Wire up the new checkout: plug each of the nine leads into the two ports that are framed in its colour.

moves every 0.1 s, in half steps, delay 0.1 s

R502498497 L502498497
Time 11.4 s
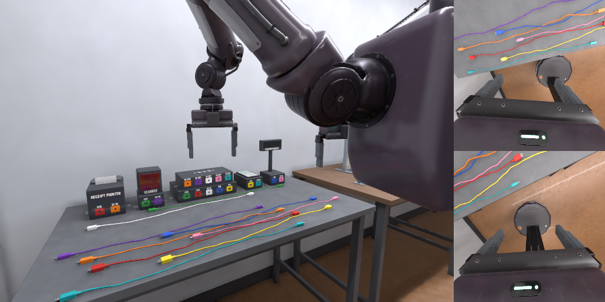C509 R585539410500600500599500515110e651426399 L491529400500600500599500516110e488442326

R502494497 L502494497
R503484500e497486500 L502484497e499484504
R503470500e496470502 L503470500e498468506
R501458498e498460503 L504456498e499460504
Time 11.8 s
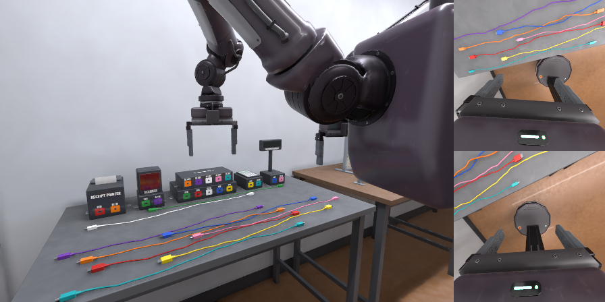C509 R585536411500600500599500515110e651425399 L491526400500600500599500516110e488441326

R502450497e501458498 L504448498e502456501
R504450498e502458497 L502448497e502456501
R504458498e499460502 L502456497e499460504
R502462497e496462502 L501462498e498460506
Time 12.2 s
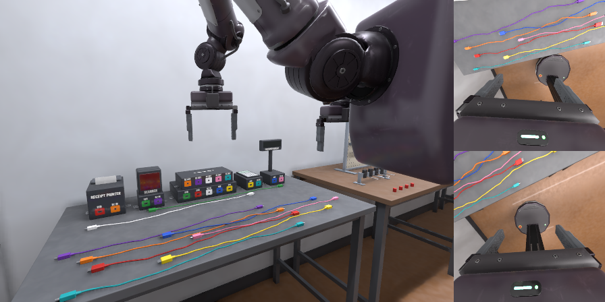C509 R585525410500600500599500515110e652415398 L491515400500600500599500516110e489431326

R501460498e497462500 L503460500e499460504
R501460498e497462500 L502460497e500460503
R504460498e499462502 L502460497e500460503
R504462498e498462503 L504460498e498462503
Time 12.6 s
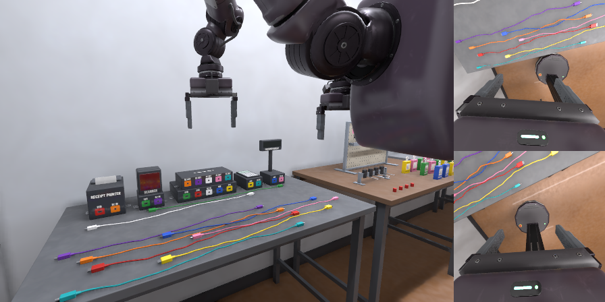C509 R585517411500600500599500515110e652406398 L491507400500600500599500516110e489423326

R502462497e495462504 L504460498e496462505
R502466497e494462505 L502466497e496462505
R501476498e490468507 L502476497e495468506
R503490500
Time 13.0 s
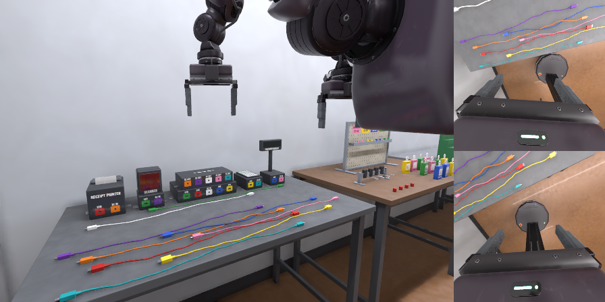C509 R585509410500600500599500515110e651398399 L491499400500600500599500516110e489414326

hold
hold
hold
hold
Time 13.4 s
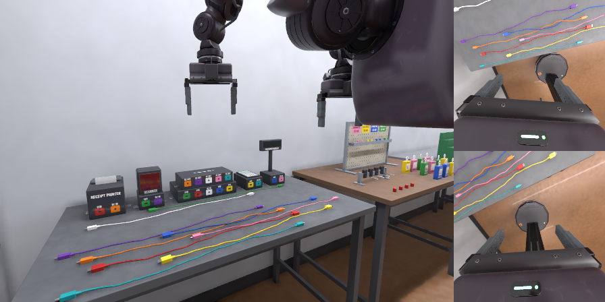C509 R585509411500600500599500515110e651396399 L491499400500600500599500515110e488412326

hold
B504503503
B511507508
B520513513
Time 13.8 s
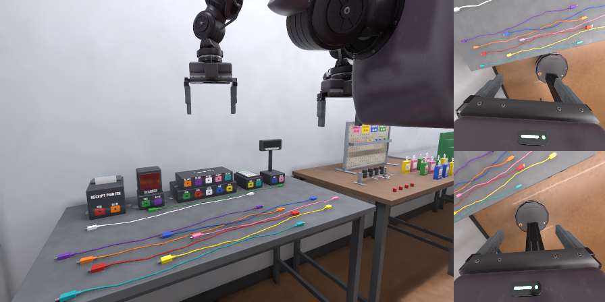C509 R584508411500600500599500516110e650396400 L490498400500600500599500516110e488412326

B528518518
L494502508 B534522522
B539526526
B544529529
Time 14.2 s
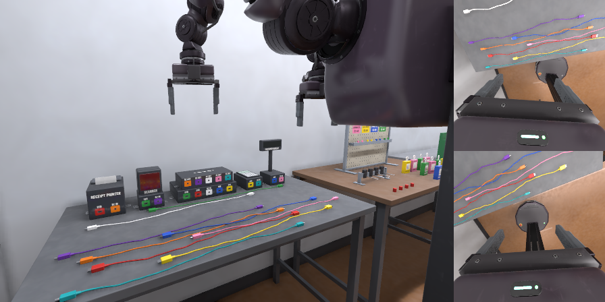C509 R569509422500600500598500521110e637396413 L476499405500600500598500522110e479412331

B547531532
B548532533
B549533534
B548533533
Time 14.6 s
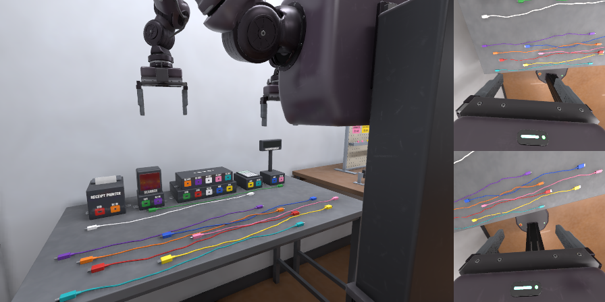C509 R543509437500600500595500531110e613396433 L451499411500600500595500532110e463412337

B547532532
B544529529
B539526527
B534523523
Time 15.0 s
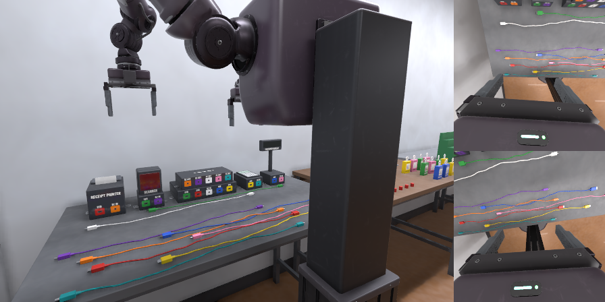C509 R516509448500600500592500540110e586396452 L427499414500600500591500541110e446412341

B528518518
B520513514
B512508509
hold
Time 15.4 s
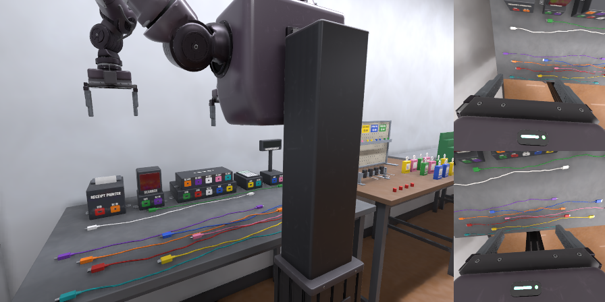C509 R501509453500600500589500545110e569396462 L414499414500600500589500545110e436412342

hold
hold
hold
hold
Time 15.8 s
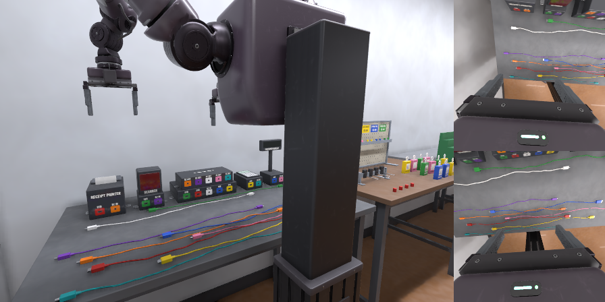C509 R502508453500600500589500545110e568396463 L415498414500600500589500545110e435412342

hold
hold
hold
hold
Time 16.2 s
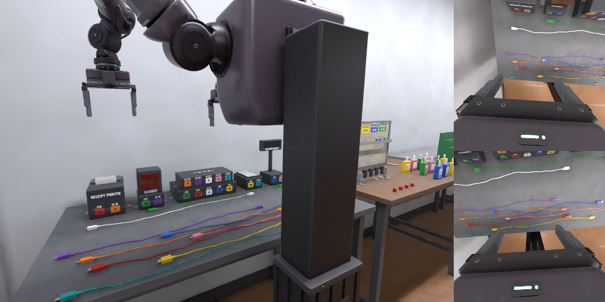C509 R500509454500600500589500545110e567396463 L414499414500600500589500546110e435412343

hold
E498500
E481498
E452494
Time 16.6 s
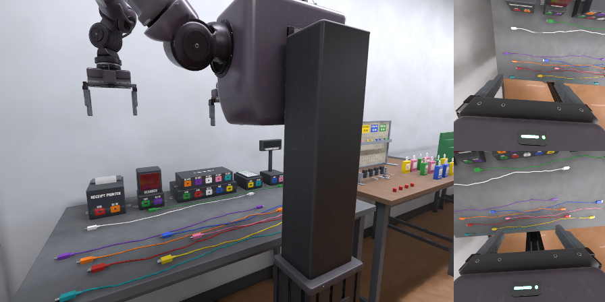C509 R501508453500600500589500545110e567396463 L415498414500600500589500545110e435412343

E422490
E406487
E411488
E436492
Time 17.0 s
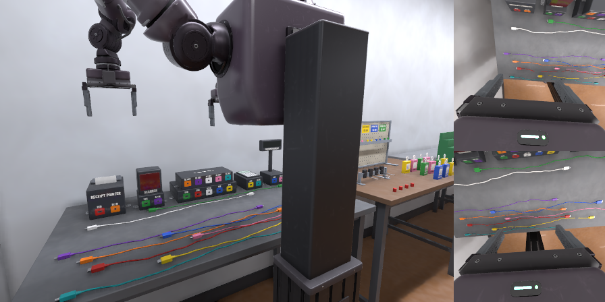C509 R501509453500600500589500545110e567396463 L414499414500600500589500545110e435412343

hold
hold
hold
hold
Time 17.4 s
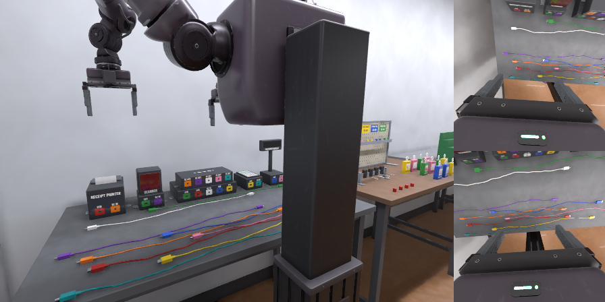C509 R501508453500600500589500545110e567396463 L414498414500600500589500545110e435412343

hold
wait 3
R502500496
R500502491497502501500
R497504487496506503500
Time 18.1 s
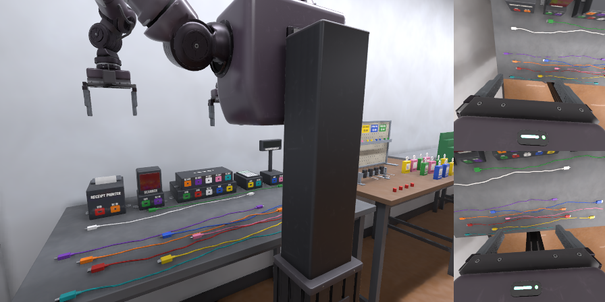C509 R501509453500600500589500545110e567396463 L414498414500600500589500545110e435412343

R496504485496508504500
R497504479494508504500e495514522
R496504473492510503500e494518529
R492504471489512504500e494520529
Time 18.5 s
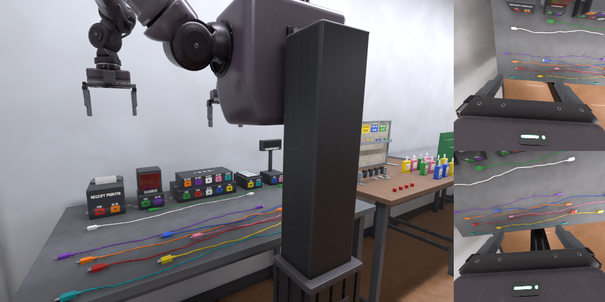C509 R499510449498600495592504539110e566398466 L414498414500600500589500546110e435412343

R491504469488514505500e496522529
R489504463488516505500e494526533
R489504459486518506500e495530536
R489502456481522506500e499532538
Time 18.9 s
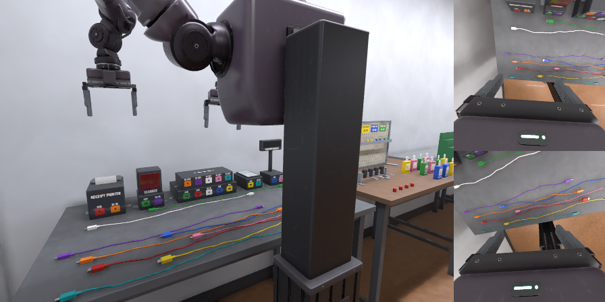C509 R496511442493599487596510528110e565403473 L414499414500600500589500545110e435412343

R487498455481524506500e496538538
R486494453479526505500e497542541
R484492452478528504500e496548543
R481488453476530503500e496552543
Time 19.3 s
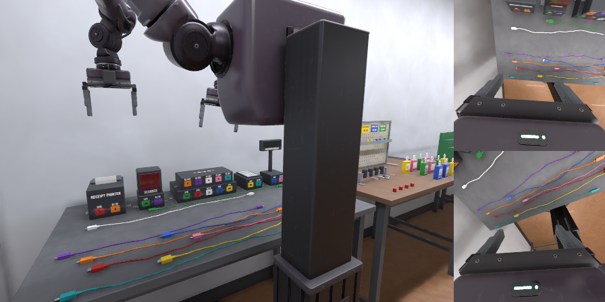C509 R493510432486595474598517507110e565410481 L414498414500600500589500545110e435412343

R481484454474532503500e501556543
R480480456470536503500e503562542
R481476459468540502500e507566539
R480470465467542499500e508570538
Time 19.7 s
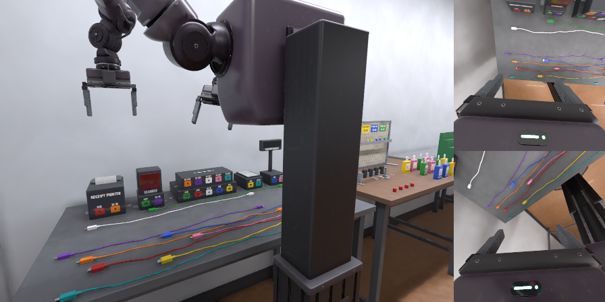C509 R487507422475588459596516477110e565423491 L414498414500600500589500546110e435412343

R477468470463542497500e510576534
R476466477462544494500e511576530
R477464484459548493500e516582526
R477462493457550492500e521588524
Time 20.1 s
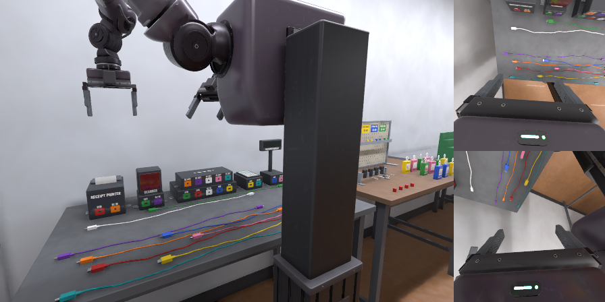C509 R482500416462576447582501443110e568439498 L414498414500600500589500545110e435412343

R477464502454552488500e522590518
R478466513453554487500e528590512
R477468524450554484500e529590506
R480474535449554481500e536590500
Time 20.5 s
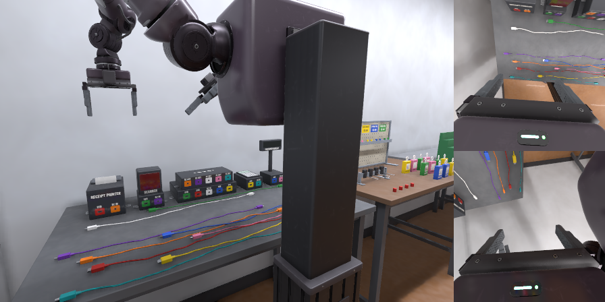C509 R476492418445560442552470420110e573458502 L414498414500600500589500545110e435412343

R482480545447556480500e537586494
R486488554446558479500e543588486
R490496560442558477500e546584481
R495506567443558476500e548580475
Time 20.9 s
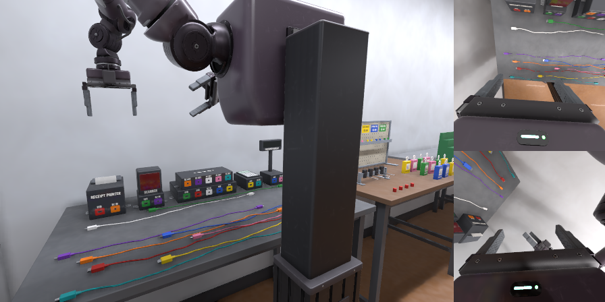C509 R471488429429546447509431428110e581478501 L414498414500600500589500545110e435412343

R498516575442560477500e548576468
R484516580448564487500e537572463
R461504572466562501500e508564466
R442484558488554514500e477548475
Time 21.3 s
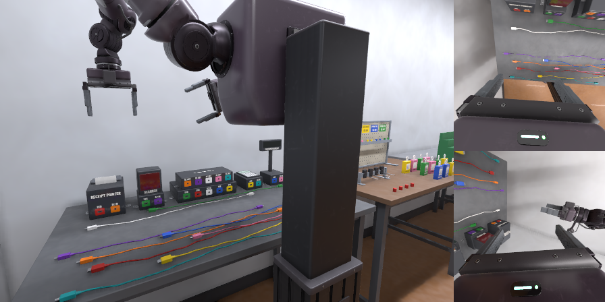C509 R468492446414538467473410466110e591495494 L415498414500600500589500545110e435412343

R437468549497552519500e461540480
R446458553488556519500e458538477
R464450571468564520500e461542471
R488452595440574521500e467548463
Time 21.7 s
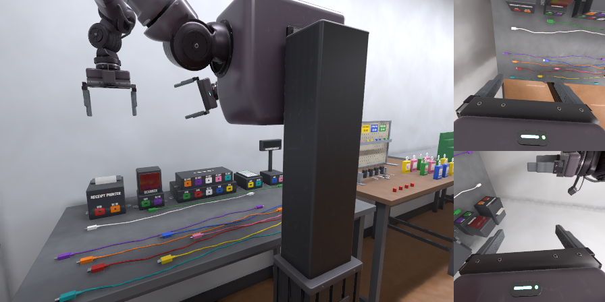C509 R455485459403525503474404488110e585504489 L414499414500600500589500546110e435412343

R516464615416582525500
R541486624401588528500
R562518617392590528500
R580552603384592529500
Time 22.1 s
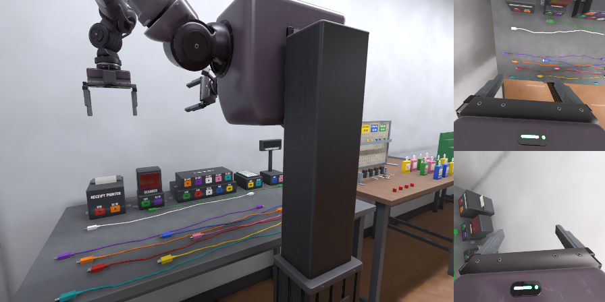C509 R460481485416527546507419559110e579516479 L415498414500600500589500545110e435412343

R595584586383594528500
R603600570393586526500
R601596562417572523500e506542422
R595582564445556515500e513534426
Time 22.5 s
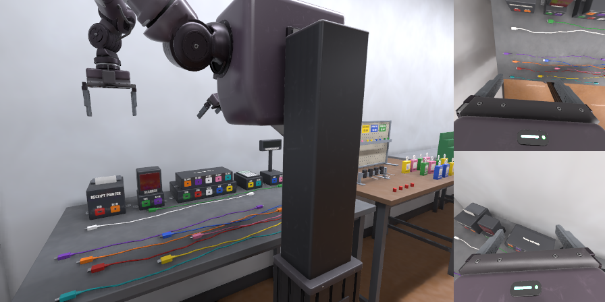C509 R480500503444560557566490575110e578527463 L414499414500600500589500545110e435412343

R593576565464544509500e521524432
R595578560474538507500e526520435
R601580549478538504500e527516438
R608584539479536503500e529512438
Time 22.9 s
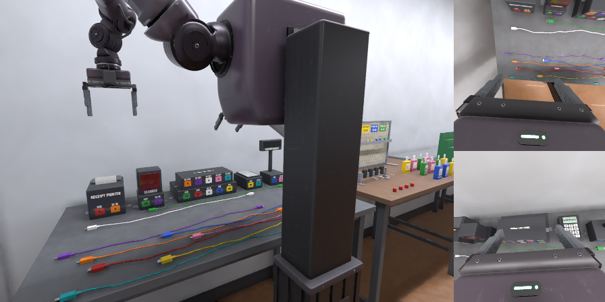C509 R502519517459572555587513548110e582533446 L415499414500600500589500545110e435412343

R613584530479534501500e528508440
R615584520481534497500e527504442
R616582510484532496500e528498445 L503498499
R618580501485530495500e527496446
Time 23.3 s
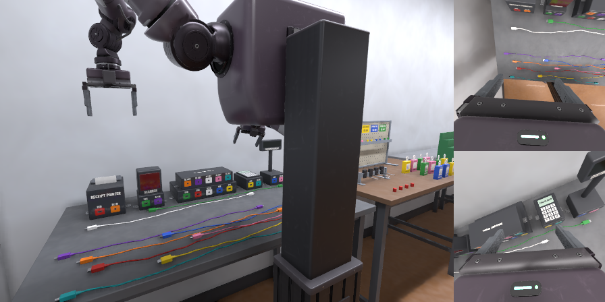C509 R526538523473581553596518521110e587535431 L414498414500600500589500546110e435412343

R615572493486530493500e526494453
R612566487486528493500
R608560481488524492500
R604554476488522492500
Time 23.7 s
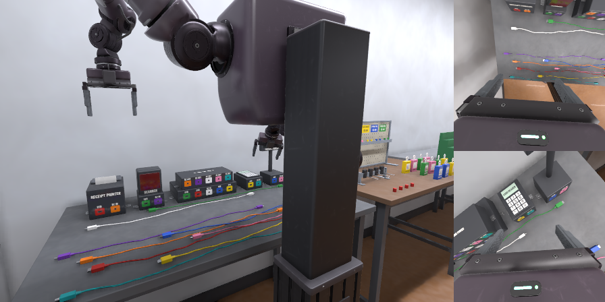C509 R551554521488587547599515497110e592534418 L414498414500600500589500545110e435412343

R598546475488522492500
R590540474491520491500
R581534474493516492500
R573528474495514493500
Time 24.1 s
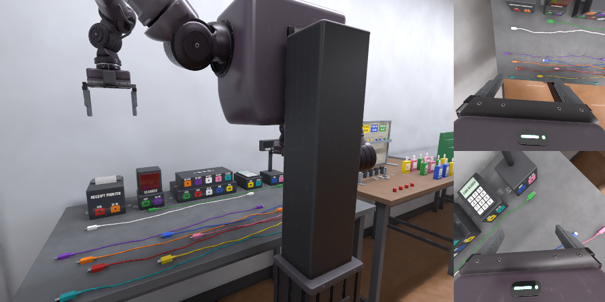C509 R572564515501591541598507481110e596532409 L414499414500600500589500545110e435412343

R565524474495514493500
R556518477494512495500
R546514481496508496500
R532510485497506496500
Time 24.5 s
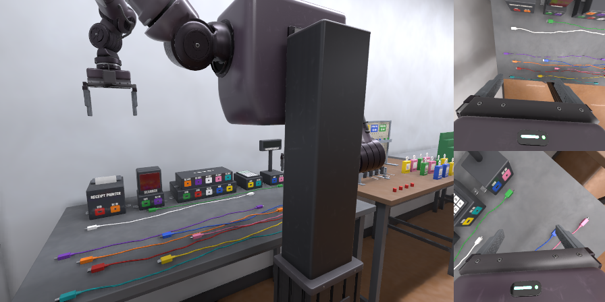C509 R585569510509593537596502472110e598529403 L415498414500600500589500545110e435412343

R523504489499504497500
R514502494
hold
R503500499
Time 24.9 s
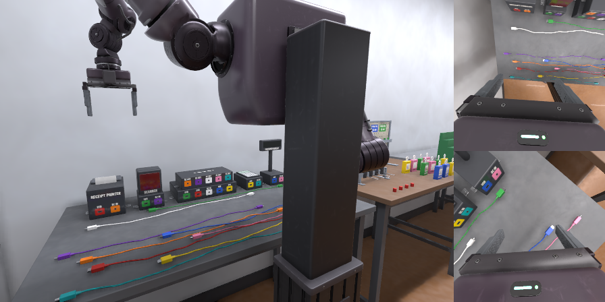C509 R589570508511593536595500470110e599528400 L414498414500600500589500545110e435412343

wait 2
R497504510500494500460 L504524511509500500460
R494508526500486500460 L504552522518500500460
R488512537501478498460 L503574533524500501460
R485514542503474499500 L502588539528500503500
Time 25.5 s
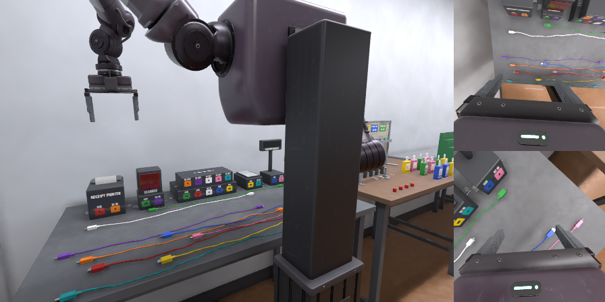C509 R588571511509593536597500475110e596530403 L415504417500600506589497545110e432417341

R487516547503472499460 L503592542528500503460e471552490
R487516547502470501460 L505590543527500505460
R487516547502470501460 L507590544524500505460
R486516549502472501468 L507590544520500505473
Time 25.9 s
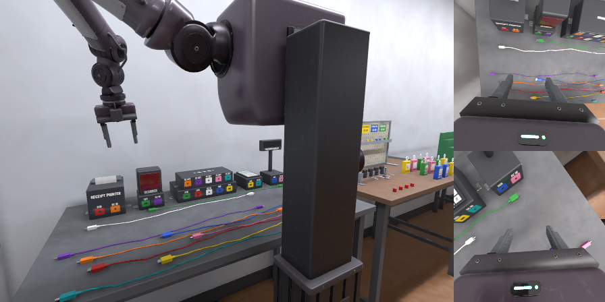C509 R585575521502592539600500496066e588534411 L415525426499596526589489544062e425429339

R486516549502472501500 L504590545517500506500
R485516548502472501500 L503588547512500506500
R485518546504472500500 L505586547508498506500
R488520546504472500500 L506586550507498508500
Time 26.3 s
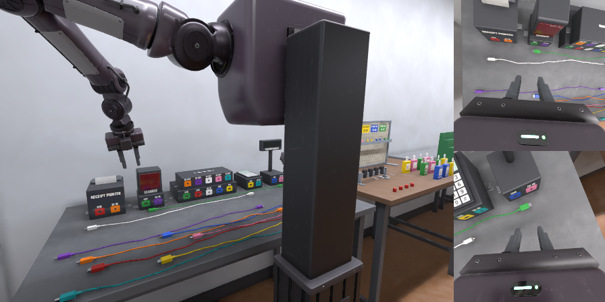C509 R581579533492592539598500518034e582536423 L416545437495592538590487542035e416446344

R491524540502474501500 L508584551504500509500
R493530537502478501500 L507582553500500509500
R494532530502482501500 L509582554498498508500
R495530522500486500500 L510580555498498508500
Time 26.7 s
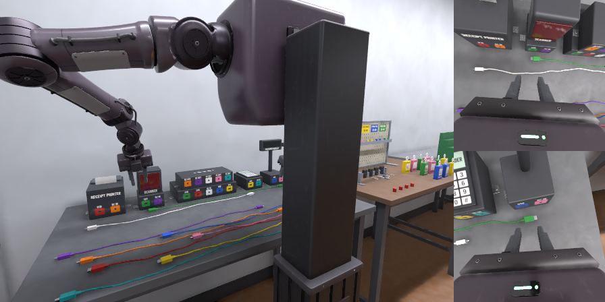C509 R578585542485591539593500537034e583535433 L416564449490591541590491543035e413475350

R497522514500490500500 L511576553498498508500
R498514508502494501500 L510570550498498508500
R498506504 L508558542498498508500
L506546532
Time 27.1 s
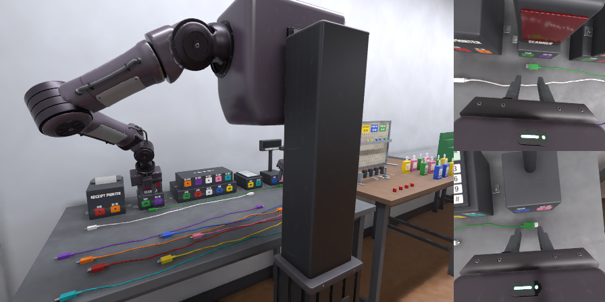C509 R577590546481591538589500545034e586535438 L418582461484591539590497544035e418497360

L504532522500500504500
L503520513
L502508505
L502500501
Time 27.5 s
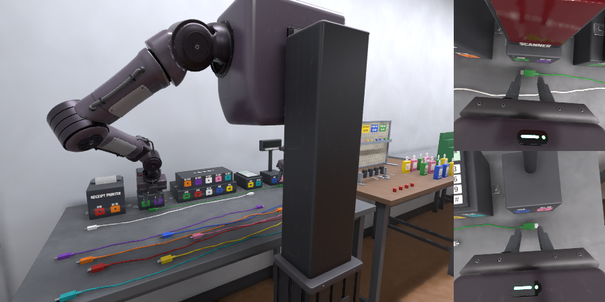C509 R577590546481591538589500545034e586535438 L419590467481591538590500544035e422504366

hold
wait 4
L502498496
hold
hold
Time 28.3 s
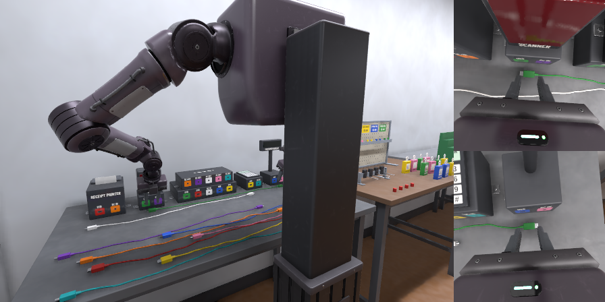C509 R577590546481591538589500545034e586535438 L419590467481591538590500544035e422505366

L501498498
hold
R500500500 L499500502
R493514514 L492514516
R486530529 L484528532500498500500e510518539
R487534529 L486534533
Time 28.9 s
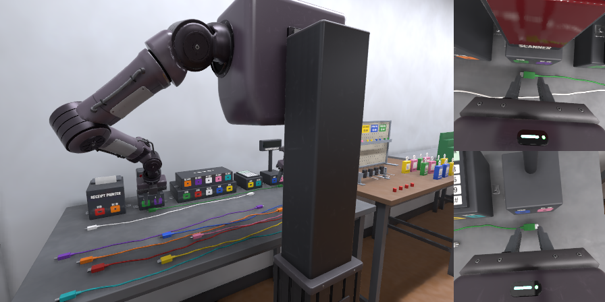C509 R576592548481591538589500545034e586535439 L418591468481591538590500544035e422506368

R491530518497500501500 L488530523
R498522504 L496526507
R505516491 L503518495
R511508474 L513508475
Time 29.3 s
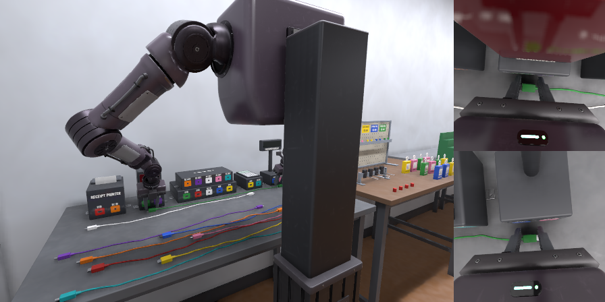C509 R573599552481591537589501545034e588533445 L415599474481591537589500545035e424509374

R518502460 L521502459
R525498450 L526500448
R525492450 L526496448
R514470473500504500500 L518478464
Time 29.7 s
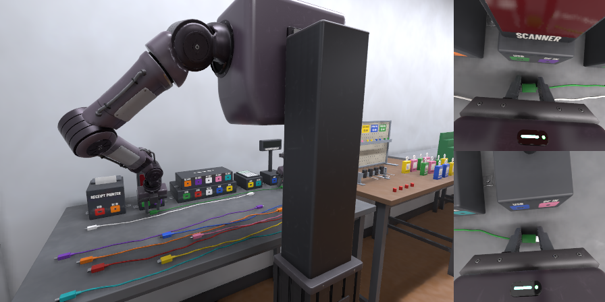C509 R577600545481591537589501545034e589535438 L419600467481591538589500545035e424508368

R501452498500508500500 L507458486500498500500
R497462505500520500500 L502462496498484499500
R498484499500532500500 L503478499498472499500
R503496495498536499500 L505488498498464499500e509516513
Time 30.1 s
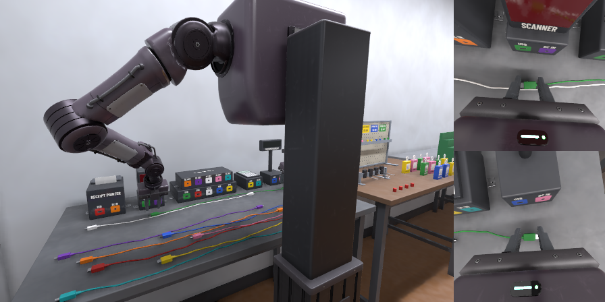C509 R578592542484591539593501538034e587535433 L422593462479591536587500550035e422505363

R504496493498538499500 L506492496500462500500
R503496495500538500500 L504494496500462500500
R501496494500536500500 L505496494498462499500
R501496494498536499500 L504496497498462499500
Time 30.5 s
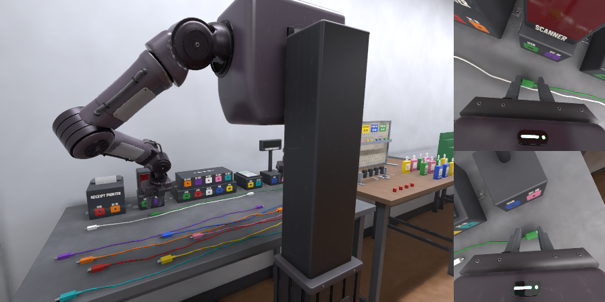C509 R579592541496591541600500510034e589535429 L422592461470591529569500572035e425509365

R501498494498536499500 L504496496500462500500
R503496495500538500500 L505496494500464500500
R503494495500538500500 L504496496498464499500
R501494494499536502500 L506496496498462499500
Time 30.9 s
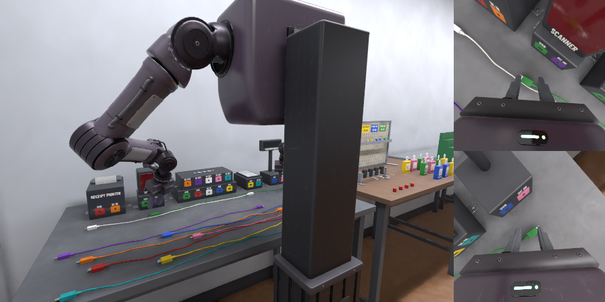C509 R579591540508592539598500481034e593535430 L423591461464591519546500589035e432516368

R501496494499536502500 L506496496500462500500
R501498494498536499500 L504496496501462498500
R503496495498538499500 L505496494501462498500
R501496494499538502500 L505496494500462500500
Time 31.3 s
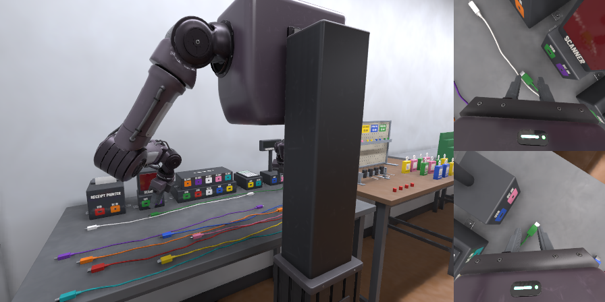C509 R579590539518592535589500454034e596534434 L424590460461592507518500598035e442524372

R501496494499536502493 L504496496500462500493
R501496494498536499500 L504496496500462500500
R499494493498536499500 L504496496500464500500
R501494494499536502500 L504494496501464498500
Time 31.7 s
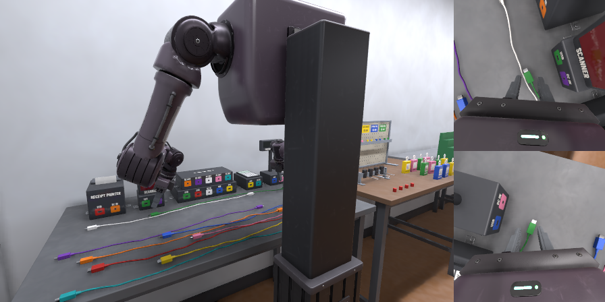C509 R579590538527592528572500431034e598532441 L425590459461592496489500599035e451529376

R501496494499534502500 L504494496501466498500
R501496494500528500500 L504496496500470500500
R500496496500522500500 L504496497500476500500
R500498496499516502500 L502498496500484500500
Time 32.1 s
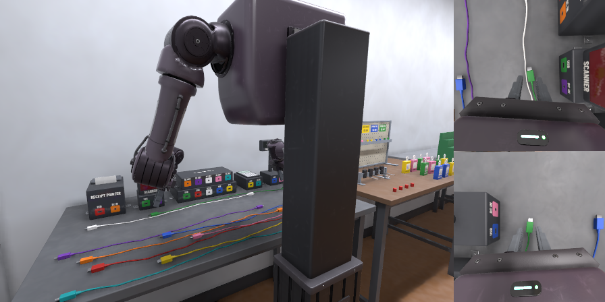C509 R579589537532593520552500415027e598531448 L426589459465593486463500593028e456531380

R500498496500510500500 L502498496500490500500
R500498496500504500500
hold
hold
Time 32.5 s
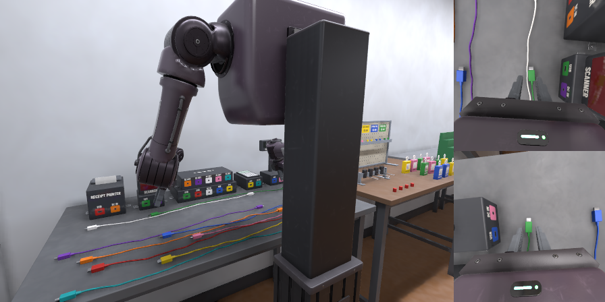C509 R579589537534593517545500411027e598530450 L426589459466593483455500589028e458531381

R499498497500500500500
hold
hold
R498512499500506500500 L497508501500492500497
R497528501500512500500 L496518504500484500500
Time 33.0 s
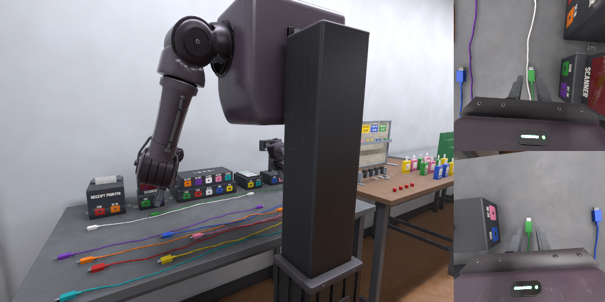C509 R579589537534593516544500410027e598530450 L426589459466593483455500589028e458531381

R498534504500512500500 L494524508502482501500
R503532504500508500500 L492526507502484501500
R506528501 L491526500500490500500
R509522500502502501500 L492526494500494500500
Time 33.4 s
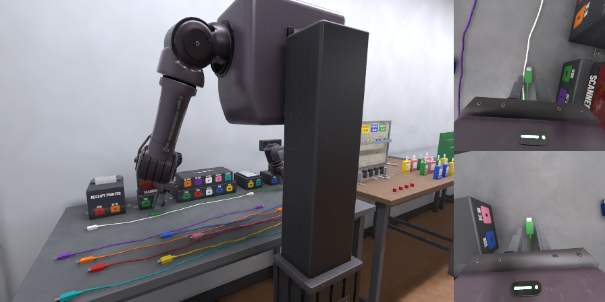C509 R579597538535593513537499407027e592531451 L424595460469593479444500583025e456531385

R507516499 L493522492
R505512498 L494516495
R503506499 L497508496
hold
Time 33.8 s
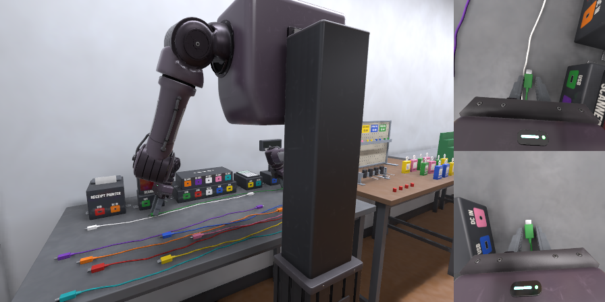C509 R580601538535593514537500407027e590532450 L423599459469592478442500582025e454530386

hold
R501498498500500500473 L502500496500500500476
hold
hold
hold
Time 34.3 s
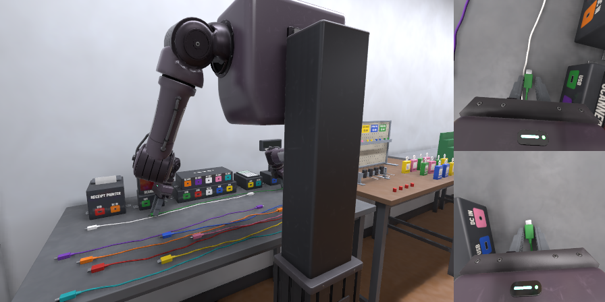C509 R580601538535593514537500407017e590532450 L423599459469592478442500582025e454530386

hold
hold
hold
hold
Re506498505
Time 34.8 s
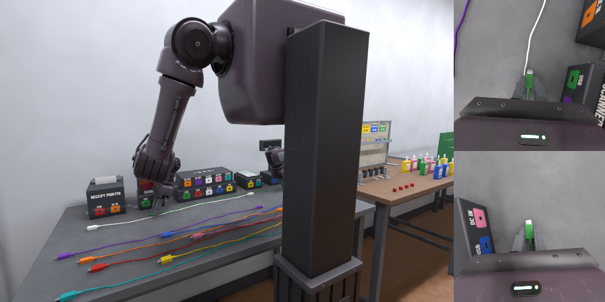C509 R580601538535593514537500407016e590532450 L423599459469592478442500582017e454530385

Re514498503
Re517498502
hold
R499488497e520496501 L501488498
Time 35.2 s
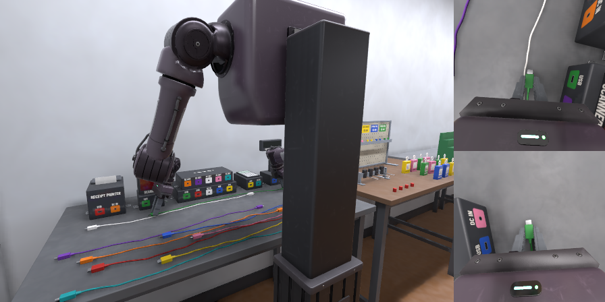C509 R580601538535593513536500407016e593531450 L423599459469592478442500582017e454530386

R496460491500498500500 L503462495501504498500
R488436483500494500500 L502436492501510498500e519508494
R464424473500484500500 L501420489500518500500e522508493
R441428466500476500500 L497424492499528502500e520508492
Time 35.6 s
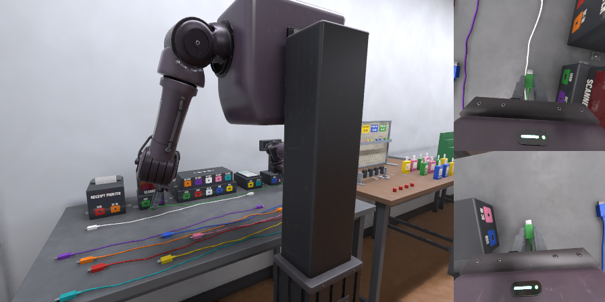C509 R578591536534593515540500408016e599530449 L423590459468593481447500585017e457531384

R424446459500470500500 L496452496499534502500e509504491
R413466456500466500500 L495476497500536500500
R406482455500464500500 L494492499500536500500
R406492455500464500500 L495498497500536500500
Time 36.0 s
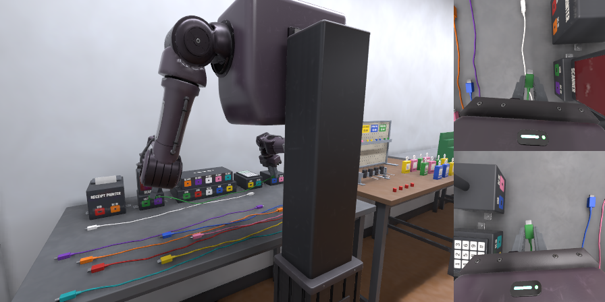C509 R560580527530593523561500421016e605529448 L423580458464593489471500596017e460532380

R407498453500462500500 L497500496500536500500
R407498453499462502500 L497498496500536500500
R407498453499464502500 L497498496500536500500
R405500452499464502500 L497500496501536498500
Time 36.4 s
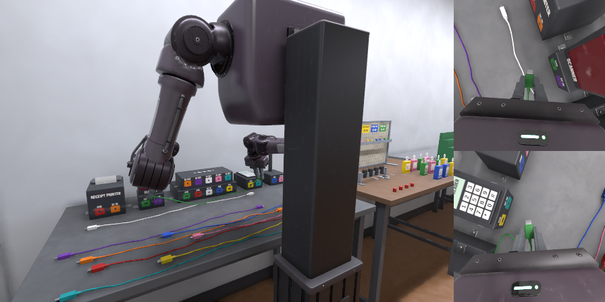C509 R540580517522593530581500441016e603529451 L422580458462592500499500600017e456531375

R407500453500462500500 L496500498501536498500
R409498454500462500500 L495498497500536500500
R407498453499464502500 L497498496500538500500e459478484
R407498453499464502500 L497498496500538500500
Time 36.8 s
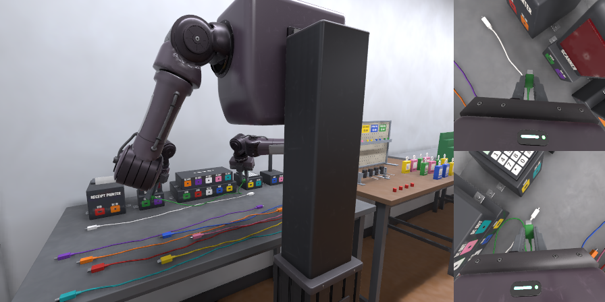C509 R519580507513593535594500467016e597529454 L421580457464593510527500596017e451529370

R407498453499462502500 L496498498500536500500
R409498454499462502500 L498498499500536500500
R409498454499464502500 L499498497500536500500
R409500454500464500500 L499498497500536500500
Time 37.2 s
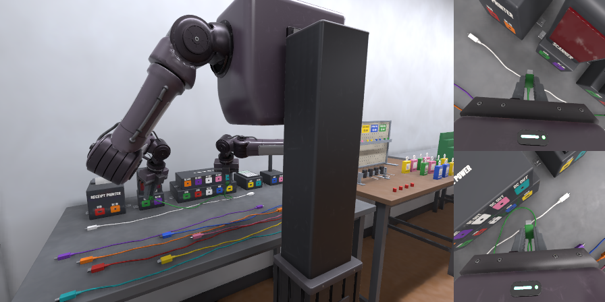C509 R498580497502593537600500495017e586530456 L420580457468593520553500585017e441522364

R410500452500462500500 L497498496500536500500
R410500452499464502500 L499500497500536500500
R410504452499464502500 L498500499500536500500
R413516456499464502500 L498510499500536500500
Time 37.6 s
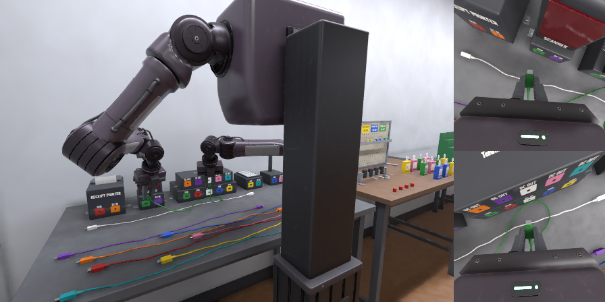C509 R477581486492593536597500523017e573530455 L419581457475593528574500567017e434516359

R423536461499468502500 L498530499500534500500
R437548475499474502500 L496544504500528500500
R453548499499484502500 L491546518500518500500
R470538519499492502500 L488538528502508501500
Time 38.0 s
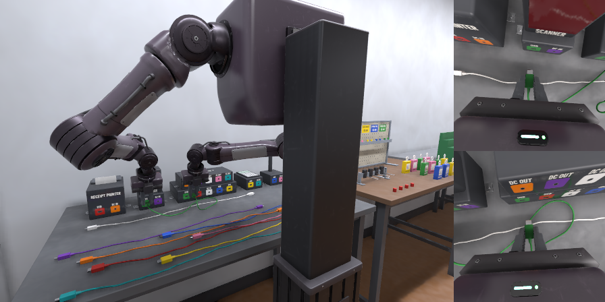C509 R460589479484593533590500544017e560528452 L417588458482593532588500548017e430512357

R486526524e471484508 L491526527
R495514518e481488511 L494512517
R501504507e489494504 L499502506500500500500
hold
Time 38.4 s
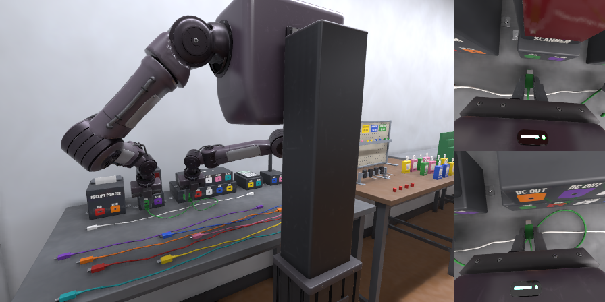C509 R456594484483593532589501546017e554526452 L415594463483593533589500546017e431514363

hold
R503498499
hold
L502498501
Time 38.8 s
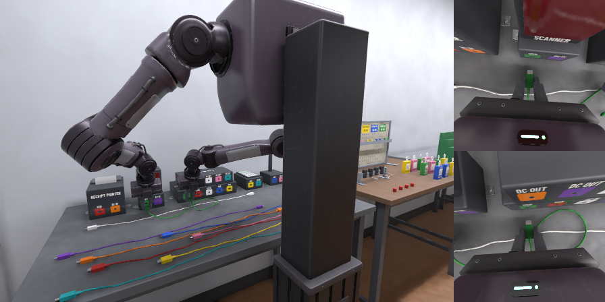C509 R456594484483593532589501546017e554526452 L415594463483593533589500546017e431514363

hold
hold
hold
R504498500
hold
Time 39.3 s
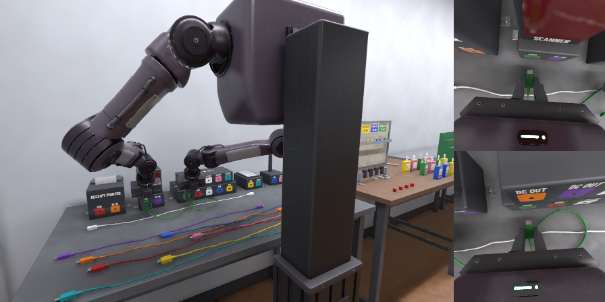C509 R456594484483593532589501546017e554526452 L415594463483593533589500546017e431514363

hold
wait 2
Re495496509
hold
R500498504502500501500e493492514 L503498504
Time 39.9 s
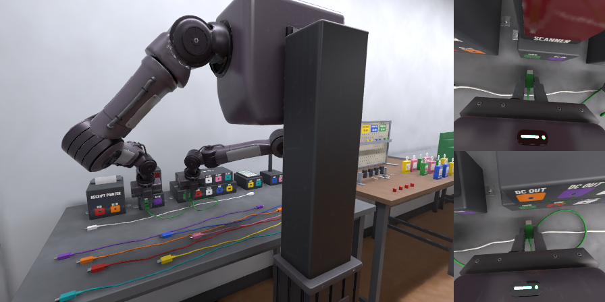C509 R456594484483593532589501546017e554525453 L415594463483593533589500546017e431514363

R498500513e487488513 L500496513499502502500
R497500519503500499500 L497496519
R494498517 L495498520
R493498514 L494498517
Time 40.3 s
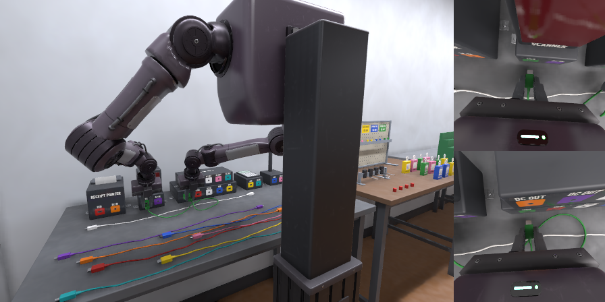C509 R455595486483593534589500546017e553524455 L414593465483593533589501545017e431515365

R496498512 L494496512
R497498510 L496498507
R497498510 L498498508
R497496510 L497498510
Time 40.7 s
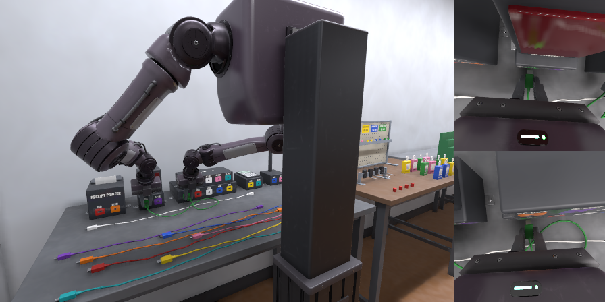C509 R454595489483593534589499546017e550522456 L412593469483593533589501545017e431516369

R497498510 L497498510
R495498513 L495496513
R492498521 L492496521
R489498526 L489496526
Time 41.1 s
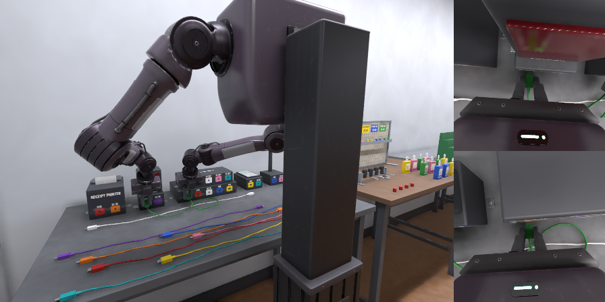C509 R453595491484593533589499546017e548521456 L412593470483593532589501545017e432516371

R487498529e481482515 L486498531
R489498526e485484517 L486498531
hold
R492498521 L493498519
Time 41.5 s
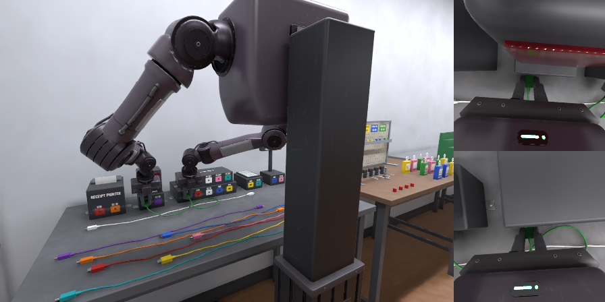C509 R452595492484593533589499546017e545519458 L411593471483594531589501545017e432517375

R497498510 L498498508
R502498501 L503498499
R504498500 L504496497
R504498500 L505496498
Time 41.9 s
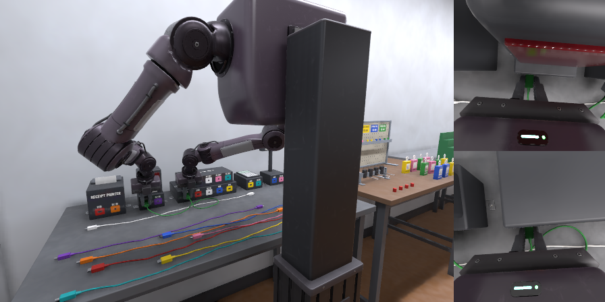C509 R452595492484593533589499546017e547520458 L411593471483593532589501545017e432516373

L505496498
hold
hold
R504498502 L504496500
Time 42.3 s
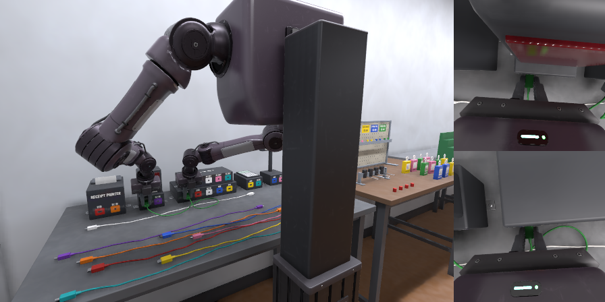C509 R452595492483593533589500546017e548520458 L411593471483593533589501545017e432516372

R503498504502502501510 L504496502500502500510
hold
hold
hold
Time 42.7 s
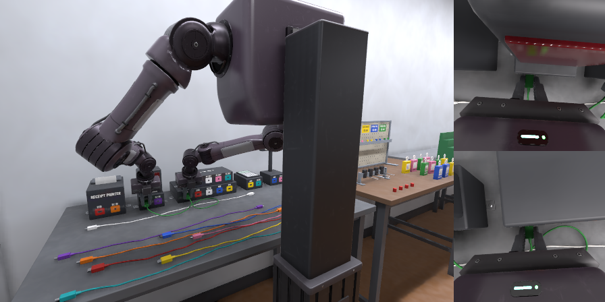C509 R452595492483593534589499546017e548520458 L411593471483593533589501545017e432516372

hold
L501498498
R504494497 L502494496
R509472487 L507472486
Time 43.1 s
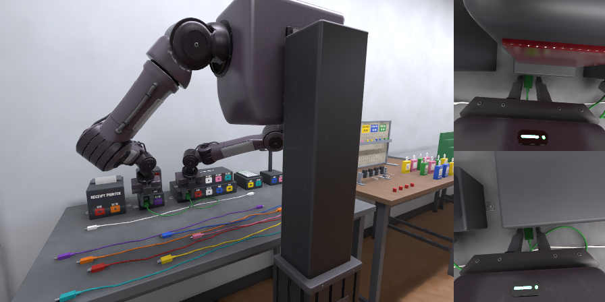C509 R452595492483593534589500545027e548520458 L411593472483593533590501545027e432516372

R517450480500502500500 L511450474500498500500
R531442487499510502500 L502446470500488500500e490488479
R544444502500520500495 L490452470500476500495
R554466514500530500500 L480472474500468500500
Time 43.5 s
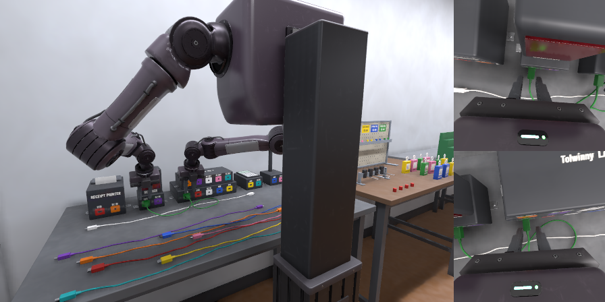C509 R457584490484592535591500540027e554523458 L411584466481593532586500550027e430514367

R559488521500534500500 L474492476500466500500
R560498524500536500500 L475498474500464500500
R561498522500536500500 L473498473500464500500
R562500520500534500500 L476498472500464500500
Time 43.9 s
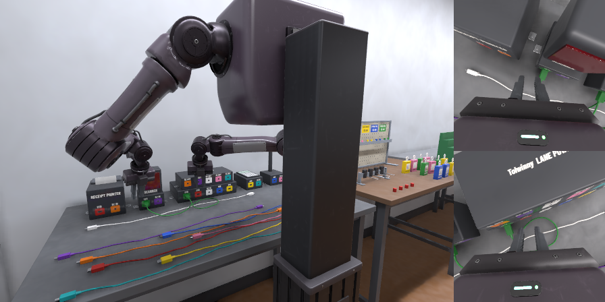C509 R469581494494593537599500515022e561526458 L405581461473593526570500571022e431515365

R561500522500534500500 L476498472499464502500
R561498522500536500500 L474498471499464502500
R561498522501536498500 L474498471500464500500
R559498521501534498500 L473498473500464500500
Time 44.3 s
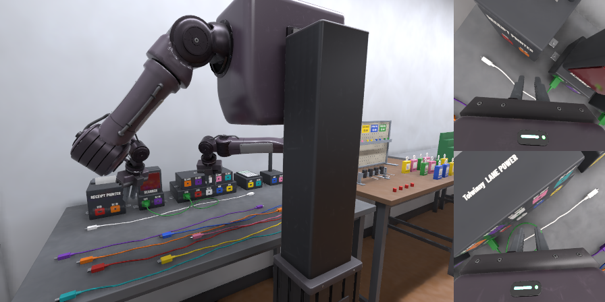C509 R482581499504593538599501488022e568528458 L399581455467593518548500588022e434517364

R560500519500534500500 L475498474500464500500
R562500520500536500500 L475498474500464500500
R561498522500536500500 L476498472499464502500
R561498522500534500500 L474496471499464502500e506508514
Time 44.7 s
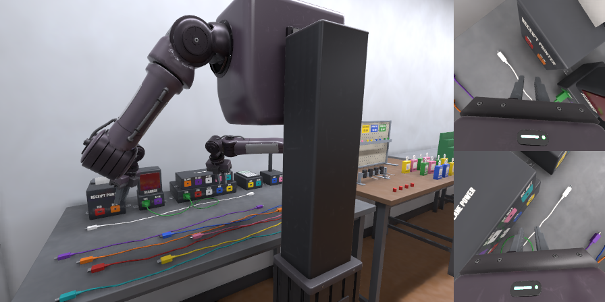C509 R495581504514593535593500462022e574528459 L393582449464593508521500598022e437520366

R561500522500534500500 L473496473500464500500
R559500521500536500500 L473496473500464500500
R559498521500536500500 L476500472500464500500
R562500520500534500500 L476498472499464502500
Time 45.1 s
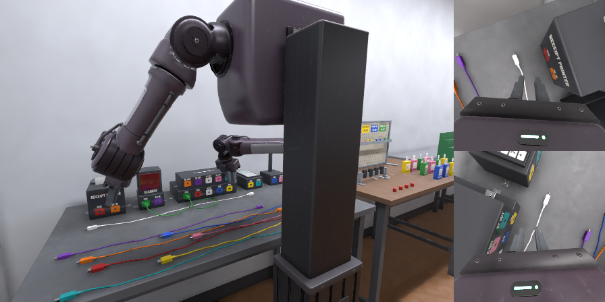C509 R508581509523593530579500439022e579529459 L387581443463593498494500600022e440523369

R560500519500534500500 L475498474499466502500
R557506520500532500500 L477502475502466501500
R552512517500530500500 L479508476502468501500
R545520514500526500500 L482518478499474502500
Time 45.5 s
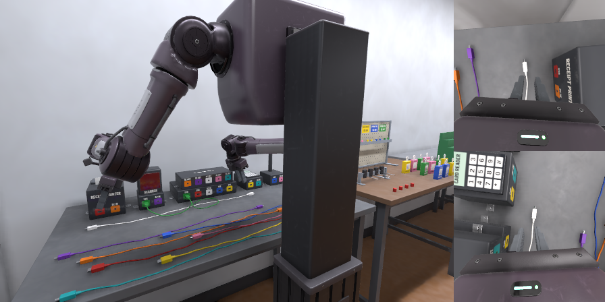C509 R520583514529593523561500421022e583529459 L381582437465593488467499594022e442524372

R537526512500520500500 L485526481499478502500
R525526508500514500500 L490524488500484500500
R518520505501510498500 L495518493500490500500
R511510501 L499510497
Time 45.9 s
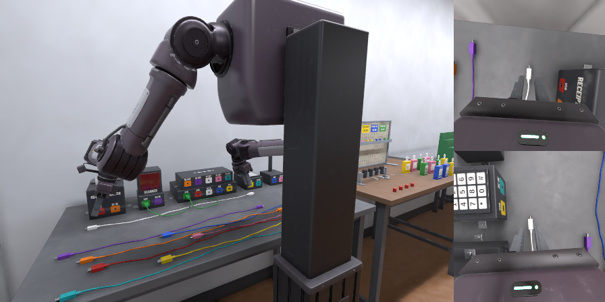C509 R527588516533593518549500413022e585529457 L377588434467593483453500588022e441523373

R504502500
hold
hold
R503520499499500502500 L502518496
R505542498 L498540495
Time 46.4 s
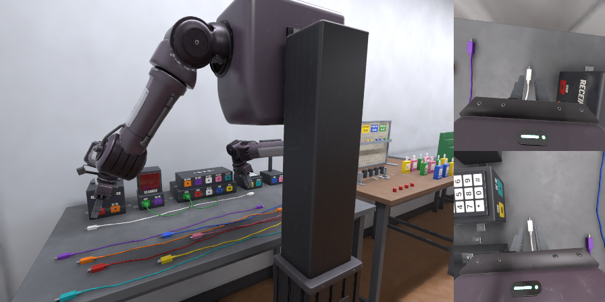C509 R528589516533593518548500412022e584529457 L377589434467593482452500588022e440523373

R509544500 L495542493
R512536504 L492532494
R512528504 L494524495
R511518501 L497518496
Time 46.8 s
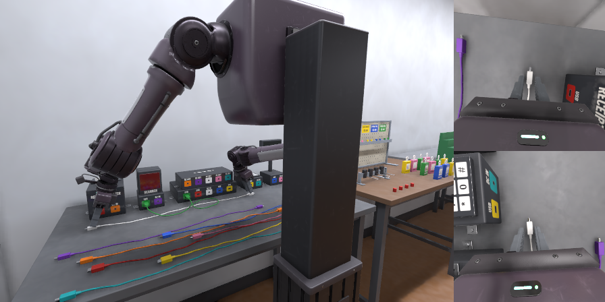C509 R529598517533593518548500412022e583530455 L376598433467593482452500588022e437521372

R506508501 L501508498e490492506
R503502499
hold
R503498499502500501478 L503498499500500500478
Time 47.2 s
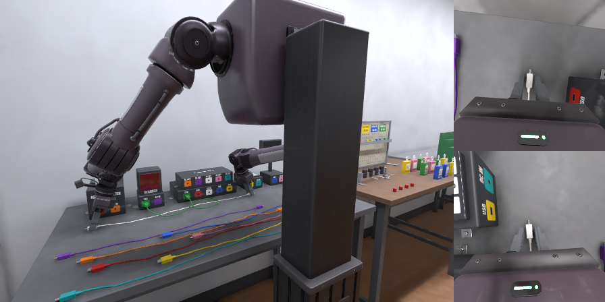C509 R530601517533593518548500412022e582530455 L375600433467593482453500588022e436520373

hold
hold
hold
hold
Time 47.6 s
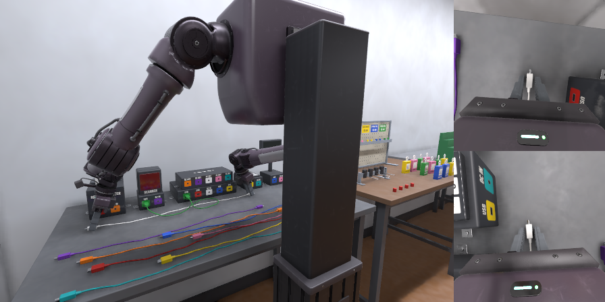C509 R530601517533593518548500412013e583531454 L375600433467593482452500588021e436520373

hold
hold
hold
R507472486 L509472487500502500500
R515446470500498500500 L518448473
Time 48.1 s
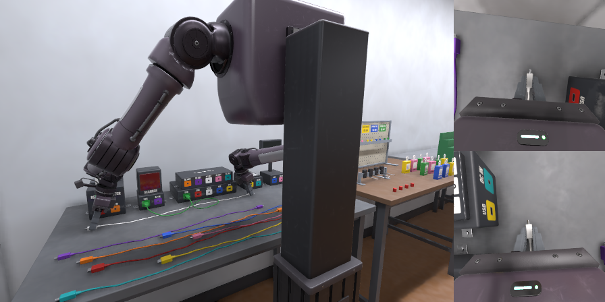C509 R530600517533593518548500412012e583531454 L375600432467593482453500588012e436520373

R526442444500492500500 L531442453500506500500
R535450421498488499500e573498476 L547448434500512500500
R540458408498484499500 L554452424499516502500
R540462404500482500500 L557458419497520501500
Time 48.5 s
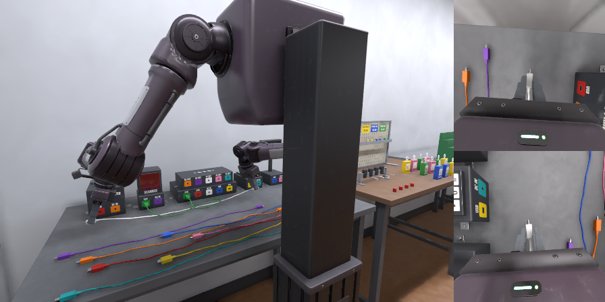C509 R535588503531593521554501416012e596530451 L382588421466593485459499591012e443523361

R536466402500482500500 L558462422498522499500
R532468406498478499500 L562464431498524499500e576506438
R515472422498472499500 L566470459498528499500e571502448
R490478444498466499500 L565476490500532500500e543492459
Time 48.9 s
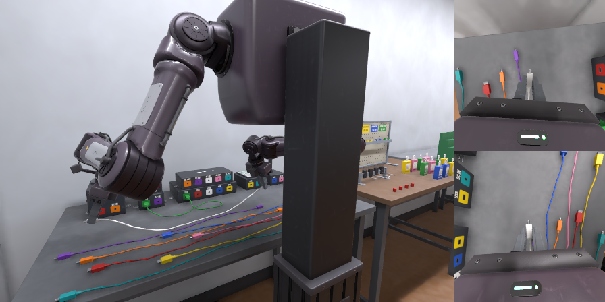C509 R542580482527593525567501426012e614525448 L395580405463593491476500597012e458524345

R466488474499464497500 L559482525500536500500e509488473
R449496499500462500500 L553490551498538499500e488492492
R440502512500462500500 L548494565500536500500e479496505
R439504514500462500500 L549494567501536498500e475498510
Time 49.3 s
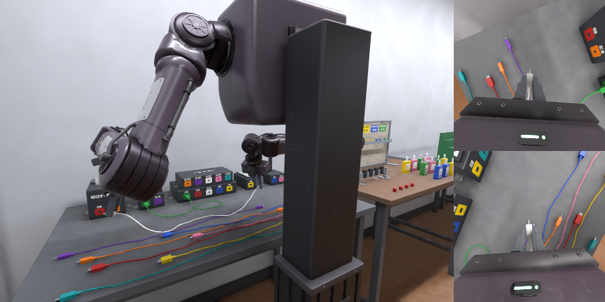C509 R534578478519593532585500448011e614524452 L408576412462592501503501600012e462522339

R441500515500462500500 L550494566501536498500e474500516
R441500515500462500500 L551492564500536500500
R441502515501462503500 L552492565500536500500
R441502515501462503500 L552494566501536498500
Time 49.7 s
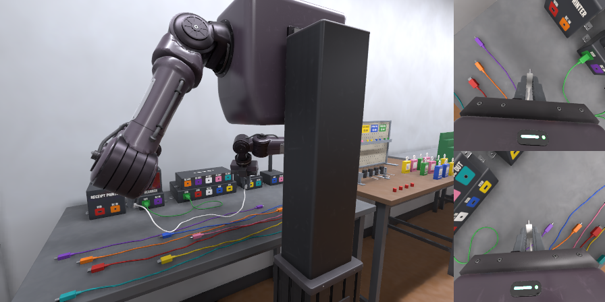C509 R520579481510593536597499475012e605527454 L419575427464593511531501595012e457522342

R440502517500462500500 L549494567501536498500
R440500517500462500500 L549494567500536500500
R441500515500464500500 L550494566500536500500e472506542
R442502513500464500500 L550492566502536501500e475506545
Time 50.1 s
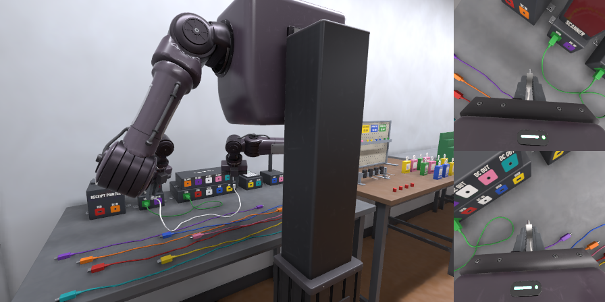C509 R506579485499593537600499504012e597529454 L429574443469593520556501583012e454525350

R441504515502462501500 L550492566501536498500e485510548
R441510515501462503500 L551494564501536498500e491510554
R444530514499464502500 L549492563500534500500e491508554
R449550517500468500500 L544494558500532500500e493508553
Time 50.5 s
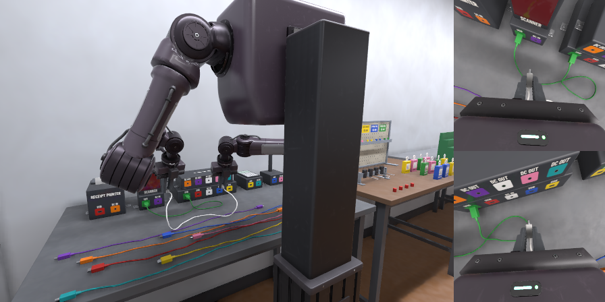C509 R492582489488593536595500532012e589530454 L440573457476593528577501564012e449526361

R459552524500478500500 L540494549500528500500
R469544529499488502500 L532494539500522500500
R482530527 L524494528501514498500
R490516520 L516496517503510499500
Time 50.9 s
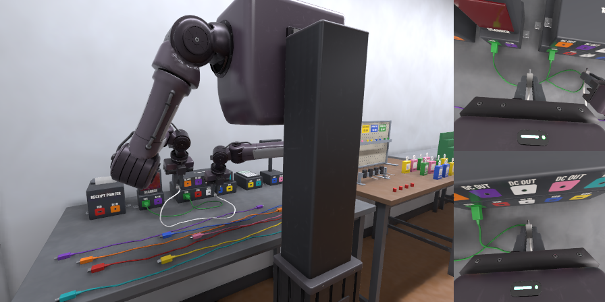C509 R483593495483593533589500546012e581530456 L447572468482593532587501548012e449528371

R497506510 L510498507
hold
L501498498500500500500
hold
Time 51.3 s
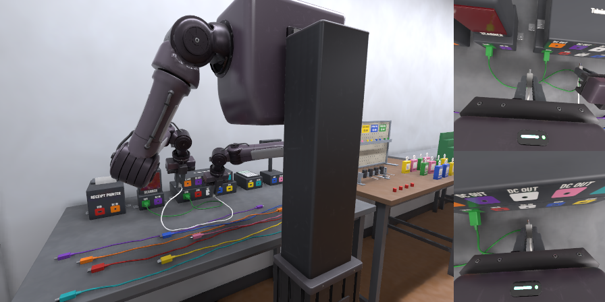C509 R482594497483593533589500546012e578529457 L449572470483593534589500546012e448527372

L503498499
hold
R502498501
R498500508503500499500
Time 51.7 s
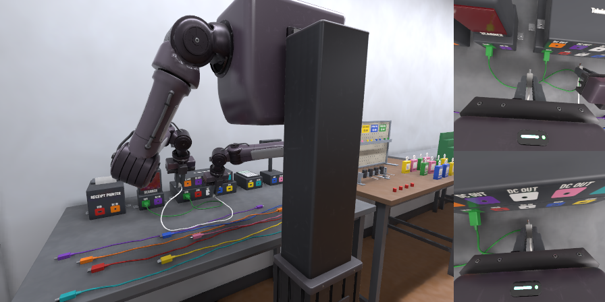C509 R482594497483593533589500546012e578529457 L449572470483593533589500545012e448528372

R494502517
R493502519
R494498517
R495498513
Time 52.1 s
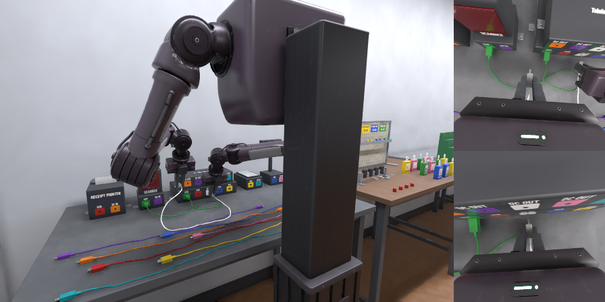C509 R481595500484592534589499546012e576529458 L449572470483593533589500546012e448528372

R495498509
R498498508
R497498510
R495498511
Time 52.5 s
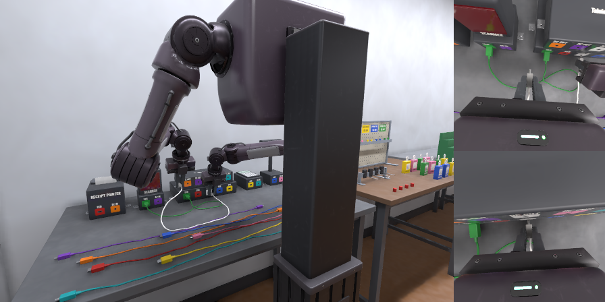C509 R479595503484592534589499546012e574528459 L449572470483593533589500546012e448528372

R495500513
R494500517
R492500521
R491500522
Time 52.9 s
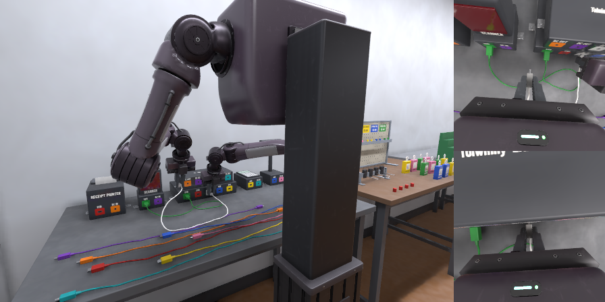C509 R478595505484593534589499546012e572528460 L449572469483593534589500546012e448528372

R493500519
R492500521
R493500519
R496500512
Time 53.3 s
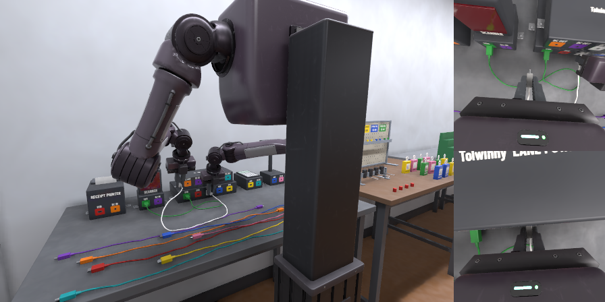C509 R478595505485593534589498546012e570527460 L449572469483593534589500546012e448528373

R500500504
R502500501
R503500499
hold
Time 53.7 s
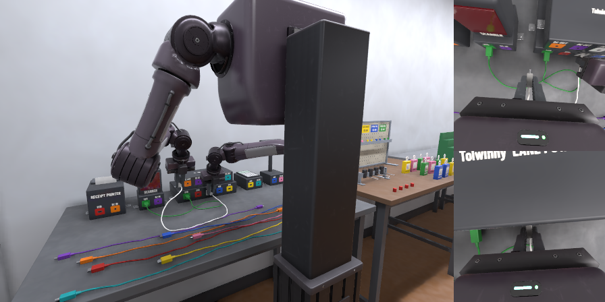C509 R478595505484593534589499546012e572528460 L448572470483593533589500546012e448528373

hold
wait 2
R502500501
R501500503500500500510
hold
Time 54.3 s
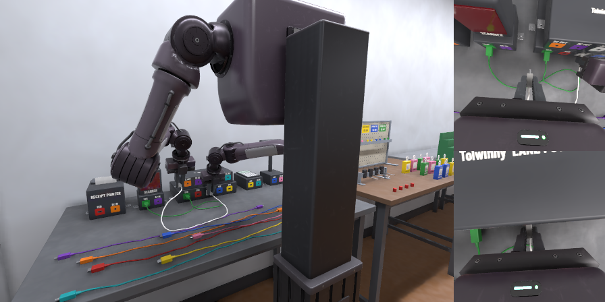C509 R478595505484593534589499546011e572528460 L449572470483593533589500546012e448528372

hold
hold
R501500503
hold
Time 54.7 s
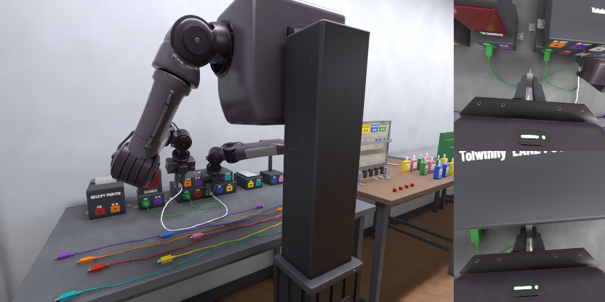C509 R478595505484593534589499546018e572528460 L449572469483593533589500546012e448528372

R504494497 L504498500
R510470485 L518498505
R521446477 L531500514
R546438481500504500500 L545500523
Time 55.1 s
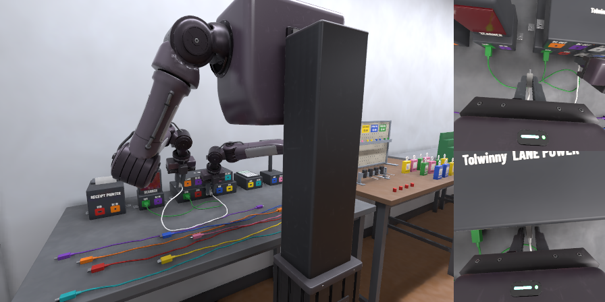C509 R478592504484593534589499546021e573528459 L450572470483593533589500546012e449528373

R571442489500506500500 L554500527
R591454497500508500500 L559502530
R603466501500510500500 L560502533
R609474501500512500500 L562502533
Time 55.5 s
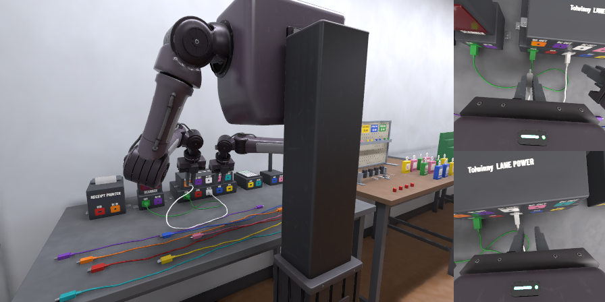C509 R492580502485593535591499542021e586531453 L460573476483593533589500546012e453530379

R609476501500512500500 L562502532e510498547
R607478501500510500500 L558502532500500500500e509496549
R606478498500510500500 L558502532
R606476498500512500500 L554502530
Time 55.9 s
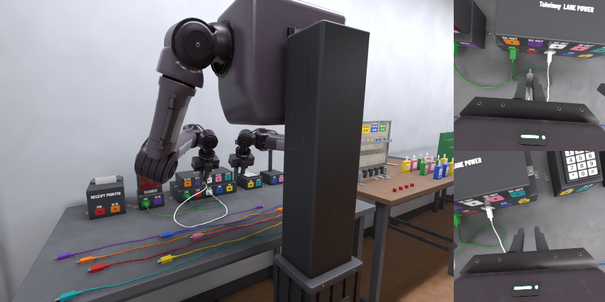C509 R516574502487592536594500535021e602532440 L474574484483593533589501546012e455530388

R606476500500512500500 L546504528
R599476499500510500500 L530510529
R592478500501510498500 L513514531
R579482500499508497500 L500514527
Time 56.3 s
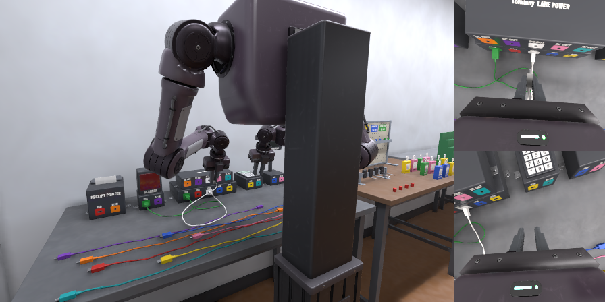C509 R539569502489592536596501527021e608530420 L484575491482593533589501546012e457528397

R564486499498506499500 L492514521
R546490498500506500500 L489510512
R530492499 L492506507
R514494498
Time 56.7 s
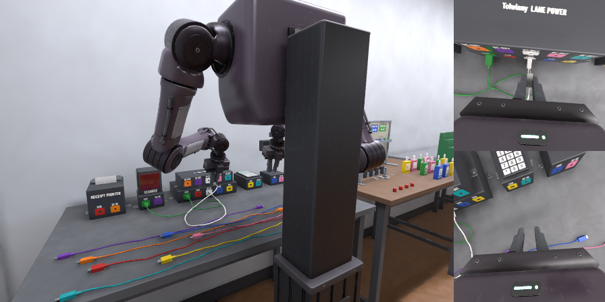C509 R554566502491593536598501522021e601530406 L483579496483593533589500546012e455526402

hold
hold
R501500498
hold
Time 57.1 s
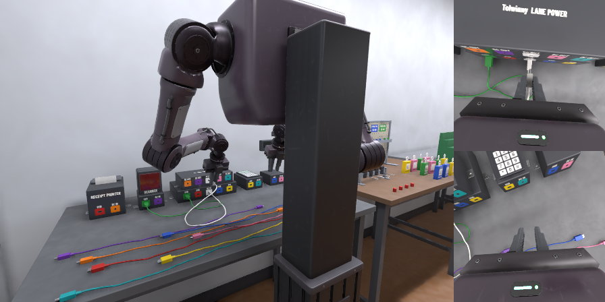C509 R556565502492593537598500522021e599530404 L483579497483593533589500546012e455526402

hold
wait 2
R497498496 L499500497
R496498496
hold
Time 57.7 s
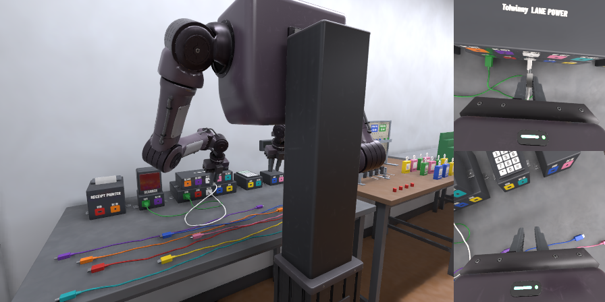C509 R556565502492593537598500521021e600530405 L482579497483593533589500546012e455526402

L499498497
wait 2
L495498506
L489498517
L487496521
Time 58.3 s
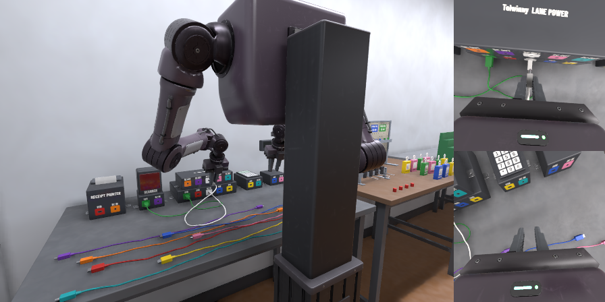C509 R555565502492593537598500521021e600530405 L482579497483593533589500546012e454525403

L489496517
L494498512
L495500509
L495498506
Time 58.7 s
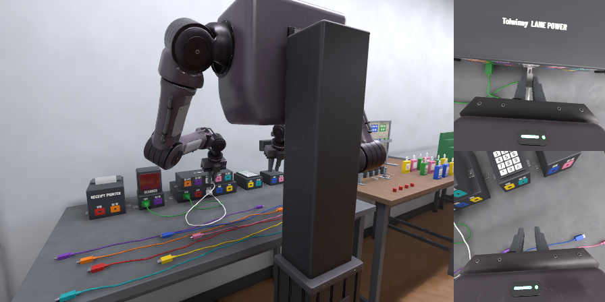C509 R555565502492593537598500521021e600530405 L480579502483593533589500546012e454524406

L495498506
L494498508
L493498510
L490498515e495488518
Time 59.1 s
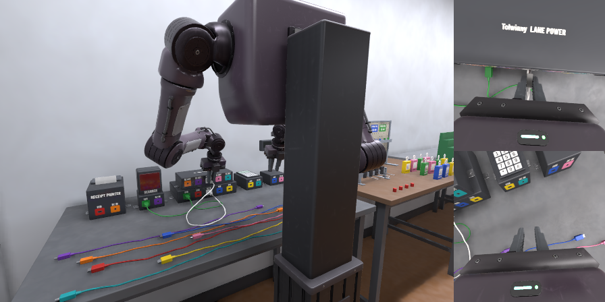C509 R555565502492593537598500521021e600529405 L479579504483593533589500545012e454523407

Re499504511 L488498519e494486521
L487498521
L488500519
hold
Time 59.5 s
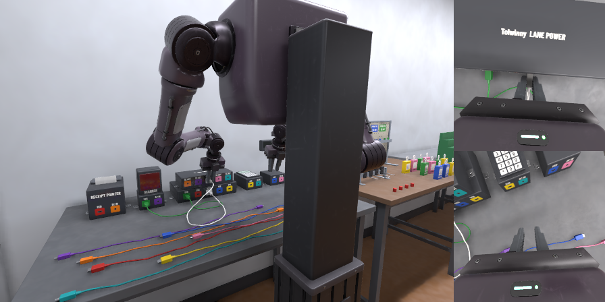C509 R556565502492593537598500522021e600530406 L478579505483593532589501545012e455522410

R499502502
L494498508
L497498501
L499498497
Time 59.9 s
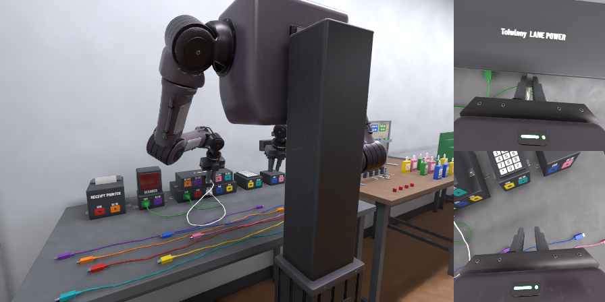C509 R556565502492593537598500521021e600530406 L478579505483593532589501545012e455522410

L500498496
hold
hold
hold
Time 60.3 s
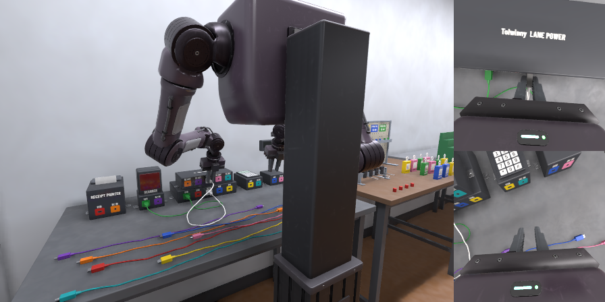C509 R555566502492593537598500521021e600530406 L478579505483593533589500546012e454522409

hold
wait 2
L498498499
L498498499500500500510
hold
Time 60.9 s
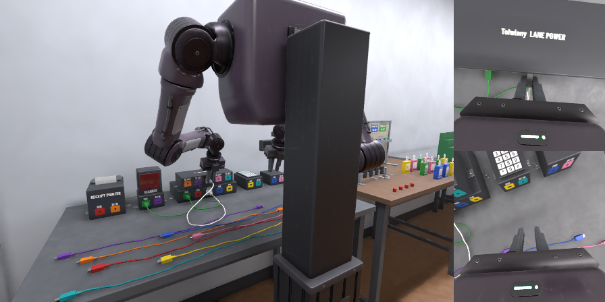C509 R556565502492593537598500521021e600530405 L478579505483593533589500545012e454522409

hold
L498500499
R499498497500502500500 L502494496
R500500491500508500500 L507470486
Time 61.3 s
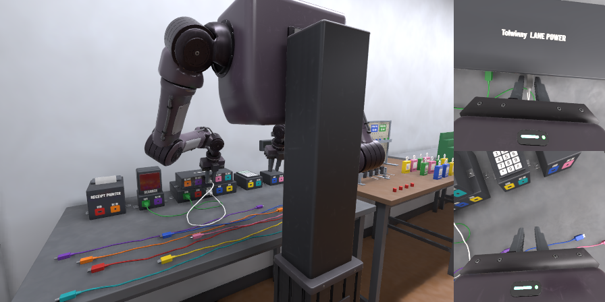C509 R555566502492593537598500521021e600530405 L478579506483593533589500546022e454522409

R499504484500514500500 L507450468500498500500
R500508478500520500500 L484456443500486500500
R500512473500524500500 L459474421500472500500
R497512470500528500500 L441488408500466500500
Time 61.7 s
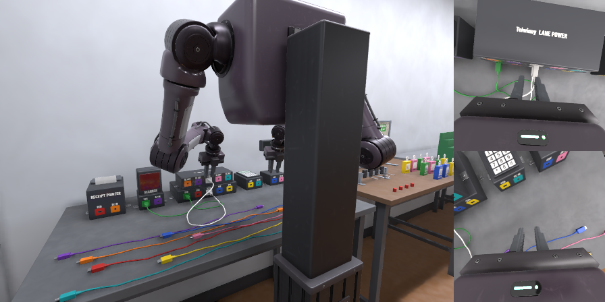C509 R555567499497593537600500509021e610527409 L476570497481593532585500552022e459527403

R497512470500528500500 L434496404500464500500
R497512471500528500500 L433500403499462502500
R497512471500528500500 L434500404499462502500e518512424
R498512472500528500500 L435500407499464502500
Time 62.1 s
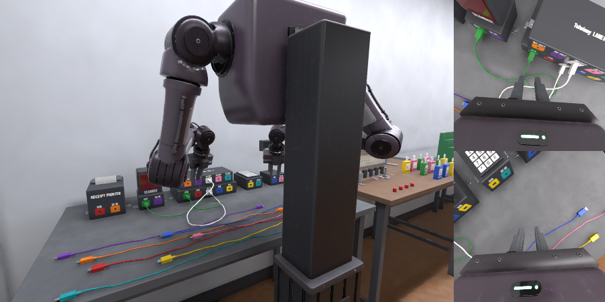C509 R555570493505593537599500487021e625521420 L462569476473593526568500573022e464533384

R500512473500528500500 L436500405499464502500
R499512470500528500500 L436500405500464500500
R497512470499528502500 L436498405500462500500
R499512470499528502500 L436498405500462500500e527492438
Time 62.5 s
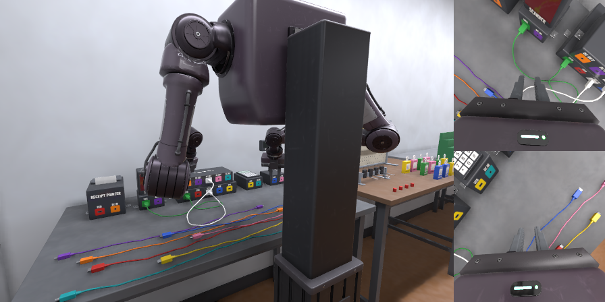C509 R555573487513593535594500466021e630518430 L448569456467593517545500589022e468533366

R499512470500528500500 L438498406500464500500e531490444
R500512473500528500500 L438498406499464502500e531488448
R500512473500528500500 L437498408499464502500
R499512470500528500500 L439500408500464500500
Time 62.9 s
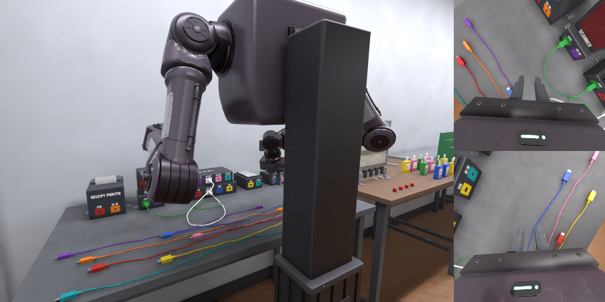C509 R555576481520593531584500446021e630518435 L434569435463593507519500598022e474531353

R498512472500528500500 L440498407500464500500
R498512472500528500500 L438500406499464502500
R499512470500528500500 L439504408499464502500
R501514471500526500500 L440518411499466502500
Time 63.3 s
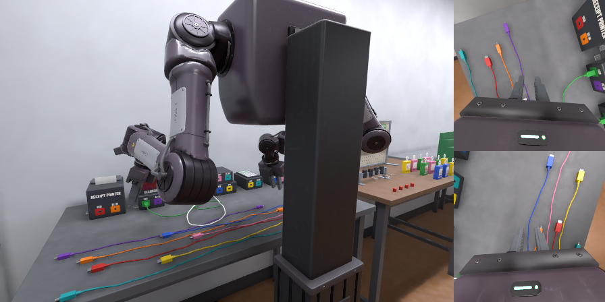C509 R555579475527593527570500429021e627520437 L420569414463593497491500600022e483529345

R500518473500526500500 L444536416500468500500
R498520477499524502500 L451552424500472500500
R499524479499522502500 L456558435499474502500
R500526482500518500500 L464554446499480502500
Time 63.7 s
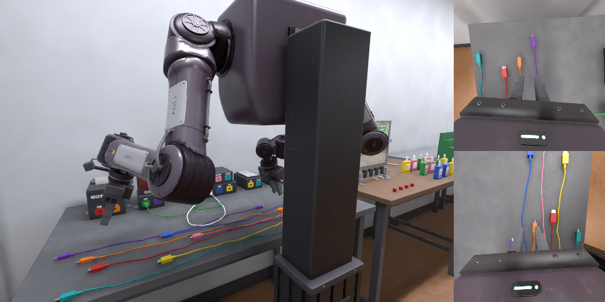C509 R554583470531593521555500417021e625521437 L408579397465593488468500595022e482525338

R501526485500514500500 L474546458500484500500e461476471
R501522489500508500500 L483532471500488500500
R501516494500506500500 L491520482500494500500
R504508497 L498508490
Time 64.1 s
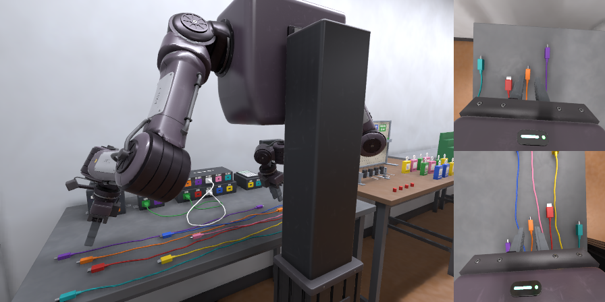C509 R554588467533593518547500412021e623523437 L402588389466593484457500590022e474520331

hold
L503498499
hold
hold
R501500498
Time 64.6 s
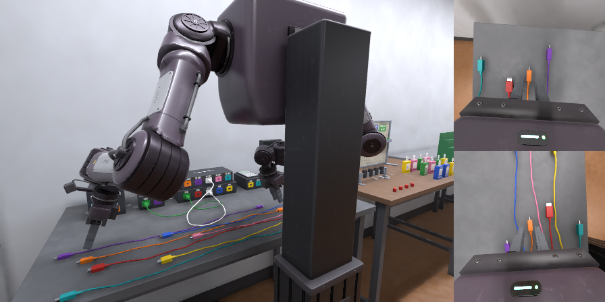C509 R554589467533593517546500411021e623523437 L402589388466593484457500590022e473519331

hold
hold
L503498499
R504500500 L504498500
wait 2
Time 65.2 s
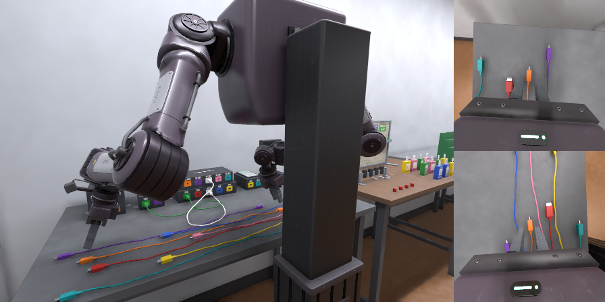C509 R554589467533593517546500411021e623523437 L402589388466593484457500590022e473519331

hold
R504520500 L500520500500498500500
R509540500 L501542498
R511542501 L496542496
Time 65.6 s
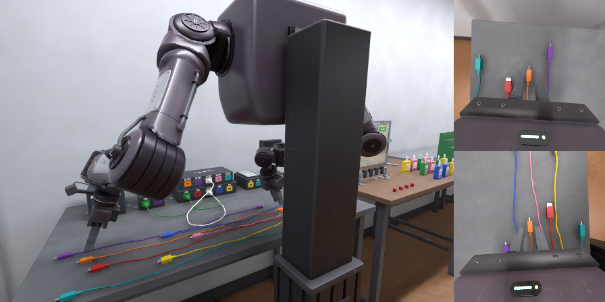C509 R555592467534593517546500411021e623523437 L402592388467593483456500590022e472518330

R510536503 L492534494
R510528503 L494526495
R510520503 L496518496
R507510499 L499508497
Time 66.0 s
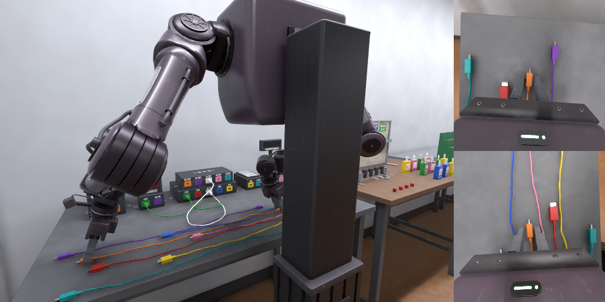C509 R557600468534593517546500411021e622523437 L400600387467593483456500590022e466516329

hold
R503500499
R502500501499502502478 L501498498501498503478
hold
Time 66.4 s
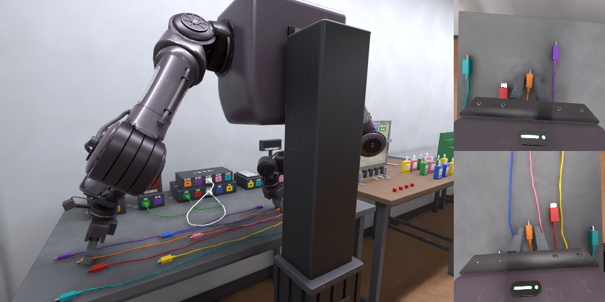C509 R557601468533593517546500411022e623523437 L400600387466593483456500590022e465516329

R501500498502500501500 L502498501500500500500
hold
hold
hold
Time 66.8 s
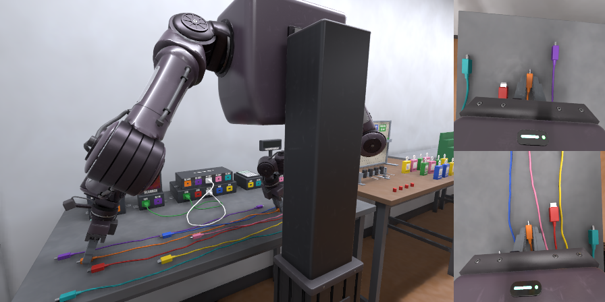C509 R557601468533593517546500411012e623523437 L400600387466593483456500590012e465515329

hold
hold
R502470496500498500500 L504470497500502500500e511502496
R494438495500494500500 L505440498500506500500e530508499
R475420496500486500500 L503422513500516500500e540520514
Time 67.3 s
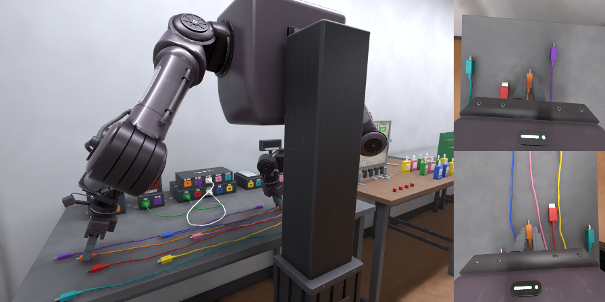C509 R557596467533593518547500412011e623522437 L400596387466593484457500590012e465516328

R454414502500476500500 L499418529500526500500e539534533
R440412508500470500500 L495438540500532500500e517530533
R430418509500468500500 L493466546498534499500e489516521
R426436509501466498500e439528514 L493484546498536499500e471500508
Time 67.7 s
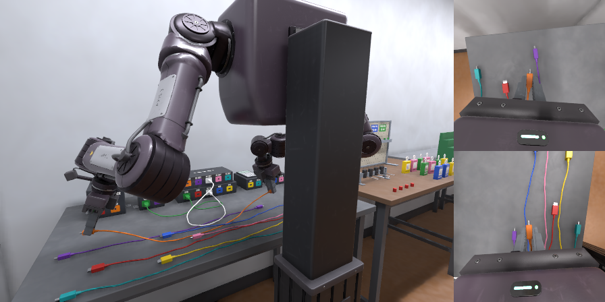C509 R546577468528593524563501422011e621524440 L400581394463593491476500597012e472521333

R422454508501464498500e435528514 L493494546500538500500e463490497
R422476508500462500500 L494498544502536501500
R422492508499462502500 L495498545502536501500
R424498509499464502500 L495498545500536500500
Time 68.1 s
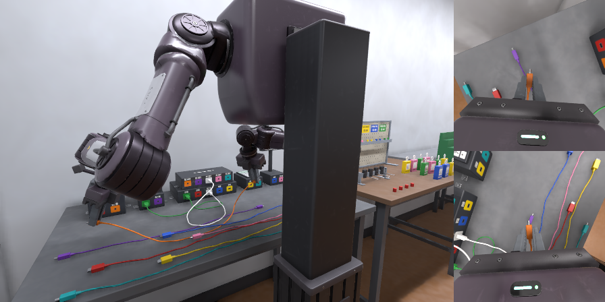C509 R528569470522593531582500443011e607529444 L397580404462593502504500600012e465520334

R423498510500464500500 L494498546500536500500
R421500509500462500500 L496498547500538500500
R422500508499462502500 L495498545500538500500
R424498509499462502500 L495498545502536501500e459488511
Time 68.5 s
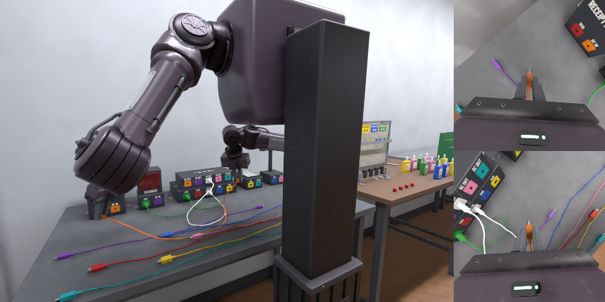C509 R510569473512593536595499468011e594532448 L396580415464593512533501595012e456517335

R424498509501462503500 L496498543502536501500e460488513
R424498509501462503500 L495496545500536500500e461492519
R424498509500462500500 L497496546500536500500
R422500508500464500500 L497498546500536500500
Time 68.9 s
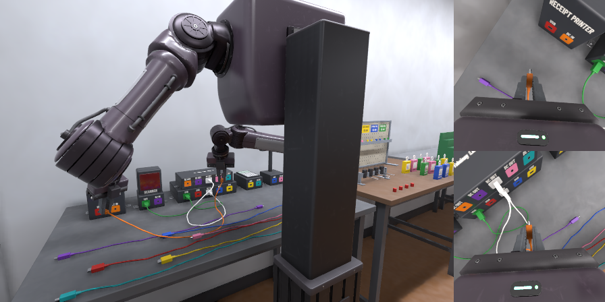C509 R492569475501593538600500497012e582532450 L394580425469593521557501582012e448515338

R422498508499464502500 L495498545500536500500
R424498509499462502500 L494500544500536500500
R424502509499462502500 L495508545500536500500
R427512508502464501500 L496528543502534501500
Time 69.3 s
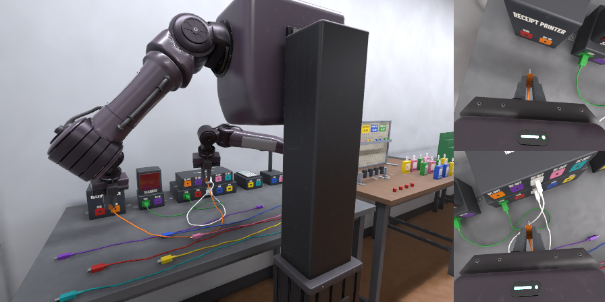C509 R474569477490593536597500526012e569530453 L392581435476593529578501563012e440514343

R435524510502468501500 L494546542502530501500
R450534519499478502500 L491548540500520500500
R467538530499490502500 L487540538500510500500
R483528529 L489528530
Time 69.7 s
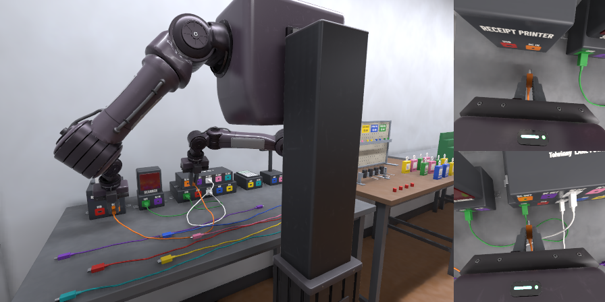C509 R461576481483593533589500545012e560526457 L390591445482593533589500547012e436515352

R492516521 L495514520
R497506510 L498504508
hold
hold
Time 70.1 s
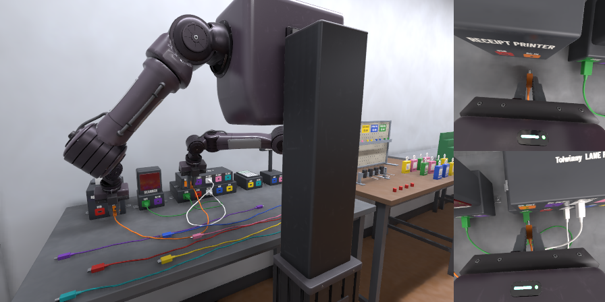C509 R458579485483593533589500545012e557523460 L388594449482593533589500546012e435516358

hold
hold
R504498500
hold
R503498504500498500500 L502498505
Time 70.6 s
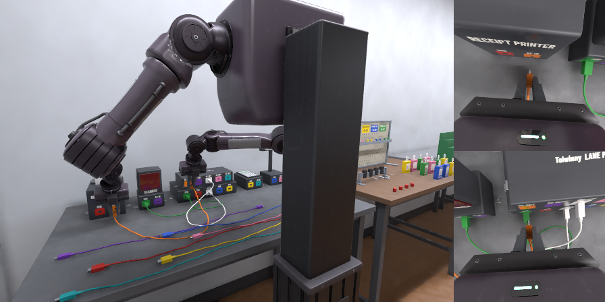C509 R458579485483593533589500545012e557523460 L388594449482593533589500546012e435517358

R498500513 L497498514500502500500
R493500519 L495498520
R490500520 L493498519
R495498515 L495498515
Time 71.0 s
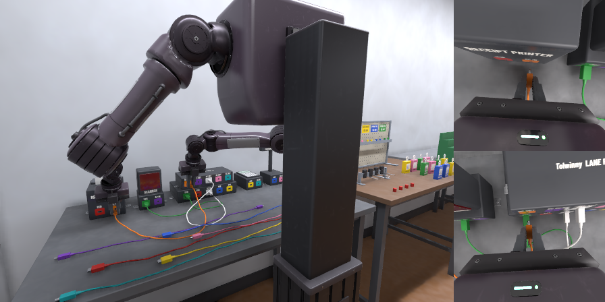C509 R457579488483593533589500546012e555523461 L387594452483593533589500545012e435517361

R497496510e488488510 L496496512
R498498508 L498496508
R498498508 L498498508
R497498510 L498498508
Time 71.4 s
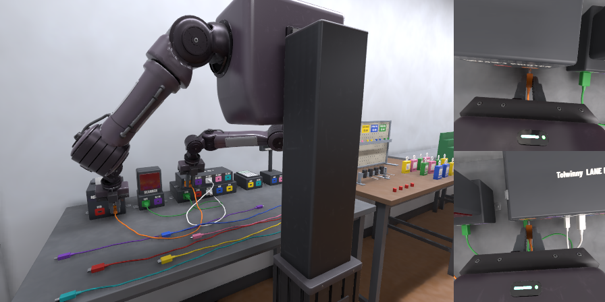C509 R455579491483593533589500546012e553521462 L385594455483593533589500545012e434517364

R496498512 L497498510
R496500516500500500500 L495498515
R491500522 L491498522
R488500528 L488498528
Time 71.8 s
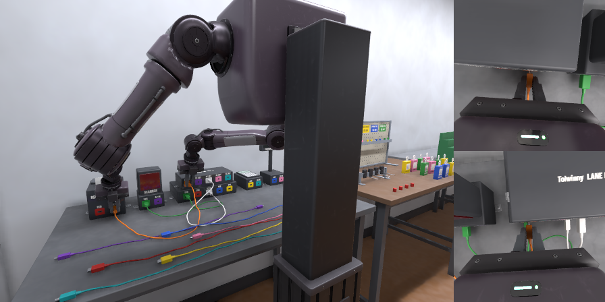C509 R455579492483593533588500547012e552520463 L385594456483593533589500545012e434517367

R486500531 L486498531
R486500531 L487498529
L490498524
R493500519503500504500 L493498519
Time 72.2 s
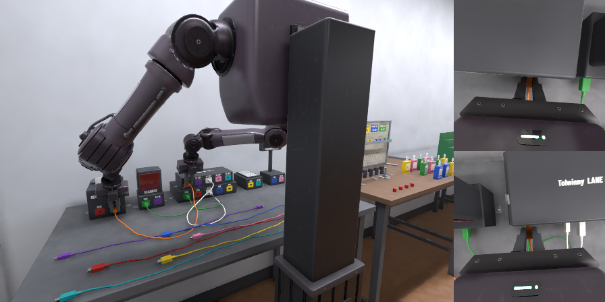C509 R454579493484593532589500546012e549518463 L384594457483593532589501545012e433517371

R499500506 L499498506506500501500
R503500499 L503498499
R505500498 L503498499
L504498500
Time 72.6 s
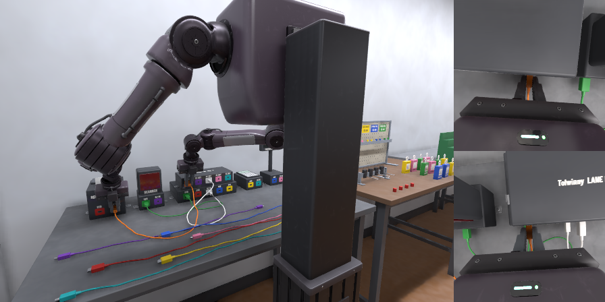C509 R454579493483593533589500546012e551519463 L384594457483593533589500545012e433517368

R504500500
hold
hold
R504500502 L504498502
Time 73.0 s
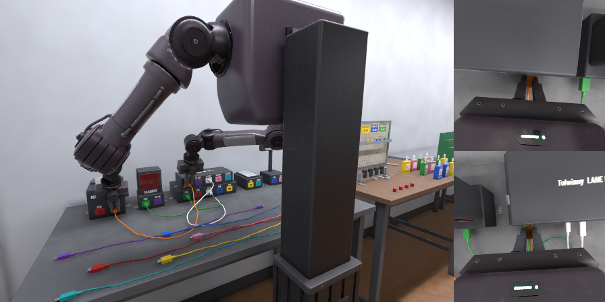C509 R454579493482593533589500546012e552519463 L384594457483593534589500545012e433517367

R504500502500500500510 L503498504500500500510
hold
R504500502
hold
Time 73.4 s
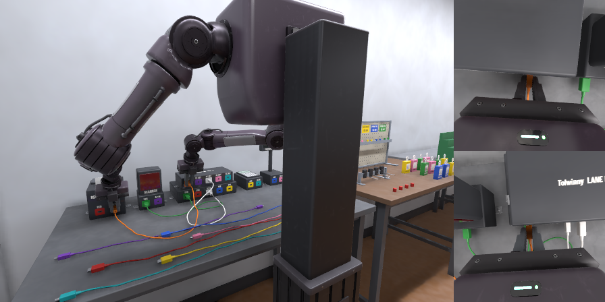C509 R454579493482593533589500546011e552519463 L384594457483593534589500545019e433517367

hold
hold
R503492495500500500505 L503494495500500500505
R508470484 L507474486
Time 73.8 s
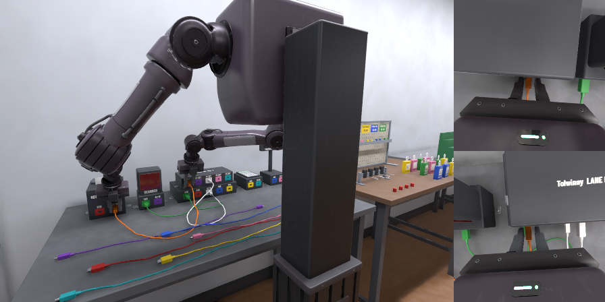C509 R454580494483593533589500546027e552519463 L384594458483593534589500545027e434517368

R521450477500502500500 L514452478500498500500
R557456484500514500500 L524442474500490500500
R589472496500524500500 L536444473500482500500
R608488503500530500500 L544464475500474500500
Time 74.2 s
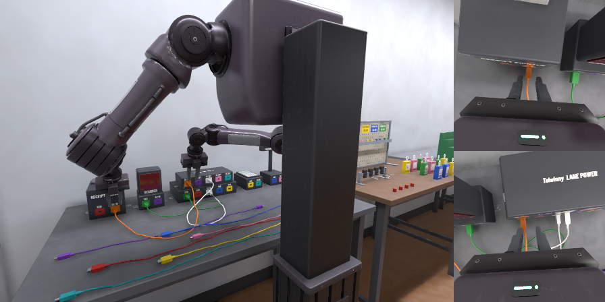C509 R462571490485593534592500540027e557523460 L388585453482593533587499550027e434516362

R613496508500534500500 L548486477500470500500
R613500508500534500500 L548496477500468500500
R611500507501534498500 L546500476500466500500
R611500507501534498500 L547500474500466500500
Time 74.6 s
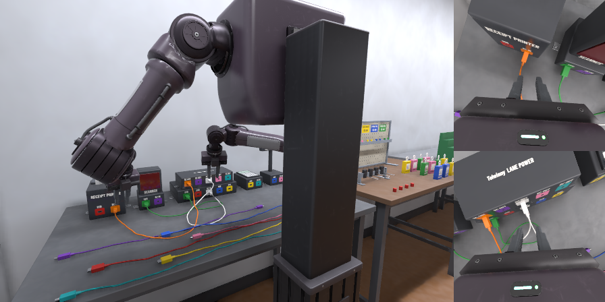C509 R486570492493593537599501517027e574530454 L398581448474593528573500569027e440519355

R612498505500534500500e569510470 L548500475500468500500
R614498506500534500500 L548498475500468500500
R613500508501534498500 L548498475500466500500
R611500507501534498500 L548498475498468499500
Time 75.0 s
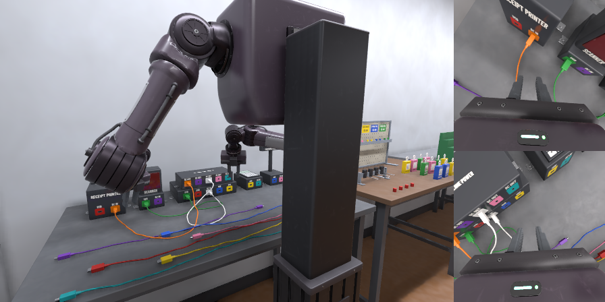C509 R511570493503593537600501491027e591532448 L408581442468593521553499585027e449523350

R609498506500534500500 L548500475497468501500
R612498505500534500500 L548500475499468502500
R612498505500534500500 L548500475500468500500
R610498504501532498500e549486448 L548498475500466500500
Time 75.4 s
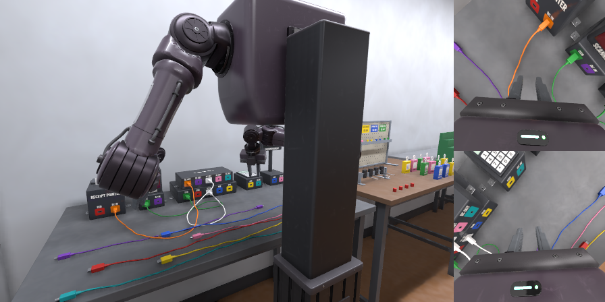C509 R535569495512593535594501465027e607530439 L418581437464593511530500595027e456524347

R609500506501532498500e541484445 L548498475500466500500
R609500506500534500500e540482444 L548500475500468500500
R609498506500534500500 L546500476500468500500
R610500504501534498500 L547500474500468500500
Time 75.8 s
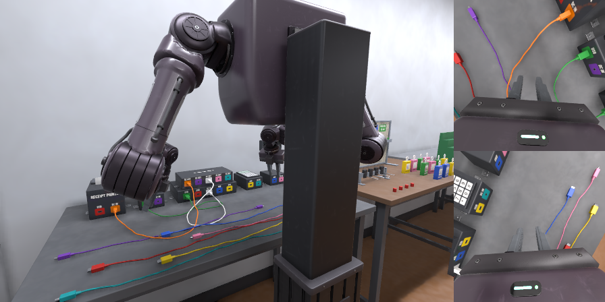C509 R559569496521593531582501443027e618526426 L429581432462593502505500600027e460524344

R607506505501532498500 L548500475500468500500
R603522505500530500500 L547500474500466500500
R597538504500530500500 L546502476500468500500
R586552503501526498500 L543508477500470500500
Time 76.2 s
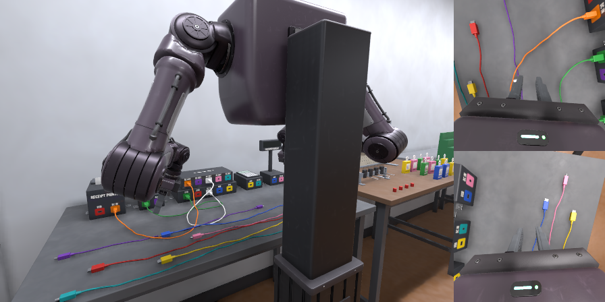C509 R583573497527593525566501424027e621523413 L439581426463593492479500598027e461524342

R572560503501522498500 L539514480500472500500
R559554503500518500500 L533522483500478500500
R547544501500514500500 L525526486500482500500
R532532498500510500500 L518526487500486500500
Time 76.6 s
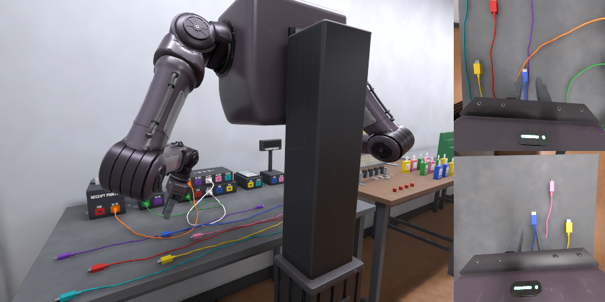C509 R598585498531593520552500415027e622521408 L447585423465592485460500592027e460524342

R521520499500506500500 L512520490501492498500
R510508498500504500500 L504510496
hold
L501500498500500500500
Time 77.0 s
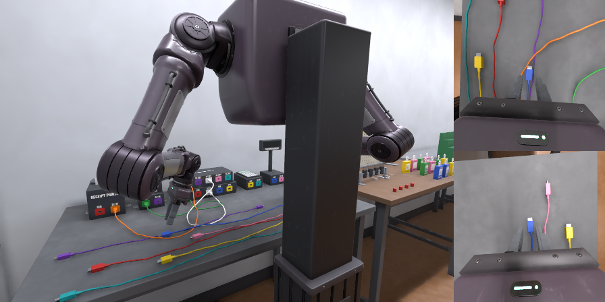C509 R602589498532593518548500412027e621521408 L449589421466593483455500589027e460523342

hold
L501498498
R501500498
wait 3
L498500499
hold
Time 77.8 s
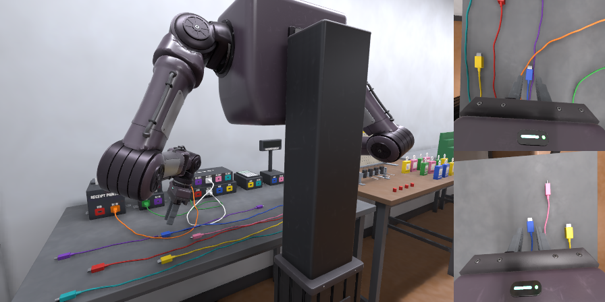C509 R602589498532593518548500413027e621521408 L449589421466593483455500589027e460524342

hold
L501500498
hold
R501510498 L500510496500500500497
R502530496501500498500 L497528492
R504540497 L495536493
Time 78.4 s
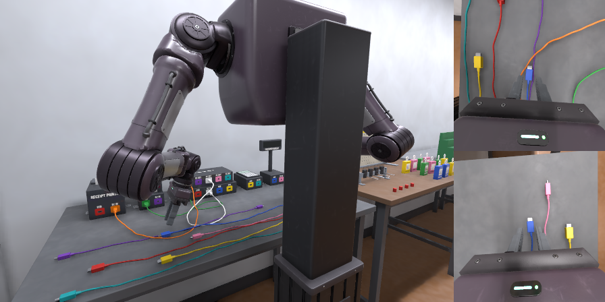C509 R602590498532593518548500413027e621521408 L449590421467593483455500589027e459523342

R507538499 L492534494
R508530502 L493528492
R508524502e504500513 L493522492
R506514501 L496514496
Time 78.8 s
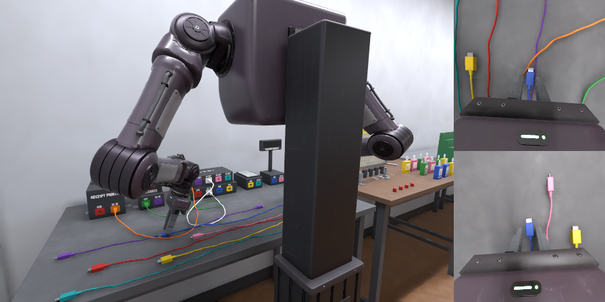C509 R603599499533593518548500412027e624521412 L448598420466593483455500589024e456523343

hold
hold
R501498498500500500473 L501498498500500500476
hold
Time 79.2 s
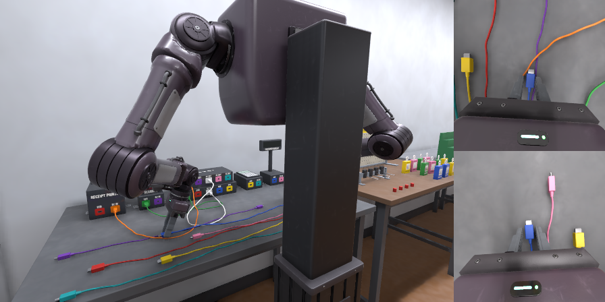C509 R604601499533593518548500413027e625520413 L447599420466593483455500589024e455523343

hold
hold
hold
hold
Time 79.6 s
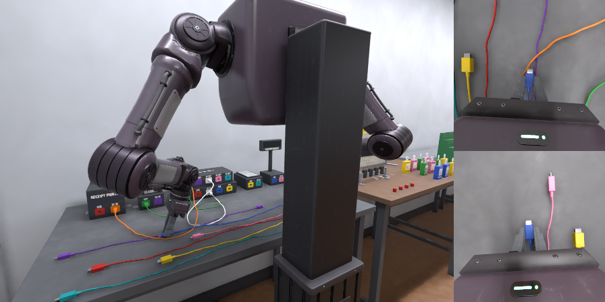C509 R604601499533593518548500412016e625520413 L447599420466593483455500589017e456523343

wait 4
R498500499
hold
hold
R499498497
hold
hold
R502476496 L504470497
R502450496500498500500 L509438500500504500500e524502488
R496430503500490500500 L520420517500514500500e525508499
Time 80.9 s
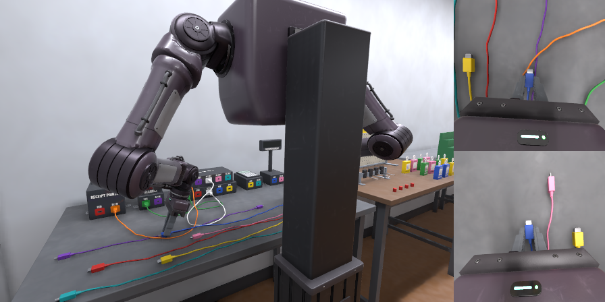C509 R604599499533593518548500413016e624520412 L447597420466593483455500590017e456523342

R490422511500480500500 L528414539499524502500e522516518
R485434521500472500500 L534414553499530502500e521524533
R482454527501470498500 L536422561500534500500e519526543
R481474529501468498500 L539440565500536500500e512526551
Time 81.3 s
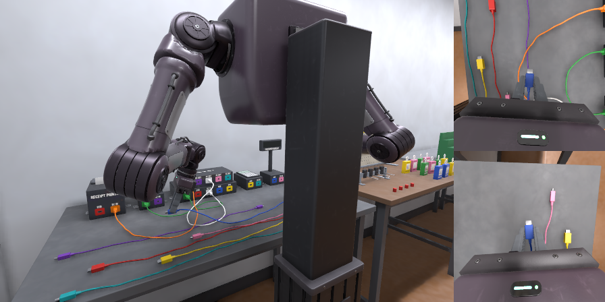C509 R602583501530593523560500420016e620522407 L453578427464593489471500596017e462526345

R481490529500468500500 L541460566499536502500e507524557
R482496527499468502500 L542482564499538502500e500518558
R480498526500468500500 L541494566500538500500e498514557
R480498526502470501500 L541500566503536499500e499512555
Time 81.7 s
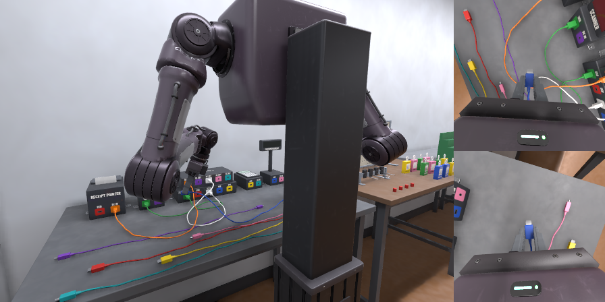C509 R598580508524593529578500437016e616524409 L462569442461592499499501600017e463531357

R480498526502470501500 L541500565503536499500
R480498526500468500500 L542500564500538500500
R480498526500468500500 L542500564500538500500
R480498526500468500500 L541500566501538498500
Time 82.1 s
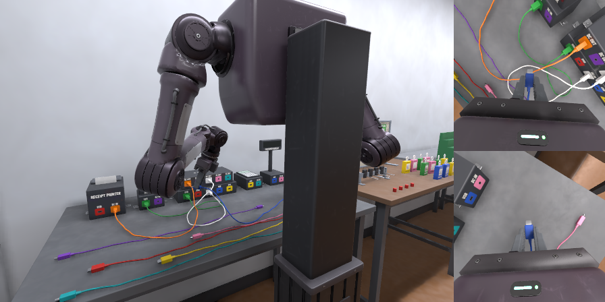C509 R593580515516593534591500458016e615526413 L471569457462592510527500596017e463533370

R480498526500468500500 L541498566501538498500
R480498526500470500500 L542498564502536501500
R482498527500470500500 L542498564502538501500
R481498529502468501500 L541498566501538498500
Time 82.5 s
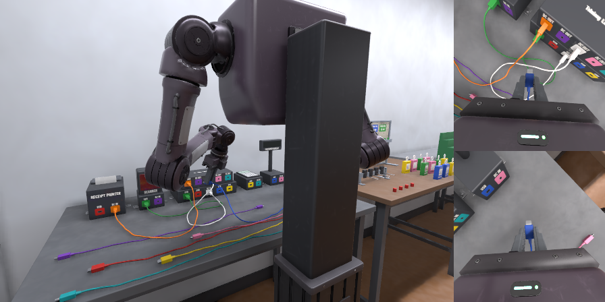C509 R589580521507593537598500481016e611529418 L481569472466592521554500584017e463533383

R480498526500468500500 L541498566501536498500
R481498524500468500500e500502540 L542498564502538501500
R478498525500468500500 L540500563502538501500
R480498526500468500500 L536504561501536498500
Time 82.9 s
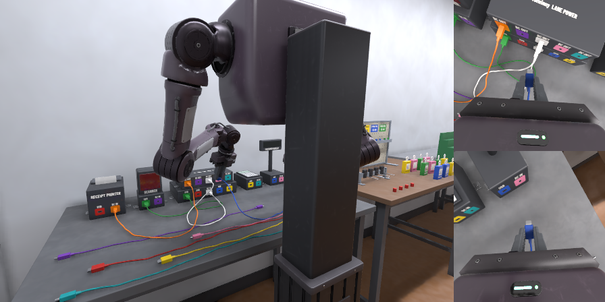C509 R585580528498593538600500506017e610530426 L490569488474592530576501565017e464531396

R480500526500468500500 L535510556501532498500
R480508526500470500500 L521530538501520498500
R478520525502470501500 L505550521501508498500e469474536
R478536525502472501500 L495560511
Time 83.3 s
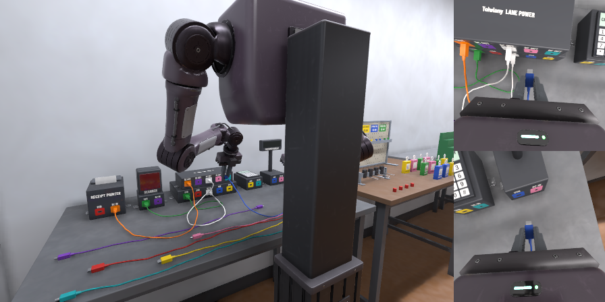C509 R581581534489593536595500530017e611529435 L497573500481592535589500546017e463526407

R481548524500480500500 L492558507
R484544528500488500500 L493558505
R484532528 L493554505
R486518522502498501500 L496542504
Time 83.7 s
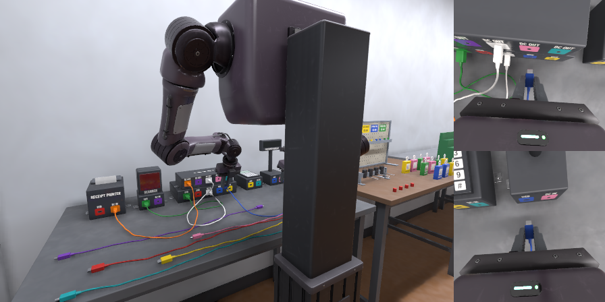C509 R576591541483593533589500545017e612528442 L496586503482592535589500546017e457522412

R491510513 L497528501
R496502504 L498512499
hold
hold
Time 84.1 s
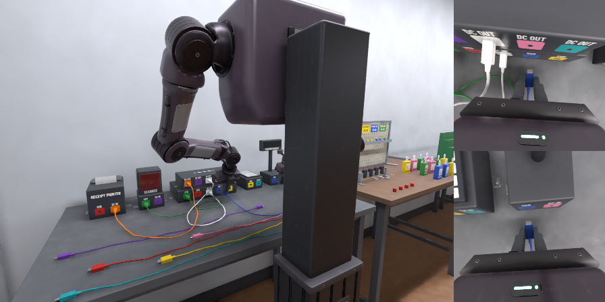C509 R574595544482592534589501546017e611527446 L495594504482592535589500546017e457521413

R499498497
hold
hold
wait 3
R497496496 L498498495
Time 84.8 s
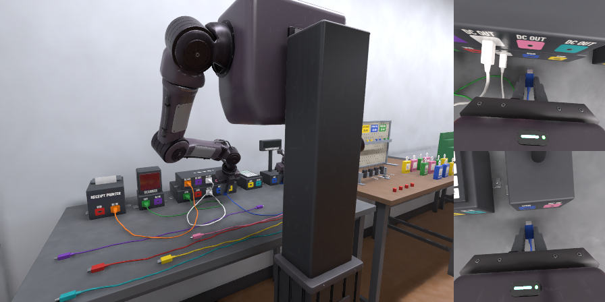C509 R574594544482592534589501546017e611527446 L495593504482592535589500546017e457521413

hold
hold
hold
R495500506501500498500 L494498508502502501500
R493502514 L486498518
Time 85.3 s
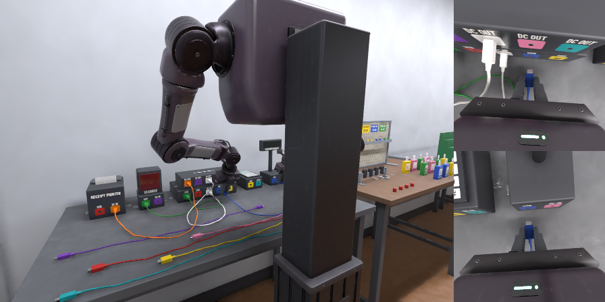C509 R574594544482592534589501546017e610527446 L495593503482592535589500546017e457521413

R491500518 L486498520
R489498517 L489498517
R492496512 L494496512
R494496508 L494496508
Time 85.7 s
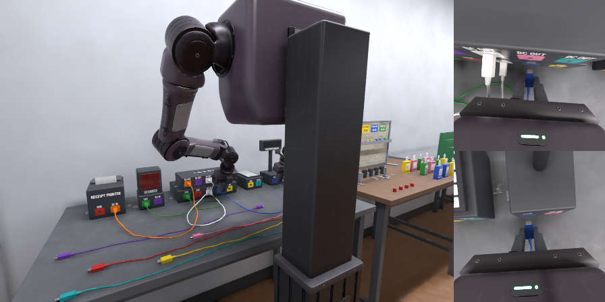C509 R572595548483592534589500546017e609527449 L493593508482591536589500545017e457520416

R495496506 L495498506
R495496506 L495498506
R494498508 L494498508
R492498512 L492498512
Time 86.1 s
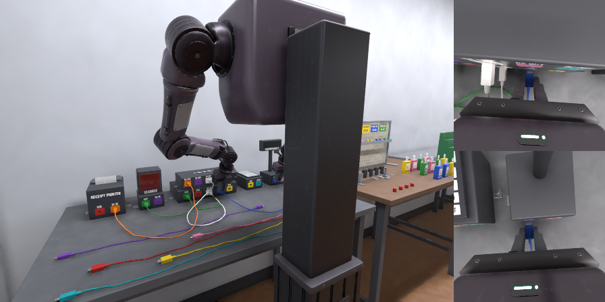C509 R571595551483592534589500546017e607527452 L492593510482592536589500545017e458519417

R487498516 L489498517
R486498524 L486498524
R485498526 L484498528e503484521
R484498528 L484498528e501486521
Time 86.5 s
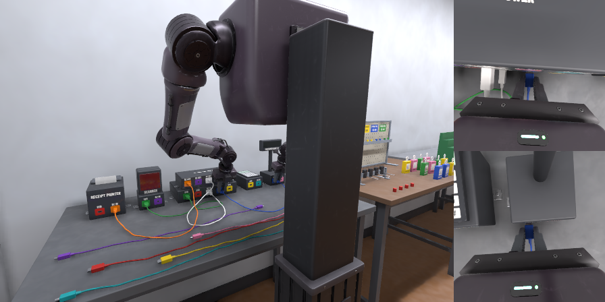C509 R570595552484593533589499546017e606526455 L491593511482592535590500544017e459518419

R486498522 L486498524
R487498521 L486498522
R493498510 L492498512
R498498499 L497498501
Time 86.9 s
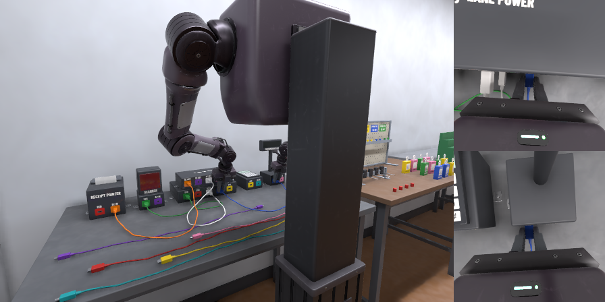C509 R570595552484593533589500546016e605526456 L491593512482592534589500545017e460517421

R500498496 L499498497504500502500
R498498495 L498498495
hold
R497498496
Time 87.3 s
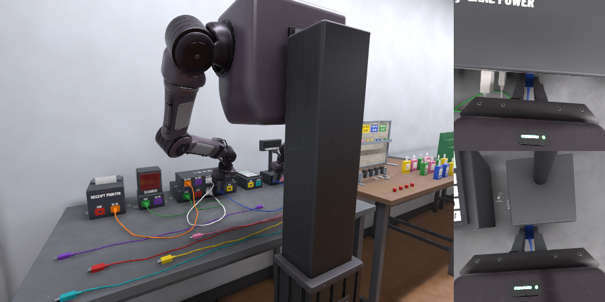C509 R570595552483593534589499546016e606526454 L491593512482592535589500545017e458518419

hold
hold
R499498497 L496498498
R498498499500500500510 L496498500500500500510
hold
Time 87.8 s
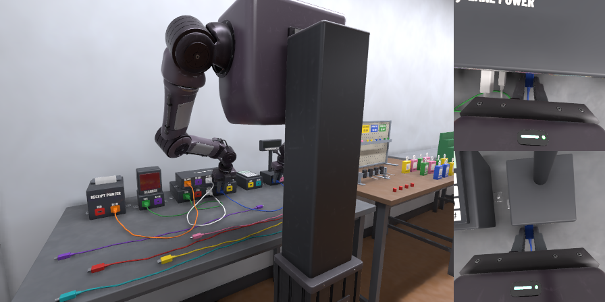C509 R570595552483592534589500546016e607527453 L491593512482592536589500545017e458518419

hold
hold
hold
hold
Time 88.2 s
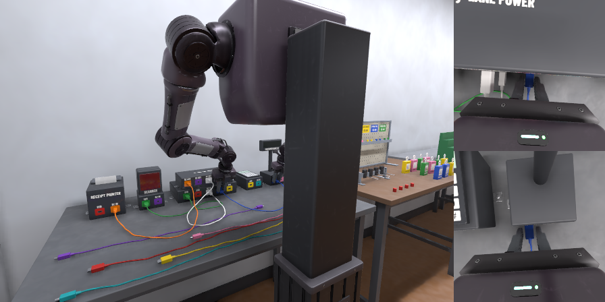C509 R570595552483593534589500546026e606526454 L491593512482592536589500545027e458518419

R500494496 L503494495
R504478488 L508472484
R506458479 L514448473
R508444466500506500500 L514432469
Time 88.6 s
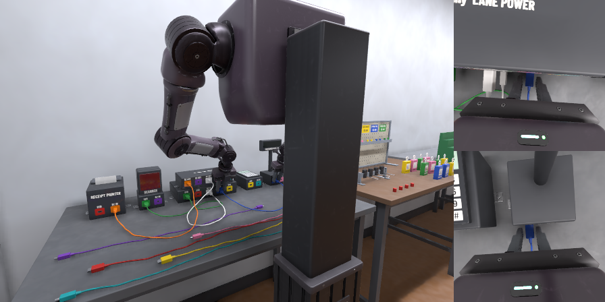C509 R570593552483592534589500546026e607527453 L491591511482592536589500545027e458519418

R506442458500512500500 L513424466
R500460451500520500500 L506422461500496500500
R498480445500526500500 L495428453500490500500
R497492440500528500500 L471454434500480500500
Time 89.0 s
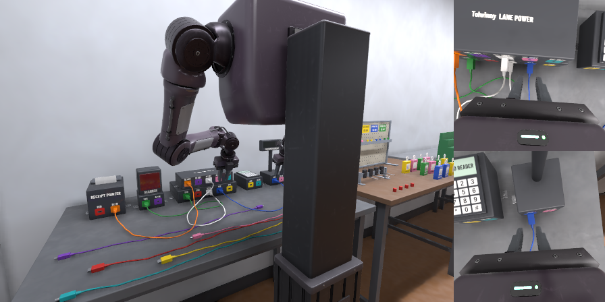C509 R572582544486592536593500537026e607529444 L494575504482592536589500546027e459524410

R497496440500530500500 L450482417500472500500
R496500437500530500500 L440496407497466501500
R495500439500528500500 L440500407497466501500e508522421
R497500440500530500500 L441502408500466500500e504514421
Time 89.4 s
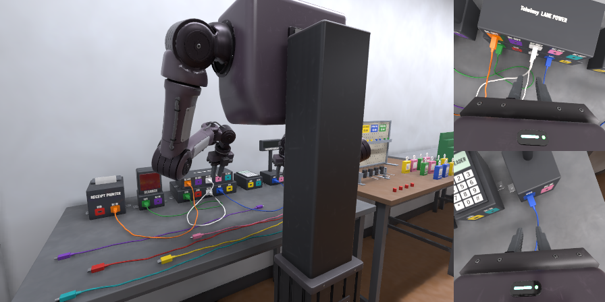C509 R571581531494592538599500516026e608531431 L485569487475592532579500562027e463531394

R497500440500530500500 L441502409500466500500e499508419
R497498440500528500500 L441500409498466499500
R497498440500528500500 L441500408498466499500
R497500440500528500500 L441500408500466500500
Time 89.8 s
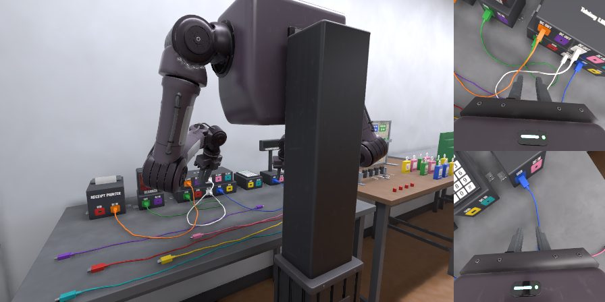C509 R570581518503592538600500493026e615528421 L472569467469592524560500580027e463533375

R497500440500530500500 L440500407499466502500
R497500440500530500500 L441500409499468502500
R499500441500528500500 L442500410500468500500e513478421
R499498441500528500500 L443500408498466499500
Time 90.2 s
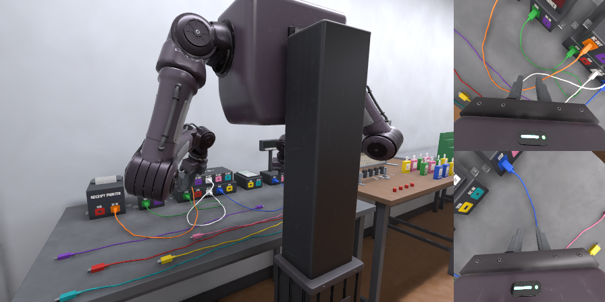C509 R570581504511592536596500471026e625521419 L458569447464592515538500592027e462530355

R498498438500528500500 L443500408498466499500
R497500440500530500500 L442500410500468500500
R499500441499530502500 L442500410500468500500
R497500440499528502500 L441500408500466500500
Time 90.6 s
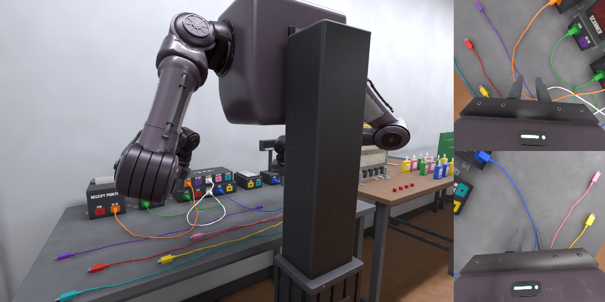C509 R569581491519592533587500450026e634514426 L446569427462592506514500599027e468523338

R498500438498528499500 L443500408500466500500
R499498441500530500500 L444502411500468500500e562478466
R499500441500530500500e503496517 L444510411499468502500e562484480
R498502443500528500500e499500511 L447524415499468502500e537482481
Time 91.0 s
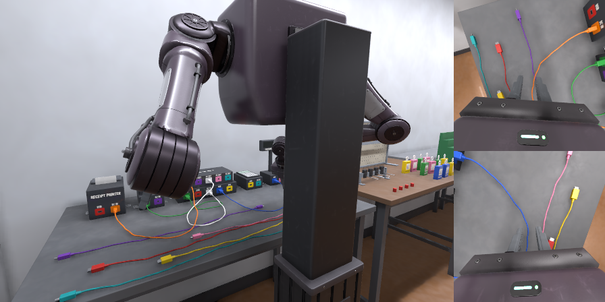C509 R569581478526593528573500432026e637511433 L433569407463593496488499599027e480517327

R498504443500528500500e496502512 L449540420500472500500e511478479
R498512447500526500500e495502511 L455552430500476500500e484472474
R497518453497522501500e492506507 L461558440500478500500e464472473
R497522462497518501500e492508503 L469554451500482500500e464476477
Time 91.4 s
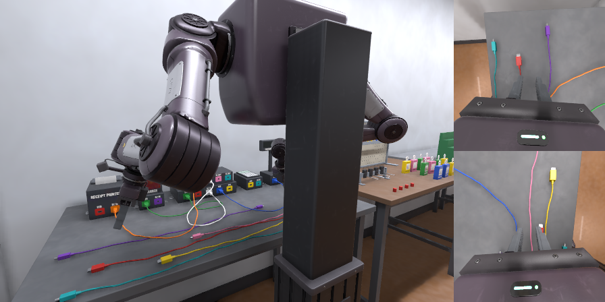C509 R568583466531592522557500418026e637511436 L421578390465593488467500594027e485513323

R497524470500514500500e493508501 L477542461500486500500
R500522478500510500500 L485530472500490500500
R501516485499506502500 L491518482499494502500
R502510492 L497508492
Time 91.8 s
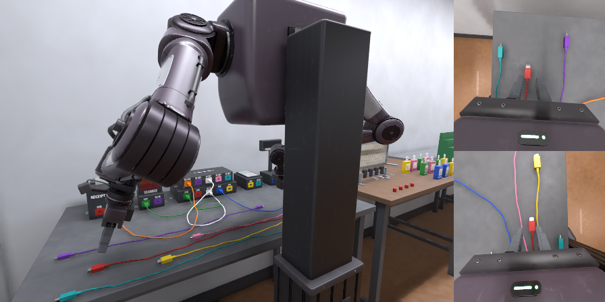C509 R568588459533593518547500412026e635512436 L416588381467593484456500590027e479509320

R501502498500502500500
hold
hold
R503500499
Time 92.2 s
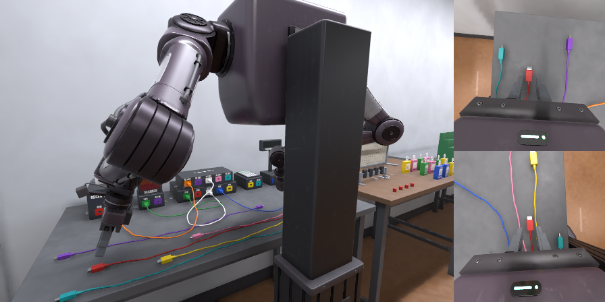C509 R568589458533593517546500411026e635513436 L415589380466593483455500589027e477508319

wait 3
R502500501 L502500501
R504502502
L502500501
hold
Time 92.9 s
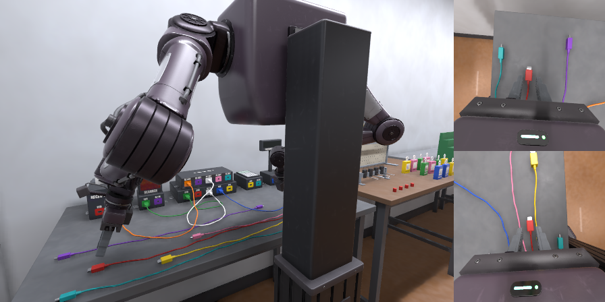C509 R568589459533593517546500411026e635513436 L415589380466593483455500589027e477508319

hold
R504518500 L501520498501498498500
R507536499 L497540496
R509540500 L494542495500498500500
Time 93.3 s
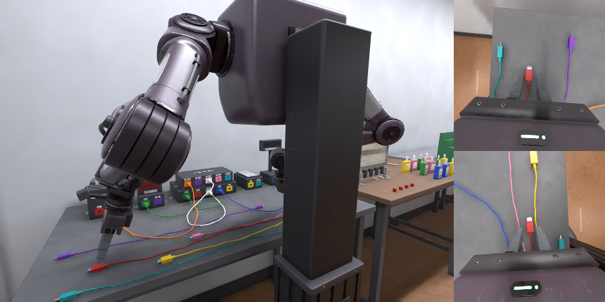C509 R569592459534593517546500411026e635513436 L415592380467593483454500589027e476508319

R508532502 L492534494
R507524504 L493526496
R507518504 L496518496
R506510501 L499510497
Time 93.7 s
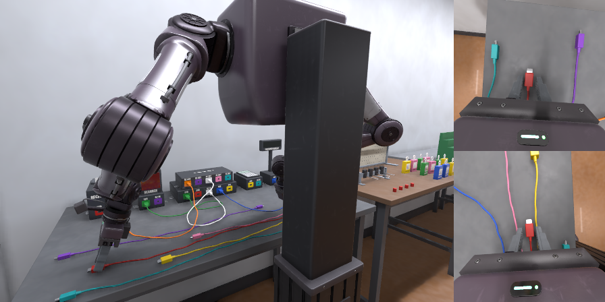C509 R570599459534593517546500411026e634514436 L413599379467593483454500589027e471508319

hold
hold
R501500498500500500473 L501498498500500500473
hold
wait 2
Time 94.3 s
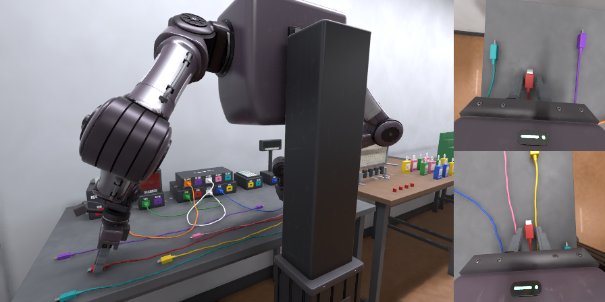C509 R571600459534593517546500411026e634514435 L413600379467593483454500589027e470508320

hold
hold
hold
hold
R500468496 L504476497e510496494
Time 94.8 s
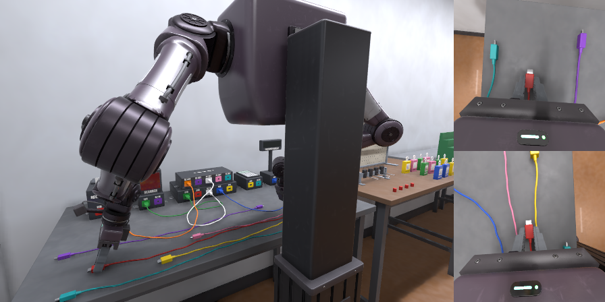C509 R571600459534593517546500411016e634514435 L413600379467593483454500589017e470508320

R494436495500496500500 L503448499500504500500
R474420503500486500500 L495430509500512500500
R453414514500476500500 L486424522500520500500
R437416518500470500500 L481436533500526500500
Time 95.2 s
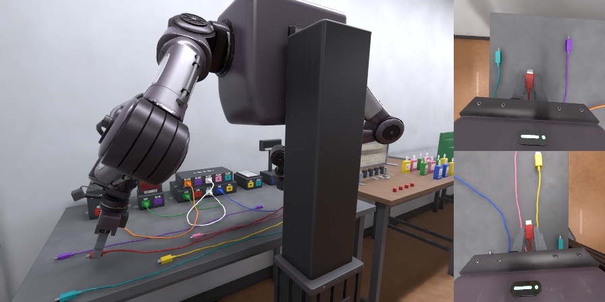C509 R566586460532593520552500415016e636512437 L412589380466593485460500592017e476508319

R427422519501466498500 L476456539500530500500e503530529
R421440523501464498500 L475478541500532500500e475516519
R417460523500464500500 L473492540500534500500
R418478521500464500500 L475498541500532500500
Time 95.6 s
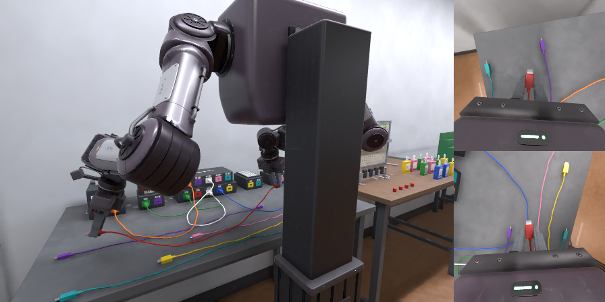C509 R550571465526593527573500432016e627519442 L407580389463593494482500598017e478515325

R418492521500462500500 L477498540500532500500
R419500522499462502500 L479498541500532500500
R419500522499462502500 L477498540502532501500
R419500522502462501500 L477498540502532501500
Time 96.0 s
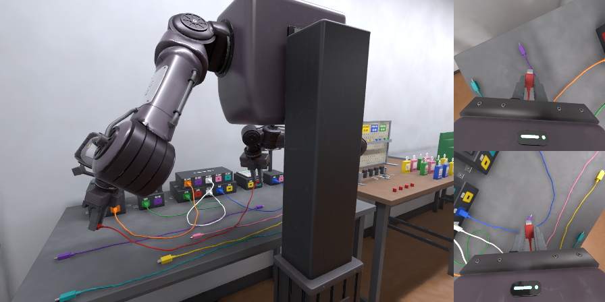C509 R531569470517593533589499455016e613527445 L401580399463593503507500600017e469515327

R419500522502462501500 L477496540502532501500e450492510
R418498521499462502500 L477496540500532500500
R419498522499462502500 L479498541500534500500
R419498522499462502500 L479498541500532500500
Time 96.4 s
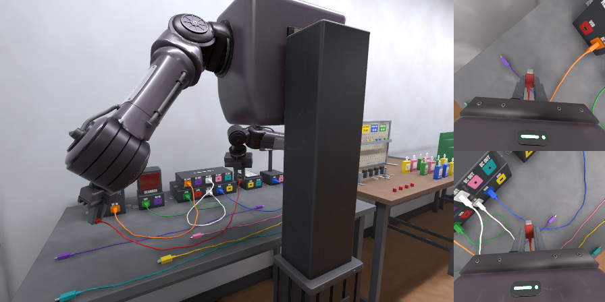C509 R512569475507593537599500483016e599531449 L395580408465593512532500595017e458514329

R419500522500464500500 L479498541500532500500
R419500522500462500500 L477496540502532501500
R419498522499462502500 L477496540502532501500
R419496522501462503500 L479498541500532500500
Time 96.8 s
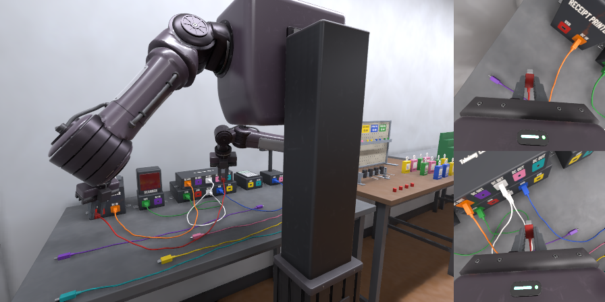C509 R493569480496593537599499513016e585532451 L390580417469593521554500584017e449513333

R422498521502462501500 L479498541500532500500
R425504520500464500500 L479498541502532501500
R432512519499468502500 L477498540502532501500
R458532517499480502500 L477506540500532500500
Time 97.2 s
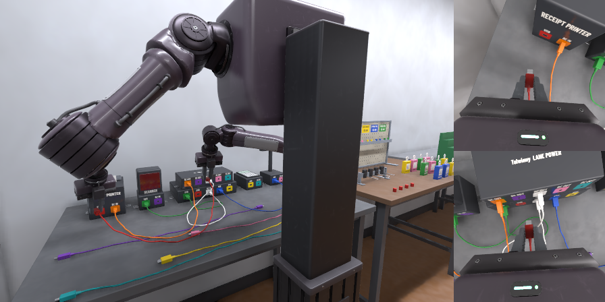C509 R475570485486593535592499540016e572530454 L385581426475593528574500568017e441511339

R482550513 L479518541500532500500
R495560511e494484529 L481534537502528501500
R497560510 L482546536502522501500
R500558509 L485542535500512500500
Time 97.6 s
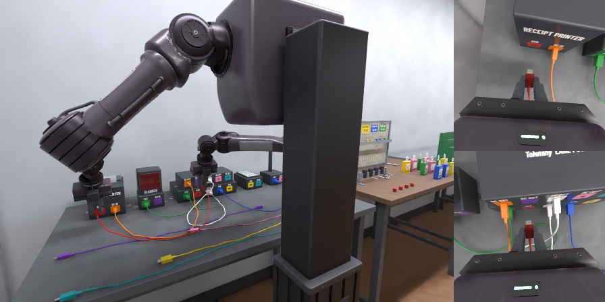C509 R470582488484593534589499545017e568527459 L379587435482593533587499549017e434511348

R500556509500498500500 L486532531500506500500
R499542506 L490520524
R501528503 L495510515
R502512501 L499502506
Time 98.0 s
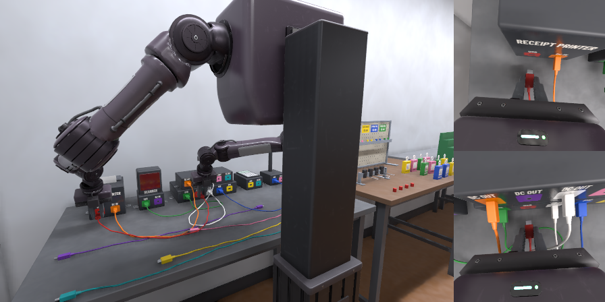C509 R469593490484593533589499546017e566525462 L376594442484593534589499545017e432513357

R503502499 L502498501
hold
hold
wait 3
R504498500
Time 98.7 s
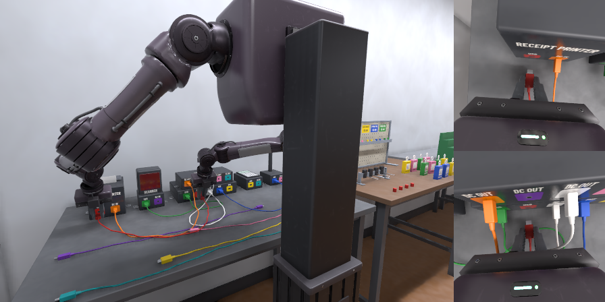C509 R469594490484593533589499546017e566525462 L375594443483593534589499545017e431513359

L504496497
hold
hold
hold
R497498510501502503500 L499498511499500502500
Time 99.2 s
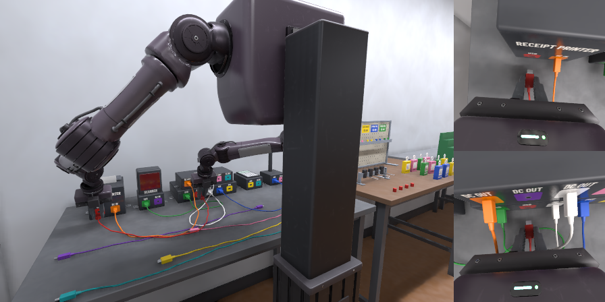C509 R469594490483593533589499546016e566525462 L376594442483593534589499545017e431513359

R493496519 L494500521
R494496521 L494500521
R493498519 L493498519
R494498512 L495496513
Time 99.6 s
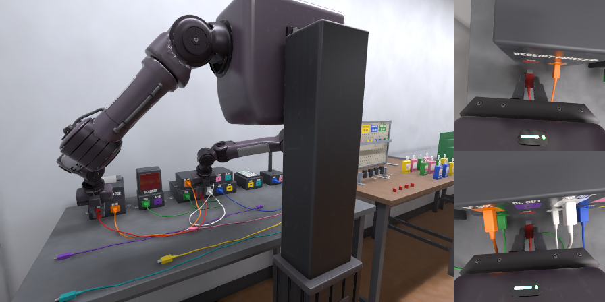C509 R468594494483593534589500545016e565524463 L374594446483593533589500546017e431514362

R498498508 L498496508
R498498508 L498498508
R497498510 L498498508
R499498511 L497496510
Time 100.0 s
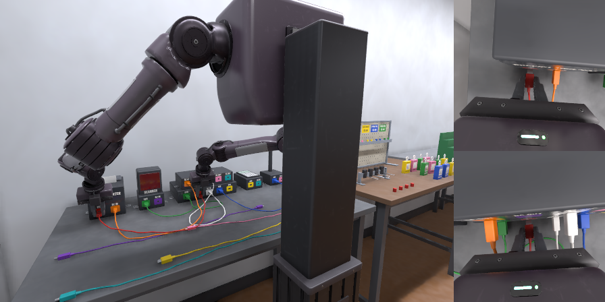C509 R466594496483593534589500545016e563524463 L373594449483593533589500545017e430514366

R496498512 L495498513
R493498519 L493498519
R489498526 L489498526
R487498529 L487498529
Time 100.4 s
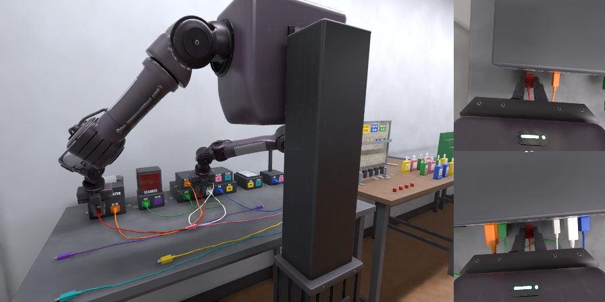C509 R466594497483593533589500545016e560523463 L372594450483593533589500545017e429514369

R486498531 L486498531
R485498530 L485498530
R490498524 L488498523
R496498512 L496498512
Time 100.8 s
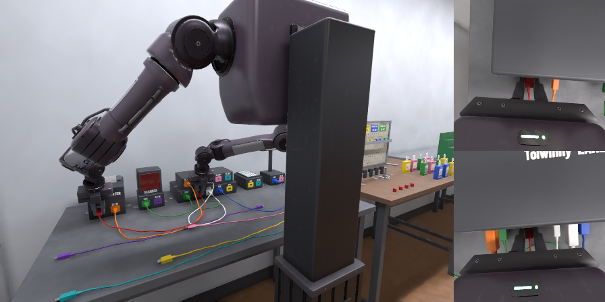C509 R465594499484593532589499546017e558522463 L372594451484593532589500545017e429513372

R502498501 L502498501
R503498499 L503498499
R505498498 L505498498
hold
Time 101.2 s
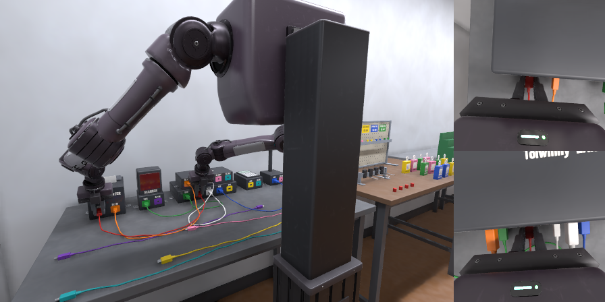C509 R465594499483593533589500545016e560523464 L372594451483593533589500545017e429514369

hold
hold
R504498502 L504498502
R504498502500500500510 L501498503500500500510
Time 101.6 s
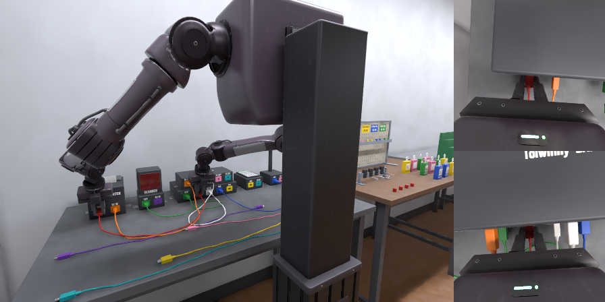C509 R465594499483593534589500545016e561523464 L372594451483593533589500545017e429514368

hold
R502498501
hold
hold
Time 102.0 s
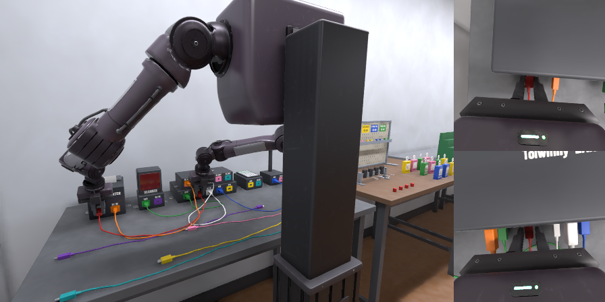C509 R465594499483593533589500545027e561523464 L372594451483593533589500545017e429514369

R503498499
R504494497 L504492497
R509472487 L509472487
R514446476 L514450476
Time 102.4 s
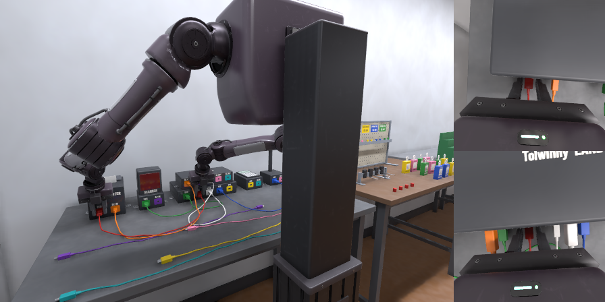C509 R465593499483593534589500545026e561523464 L372594451483593533589500545027e429514369

R520430470 L514442467500490500500
R520422470502502501495 L514446464500480500495
R521422472500506500500 L510464462500474500500
R528428476500510500500 L508486462500470500500
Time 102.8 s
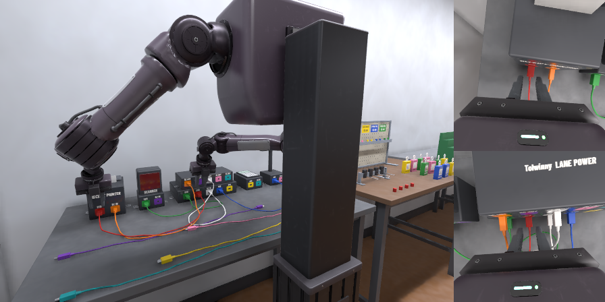C509 R468579493482592534589501545026e566526460 L374583445480593532585500552027e430512359

R540454482500522500500 L509498460500466500500
R552482486501532498500 L509498460500466500500
R556496488501536498500 L509498460500466500500
R556498488500536500500 L509498460500466500500
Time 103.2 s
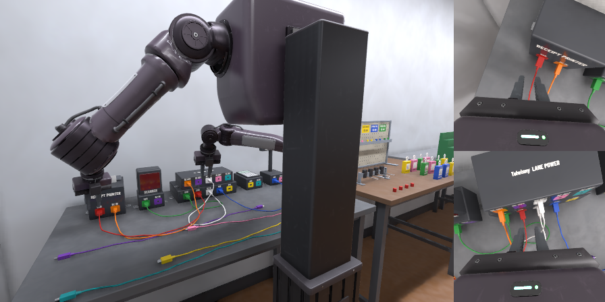C509 R476569489488592536595500530021e571529455 L375581436473593526570500572022e434513352

R554500487500538500500 L509498460500468500500
R554500487500538500500e519506489 L509498460500468500500
R554500487500536500500 L510500458500466500500
R554500487500536500500 L511500461500466500500
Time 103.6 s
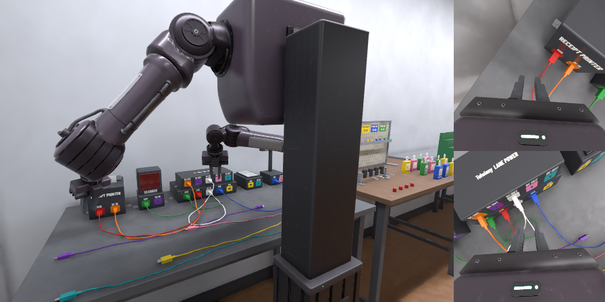C509 R488569486499592538600500502021e577531454 L377581427467593519549500587022e440515347

R554500487500536500500 L509498460499466502500
R556500488498536499500 L509498460499466502500e518508491
R556498488498536499500 L509498460500468500500e519508494
R555500485500536500500 L509498460500468500500e523512498
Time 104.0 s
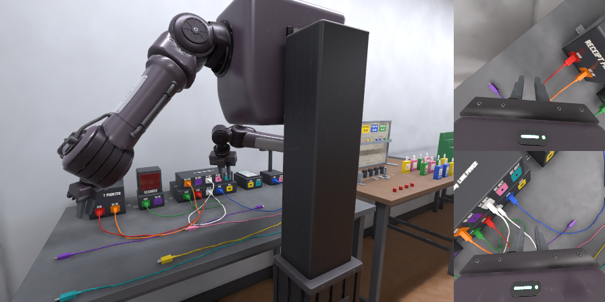C509 R500569483509593537597500474021e583532452 L378581418463593509525500597022e445518344

R555500485500536500500 L510498458500466500500e526514502
R556500488500536500500 L510498458500466500500
R554500487500536500500 L509498460500468500500
R554502487500536500500 L509498460500466500500
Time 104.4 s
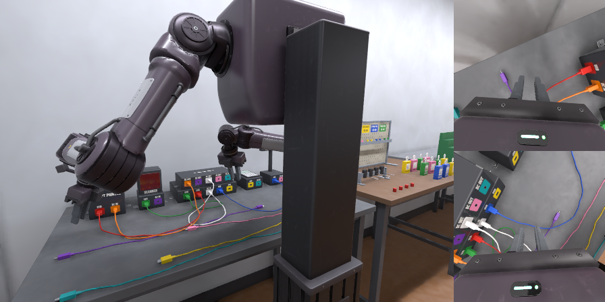C509 R511569480519593532586500449021e589532449 L380581409462593500499500600022e451520343

R554512487500536500500 L509498460500466500500
R556526488500536500500 L511500461500468500500
R552546486500534500500 L510506462500468500500
R547562488500532500500 L508512466497472501500
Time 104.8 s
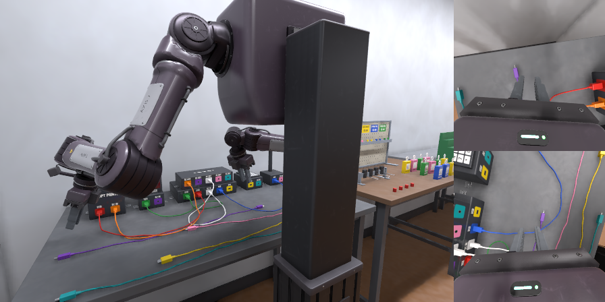C509 R523572478527593526568500427021e597531447 L382582401464593491474499597022e458524345

R540564491500526500500 L506520470497476501500
R530554493500520500500 L505526476500480500500
R522540493500514500500 L505524482500486500500
R516526495500508500500 L504518488500492500500
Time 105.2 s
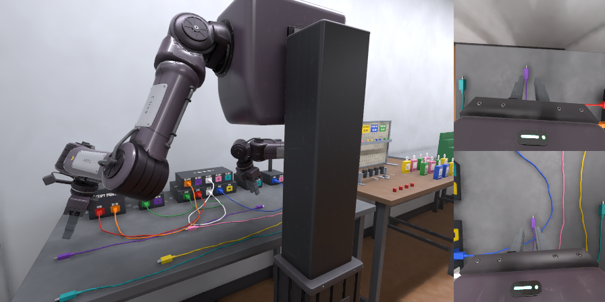C509 R531585476532593519552500414021e602531444 L383586394467593483456500590022e461525344

R510512498500504500500 L503510495
hold
hold
hold
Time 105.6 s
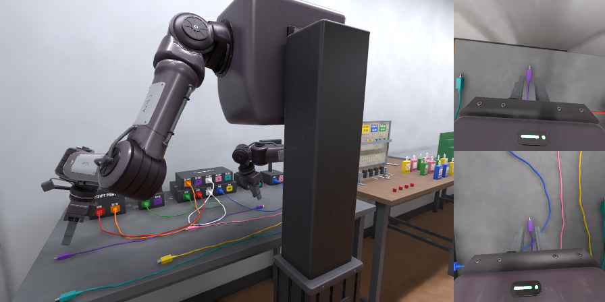C509 R533589475533593518548500412021e603531443 L383589393467593482453500588022e460524343

hold
R504522497 L501518498
R507542499 L499538497501498503500e469478482
R509544500499500502500 L494540495
R510536503 L492534494
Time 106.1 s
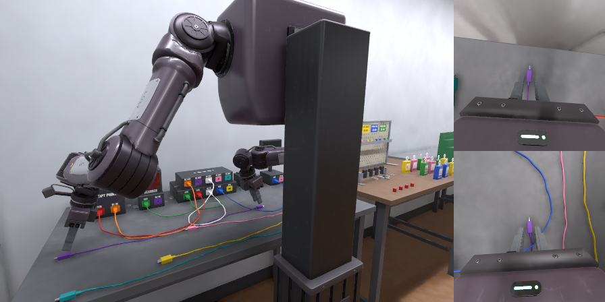C509 R534595475533593518548500412021e603531443 L382595393467592482452500588022e457522341

R512528504 L495526493
R512520504 L497516496
R508510502 L499508497
hold
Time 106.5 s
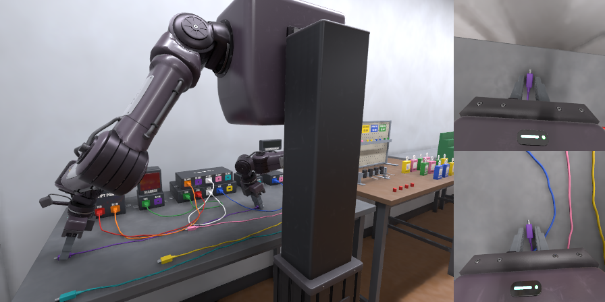C509 R536601476533593518548500412021e603531442 L381600391467593482452500588022e453519340

hold
R501500498500500500478 L503498499500500500478
hold
hold
R503500499
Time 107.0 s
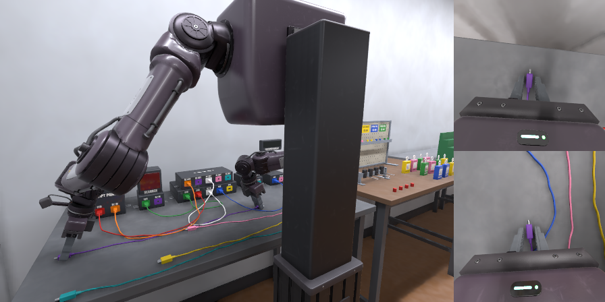C509 R536601476533593518548500412021e603531443 L380600391467593482452500588022e453519340

hold
hold
hold
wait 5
R503472495500498500500 L507468499500502500500
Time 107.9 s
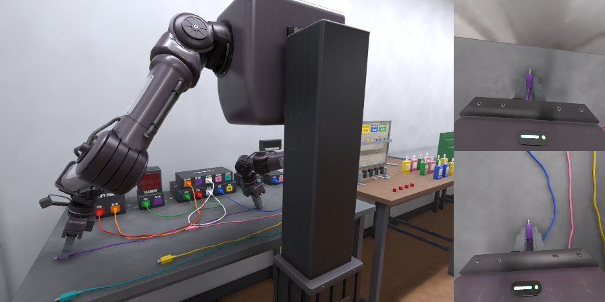C509 R536601476533593518548500412011e603531442 L380600391467593482452500588012e453519340

R499440493500496500500 L513436502500506500500
R483418498502486501500 L522420518500516500500
R469408504500474500500 L533418537500526500500e530526524
R458408508500468500500 L537438550500532500500e520520523
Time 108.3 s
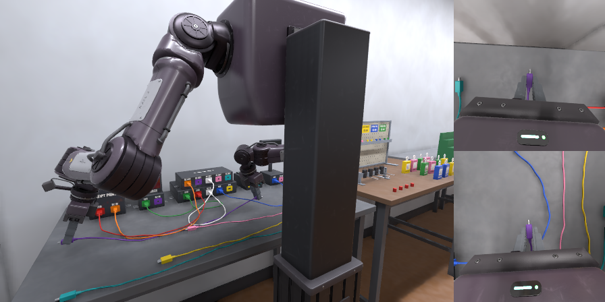C509 R533587475531593521555501417011e605530444 L384587394465593486460499592012e459522340

R450414510500466500500e463506511 L538464557498536499500
R448436510501464498500e460506509 L542484559498538499500
R449458508500464500500e462506512 L542494559500538500500
R449478508500462500500e467504512 L543500557500538500500
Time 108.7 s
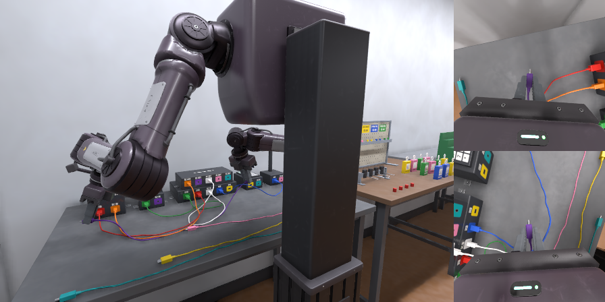C509 R522571478525593528575500434011e598531446 L392580407462593495487500599012e461524343

R451492509500462500500 L543498557502538501500
R451500509500464500500 L543498557502538501500
R449500508499464502500 L544500558500538500500
R449500508499462502500 L544498560501538498500
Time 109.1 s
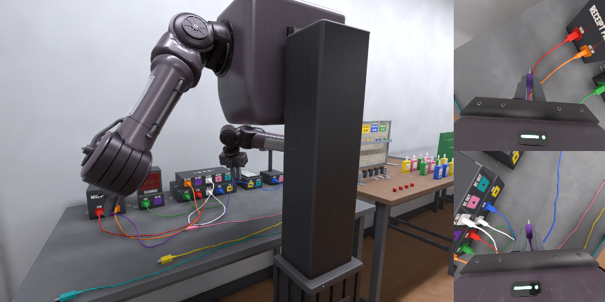C509 R510569480516593534591499458011e590532449 L401580420462592506516500599012e455520340

R450498510501462503500 L543498557501538498500
R451498509501464503500 L541498557500536500500
R449498508500464500500 L543498557500536500500
R449500508500464500500 L543496557502538501500
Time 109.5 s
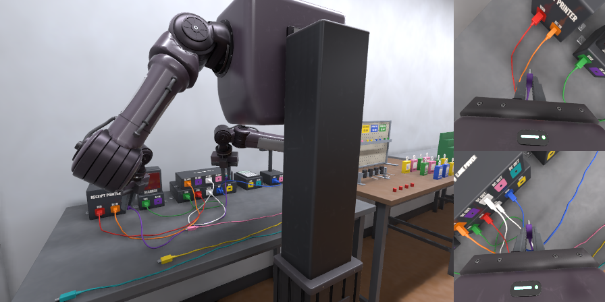C509 R498569482505593537599500486012e585532451 L410580433466593516543500590012e450519343

R449498508499464502500 L543498557502538501500e469496525
R449498508499464502500 L543498557500538500500e473500531
R451498509500462500500 L543498557501538498500
R451498509500462500500 L543502557501536498500
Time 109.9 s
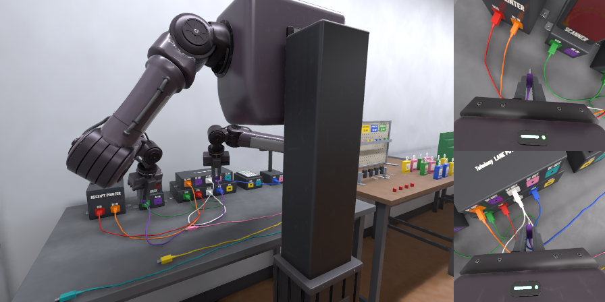C509 R486569484495593537599500514012e578531452 L419580446472592526568500574012e444519348

R451500509499464502500 L544508556500536500500
R451502509499466502500 L540526554500536500500
R457512510499470502500 L535546551502532501500
R468528515502482501500 L517550547502520501500
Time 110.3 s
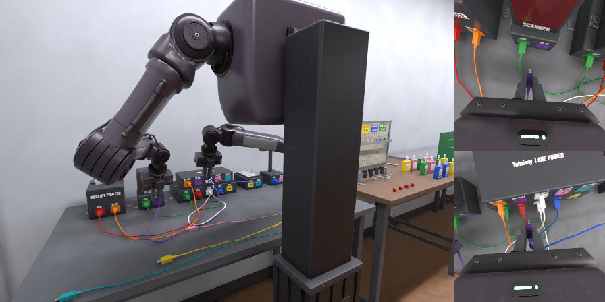C509 R475570486485593533591500541012e571530454 L428585459480593532585500552012e441520356

R482542518 L499542542500510500500
R492538516499498502500 L493528532
R497526510 L494516521502502501500
R501512503 L497506510
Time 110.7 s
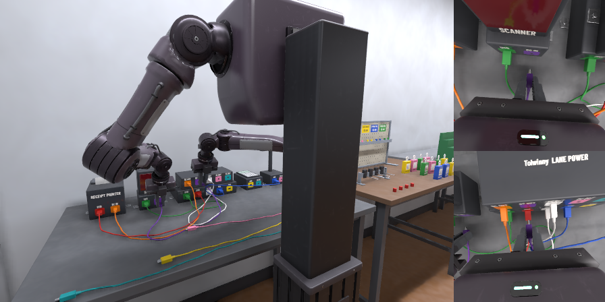C509 R470578490483593532589500546012e568528458 L427593468483593533589500546012e440521364

hold
L504498497
hold
hold
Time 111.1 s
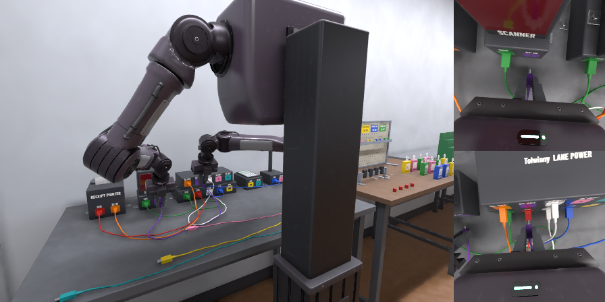C509 R470579490483593533589500546012e568527459 L427594468482592534589500546012e439521365

hold
hold
hold
R503496499
hold
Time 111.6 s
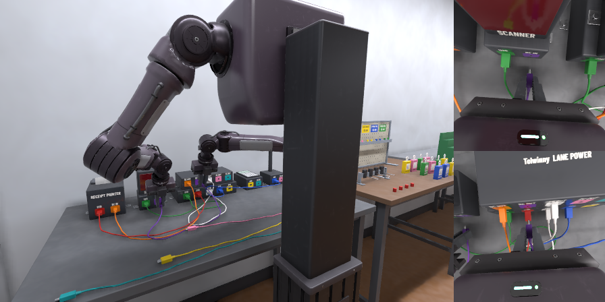C509 R470579490483593532589500546012e568527459 L427594468482592534589500546012e439521365

hold
hold
R498498508 L495500509498500499500
R494498517502502501500 L491502518
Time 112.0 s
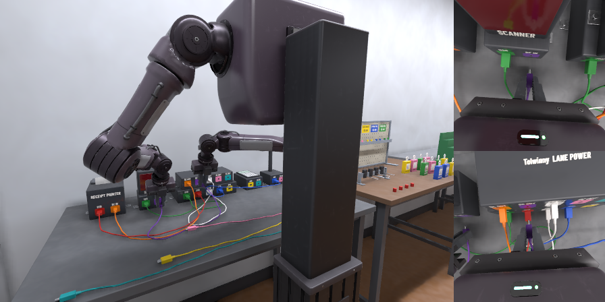C509 R470579491483593532589500546011e568527459 L427594469482592534589500546012e439521365

R492500521 L492500521
R493500519 L493498519
R495498513 L495498513
R497496510 L497498510
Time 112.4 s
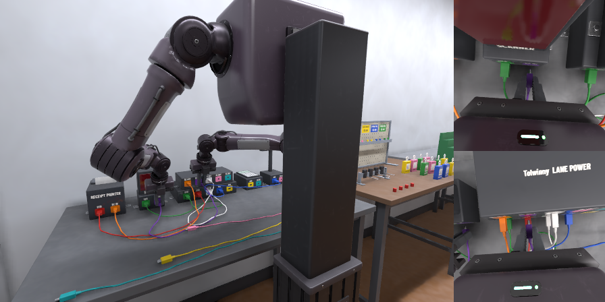C509 R468579495483593533589500545011e566526460 L424594473483593533589500546012e440522370

R498498508 L498498508
R498498508 L496498507
R497498510 L495498509
R496498512 L496498512
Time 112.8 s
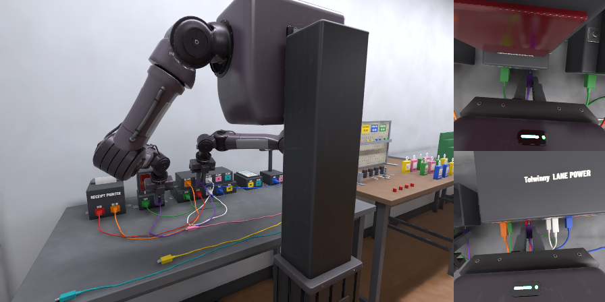C509 R467579497483593533589500545011e564525461 L424594475483593533589500545012e440522372

R493498519 L493498519
R489498526 L490498524
R487498529 L486500527
R486498531 L486500527503500499500
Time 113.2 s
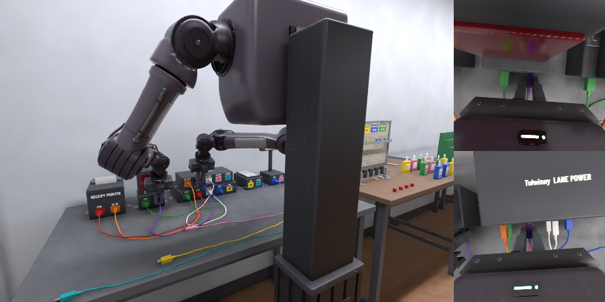C509 R466579499484593532589500546011e562524461 L423594477483593532589500545012e440523376

hold
R489498521 L489500521
R494498512 L495500511
R501498503 L500500500
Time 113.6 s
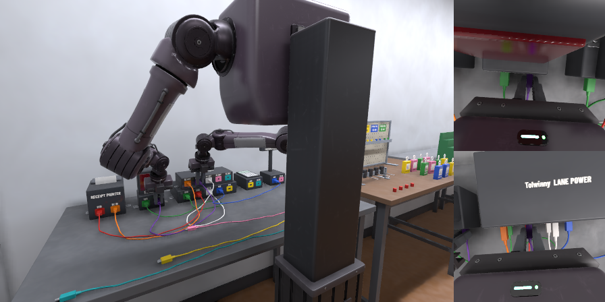C509 R466579499484593532589500546011e560524462 L423594477484593532589500545012e440523377

R503498499 L503500499
R504498497 L504500497
hold
hold
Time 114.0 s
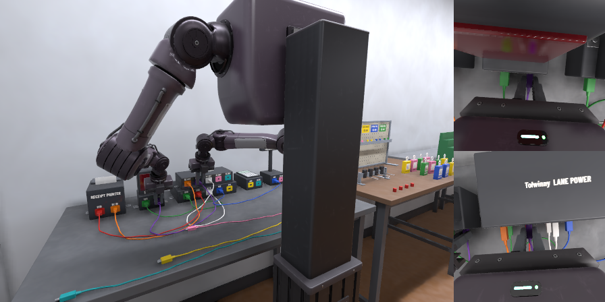C509 R466579499483593533589500546011e562525461 L423594477484593533589500545012e440523375

hold
hold
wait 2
R503498499 L503498499
R502498501500500500510e493494510 L502500501500500500510
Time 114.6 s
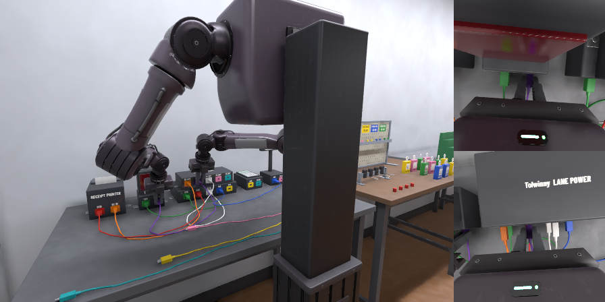C509 R466579499483593533589500545011e563525462 L423594477483593534589499545012e440523374

hold
hold
hold
hold
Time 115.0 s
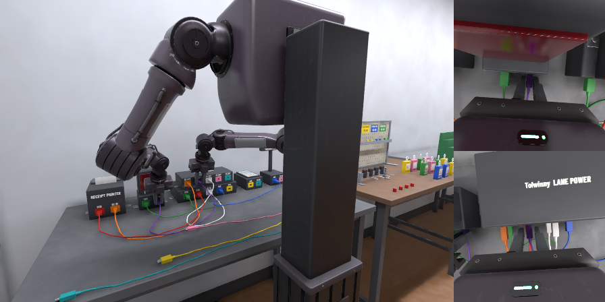C509 R466579499483593533589500546021e562524462 L423595477483593534589499545021e440523374

L502496501
R504494497500500500505 L504492497500500500505
R511472488 L508472488e494496495
R521452477500502500500 L513452475499498502500
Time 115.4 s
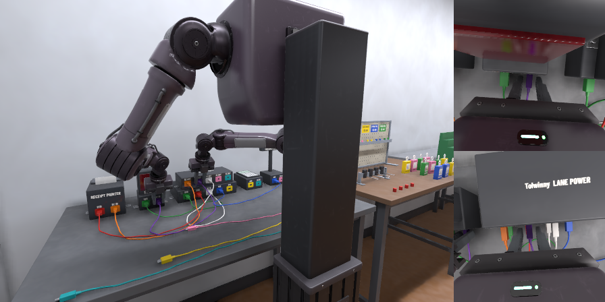C509 R466578499483593533589500546026e562524462 L423594477484593534589499545027e440523374

R551456474500512500500 L517442462499490502500
R583472477500524500500 L523446451500480500500
R604488481500530500500 L526466444500472500500
R609496484500532500500 L528488440500468500500
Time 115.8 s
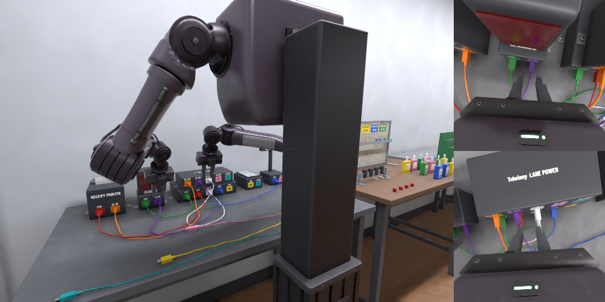C509 R479570493487593535594501535026e570529456 L426582468480593532584499555027e441523367

R609500484501534498500 L528498440498466499500
R607500483501534498500 L526498439498466499500
R607500484500534500500 L527500438500466500500
R607500483500534500500 L527500438499466502500
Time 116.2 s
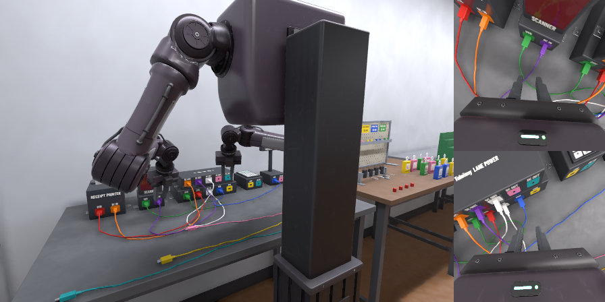C509 R503570490496593537600500510026e588532450 L432581455473593525567499574027e448525357

R608498481500534500500 L527500438499466502500
R609498484500534500500 L527500438500466500500
R607500483501534498500 L527500438500466500500
R607500483501532498500e573474463 L527498438500466500500
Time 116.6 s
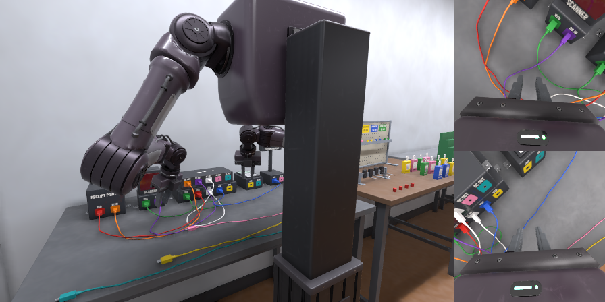C509 R526570486505593537599501483026e607530443 L438581441467593517545500589027e451522346

R607498483500532500500e572468456 L527500438500468500500
R607498483500534500500 L527500438500468500500
R606500482501534498500 L525500437499466502500
R606500482499534497500 L525500437500466500500
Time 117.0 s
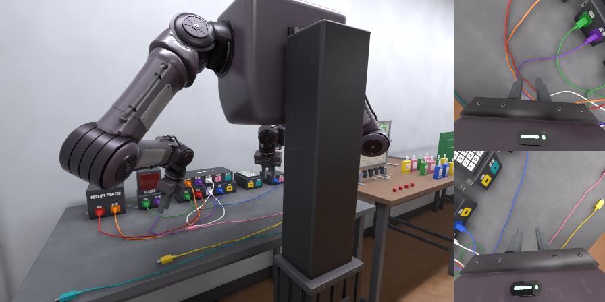C509 R550569482515593534591501459026e624522434 L444581427464593508521499598027e450516337

R606498482498532499500 L527500438500466500500
R607498480500532500500 L527500438500466500500
R606502482501534498500 L525500437500466500500
R605510484501534498500 L525500437498466499500e503478477
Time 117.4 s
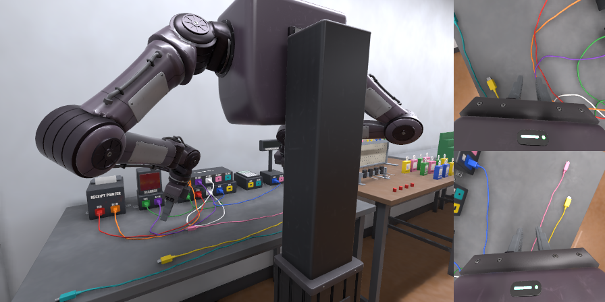C509 R574569479523593529578500437026e638510420 L449582413463593499494499600027e447509331

R600524484500530500500 L527500438498466499500e505478478
R594540483500528500500 L527500438500468500500e497474479
R583554486501526498500 L524508440500470500500
R571558489501522498500 L521516446500472500500
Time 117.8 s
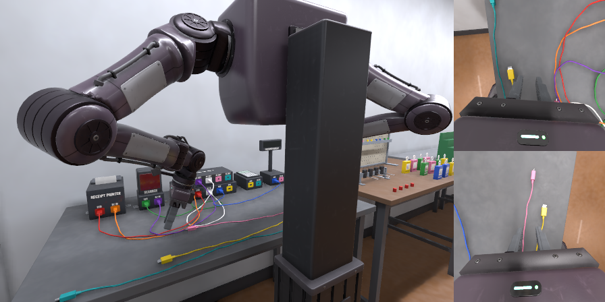C509 R595576475529593523561500421026e640501401 L455582399465593489469500595027e447503326

R556554490500518500500 L518522455500476500500
R544544493500514500500 L514526467500480500500
R530532495500510500500 L510526476498486499500
R520520497500506500500e498500499 L506520483498492499500
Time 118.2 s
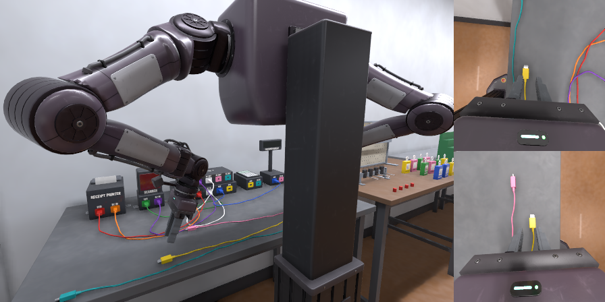C509 R607587473532593519551500414026e636501394 L459587390467593483453500588027e444499325

R511510496e504496504 L505510491500496500500
Re504498502
hold
R500498500
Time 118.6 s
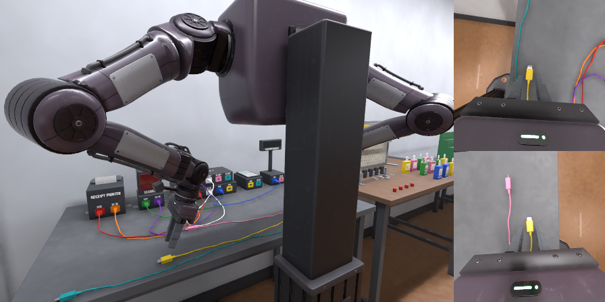C509 R609589473532593518549500413026e636501394 L459589389467593482451500587027e443499325

hold
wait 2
L500500500
R497500501 L499502502
hold
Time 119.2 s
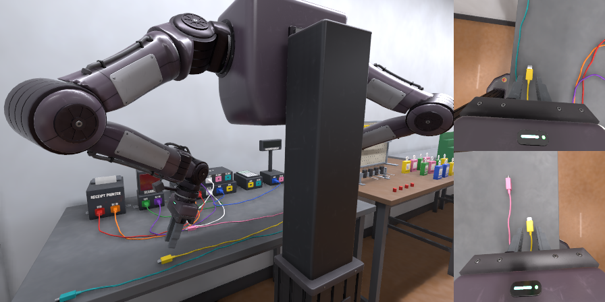C509 R609589473532593518549500413026e635501394 L459589389468593482451500587027e443499325

hold
R500500500
hold
R500504500 L500502500
R503522499500502500500 L496520498
R507540499 L494538495
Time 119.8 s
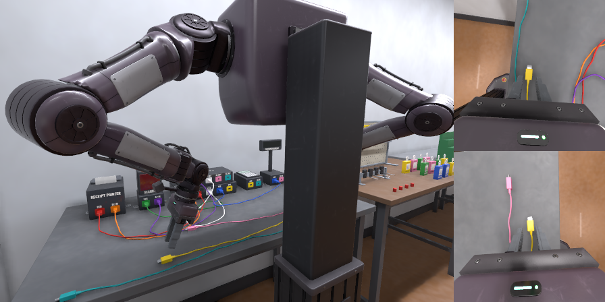C509 R608590473532593518549500413026e636501394 L459589389468593482451500587027e444500325

R508542502 L492540494
R509536505 L492534494
R507528504 L494526495500500500500
R507518504 L494520495
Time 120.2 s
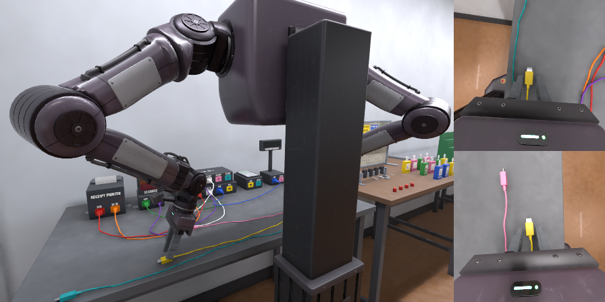C509 R610598473533593518548500412026e636503398 L458598388467593481451500587027e441501328

R504510500
hold
hold
R500502500500500500473 L500500500500500500473
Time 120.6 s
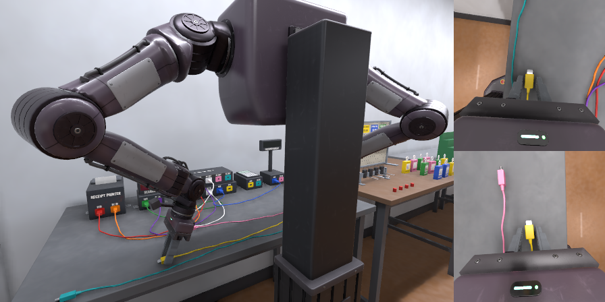C509 R611601474533593518548500412026e636504399 L457600387467593481451500587027e441502329

hold
hold
hold
hold
R500500500
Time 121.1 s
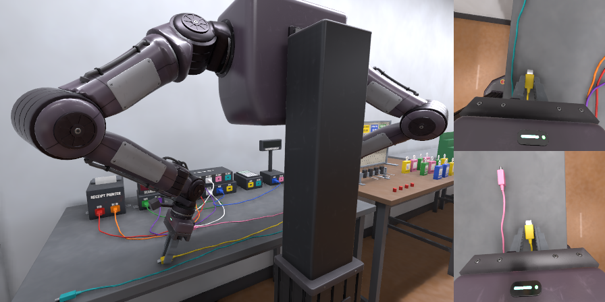C509 R611601474533593518548500412017e636504399 L457600387467593481451500587017e441502329

hold
hold
R499474497 L504470500500502500500
R497446496500496500500 L511438505500504500500
R484428505500488500500 L519424525500512500500
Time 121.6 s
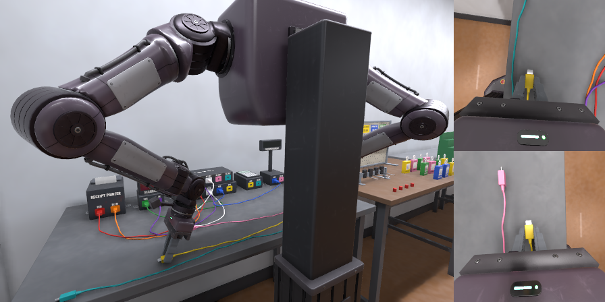C509 R611599474533593518548500412016e636503397 L457598388467593482451500587017e441501328

R468422520501478498500 L527420549499522502500e494510512
R456436529501472498500 L531420567499526502500
R450458537498468499500 L532424574500528500500
R447480538498466499500 L534436582500532500500
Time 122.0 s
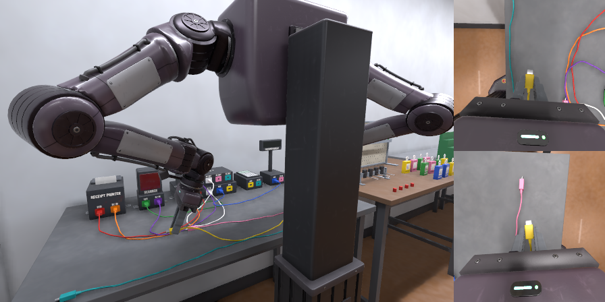C509 R604583477530592523561500421016e636501395 L462580397465592486464500593017e441502329

R445492537500464500500 L539450587500534500500
R446498535502464501500 L542470593500536500500
R444500535501466503500 L544488594500536500500
R444498535499468502500 L544496594500536500500
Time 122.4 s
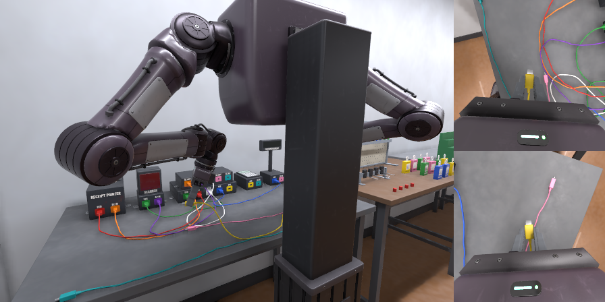C509 R592580486523592530580500440016e637505404 L471569416462592496489500599017e448517340

R445498533500466500500 L542500593501538498500
R445500533500466500500 L542500593501538498500
R445500533500466500500e480530535 L545500592501538498500e537534577
R445498533502466501500e478530534 L545500592501538498500e537528577
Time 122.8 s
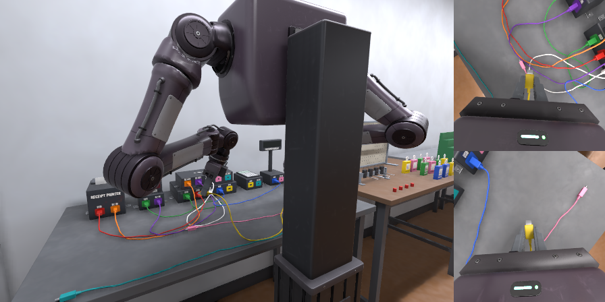C509 R580580494514593535593500463016e633512411 L480569438463592506518501598017e455528359

R447498534502466501500e472532528 L542500593501538498500e530520578
R445498533499466502500e462536526 L542500593502538501500e527512579
R443498532499466502500e460534529 L543498591502536501500e527506579
R445498533500466500500e460532529 L542498593501536498500
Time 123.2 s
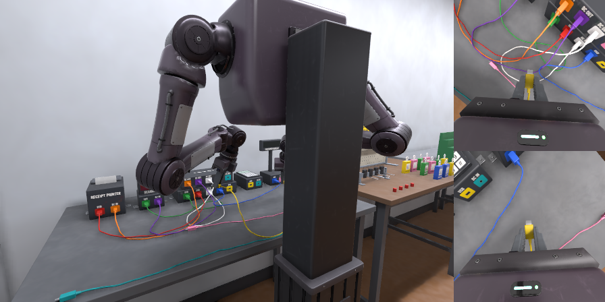C509 R568580502504593538599500488016e628519418 L490569459466592517546501589017e462533377

R446498531500466500500 L542502593501538498500
R445498533500466500500 L543512591501538498500
R445500533500466500500 L542524589501536498500
R445506533502466501500 L539544582501534498500
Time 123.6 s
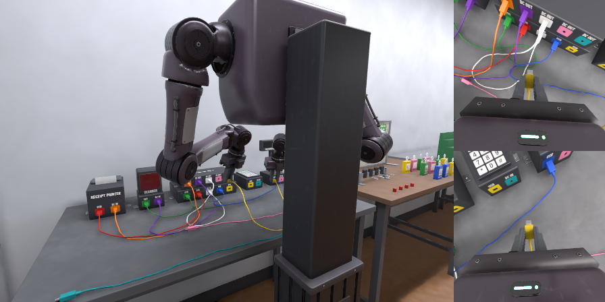C509 R556581510494593537599500515016e618526425 L500570481472593526569501572017e467532394

R446518531502468501500 L535562576501532498500
R449536530500470500500 L530570569501528498500
R456550529500476500500 L523568561501524498500
R467546530500486500500 L509558554501516498500
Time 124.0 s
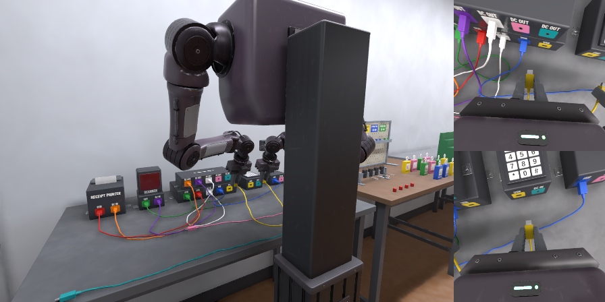C509 R544585518485593535592500539017e613528437 L508583499479593531585501553017e467525412

R477534531502494501500 L495544545503508499500
R484522523 L487528529
R488512514500498500500 L486516518501500498500
L492508507
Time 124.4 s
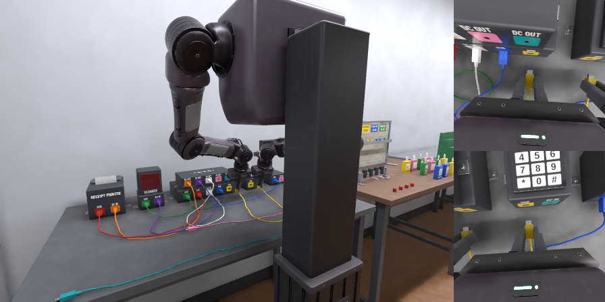C509 R539594525483593534589500545017e610528445 L509593510482593533589501546017e469520421

R498500499 L497502501
hold
hold
hold
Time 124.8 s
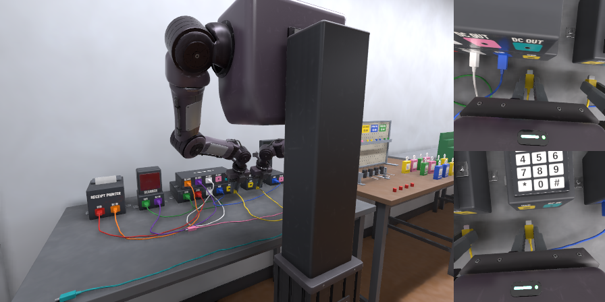C509 R538595526483593533589500546017e609528446 L508594511482593533589500546017e469519422

hold
hold
R498496495 L496496494
hold
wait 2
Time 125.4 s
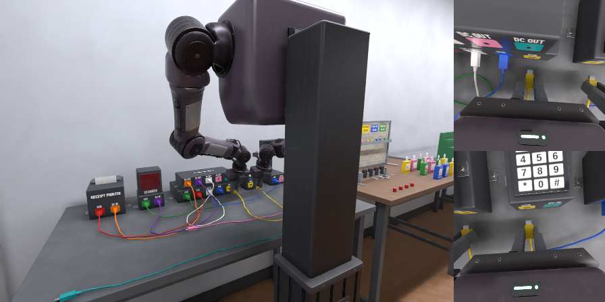C509 R538595526483593533589500546017e609528446 L507594511482593533589500546017e469519422

R495500506 L496500507500502500500
R488500514502502501500 L493500514
R486498518 L491498518
R489498517 L489498517
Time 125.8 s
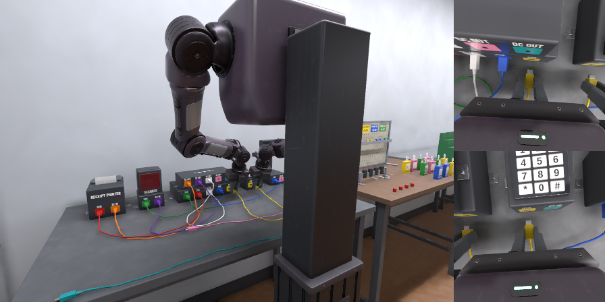C509 R537595527483592534589500545017e607528447 L507594512483593533589501545017e469519423

R492496512 L492498512
R494498508 L494498508
R495498506 L495498506
R495496506 L495498506
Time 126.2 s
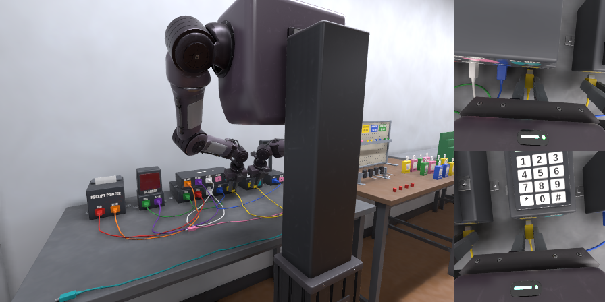C509 R535595531483592534589500545017e605529450 L505595516483593533589501545017e471517425

R494498508 L494498508
R492498512 L491500509
R489498517 L487500516
R486498524 L486500524
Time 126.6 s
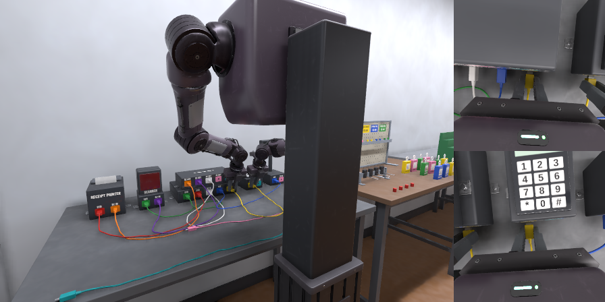C509 R534595532483593534589500545017e603529451 L504594517483593533589501545017e472516426

R486498529 L485500526e505482521
R485498530 L484500528
R486498527 L485500526
R487498521 L487500521
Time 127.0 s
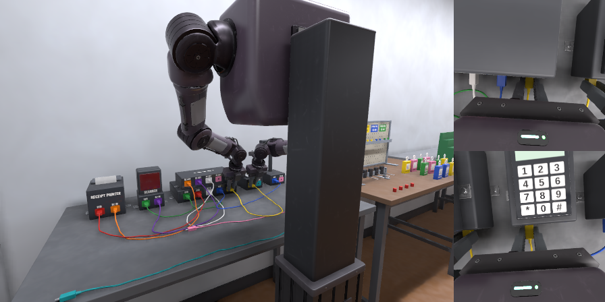C509 R533595534484593533589500546017e600529453 L504594519483593532589501545017e473514429

R493498510 L493500510
R498498499 L498500499
R500498496 L500500496
R500498496 L498500495
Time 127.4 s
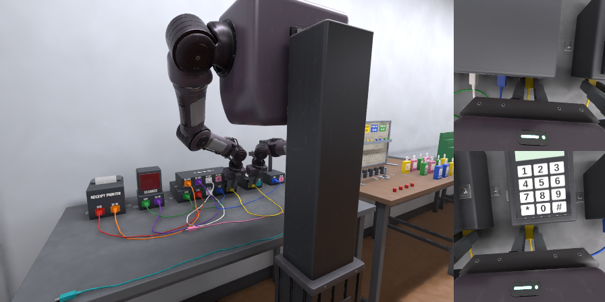C509 R533595534483593533589500545016e601529452 L504594519483593532589501545017e472515428

L498500495
hold
hold
R498498499 L497500496
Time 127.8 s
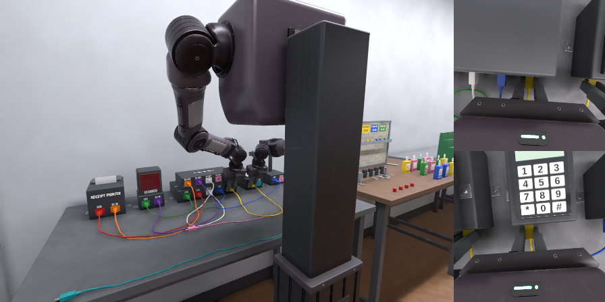C509 R533595534483593534589500545016e602529452 L504594519483593534589500545017e471515427

R498498499500500500510 L498500499500500500510
hold
R498498499
hold
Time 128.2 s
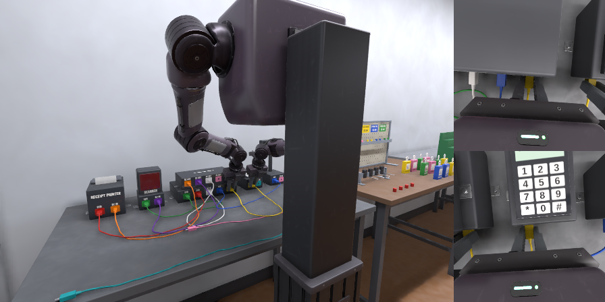C509 R533595534483593534589500545016e602529452 L504595519482593534589500545024e471515427

hold
L499496497
R500494496 L501492494
R507472486e508498497 L505472485
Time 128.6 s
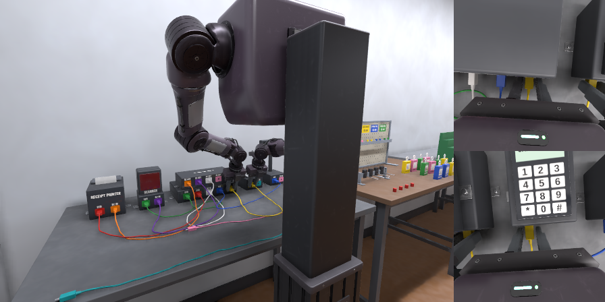C509 R533595534483593534589500545026e602529452 L504595519483593533589500545027e471515427

R514450476500502500500 L509448473500498500500
R532440472500512500500 L500428460500490500500
R549444469500522500495 L490418450500482500495
R562466471500528500500 L479422440500472500500
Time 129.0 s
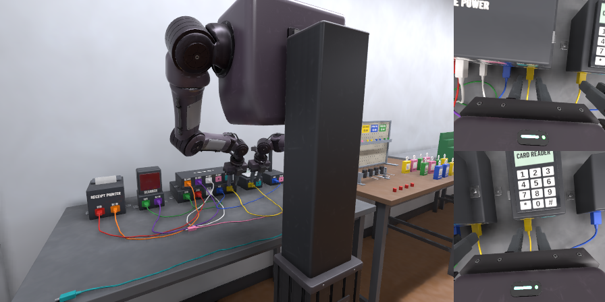C509 R537586530484592534591500542026e605529447 L505584514482593533588500548027e468519422

R570488473500534500500 L471434434500466500500
R573496474500536500500 L468456430500464500500
R575498475501536498500 L468478430497464501500
R573500474501536498500 L469492428497464501500
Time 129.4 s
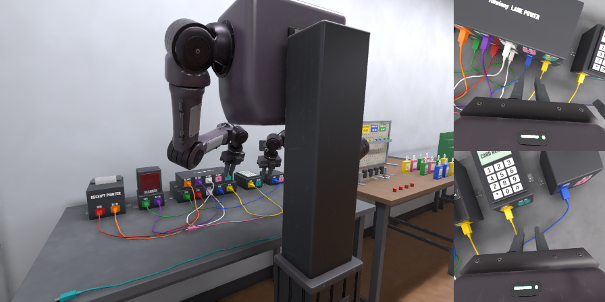C509 R552581524492592537598501519021e610530435 L499570500475593529574499567022e470527410

R572500474500536500500 L472498427500462500500
R570500473500536500500 L469500428500462500500
R573498472498536499500 L469500428500464500500e501514453
R573498472498534499500 L471500429499464502500
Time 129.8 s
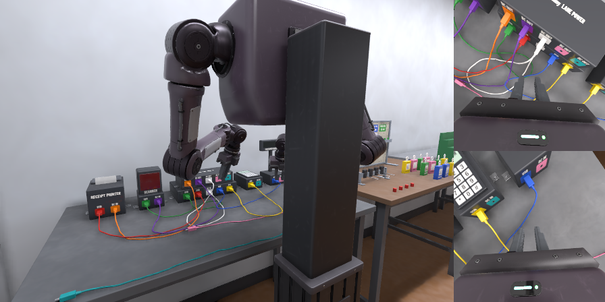C509 R569582519503592538600501491021e617527425 L493569485469593520553500585022e469532397

R573500472500534500500 L471500429499464502500
R573500474501536498500 L473500430500464500500
R573498474501536498500 L471500429500464500500
R573498472500536500500 L471500429500464500500
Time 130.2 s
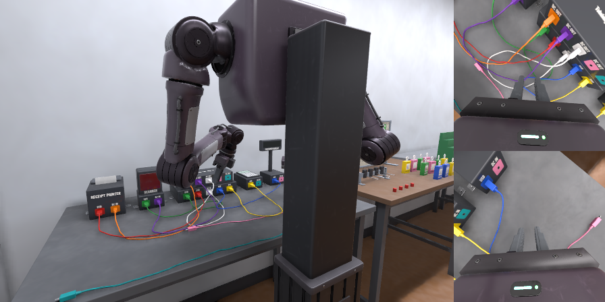C509 R585582513513593535593500464021e619525415 L487569470464593511527500596022e468534386

R573498472500536500500 L471500429500464500500
R573498472500536500500 L471500429500464500500
R573498472500534500500 L470504431499464502500
R573500472501536498500 L471518429499466502500
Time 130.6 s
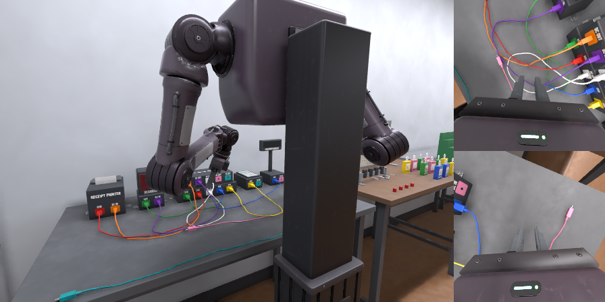C509 R602582507522593530580501440021e616524406 L480569454463593501500499600022e466534374

R572500474501536498500 L471532429500466500500
R569504474500534500500 L473550435500468500500e489488447
R564512476500530500500 L475562443500470500500
R553520480498526499500e507496499 L481560454500476500500
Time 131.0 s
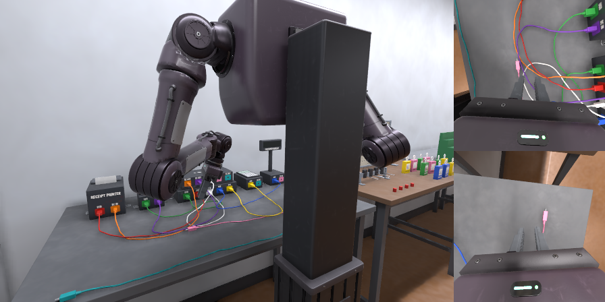C509 R618582502529593523561501421021e612524401 L474576440464593491474499597022e463532361

R542526483498522499500e514494503 L487550464500482500500
R532526489500514500500 L491536473500488500500
R520520492500508500500 L494524481500492500500
R510508494501504498500 L496512489
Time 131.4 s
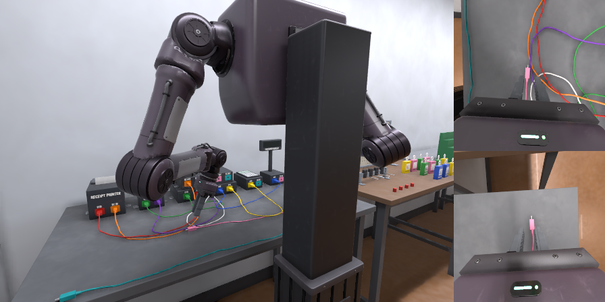C509 R627588498533593518547500412021e613523401 L471588432465593485460500592022e460529356

hold
hold
hold
hold
hold
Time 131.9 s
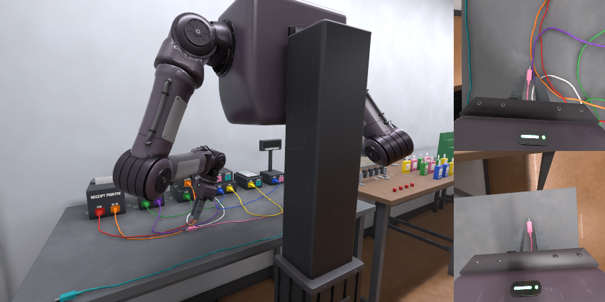C509 R629589498534593517546500411021e614523401 L470589431466593485458500591022e459529355

hold
L500498500
hold
L501500498
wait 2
R496520498 L497518496498500499496
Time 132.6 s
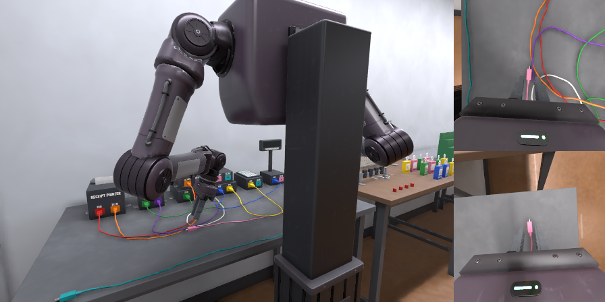C509 R629589498534593517546500411021e614523401 L470589431466593485458500591022e459529355

R496542498 L494536495
R503544499 L494536495
R509534500 L492530494
R508526502501498503500 L492524494
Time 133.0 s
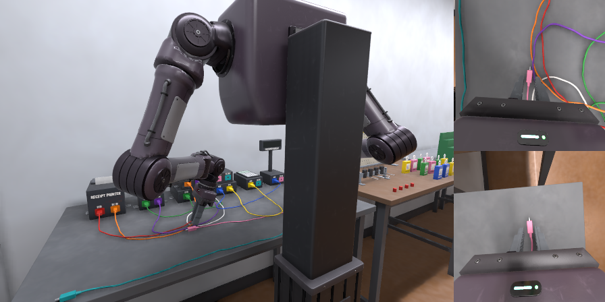C509 R629596498534593517546500411021e618521403 L469595430466593484458501591020e458529356

R506518501 L492518494
R503508499500500500500
hold
hold
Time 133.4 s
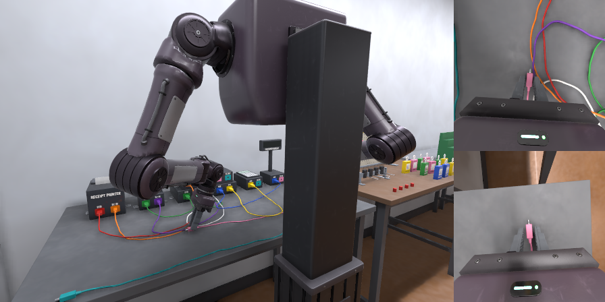C509 R630601499533593517546500411021e619522404 L468599430466593484458501591018e457528356

R499500497500500500478 L499500497500502500482
hold
hold
hold
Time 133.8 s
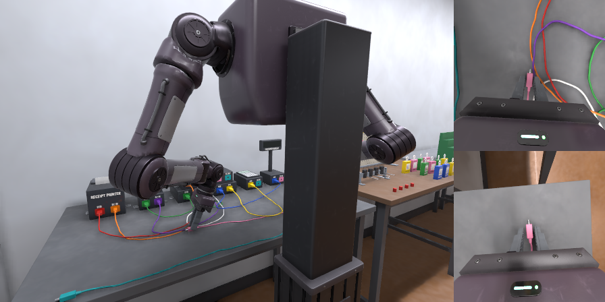C509 R630601499533593517546500411021e619522404 L468599430466593484459501591014e456528356

hold
hold
hold
hold
R499470497502498501500 L504472497
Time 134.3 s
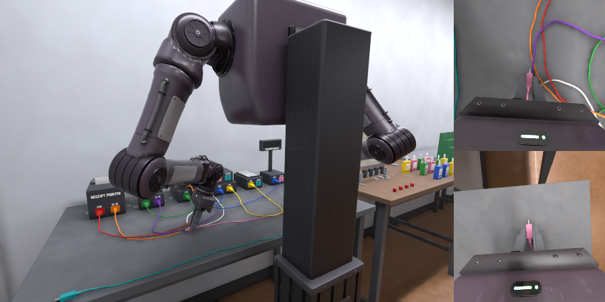C509 R630601498533593517546500411011e619522404 L468599430466593484459501591012e456528356

R499440497502494501500 L507440499500504500500
R490420506500486500500 L511420514500514500500
R476416521498474499500 L515414532500524500500
R470436532499468497500 L517414547500530500500e526518529
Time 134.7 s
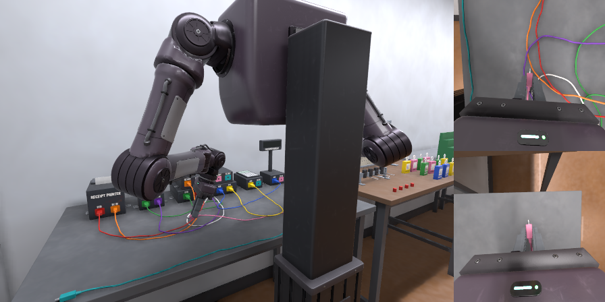C509 R628587500531593520554501416011e613523401 L470586432465593487466501594012e459528355

R468464537501464498500e486516524 L520422553500534500500e528520537
R468482537500464500500e497510528 L523440556502534501500e520516544
R469492536500464500500 L525460557502536501500
R467498535500464500500 L523480556500536500500
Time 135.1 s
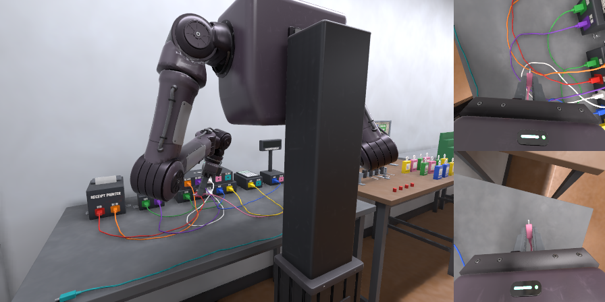C509 R621580508525593528574500433011e609527406 L475570444463593497491500600012e464532362

R465500534500464500500 L521492556500536500500
R464498536502462501500 L519498555500536500500
R464498536501462503500 L522500554503536499500
R465498534500464500500 L522500554503536499500
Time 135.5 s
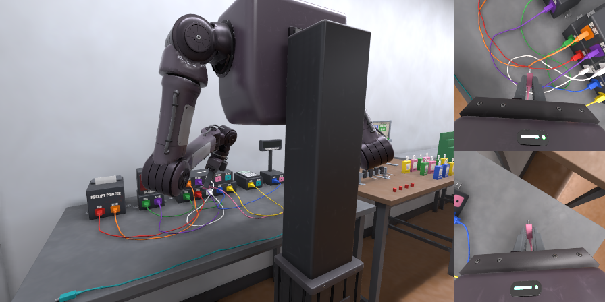C509 R614580517516593534591500458011e611528412 L480569457463593507519501598012e465534373

R465498534500464500500 L524500555500536500500
R467498535500464500500 L523500556500536500500
R467498535500464500500 L521498556501536498500
R464496536500464500500 L522498554501536498500
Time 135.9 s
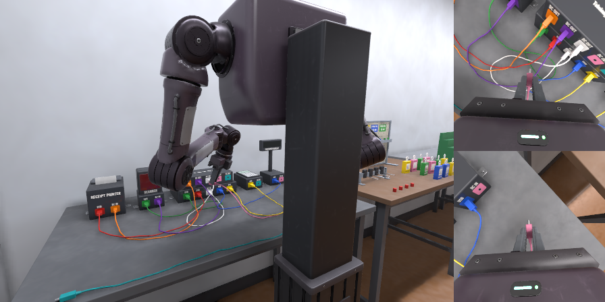C509 R606580525506593537599500484011e611529420 L485569470466593517546500589012e465534382

R464496536502464501500 L522498554503536499500
R465496534502464501500 L521498556503536499500
R466498532500464500500 L521498556500536500500
R467502535500462500500 L524498555500536500500
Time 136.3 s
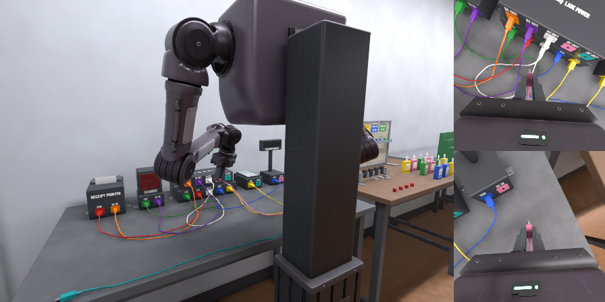C509 R598580533495593537599500512011e613529430 L490569483473593526569500573012e466533391

R467512535500464500500 L522498554501536498500
R467532535500466500500 L520500553501534498500
R468548533500470500500 L518506549501530498500
R472548533502480501500 L506524541502520501500
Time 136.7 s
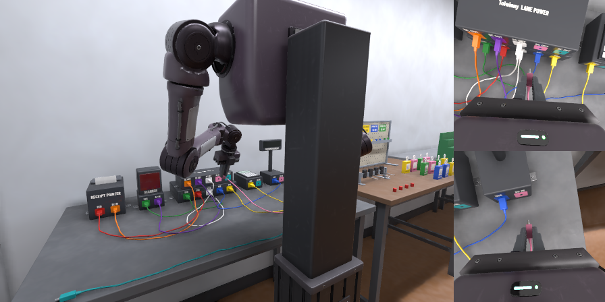C509 R591586542486593534592500539011e614527441 L495569496481593532585500552012e467530401

R477540531502490501500 L495538531502510501500e468474540
R483526525 L491536518e474480529
R488514519 L491524509e486488518
R495504509 L496510503e495494509
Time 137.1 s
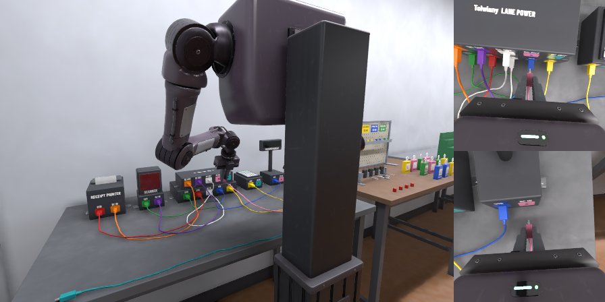C509 R587594549483593533589500545012e613526448 L495577503483592534589500546012e461526408

L499500497e500496504
hold
hold
R497498496
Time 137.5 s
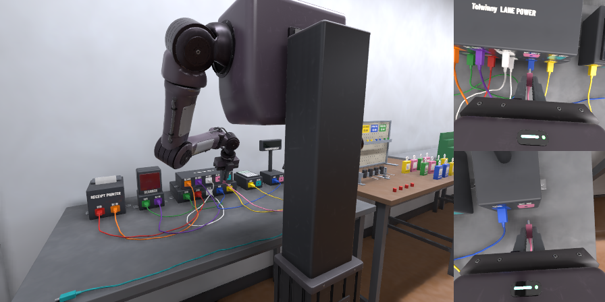C509 R587595550483593533589500545012e612526450 L494578503483592534589500546012e460525409

hold
R499498497501500498500
hold
hold
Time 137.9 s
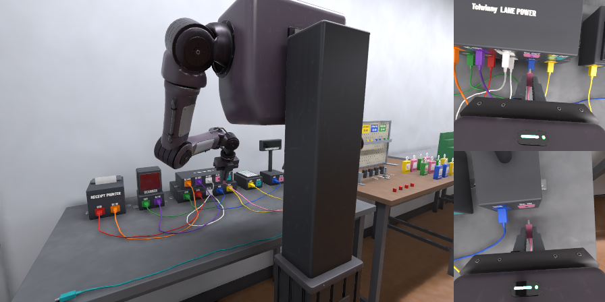C509 R586595550483593534589500545011e612526450 L494578503483592534589500546012e460525409

hold
L498498495
hold
L499498497
hold
R495498502 L496498503
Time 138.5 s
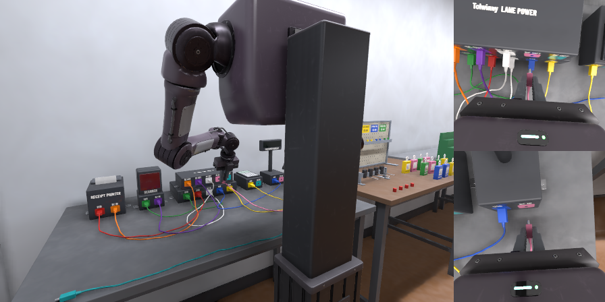C509 R586595550484593534589500545011e612526449 L494578503483592534589500546012e460525409

R489498512500498500500 L491500513501502498500
R486498518 L490500520
R486498518 L488500519
R490498515 L491498513
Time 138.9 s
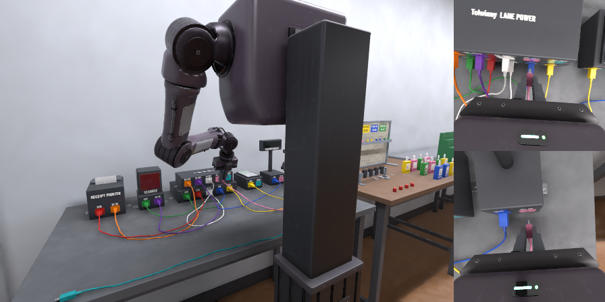C509 R585595552483593533589500546011e611525452 L493578506484592534589499545012e460524411

R493498510 L493496510500500500500
R495496506 L495498506
R496498504 L495498506
R494496508 L494498508
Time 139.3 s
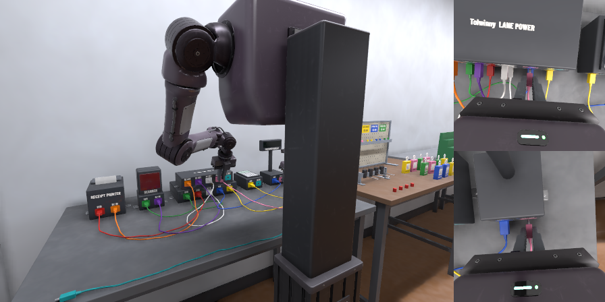C509 R583595556483593533589500546011e609525455 L491578509484593534589499545012e461523413

R493498510 L494500508
R490498515 L491500513
R487498521 L487500521
R485498526 L485500526
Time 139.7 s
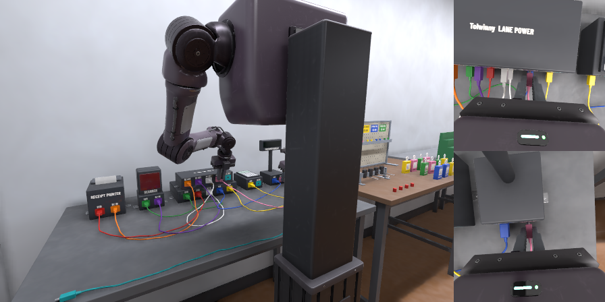C509 R582595557484593533589500546011e608524458 L491578510484593534589499545012e461522415

R484498528 L485500526
R486500524 L485500526
R486500524
R489500517 L488500519
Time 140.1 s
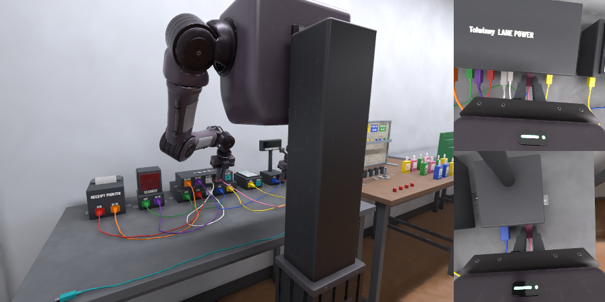C509 R582595558484593532589499546011e606523461 L490578511484593533589500545012e462521417

R495500506 L495500506
R498500499503500504500 L498500499
R499500497 L499500497
hold
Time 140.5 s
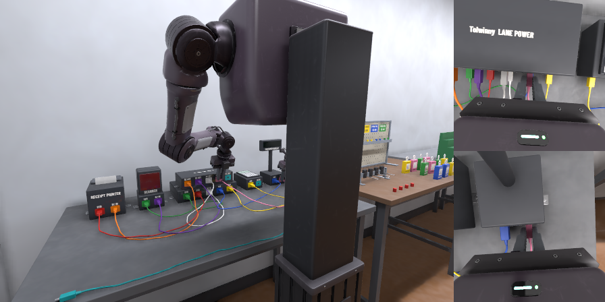C509 R582595558484593532589500546011e607524459 L490578511484593533589499545012e461522415

R496500498502500501500
hold
hold
R496500500
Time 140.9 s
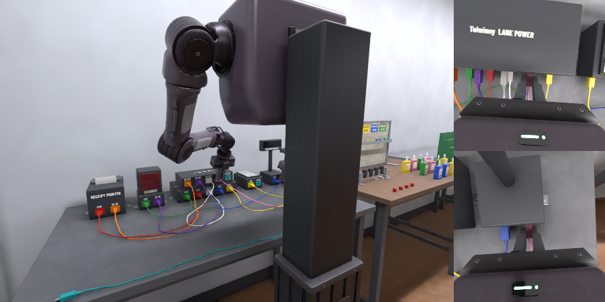C509 R582595558483593533589500546011e608524459 L490578511484593534589499545012e461522415

R495500502500500500510 L497500501500500500510
hold
L497500501
hold
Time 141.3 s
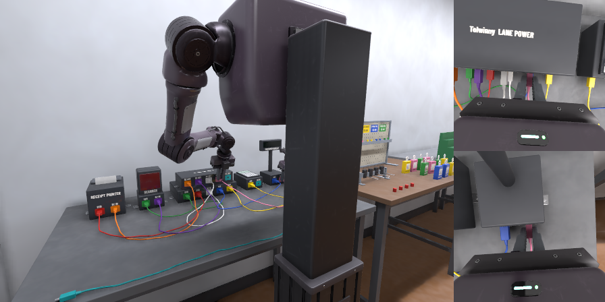C509 R582595558483593532589500546011e607524459 L490578511484593533589499545012e461522415

R497500501 L497500501
hold
R501492494 L502492492
R505476485 L507470481
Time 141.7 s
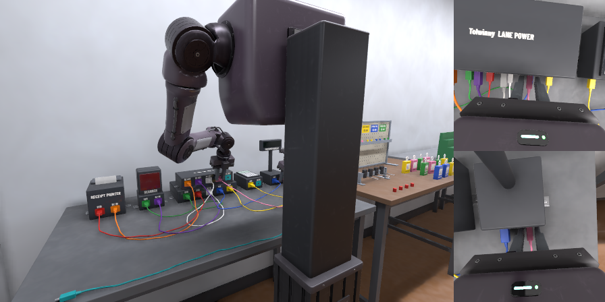C509 R581595559483593532589500546021e607524459 L489578512484593533589499545022e461522415

R509460478 L507450468500498500500
R506446470502504501500 L489456443500488500500
R501442458500508500500 L466474418500478500500
R494458441500516500500 L452488404500474500500
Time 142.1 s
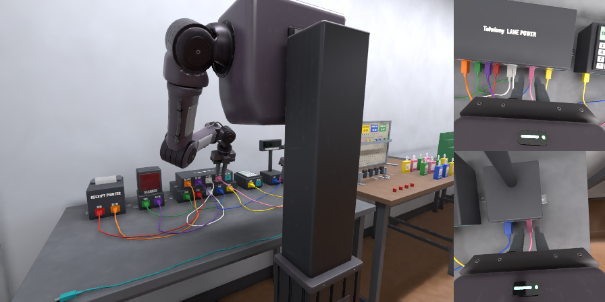C509 R583588555483593533590500544021e609525455 L490570505483593533587499549022e464526409

R488476427500524500500 L448496400500472500500
R487490419500528500500 L445502400500470500500e499520419
R487496419500528500500 L447502401499470502500
R489498420500528500500 L449500402499470502500
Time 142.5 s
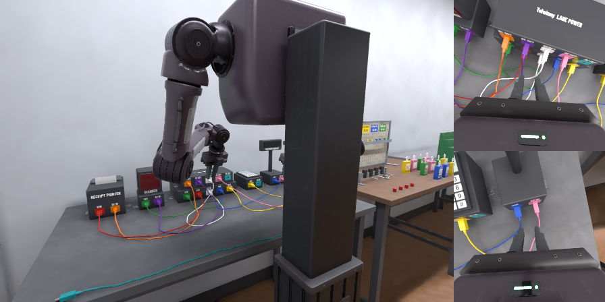C509 R581581540489593536596500529021e609530440 L479569484477593529575498566022e465533389

R489500420500528500500 L449500402499470502500
R488500418500528500500 L448500400499470502500
R486500417500528500500 L448500400500470500500e502490411
R485498419500528500500 L447502401500470500500
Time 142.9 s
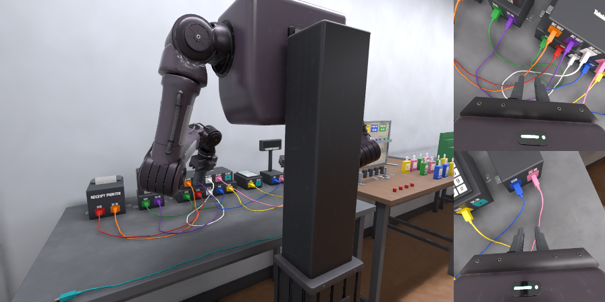C509 R579581522497593537600500508021e610530422 L468569462470593523559499581022e464533368

R486500421500528500500 L449502402498470499500
R487500419500528500500 L450500403498470499500
R487500419500528500500 L450500403499472502500
R487500419500528500500 L449500402499472502500
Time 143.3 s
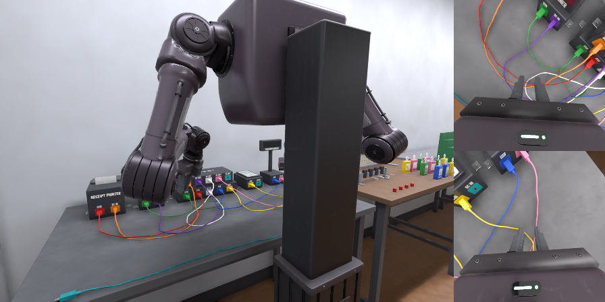C509 R575581505505593537599500486021e622522411 L456569441466593515538499592022e465528348

R487500419500528500500 L449500402500470500500e518454420
R486500421499526502500 L450500403500470500500
R487500419499528502500 L450498403499470502500
R486500417500528500500 L450498403499470502500
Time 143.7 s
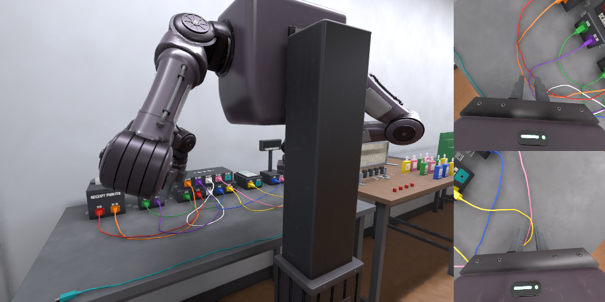C509 R572581487513593535594500465021e639509420 L445569419464593507517499599022e468517329

R487500419500528500500 L449500402500470500500
R490500419500528500500 L449500402498472499500
R489500416499528502500 L450500403497472501500
R488502418499528502500e478514538 L450502403499470502500
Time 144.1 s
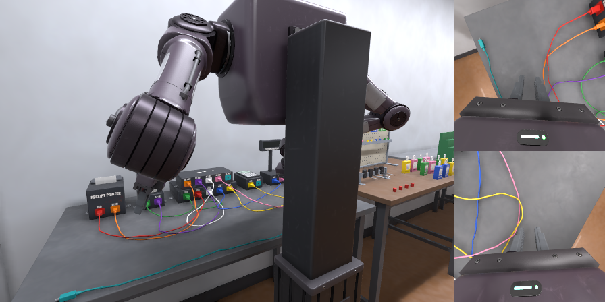C509 R570581469520593532584500445021e643500445 L433569398463593499494499600022e482507318

R486502417498528499500e473530518 L450506403499472502500e580506518
R485504419498528499500 L452522404500472500500e541496507
R483508422499526502500 L454538414500474500500e500480487
R486514430499522502500 L458552423499476502500
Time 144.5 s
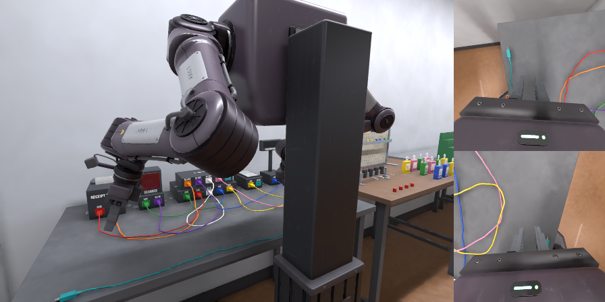C509 R568582451527593526570500429021e638504452 L423572376464593490473499596022e498506319

R490520441500520500500 L465560433499480502500
R492522453500516500500 L473554446500484500500
R497522467498512499500 L480544461500488500500e493504501
R497520479498508499500 L487530473499492502500e501510507
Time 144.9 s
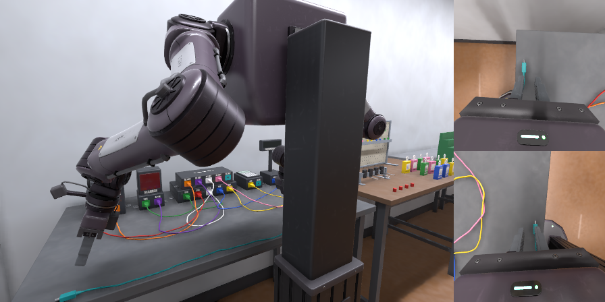C509 R565586438530593523558501419021e632511452 L415584361466593485458500591022e493501315

R498514486499506502500 L492520480499494502500e507510508
R501506494 Le504506506
L501502498500500500500
hold
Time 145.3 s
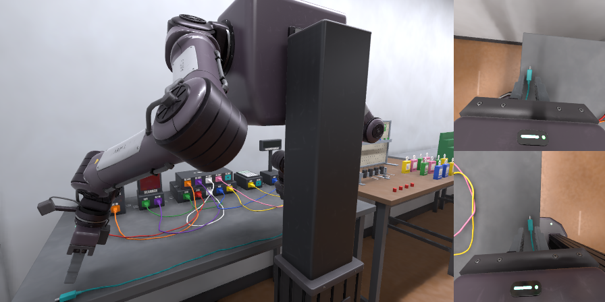C509 R565589435531593521554500416021e630513451 L412589357467593483453500588022e494503316

R500500500
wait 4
R502500501 L501500503
R504500502 L503500504
hold
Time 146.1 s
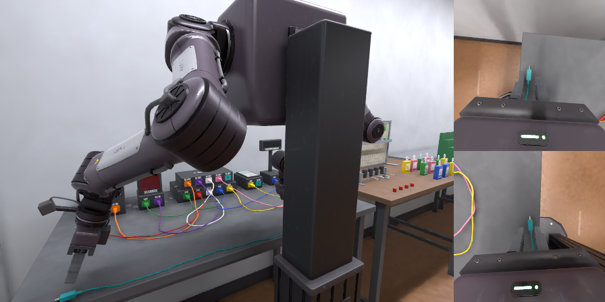C509 R565589435531593521555500416021e630513451 L412589357467593483454500589022e494503316

hold
hold
R504522500 L499520497
R509544500499500497500e488506505 L496540496
R510546503e489506508 L491540495
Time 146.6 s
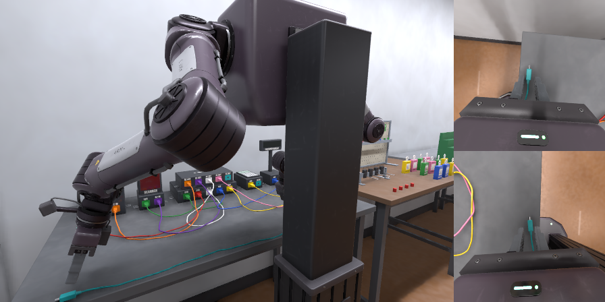C509 R565591435531593521555500416021e630513451 L413591357467593483454500589022e493503316

R509538505e495502506 L491534495
R509528505 L494526495
R507520504 L496518496
R505510503 L496508498
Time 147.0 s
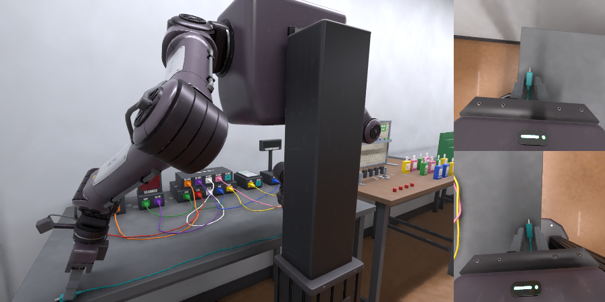C509 R567599436532592520555499416021e628514452 L411599356467593483454500589022e488504316

hold
R502502501
R502502501500500500478 L502498501500500500478
hold
hold
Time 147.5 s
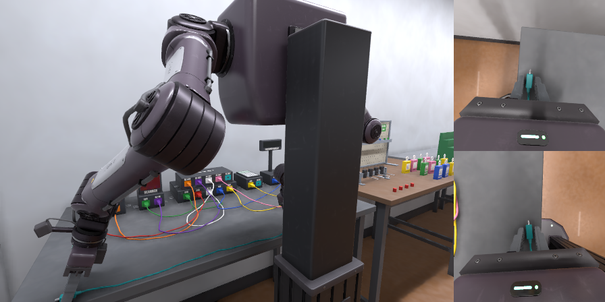C509 R568601436532593520555499416021e628514452 L410600356467593483454500589022e488504316

hold
hold
hold
hold
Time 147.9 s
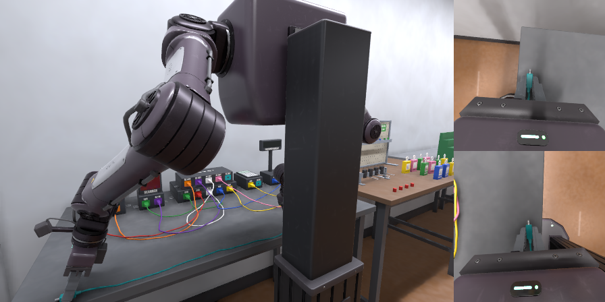C509 R567601436532593520555500416012e628514452 L410600356467593483454500589012e488504316

hold
R504482496500498500500 L507470499500502500500
R506460496 L513438505500504500500
R503444508500494500500 L525424526500510500500e544492502
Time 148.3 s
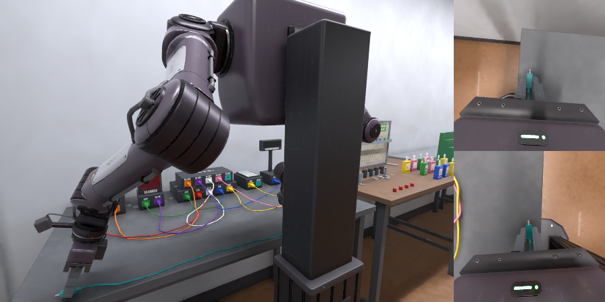C509 R568598436532593521555500417012e629514453 L411596356467593483455500589012e489504316

R501438525500486500500 L536420548498516499500e548502511
R495440540500480500500 L543420562498518499500e545506514
R492448552500476500500 L543424569500520500500e534506513
R491462558500474500500 L547436575500522500500e517500502
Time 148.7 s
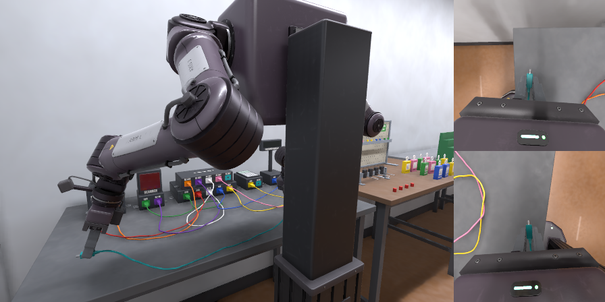C509 R567585442529593524565500424012e633508456 L419578367465593487466500594012e499503317

R491476558501474498500 L551452580500524500500e480486486
R489488557503474499500 L554472588500526500500e417470460
R489496557502472501500 L559488592501528498500e369470458
R488498559500472500500 L562498594501528498500e351484485
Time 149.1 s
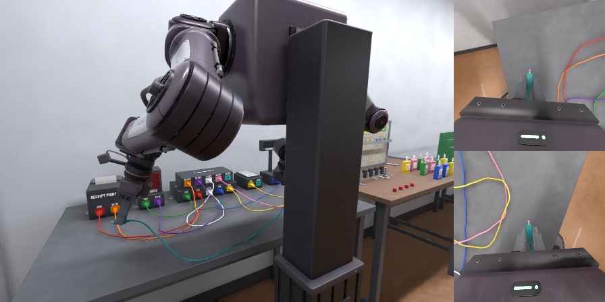C509 R565580455523593530579500438012e636504456 L431569386463592494484501599012e493499313

R488500559500472500500 L562502594501528498500e363512518
R489500557502472501500 L563502592501528498500e393540547
R490498560502472501500 L562500594503528499500e425558563
R491500558500472500500 L562500594503528499500
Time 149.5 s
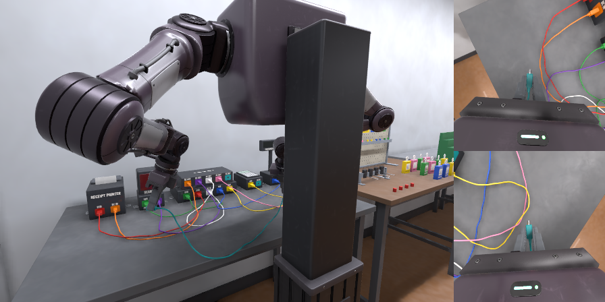C509 R562580469516593534590500457011e639503453 L444569407462593502506501600012e462501316

R492500556500472500500 L563500592501530498500
R491498558502472501500 L565498593500530500500
R493496559502472501500 L565498593500528500500
R492496561502472501500 L562500594501528498500
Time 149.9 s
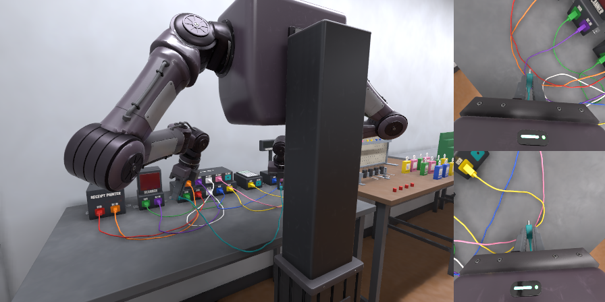C509 R560580481508593536597500477011e639508438 L458569428463592510528501596012e453516334

R493498559502474501500 L562500594501528498500
R491498558503474499500 L563500592501528498500
R491498558501472498500 L563500592501530498500
R491498558500472500500 L561498592501530498500
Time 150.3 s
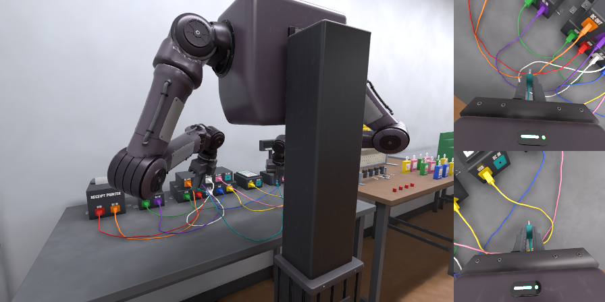C509 R558580495501593538600500498011e631517421 L471569449467593518548501588012e456528356

R492498556500474500500 L561498592503528499500
R492498556502474501500 L561498592503528499500
R490500555502472501500 L561498592501528498500
R490504555500472500500 L561498592501528498500
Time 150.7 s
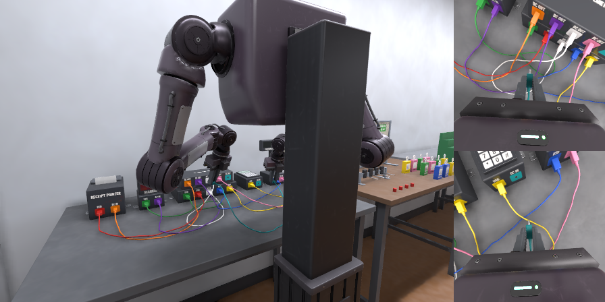C509 R556581508492593537598501519011e614527415 L485569470472593525566500575012e461533377

R490510555500474500500 L561498592500530500500
R489526553500476500500 L561498592500530500500
R489538548500478500500 L562500590501528498500
R490540542500482500500 L558502585503526499500
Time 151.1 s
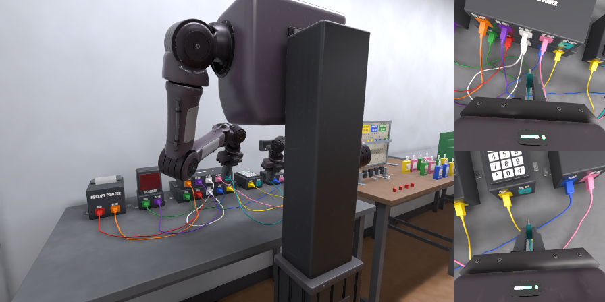C509 R553585521485593534593501538011e601533422 L499569491478593530581501558012e467531397

R489536535502488501500 L548508578503524499500
R487526529 L525524557501516498500e502468562
R486518524 L504540536
R489512517 L493540519
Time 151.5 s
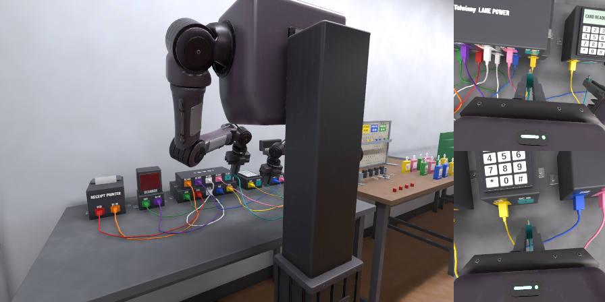C509 R551593529482593533589501545011e601533432 L507573507482593533589501546012e470525414

R491508509 L491528509501500498500
R496502504 L495512502
hold
hold
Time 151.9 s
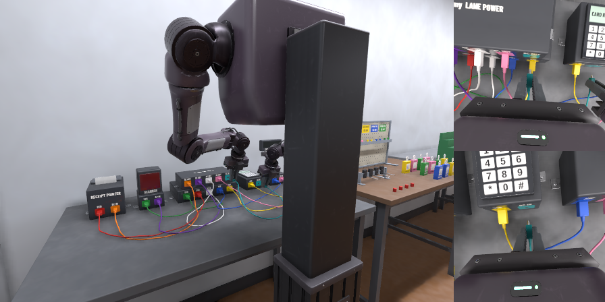C509 R549595531482593534590501545011e600533435 L506578510483593533589500546012e468523417

hold
hold
R497498496 L498498495
R496496494 L496498494
R498496495
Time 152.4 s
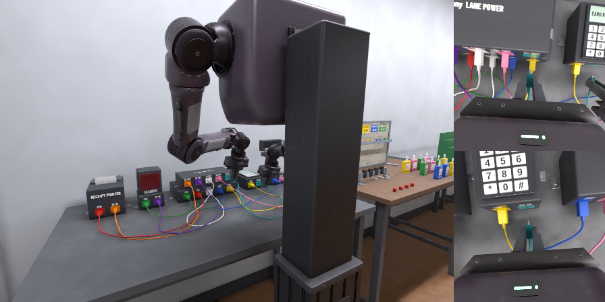C509 R549595531482593534590501545011e600533435 L506578509483593533589500546012e468523417

R499498497500498500500
hold
R499498497
R499498497
R496498504 L497500505
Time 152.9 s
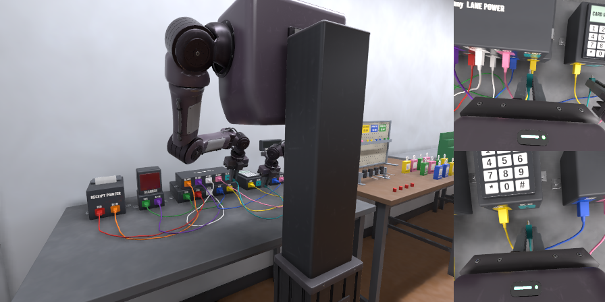C509 R549595531482593533589501545011e600533435 L506578509483593533589500546012e468523416

R490498515501500498500 L492500516502502501500
R488498519 L490500520
R491498518 L491500518
R493498514 L492498512
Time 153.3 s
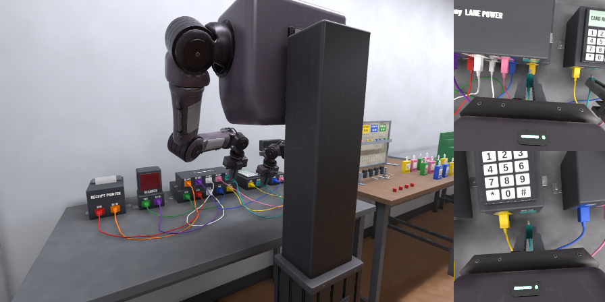C509 R548595534483593533589500545011e599533438 L505579512483592534589500545012e468521419

R493496510 L494496508
R495496506 L495498506
R495498506 L494498508
R494498508 L494498508
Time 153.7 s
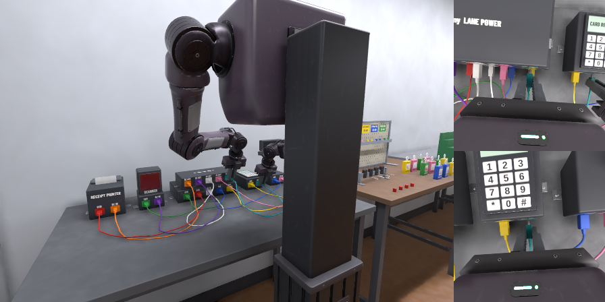C509 R546595537483593534589500545011e597533441 L504579515483592534589500545012e468520421

R493498510 L495498511
R489498517 L492498516
R486498524 L488498523
R486498529 L486500527
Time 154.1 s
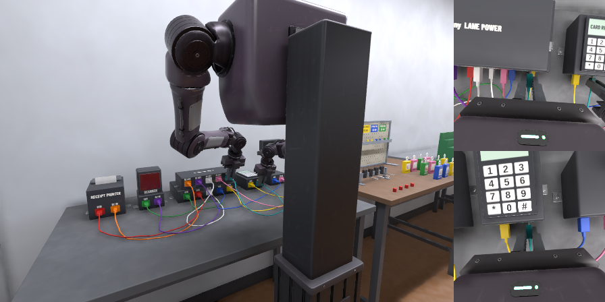C509 R545595538483593533589500545011e596533444 L502579517483593533589501545012e469519422

R485500530 L486500529
R487500525 L488500523
hold
R493500514 L493500514
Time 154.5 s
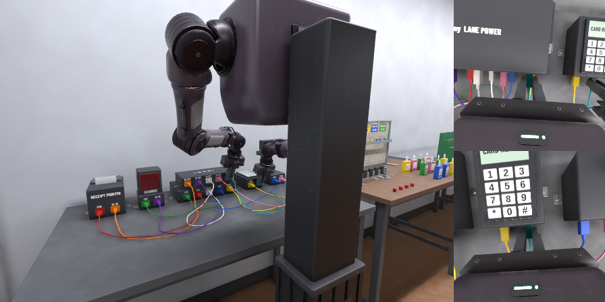C509 R545595539484593532589500546011e594532446 L502579518483593533589501545012e470517424

R498500504 L499500502
R500498500 L501500498
R499498497 L500500496
hold
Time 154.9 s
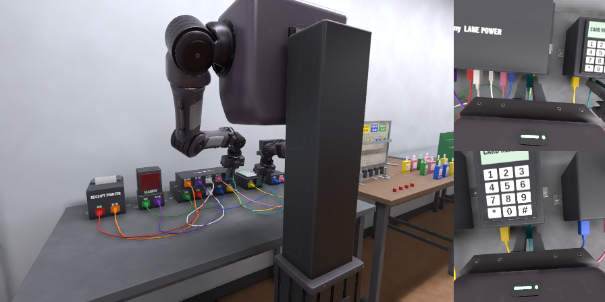C509 R545595539483593533589500546011e595533444 L502579518483593533589500545012e469519423

R498498499
hold
hold
R498498499 L498500499
R497498501502500501510 L500500500500500500510
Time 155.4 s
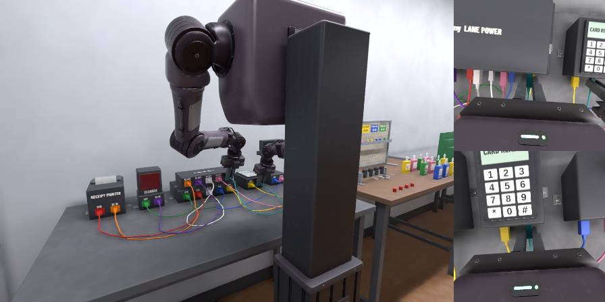C509 R545595539483593533589500545011e596533444 L502579518483592534589500545012e469519422

hold
L500500500
hold
hold
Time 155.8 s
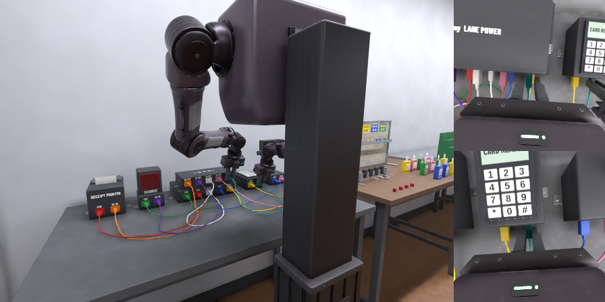C509 R545595540483593534589500545018e596533444 L502579518483593534589500545022e469519422

L497498496
R500496496 L499492493
R503486490 L506472483
R508474484 L506452471
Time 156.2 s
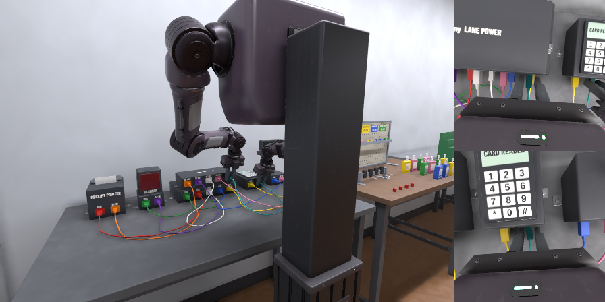C509 R545594540483592534589500545021e596533444 L502578518483593534589500545022e469519422

R508462479 L483456449500498500500
R508456479 L459470430500496500500
R510454476500502500500 L441486421500496500500
R513456475 L440496425500496500500
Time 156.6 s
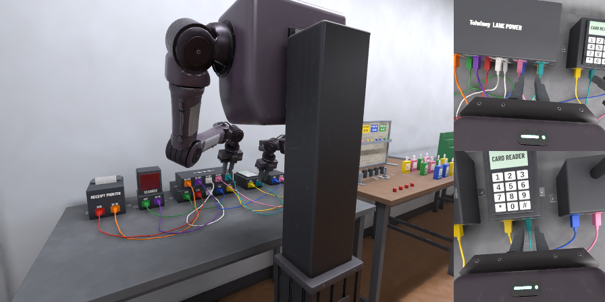C509 R547586536482592534589500545021e595533439 L497569506483592534589500547022e468525412

R509472482498502499500e506500501 L462500452
Re532490530 L487500482
R504500502500500500500e545484540
Re548480542
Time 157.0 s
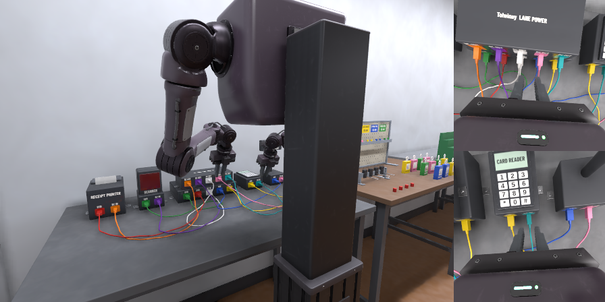C509 R548581533483593534590500544021e597533439 L490569497482592534588500548022e464529401

Re547476544
R497496496e546472546
Re544466549
Re544462551
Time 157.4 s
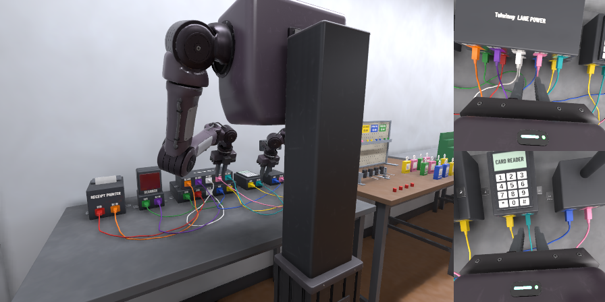C509 R549582533483592534590500544021e609528447 L491569498482593533588500548022e465529401

R502498496500500500540e540460549 L497498496500500500540
R509484487500502500540e534468531 L479498471500498500540
R515462474500502500540e529478510 L451498437500496500540
R522454462500502500540e523486494 L435496416500496500540
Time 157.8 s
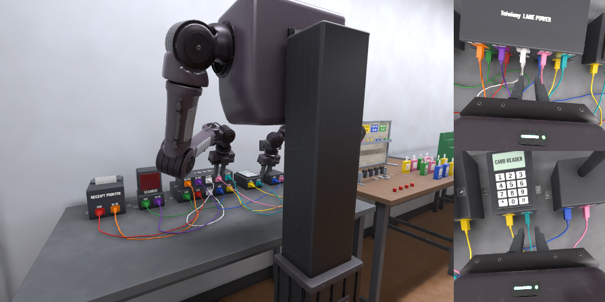C509 R550579532484593534590500543021e618520456 L488569494482593533587500549022e464530399

R523454458500504500540e520492488 L432496412500496500540e493512420
R525462459500506500540 L435498416500494500540e499508423
R531472462500506500540 L435500420500494500540e502504420
R533480456498504499540 L434500422500496500540
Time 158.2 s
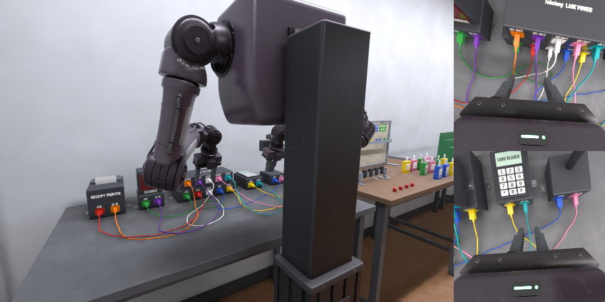C509 R555570523485592535592500540021e624517453 L473569475481593533586499552062e463533379

R533486452498504499540 L435498420499496502540
R532490449500506500540e525494455 L437498416499494502539
R532494449500506500540e523494446 L437498417
R533498452500506500540e526486448 L434498417500496500500
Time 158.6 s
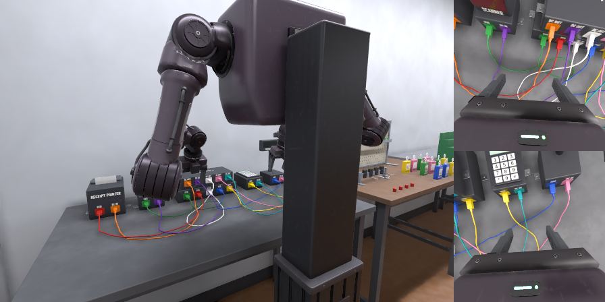C509 R563568513486593535593500537077e631515445 L459569458479592532584500554102e464532360

R532500454500506500500e529482452 L433498419498494499500
R529500456500504500500e527480455 L435500420498494499500
R528500463500504500500e522480457 L440500420e512474441
R523500467500504500500 L439498422499496502500
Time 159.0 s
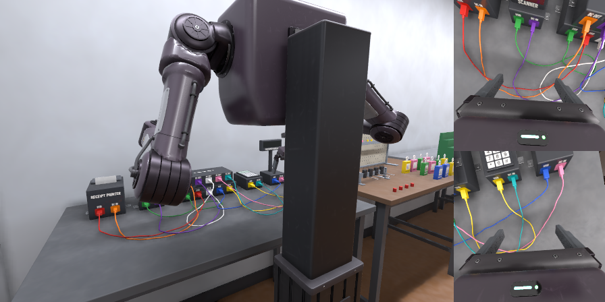C509 R570567503487593535594500533110e638511433 L444568440479593531582499557110e472529346

R518500469500504500500 L441498425500494500500
R515500474 L449498436500496500500
R514498480501502498500 L460498451
R512500486 L472498463499498502500
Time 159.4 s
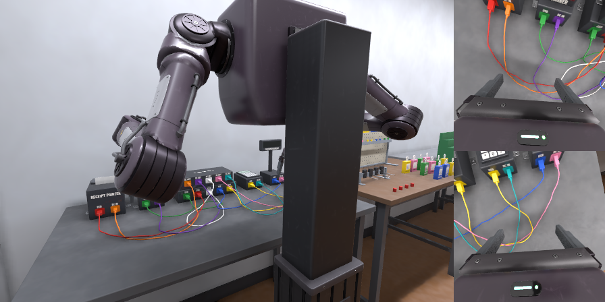C509 R574568497488593536595500531110e641507424 L432568425478593530581500559110e471521334

R507500490500502500500 L481500475
R504500493 L489500486500498500500
hold
hold
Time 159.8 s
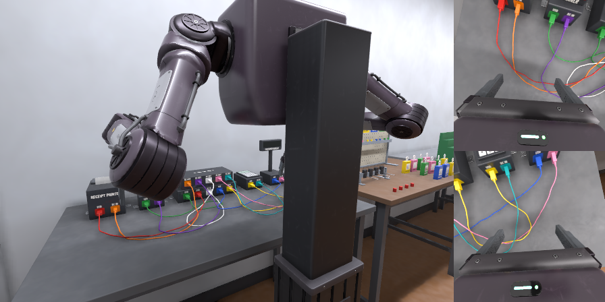C509 R576568496489593536596500529110e642505421 L429568420478593530580500560110e472518330

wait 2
L503500499
R503500499
L503500499
hold
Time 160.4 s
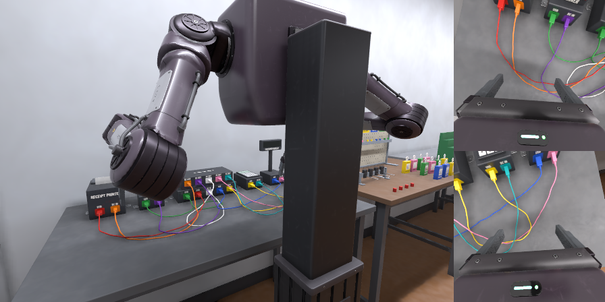C509 R576568496489593536596500529110e642505421 L429568420477593530580500560110e472518330

hold
hold
hold
hold
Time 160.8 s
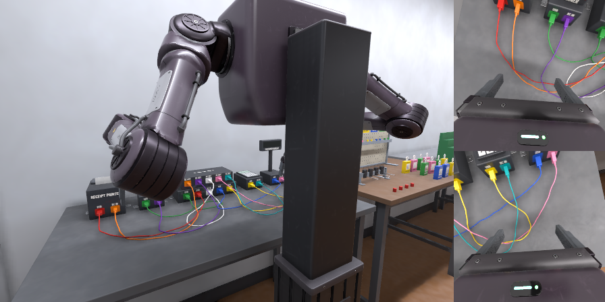C509 R576568496489593536596500529110e642505421 L429568420477593530580500560110e472518330

hold
hold
hold
hold
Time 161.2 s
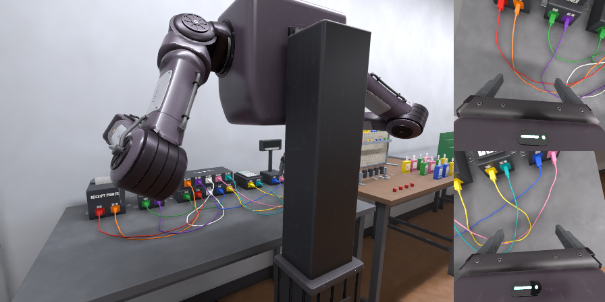C509 R576568496489593536596500529110e642505421 L429568420478593530580500560110e472518330

done
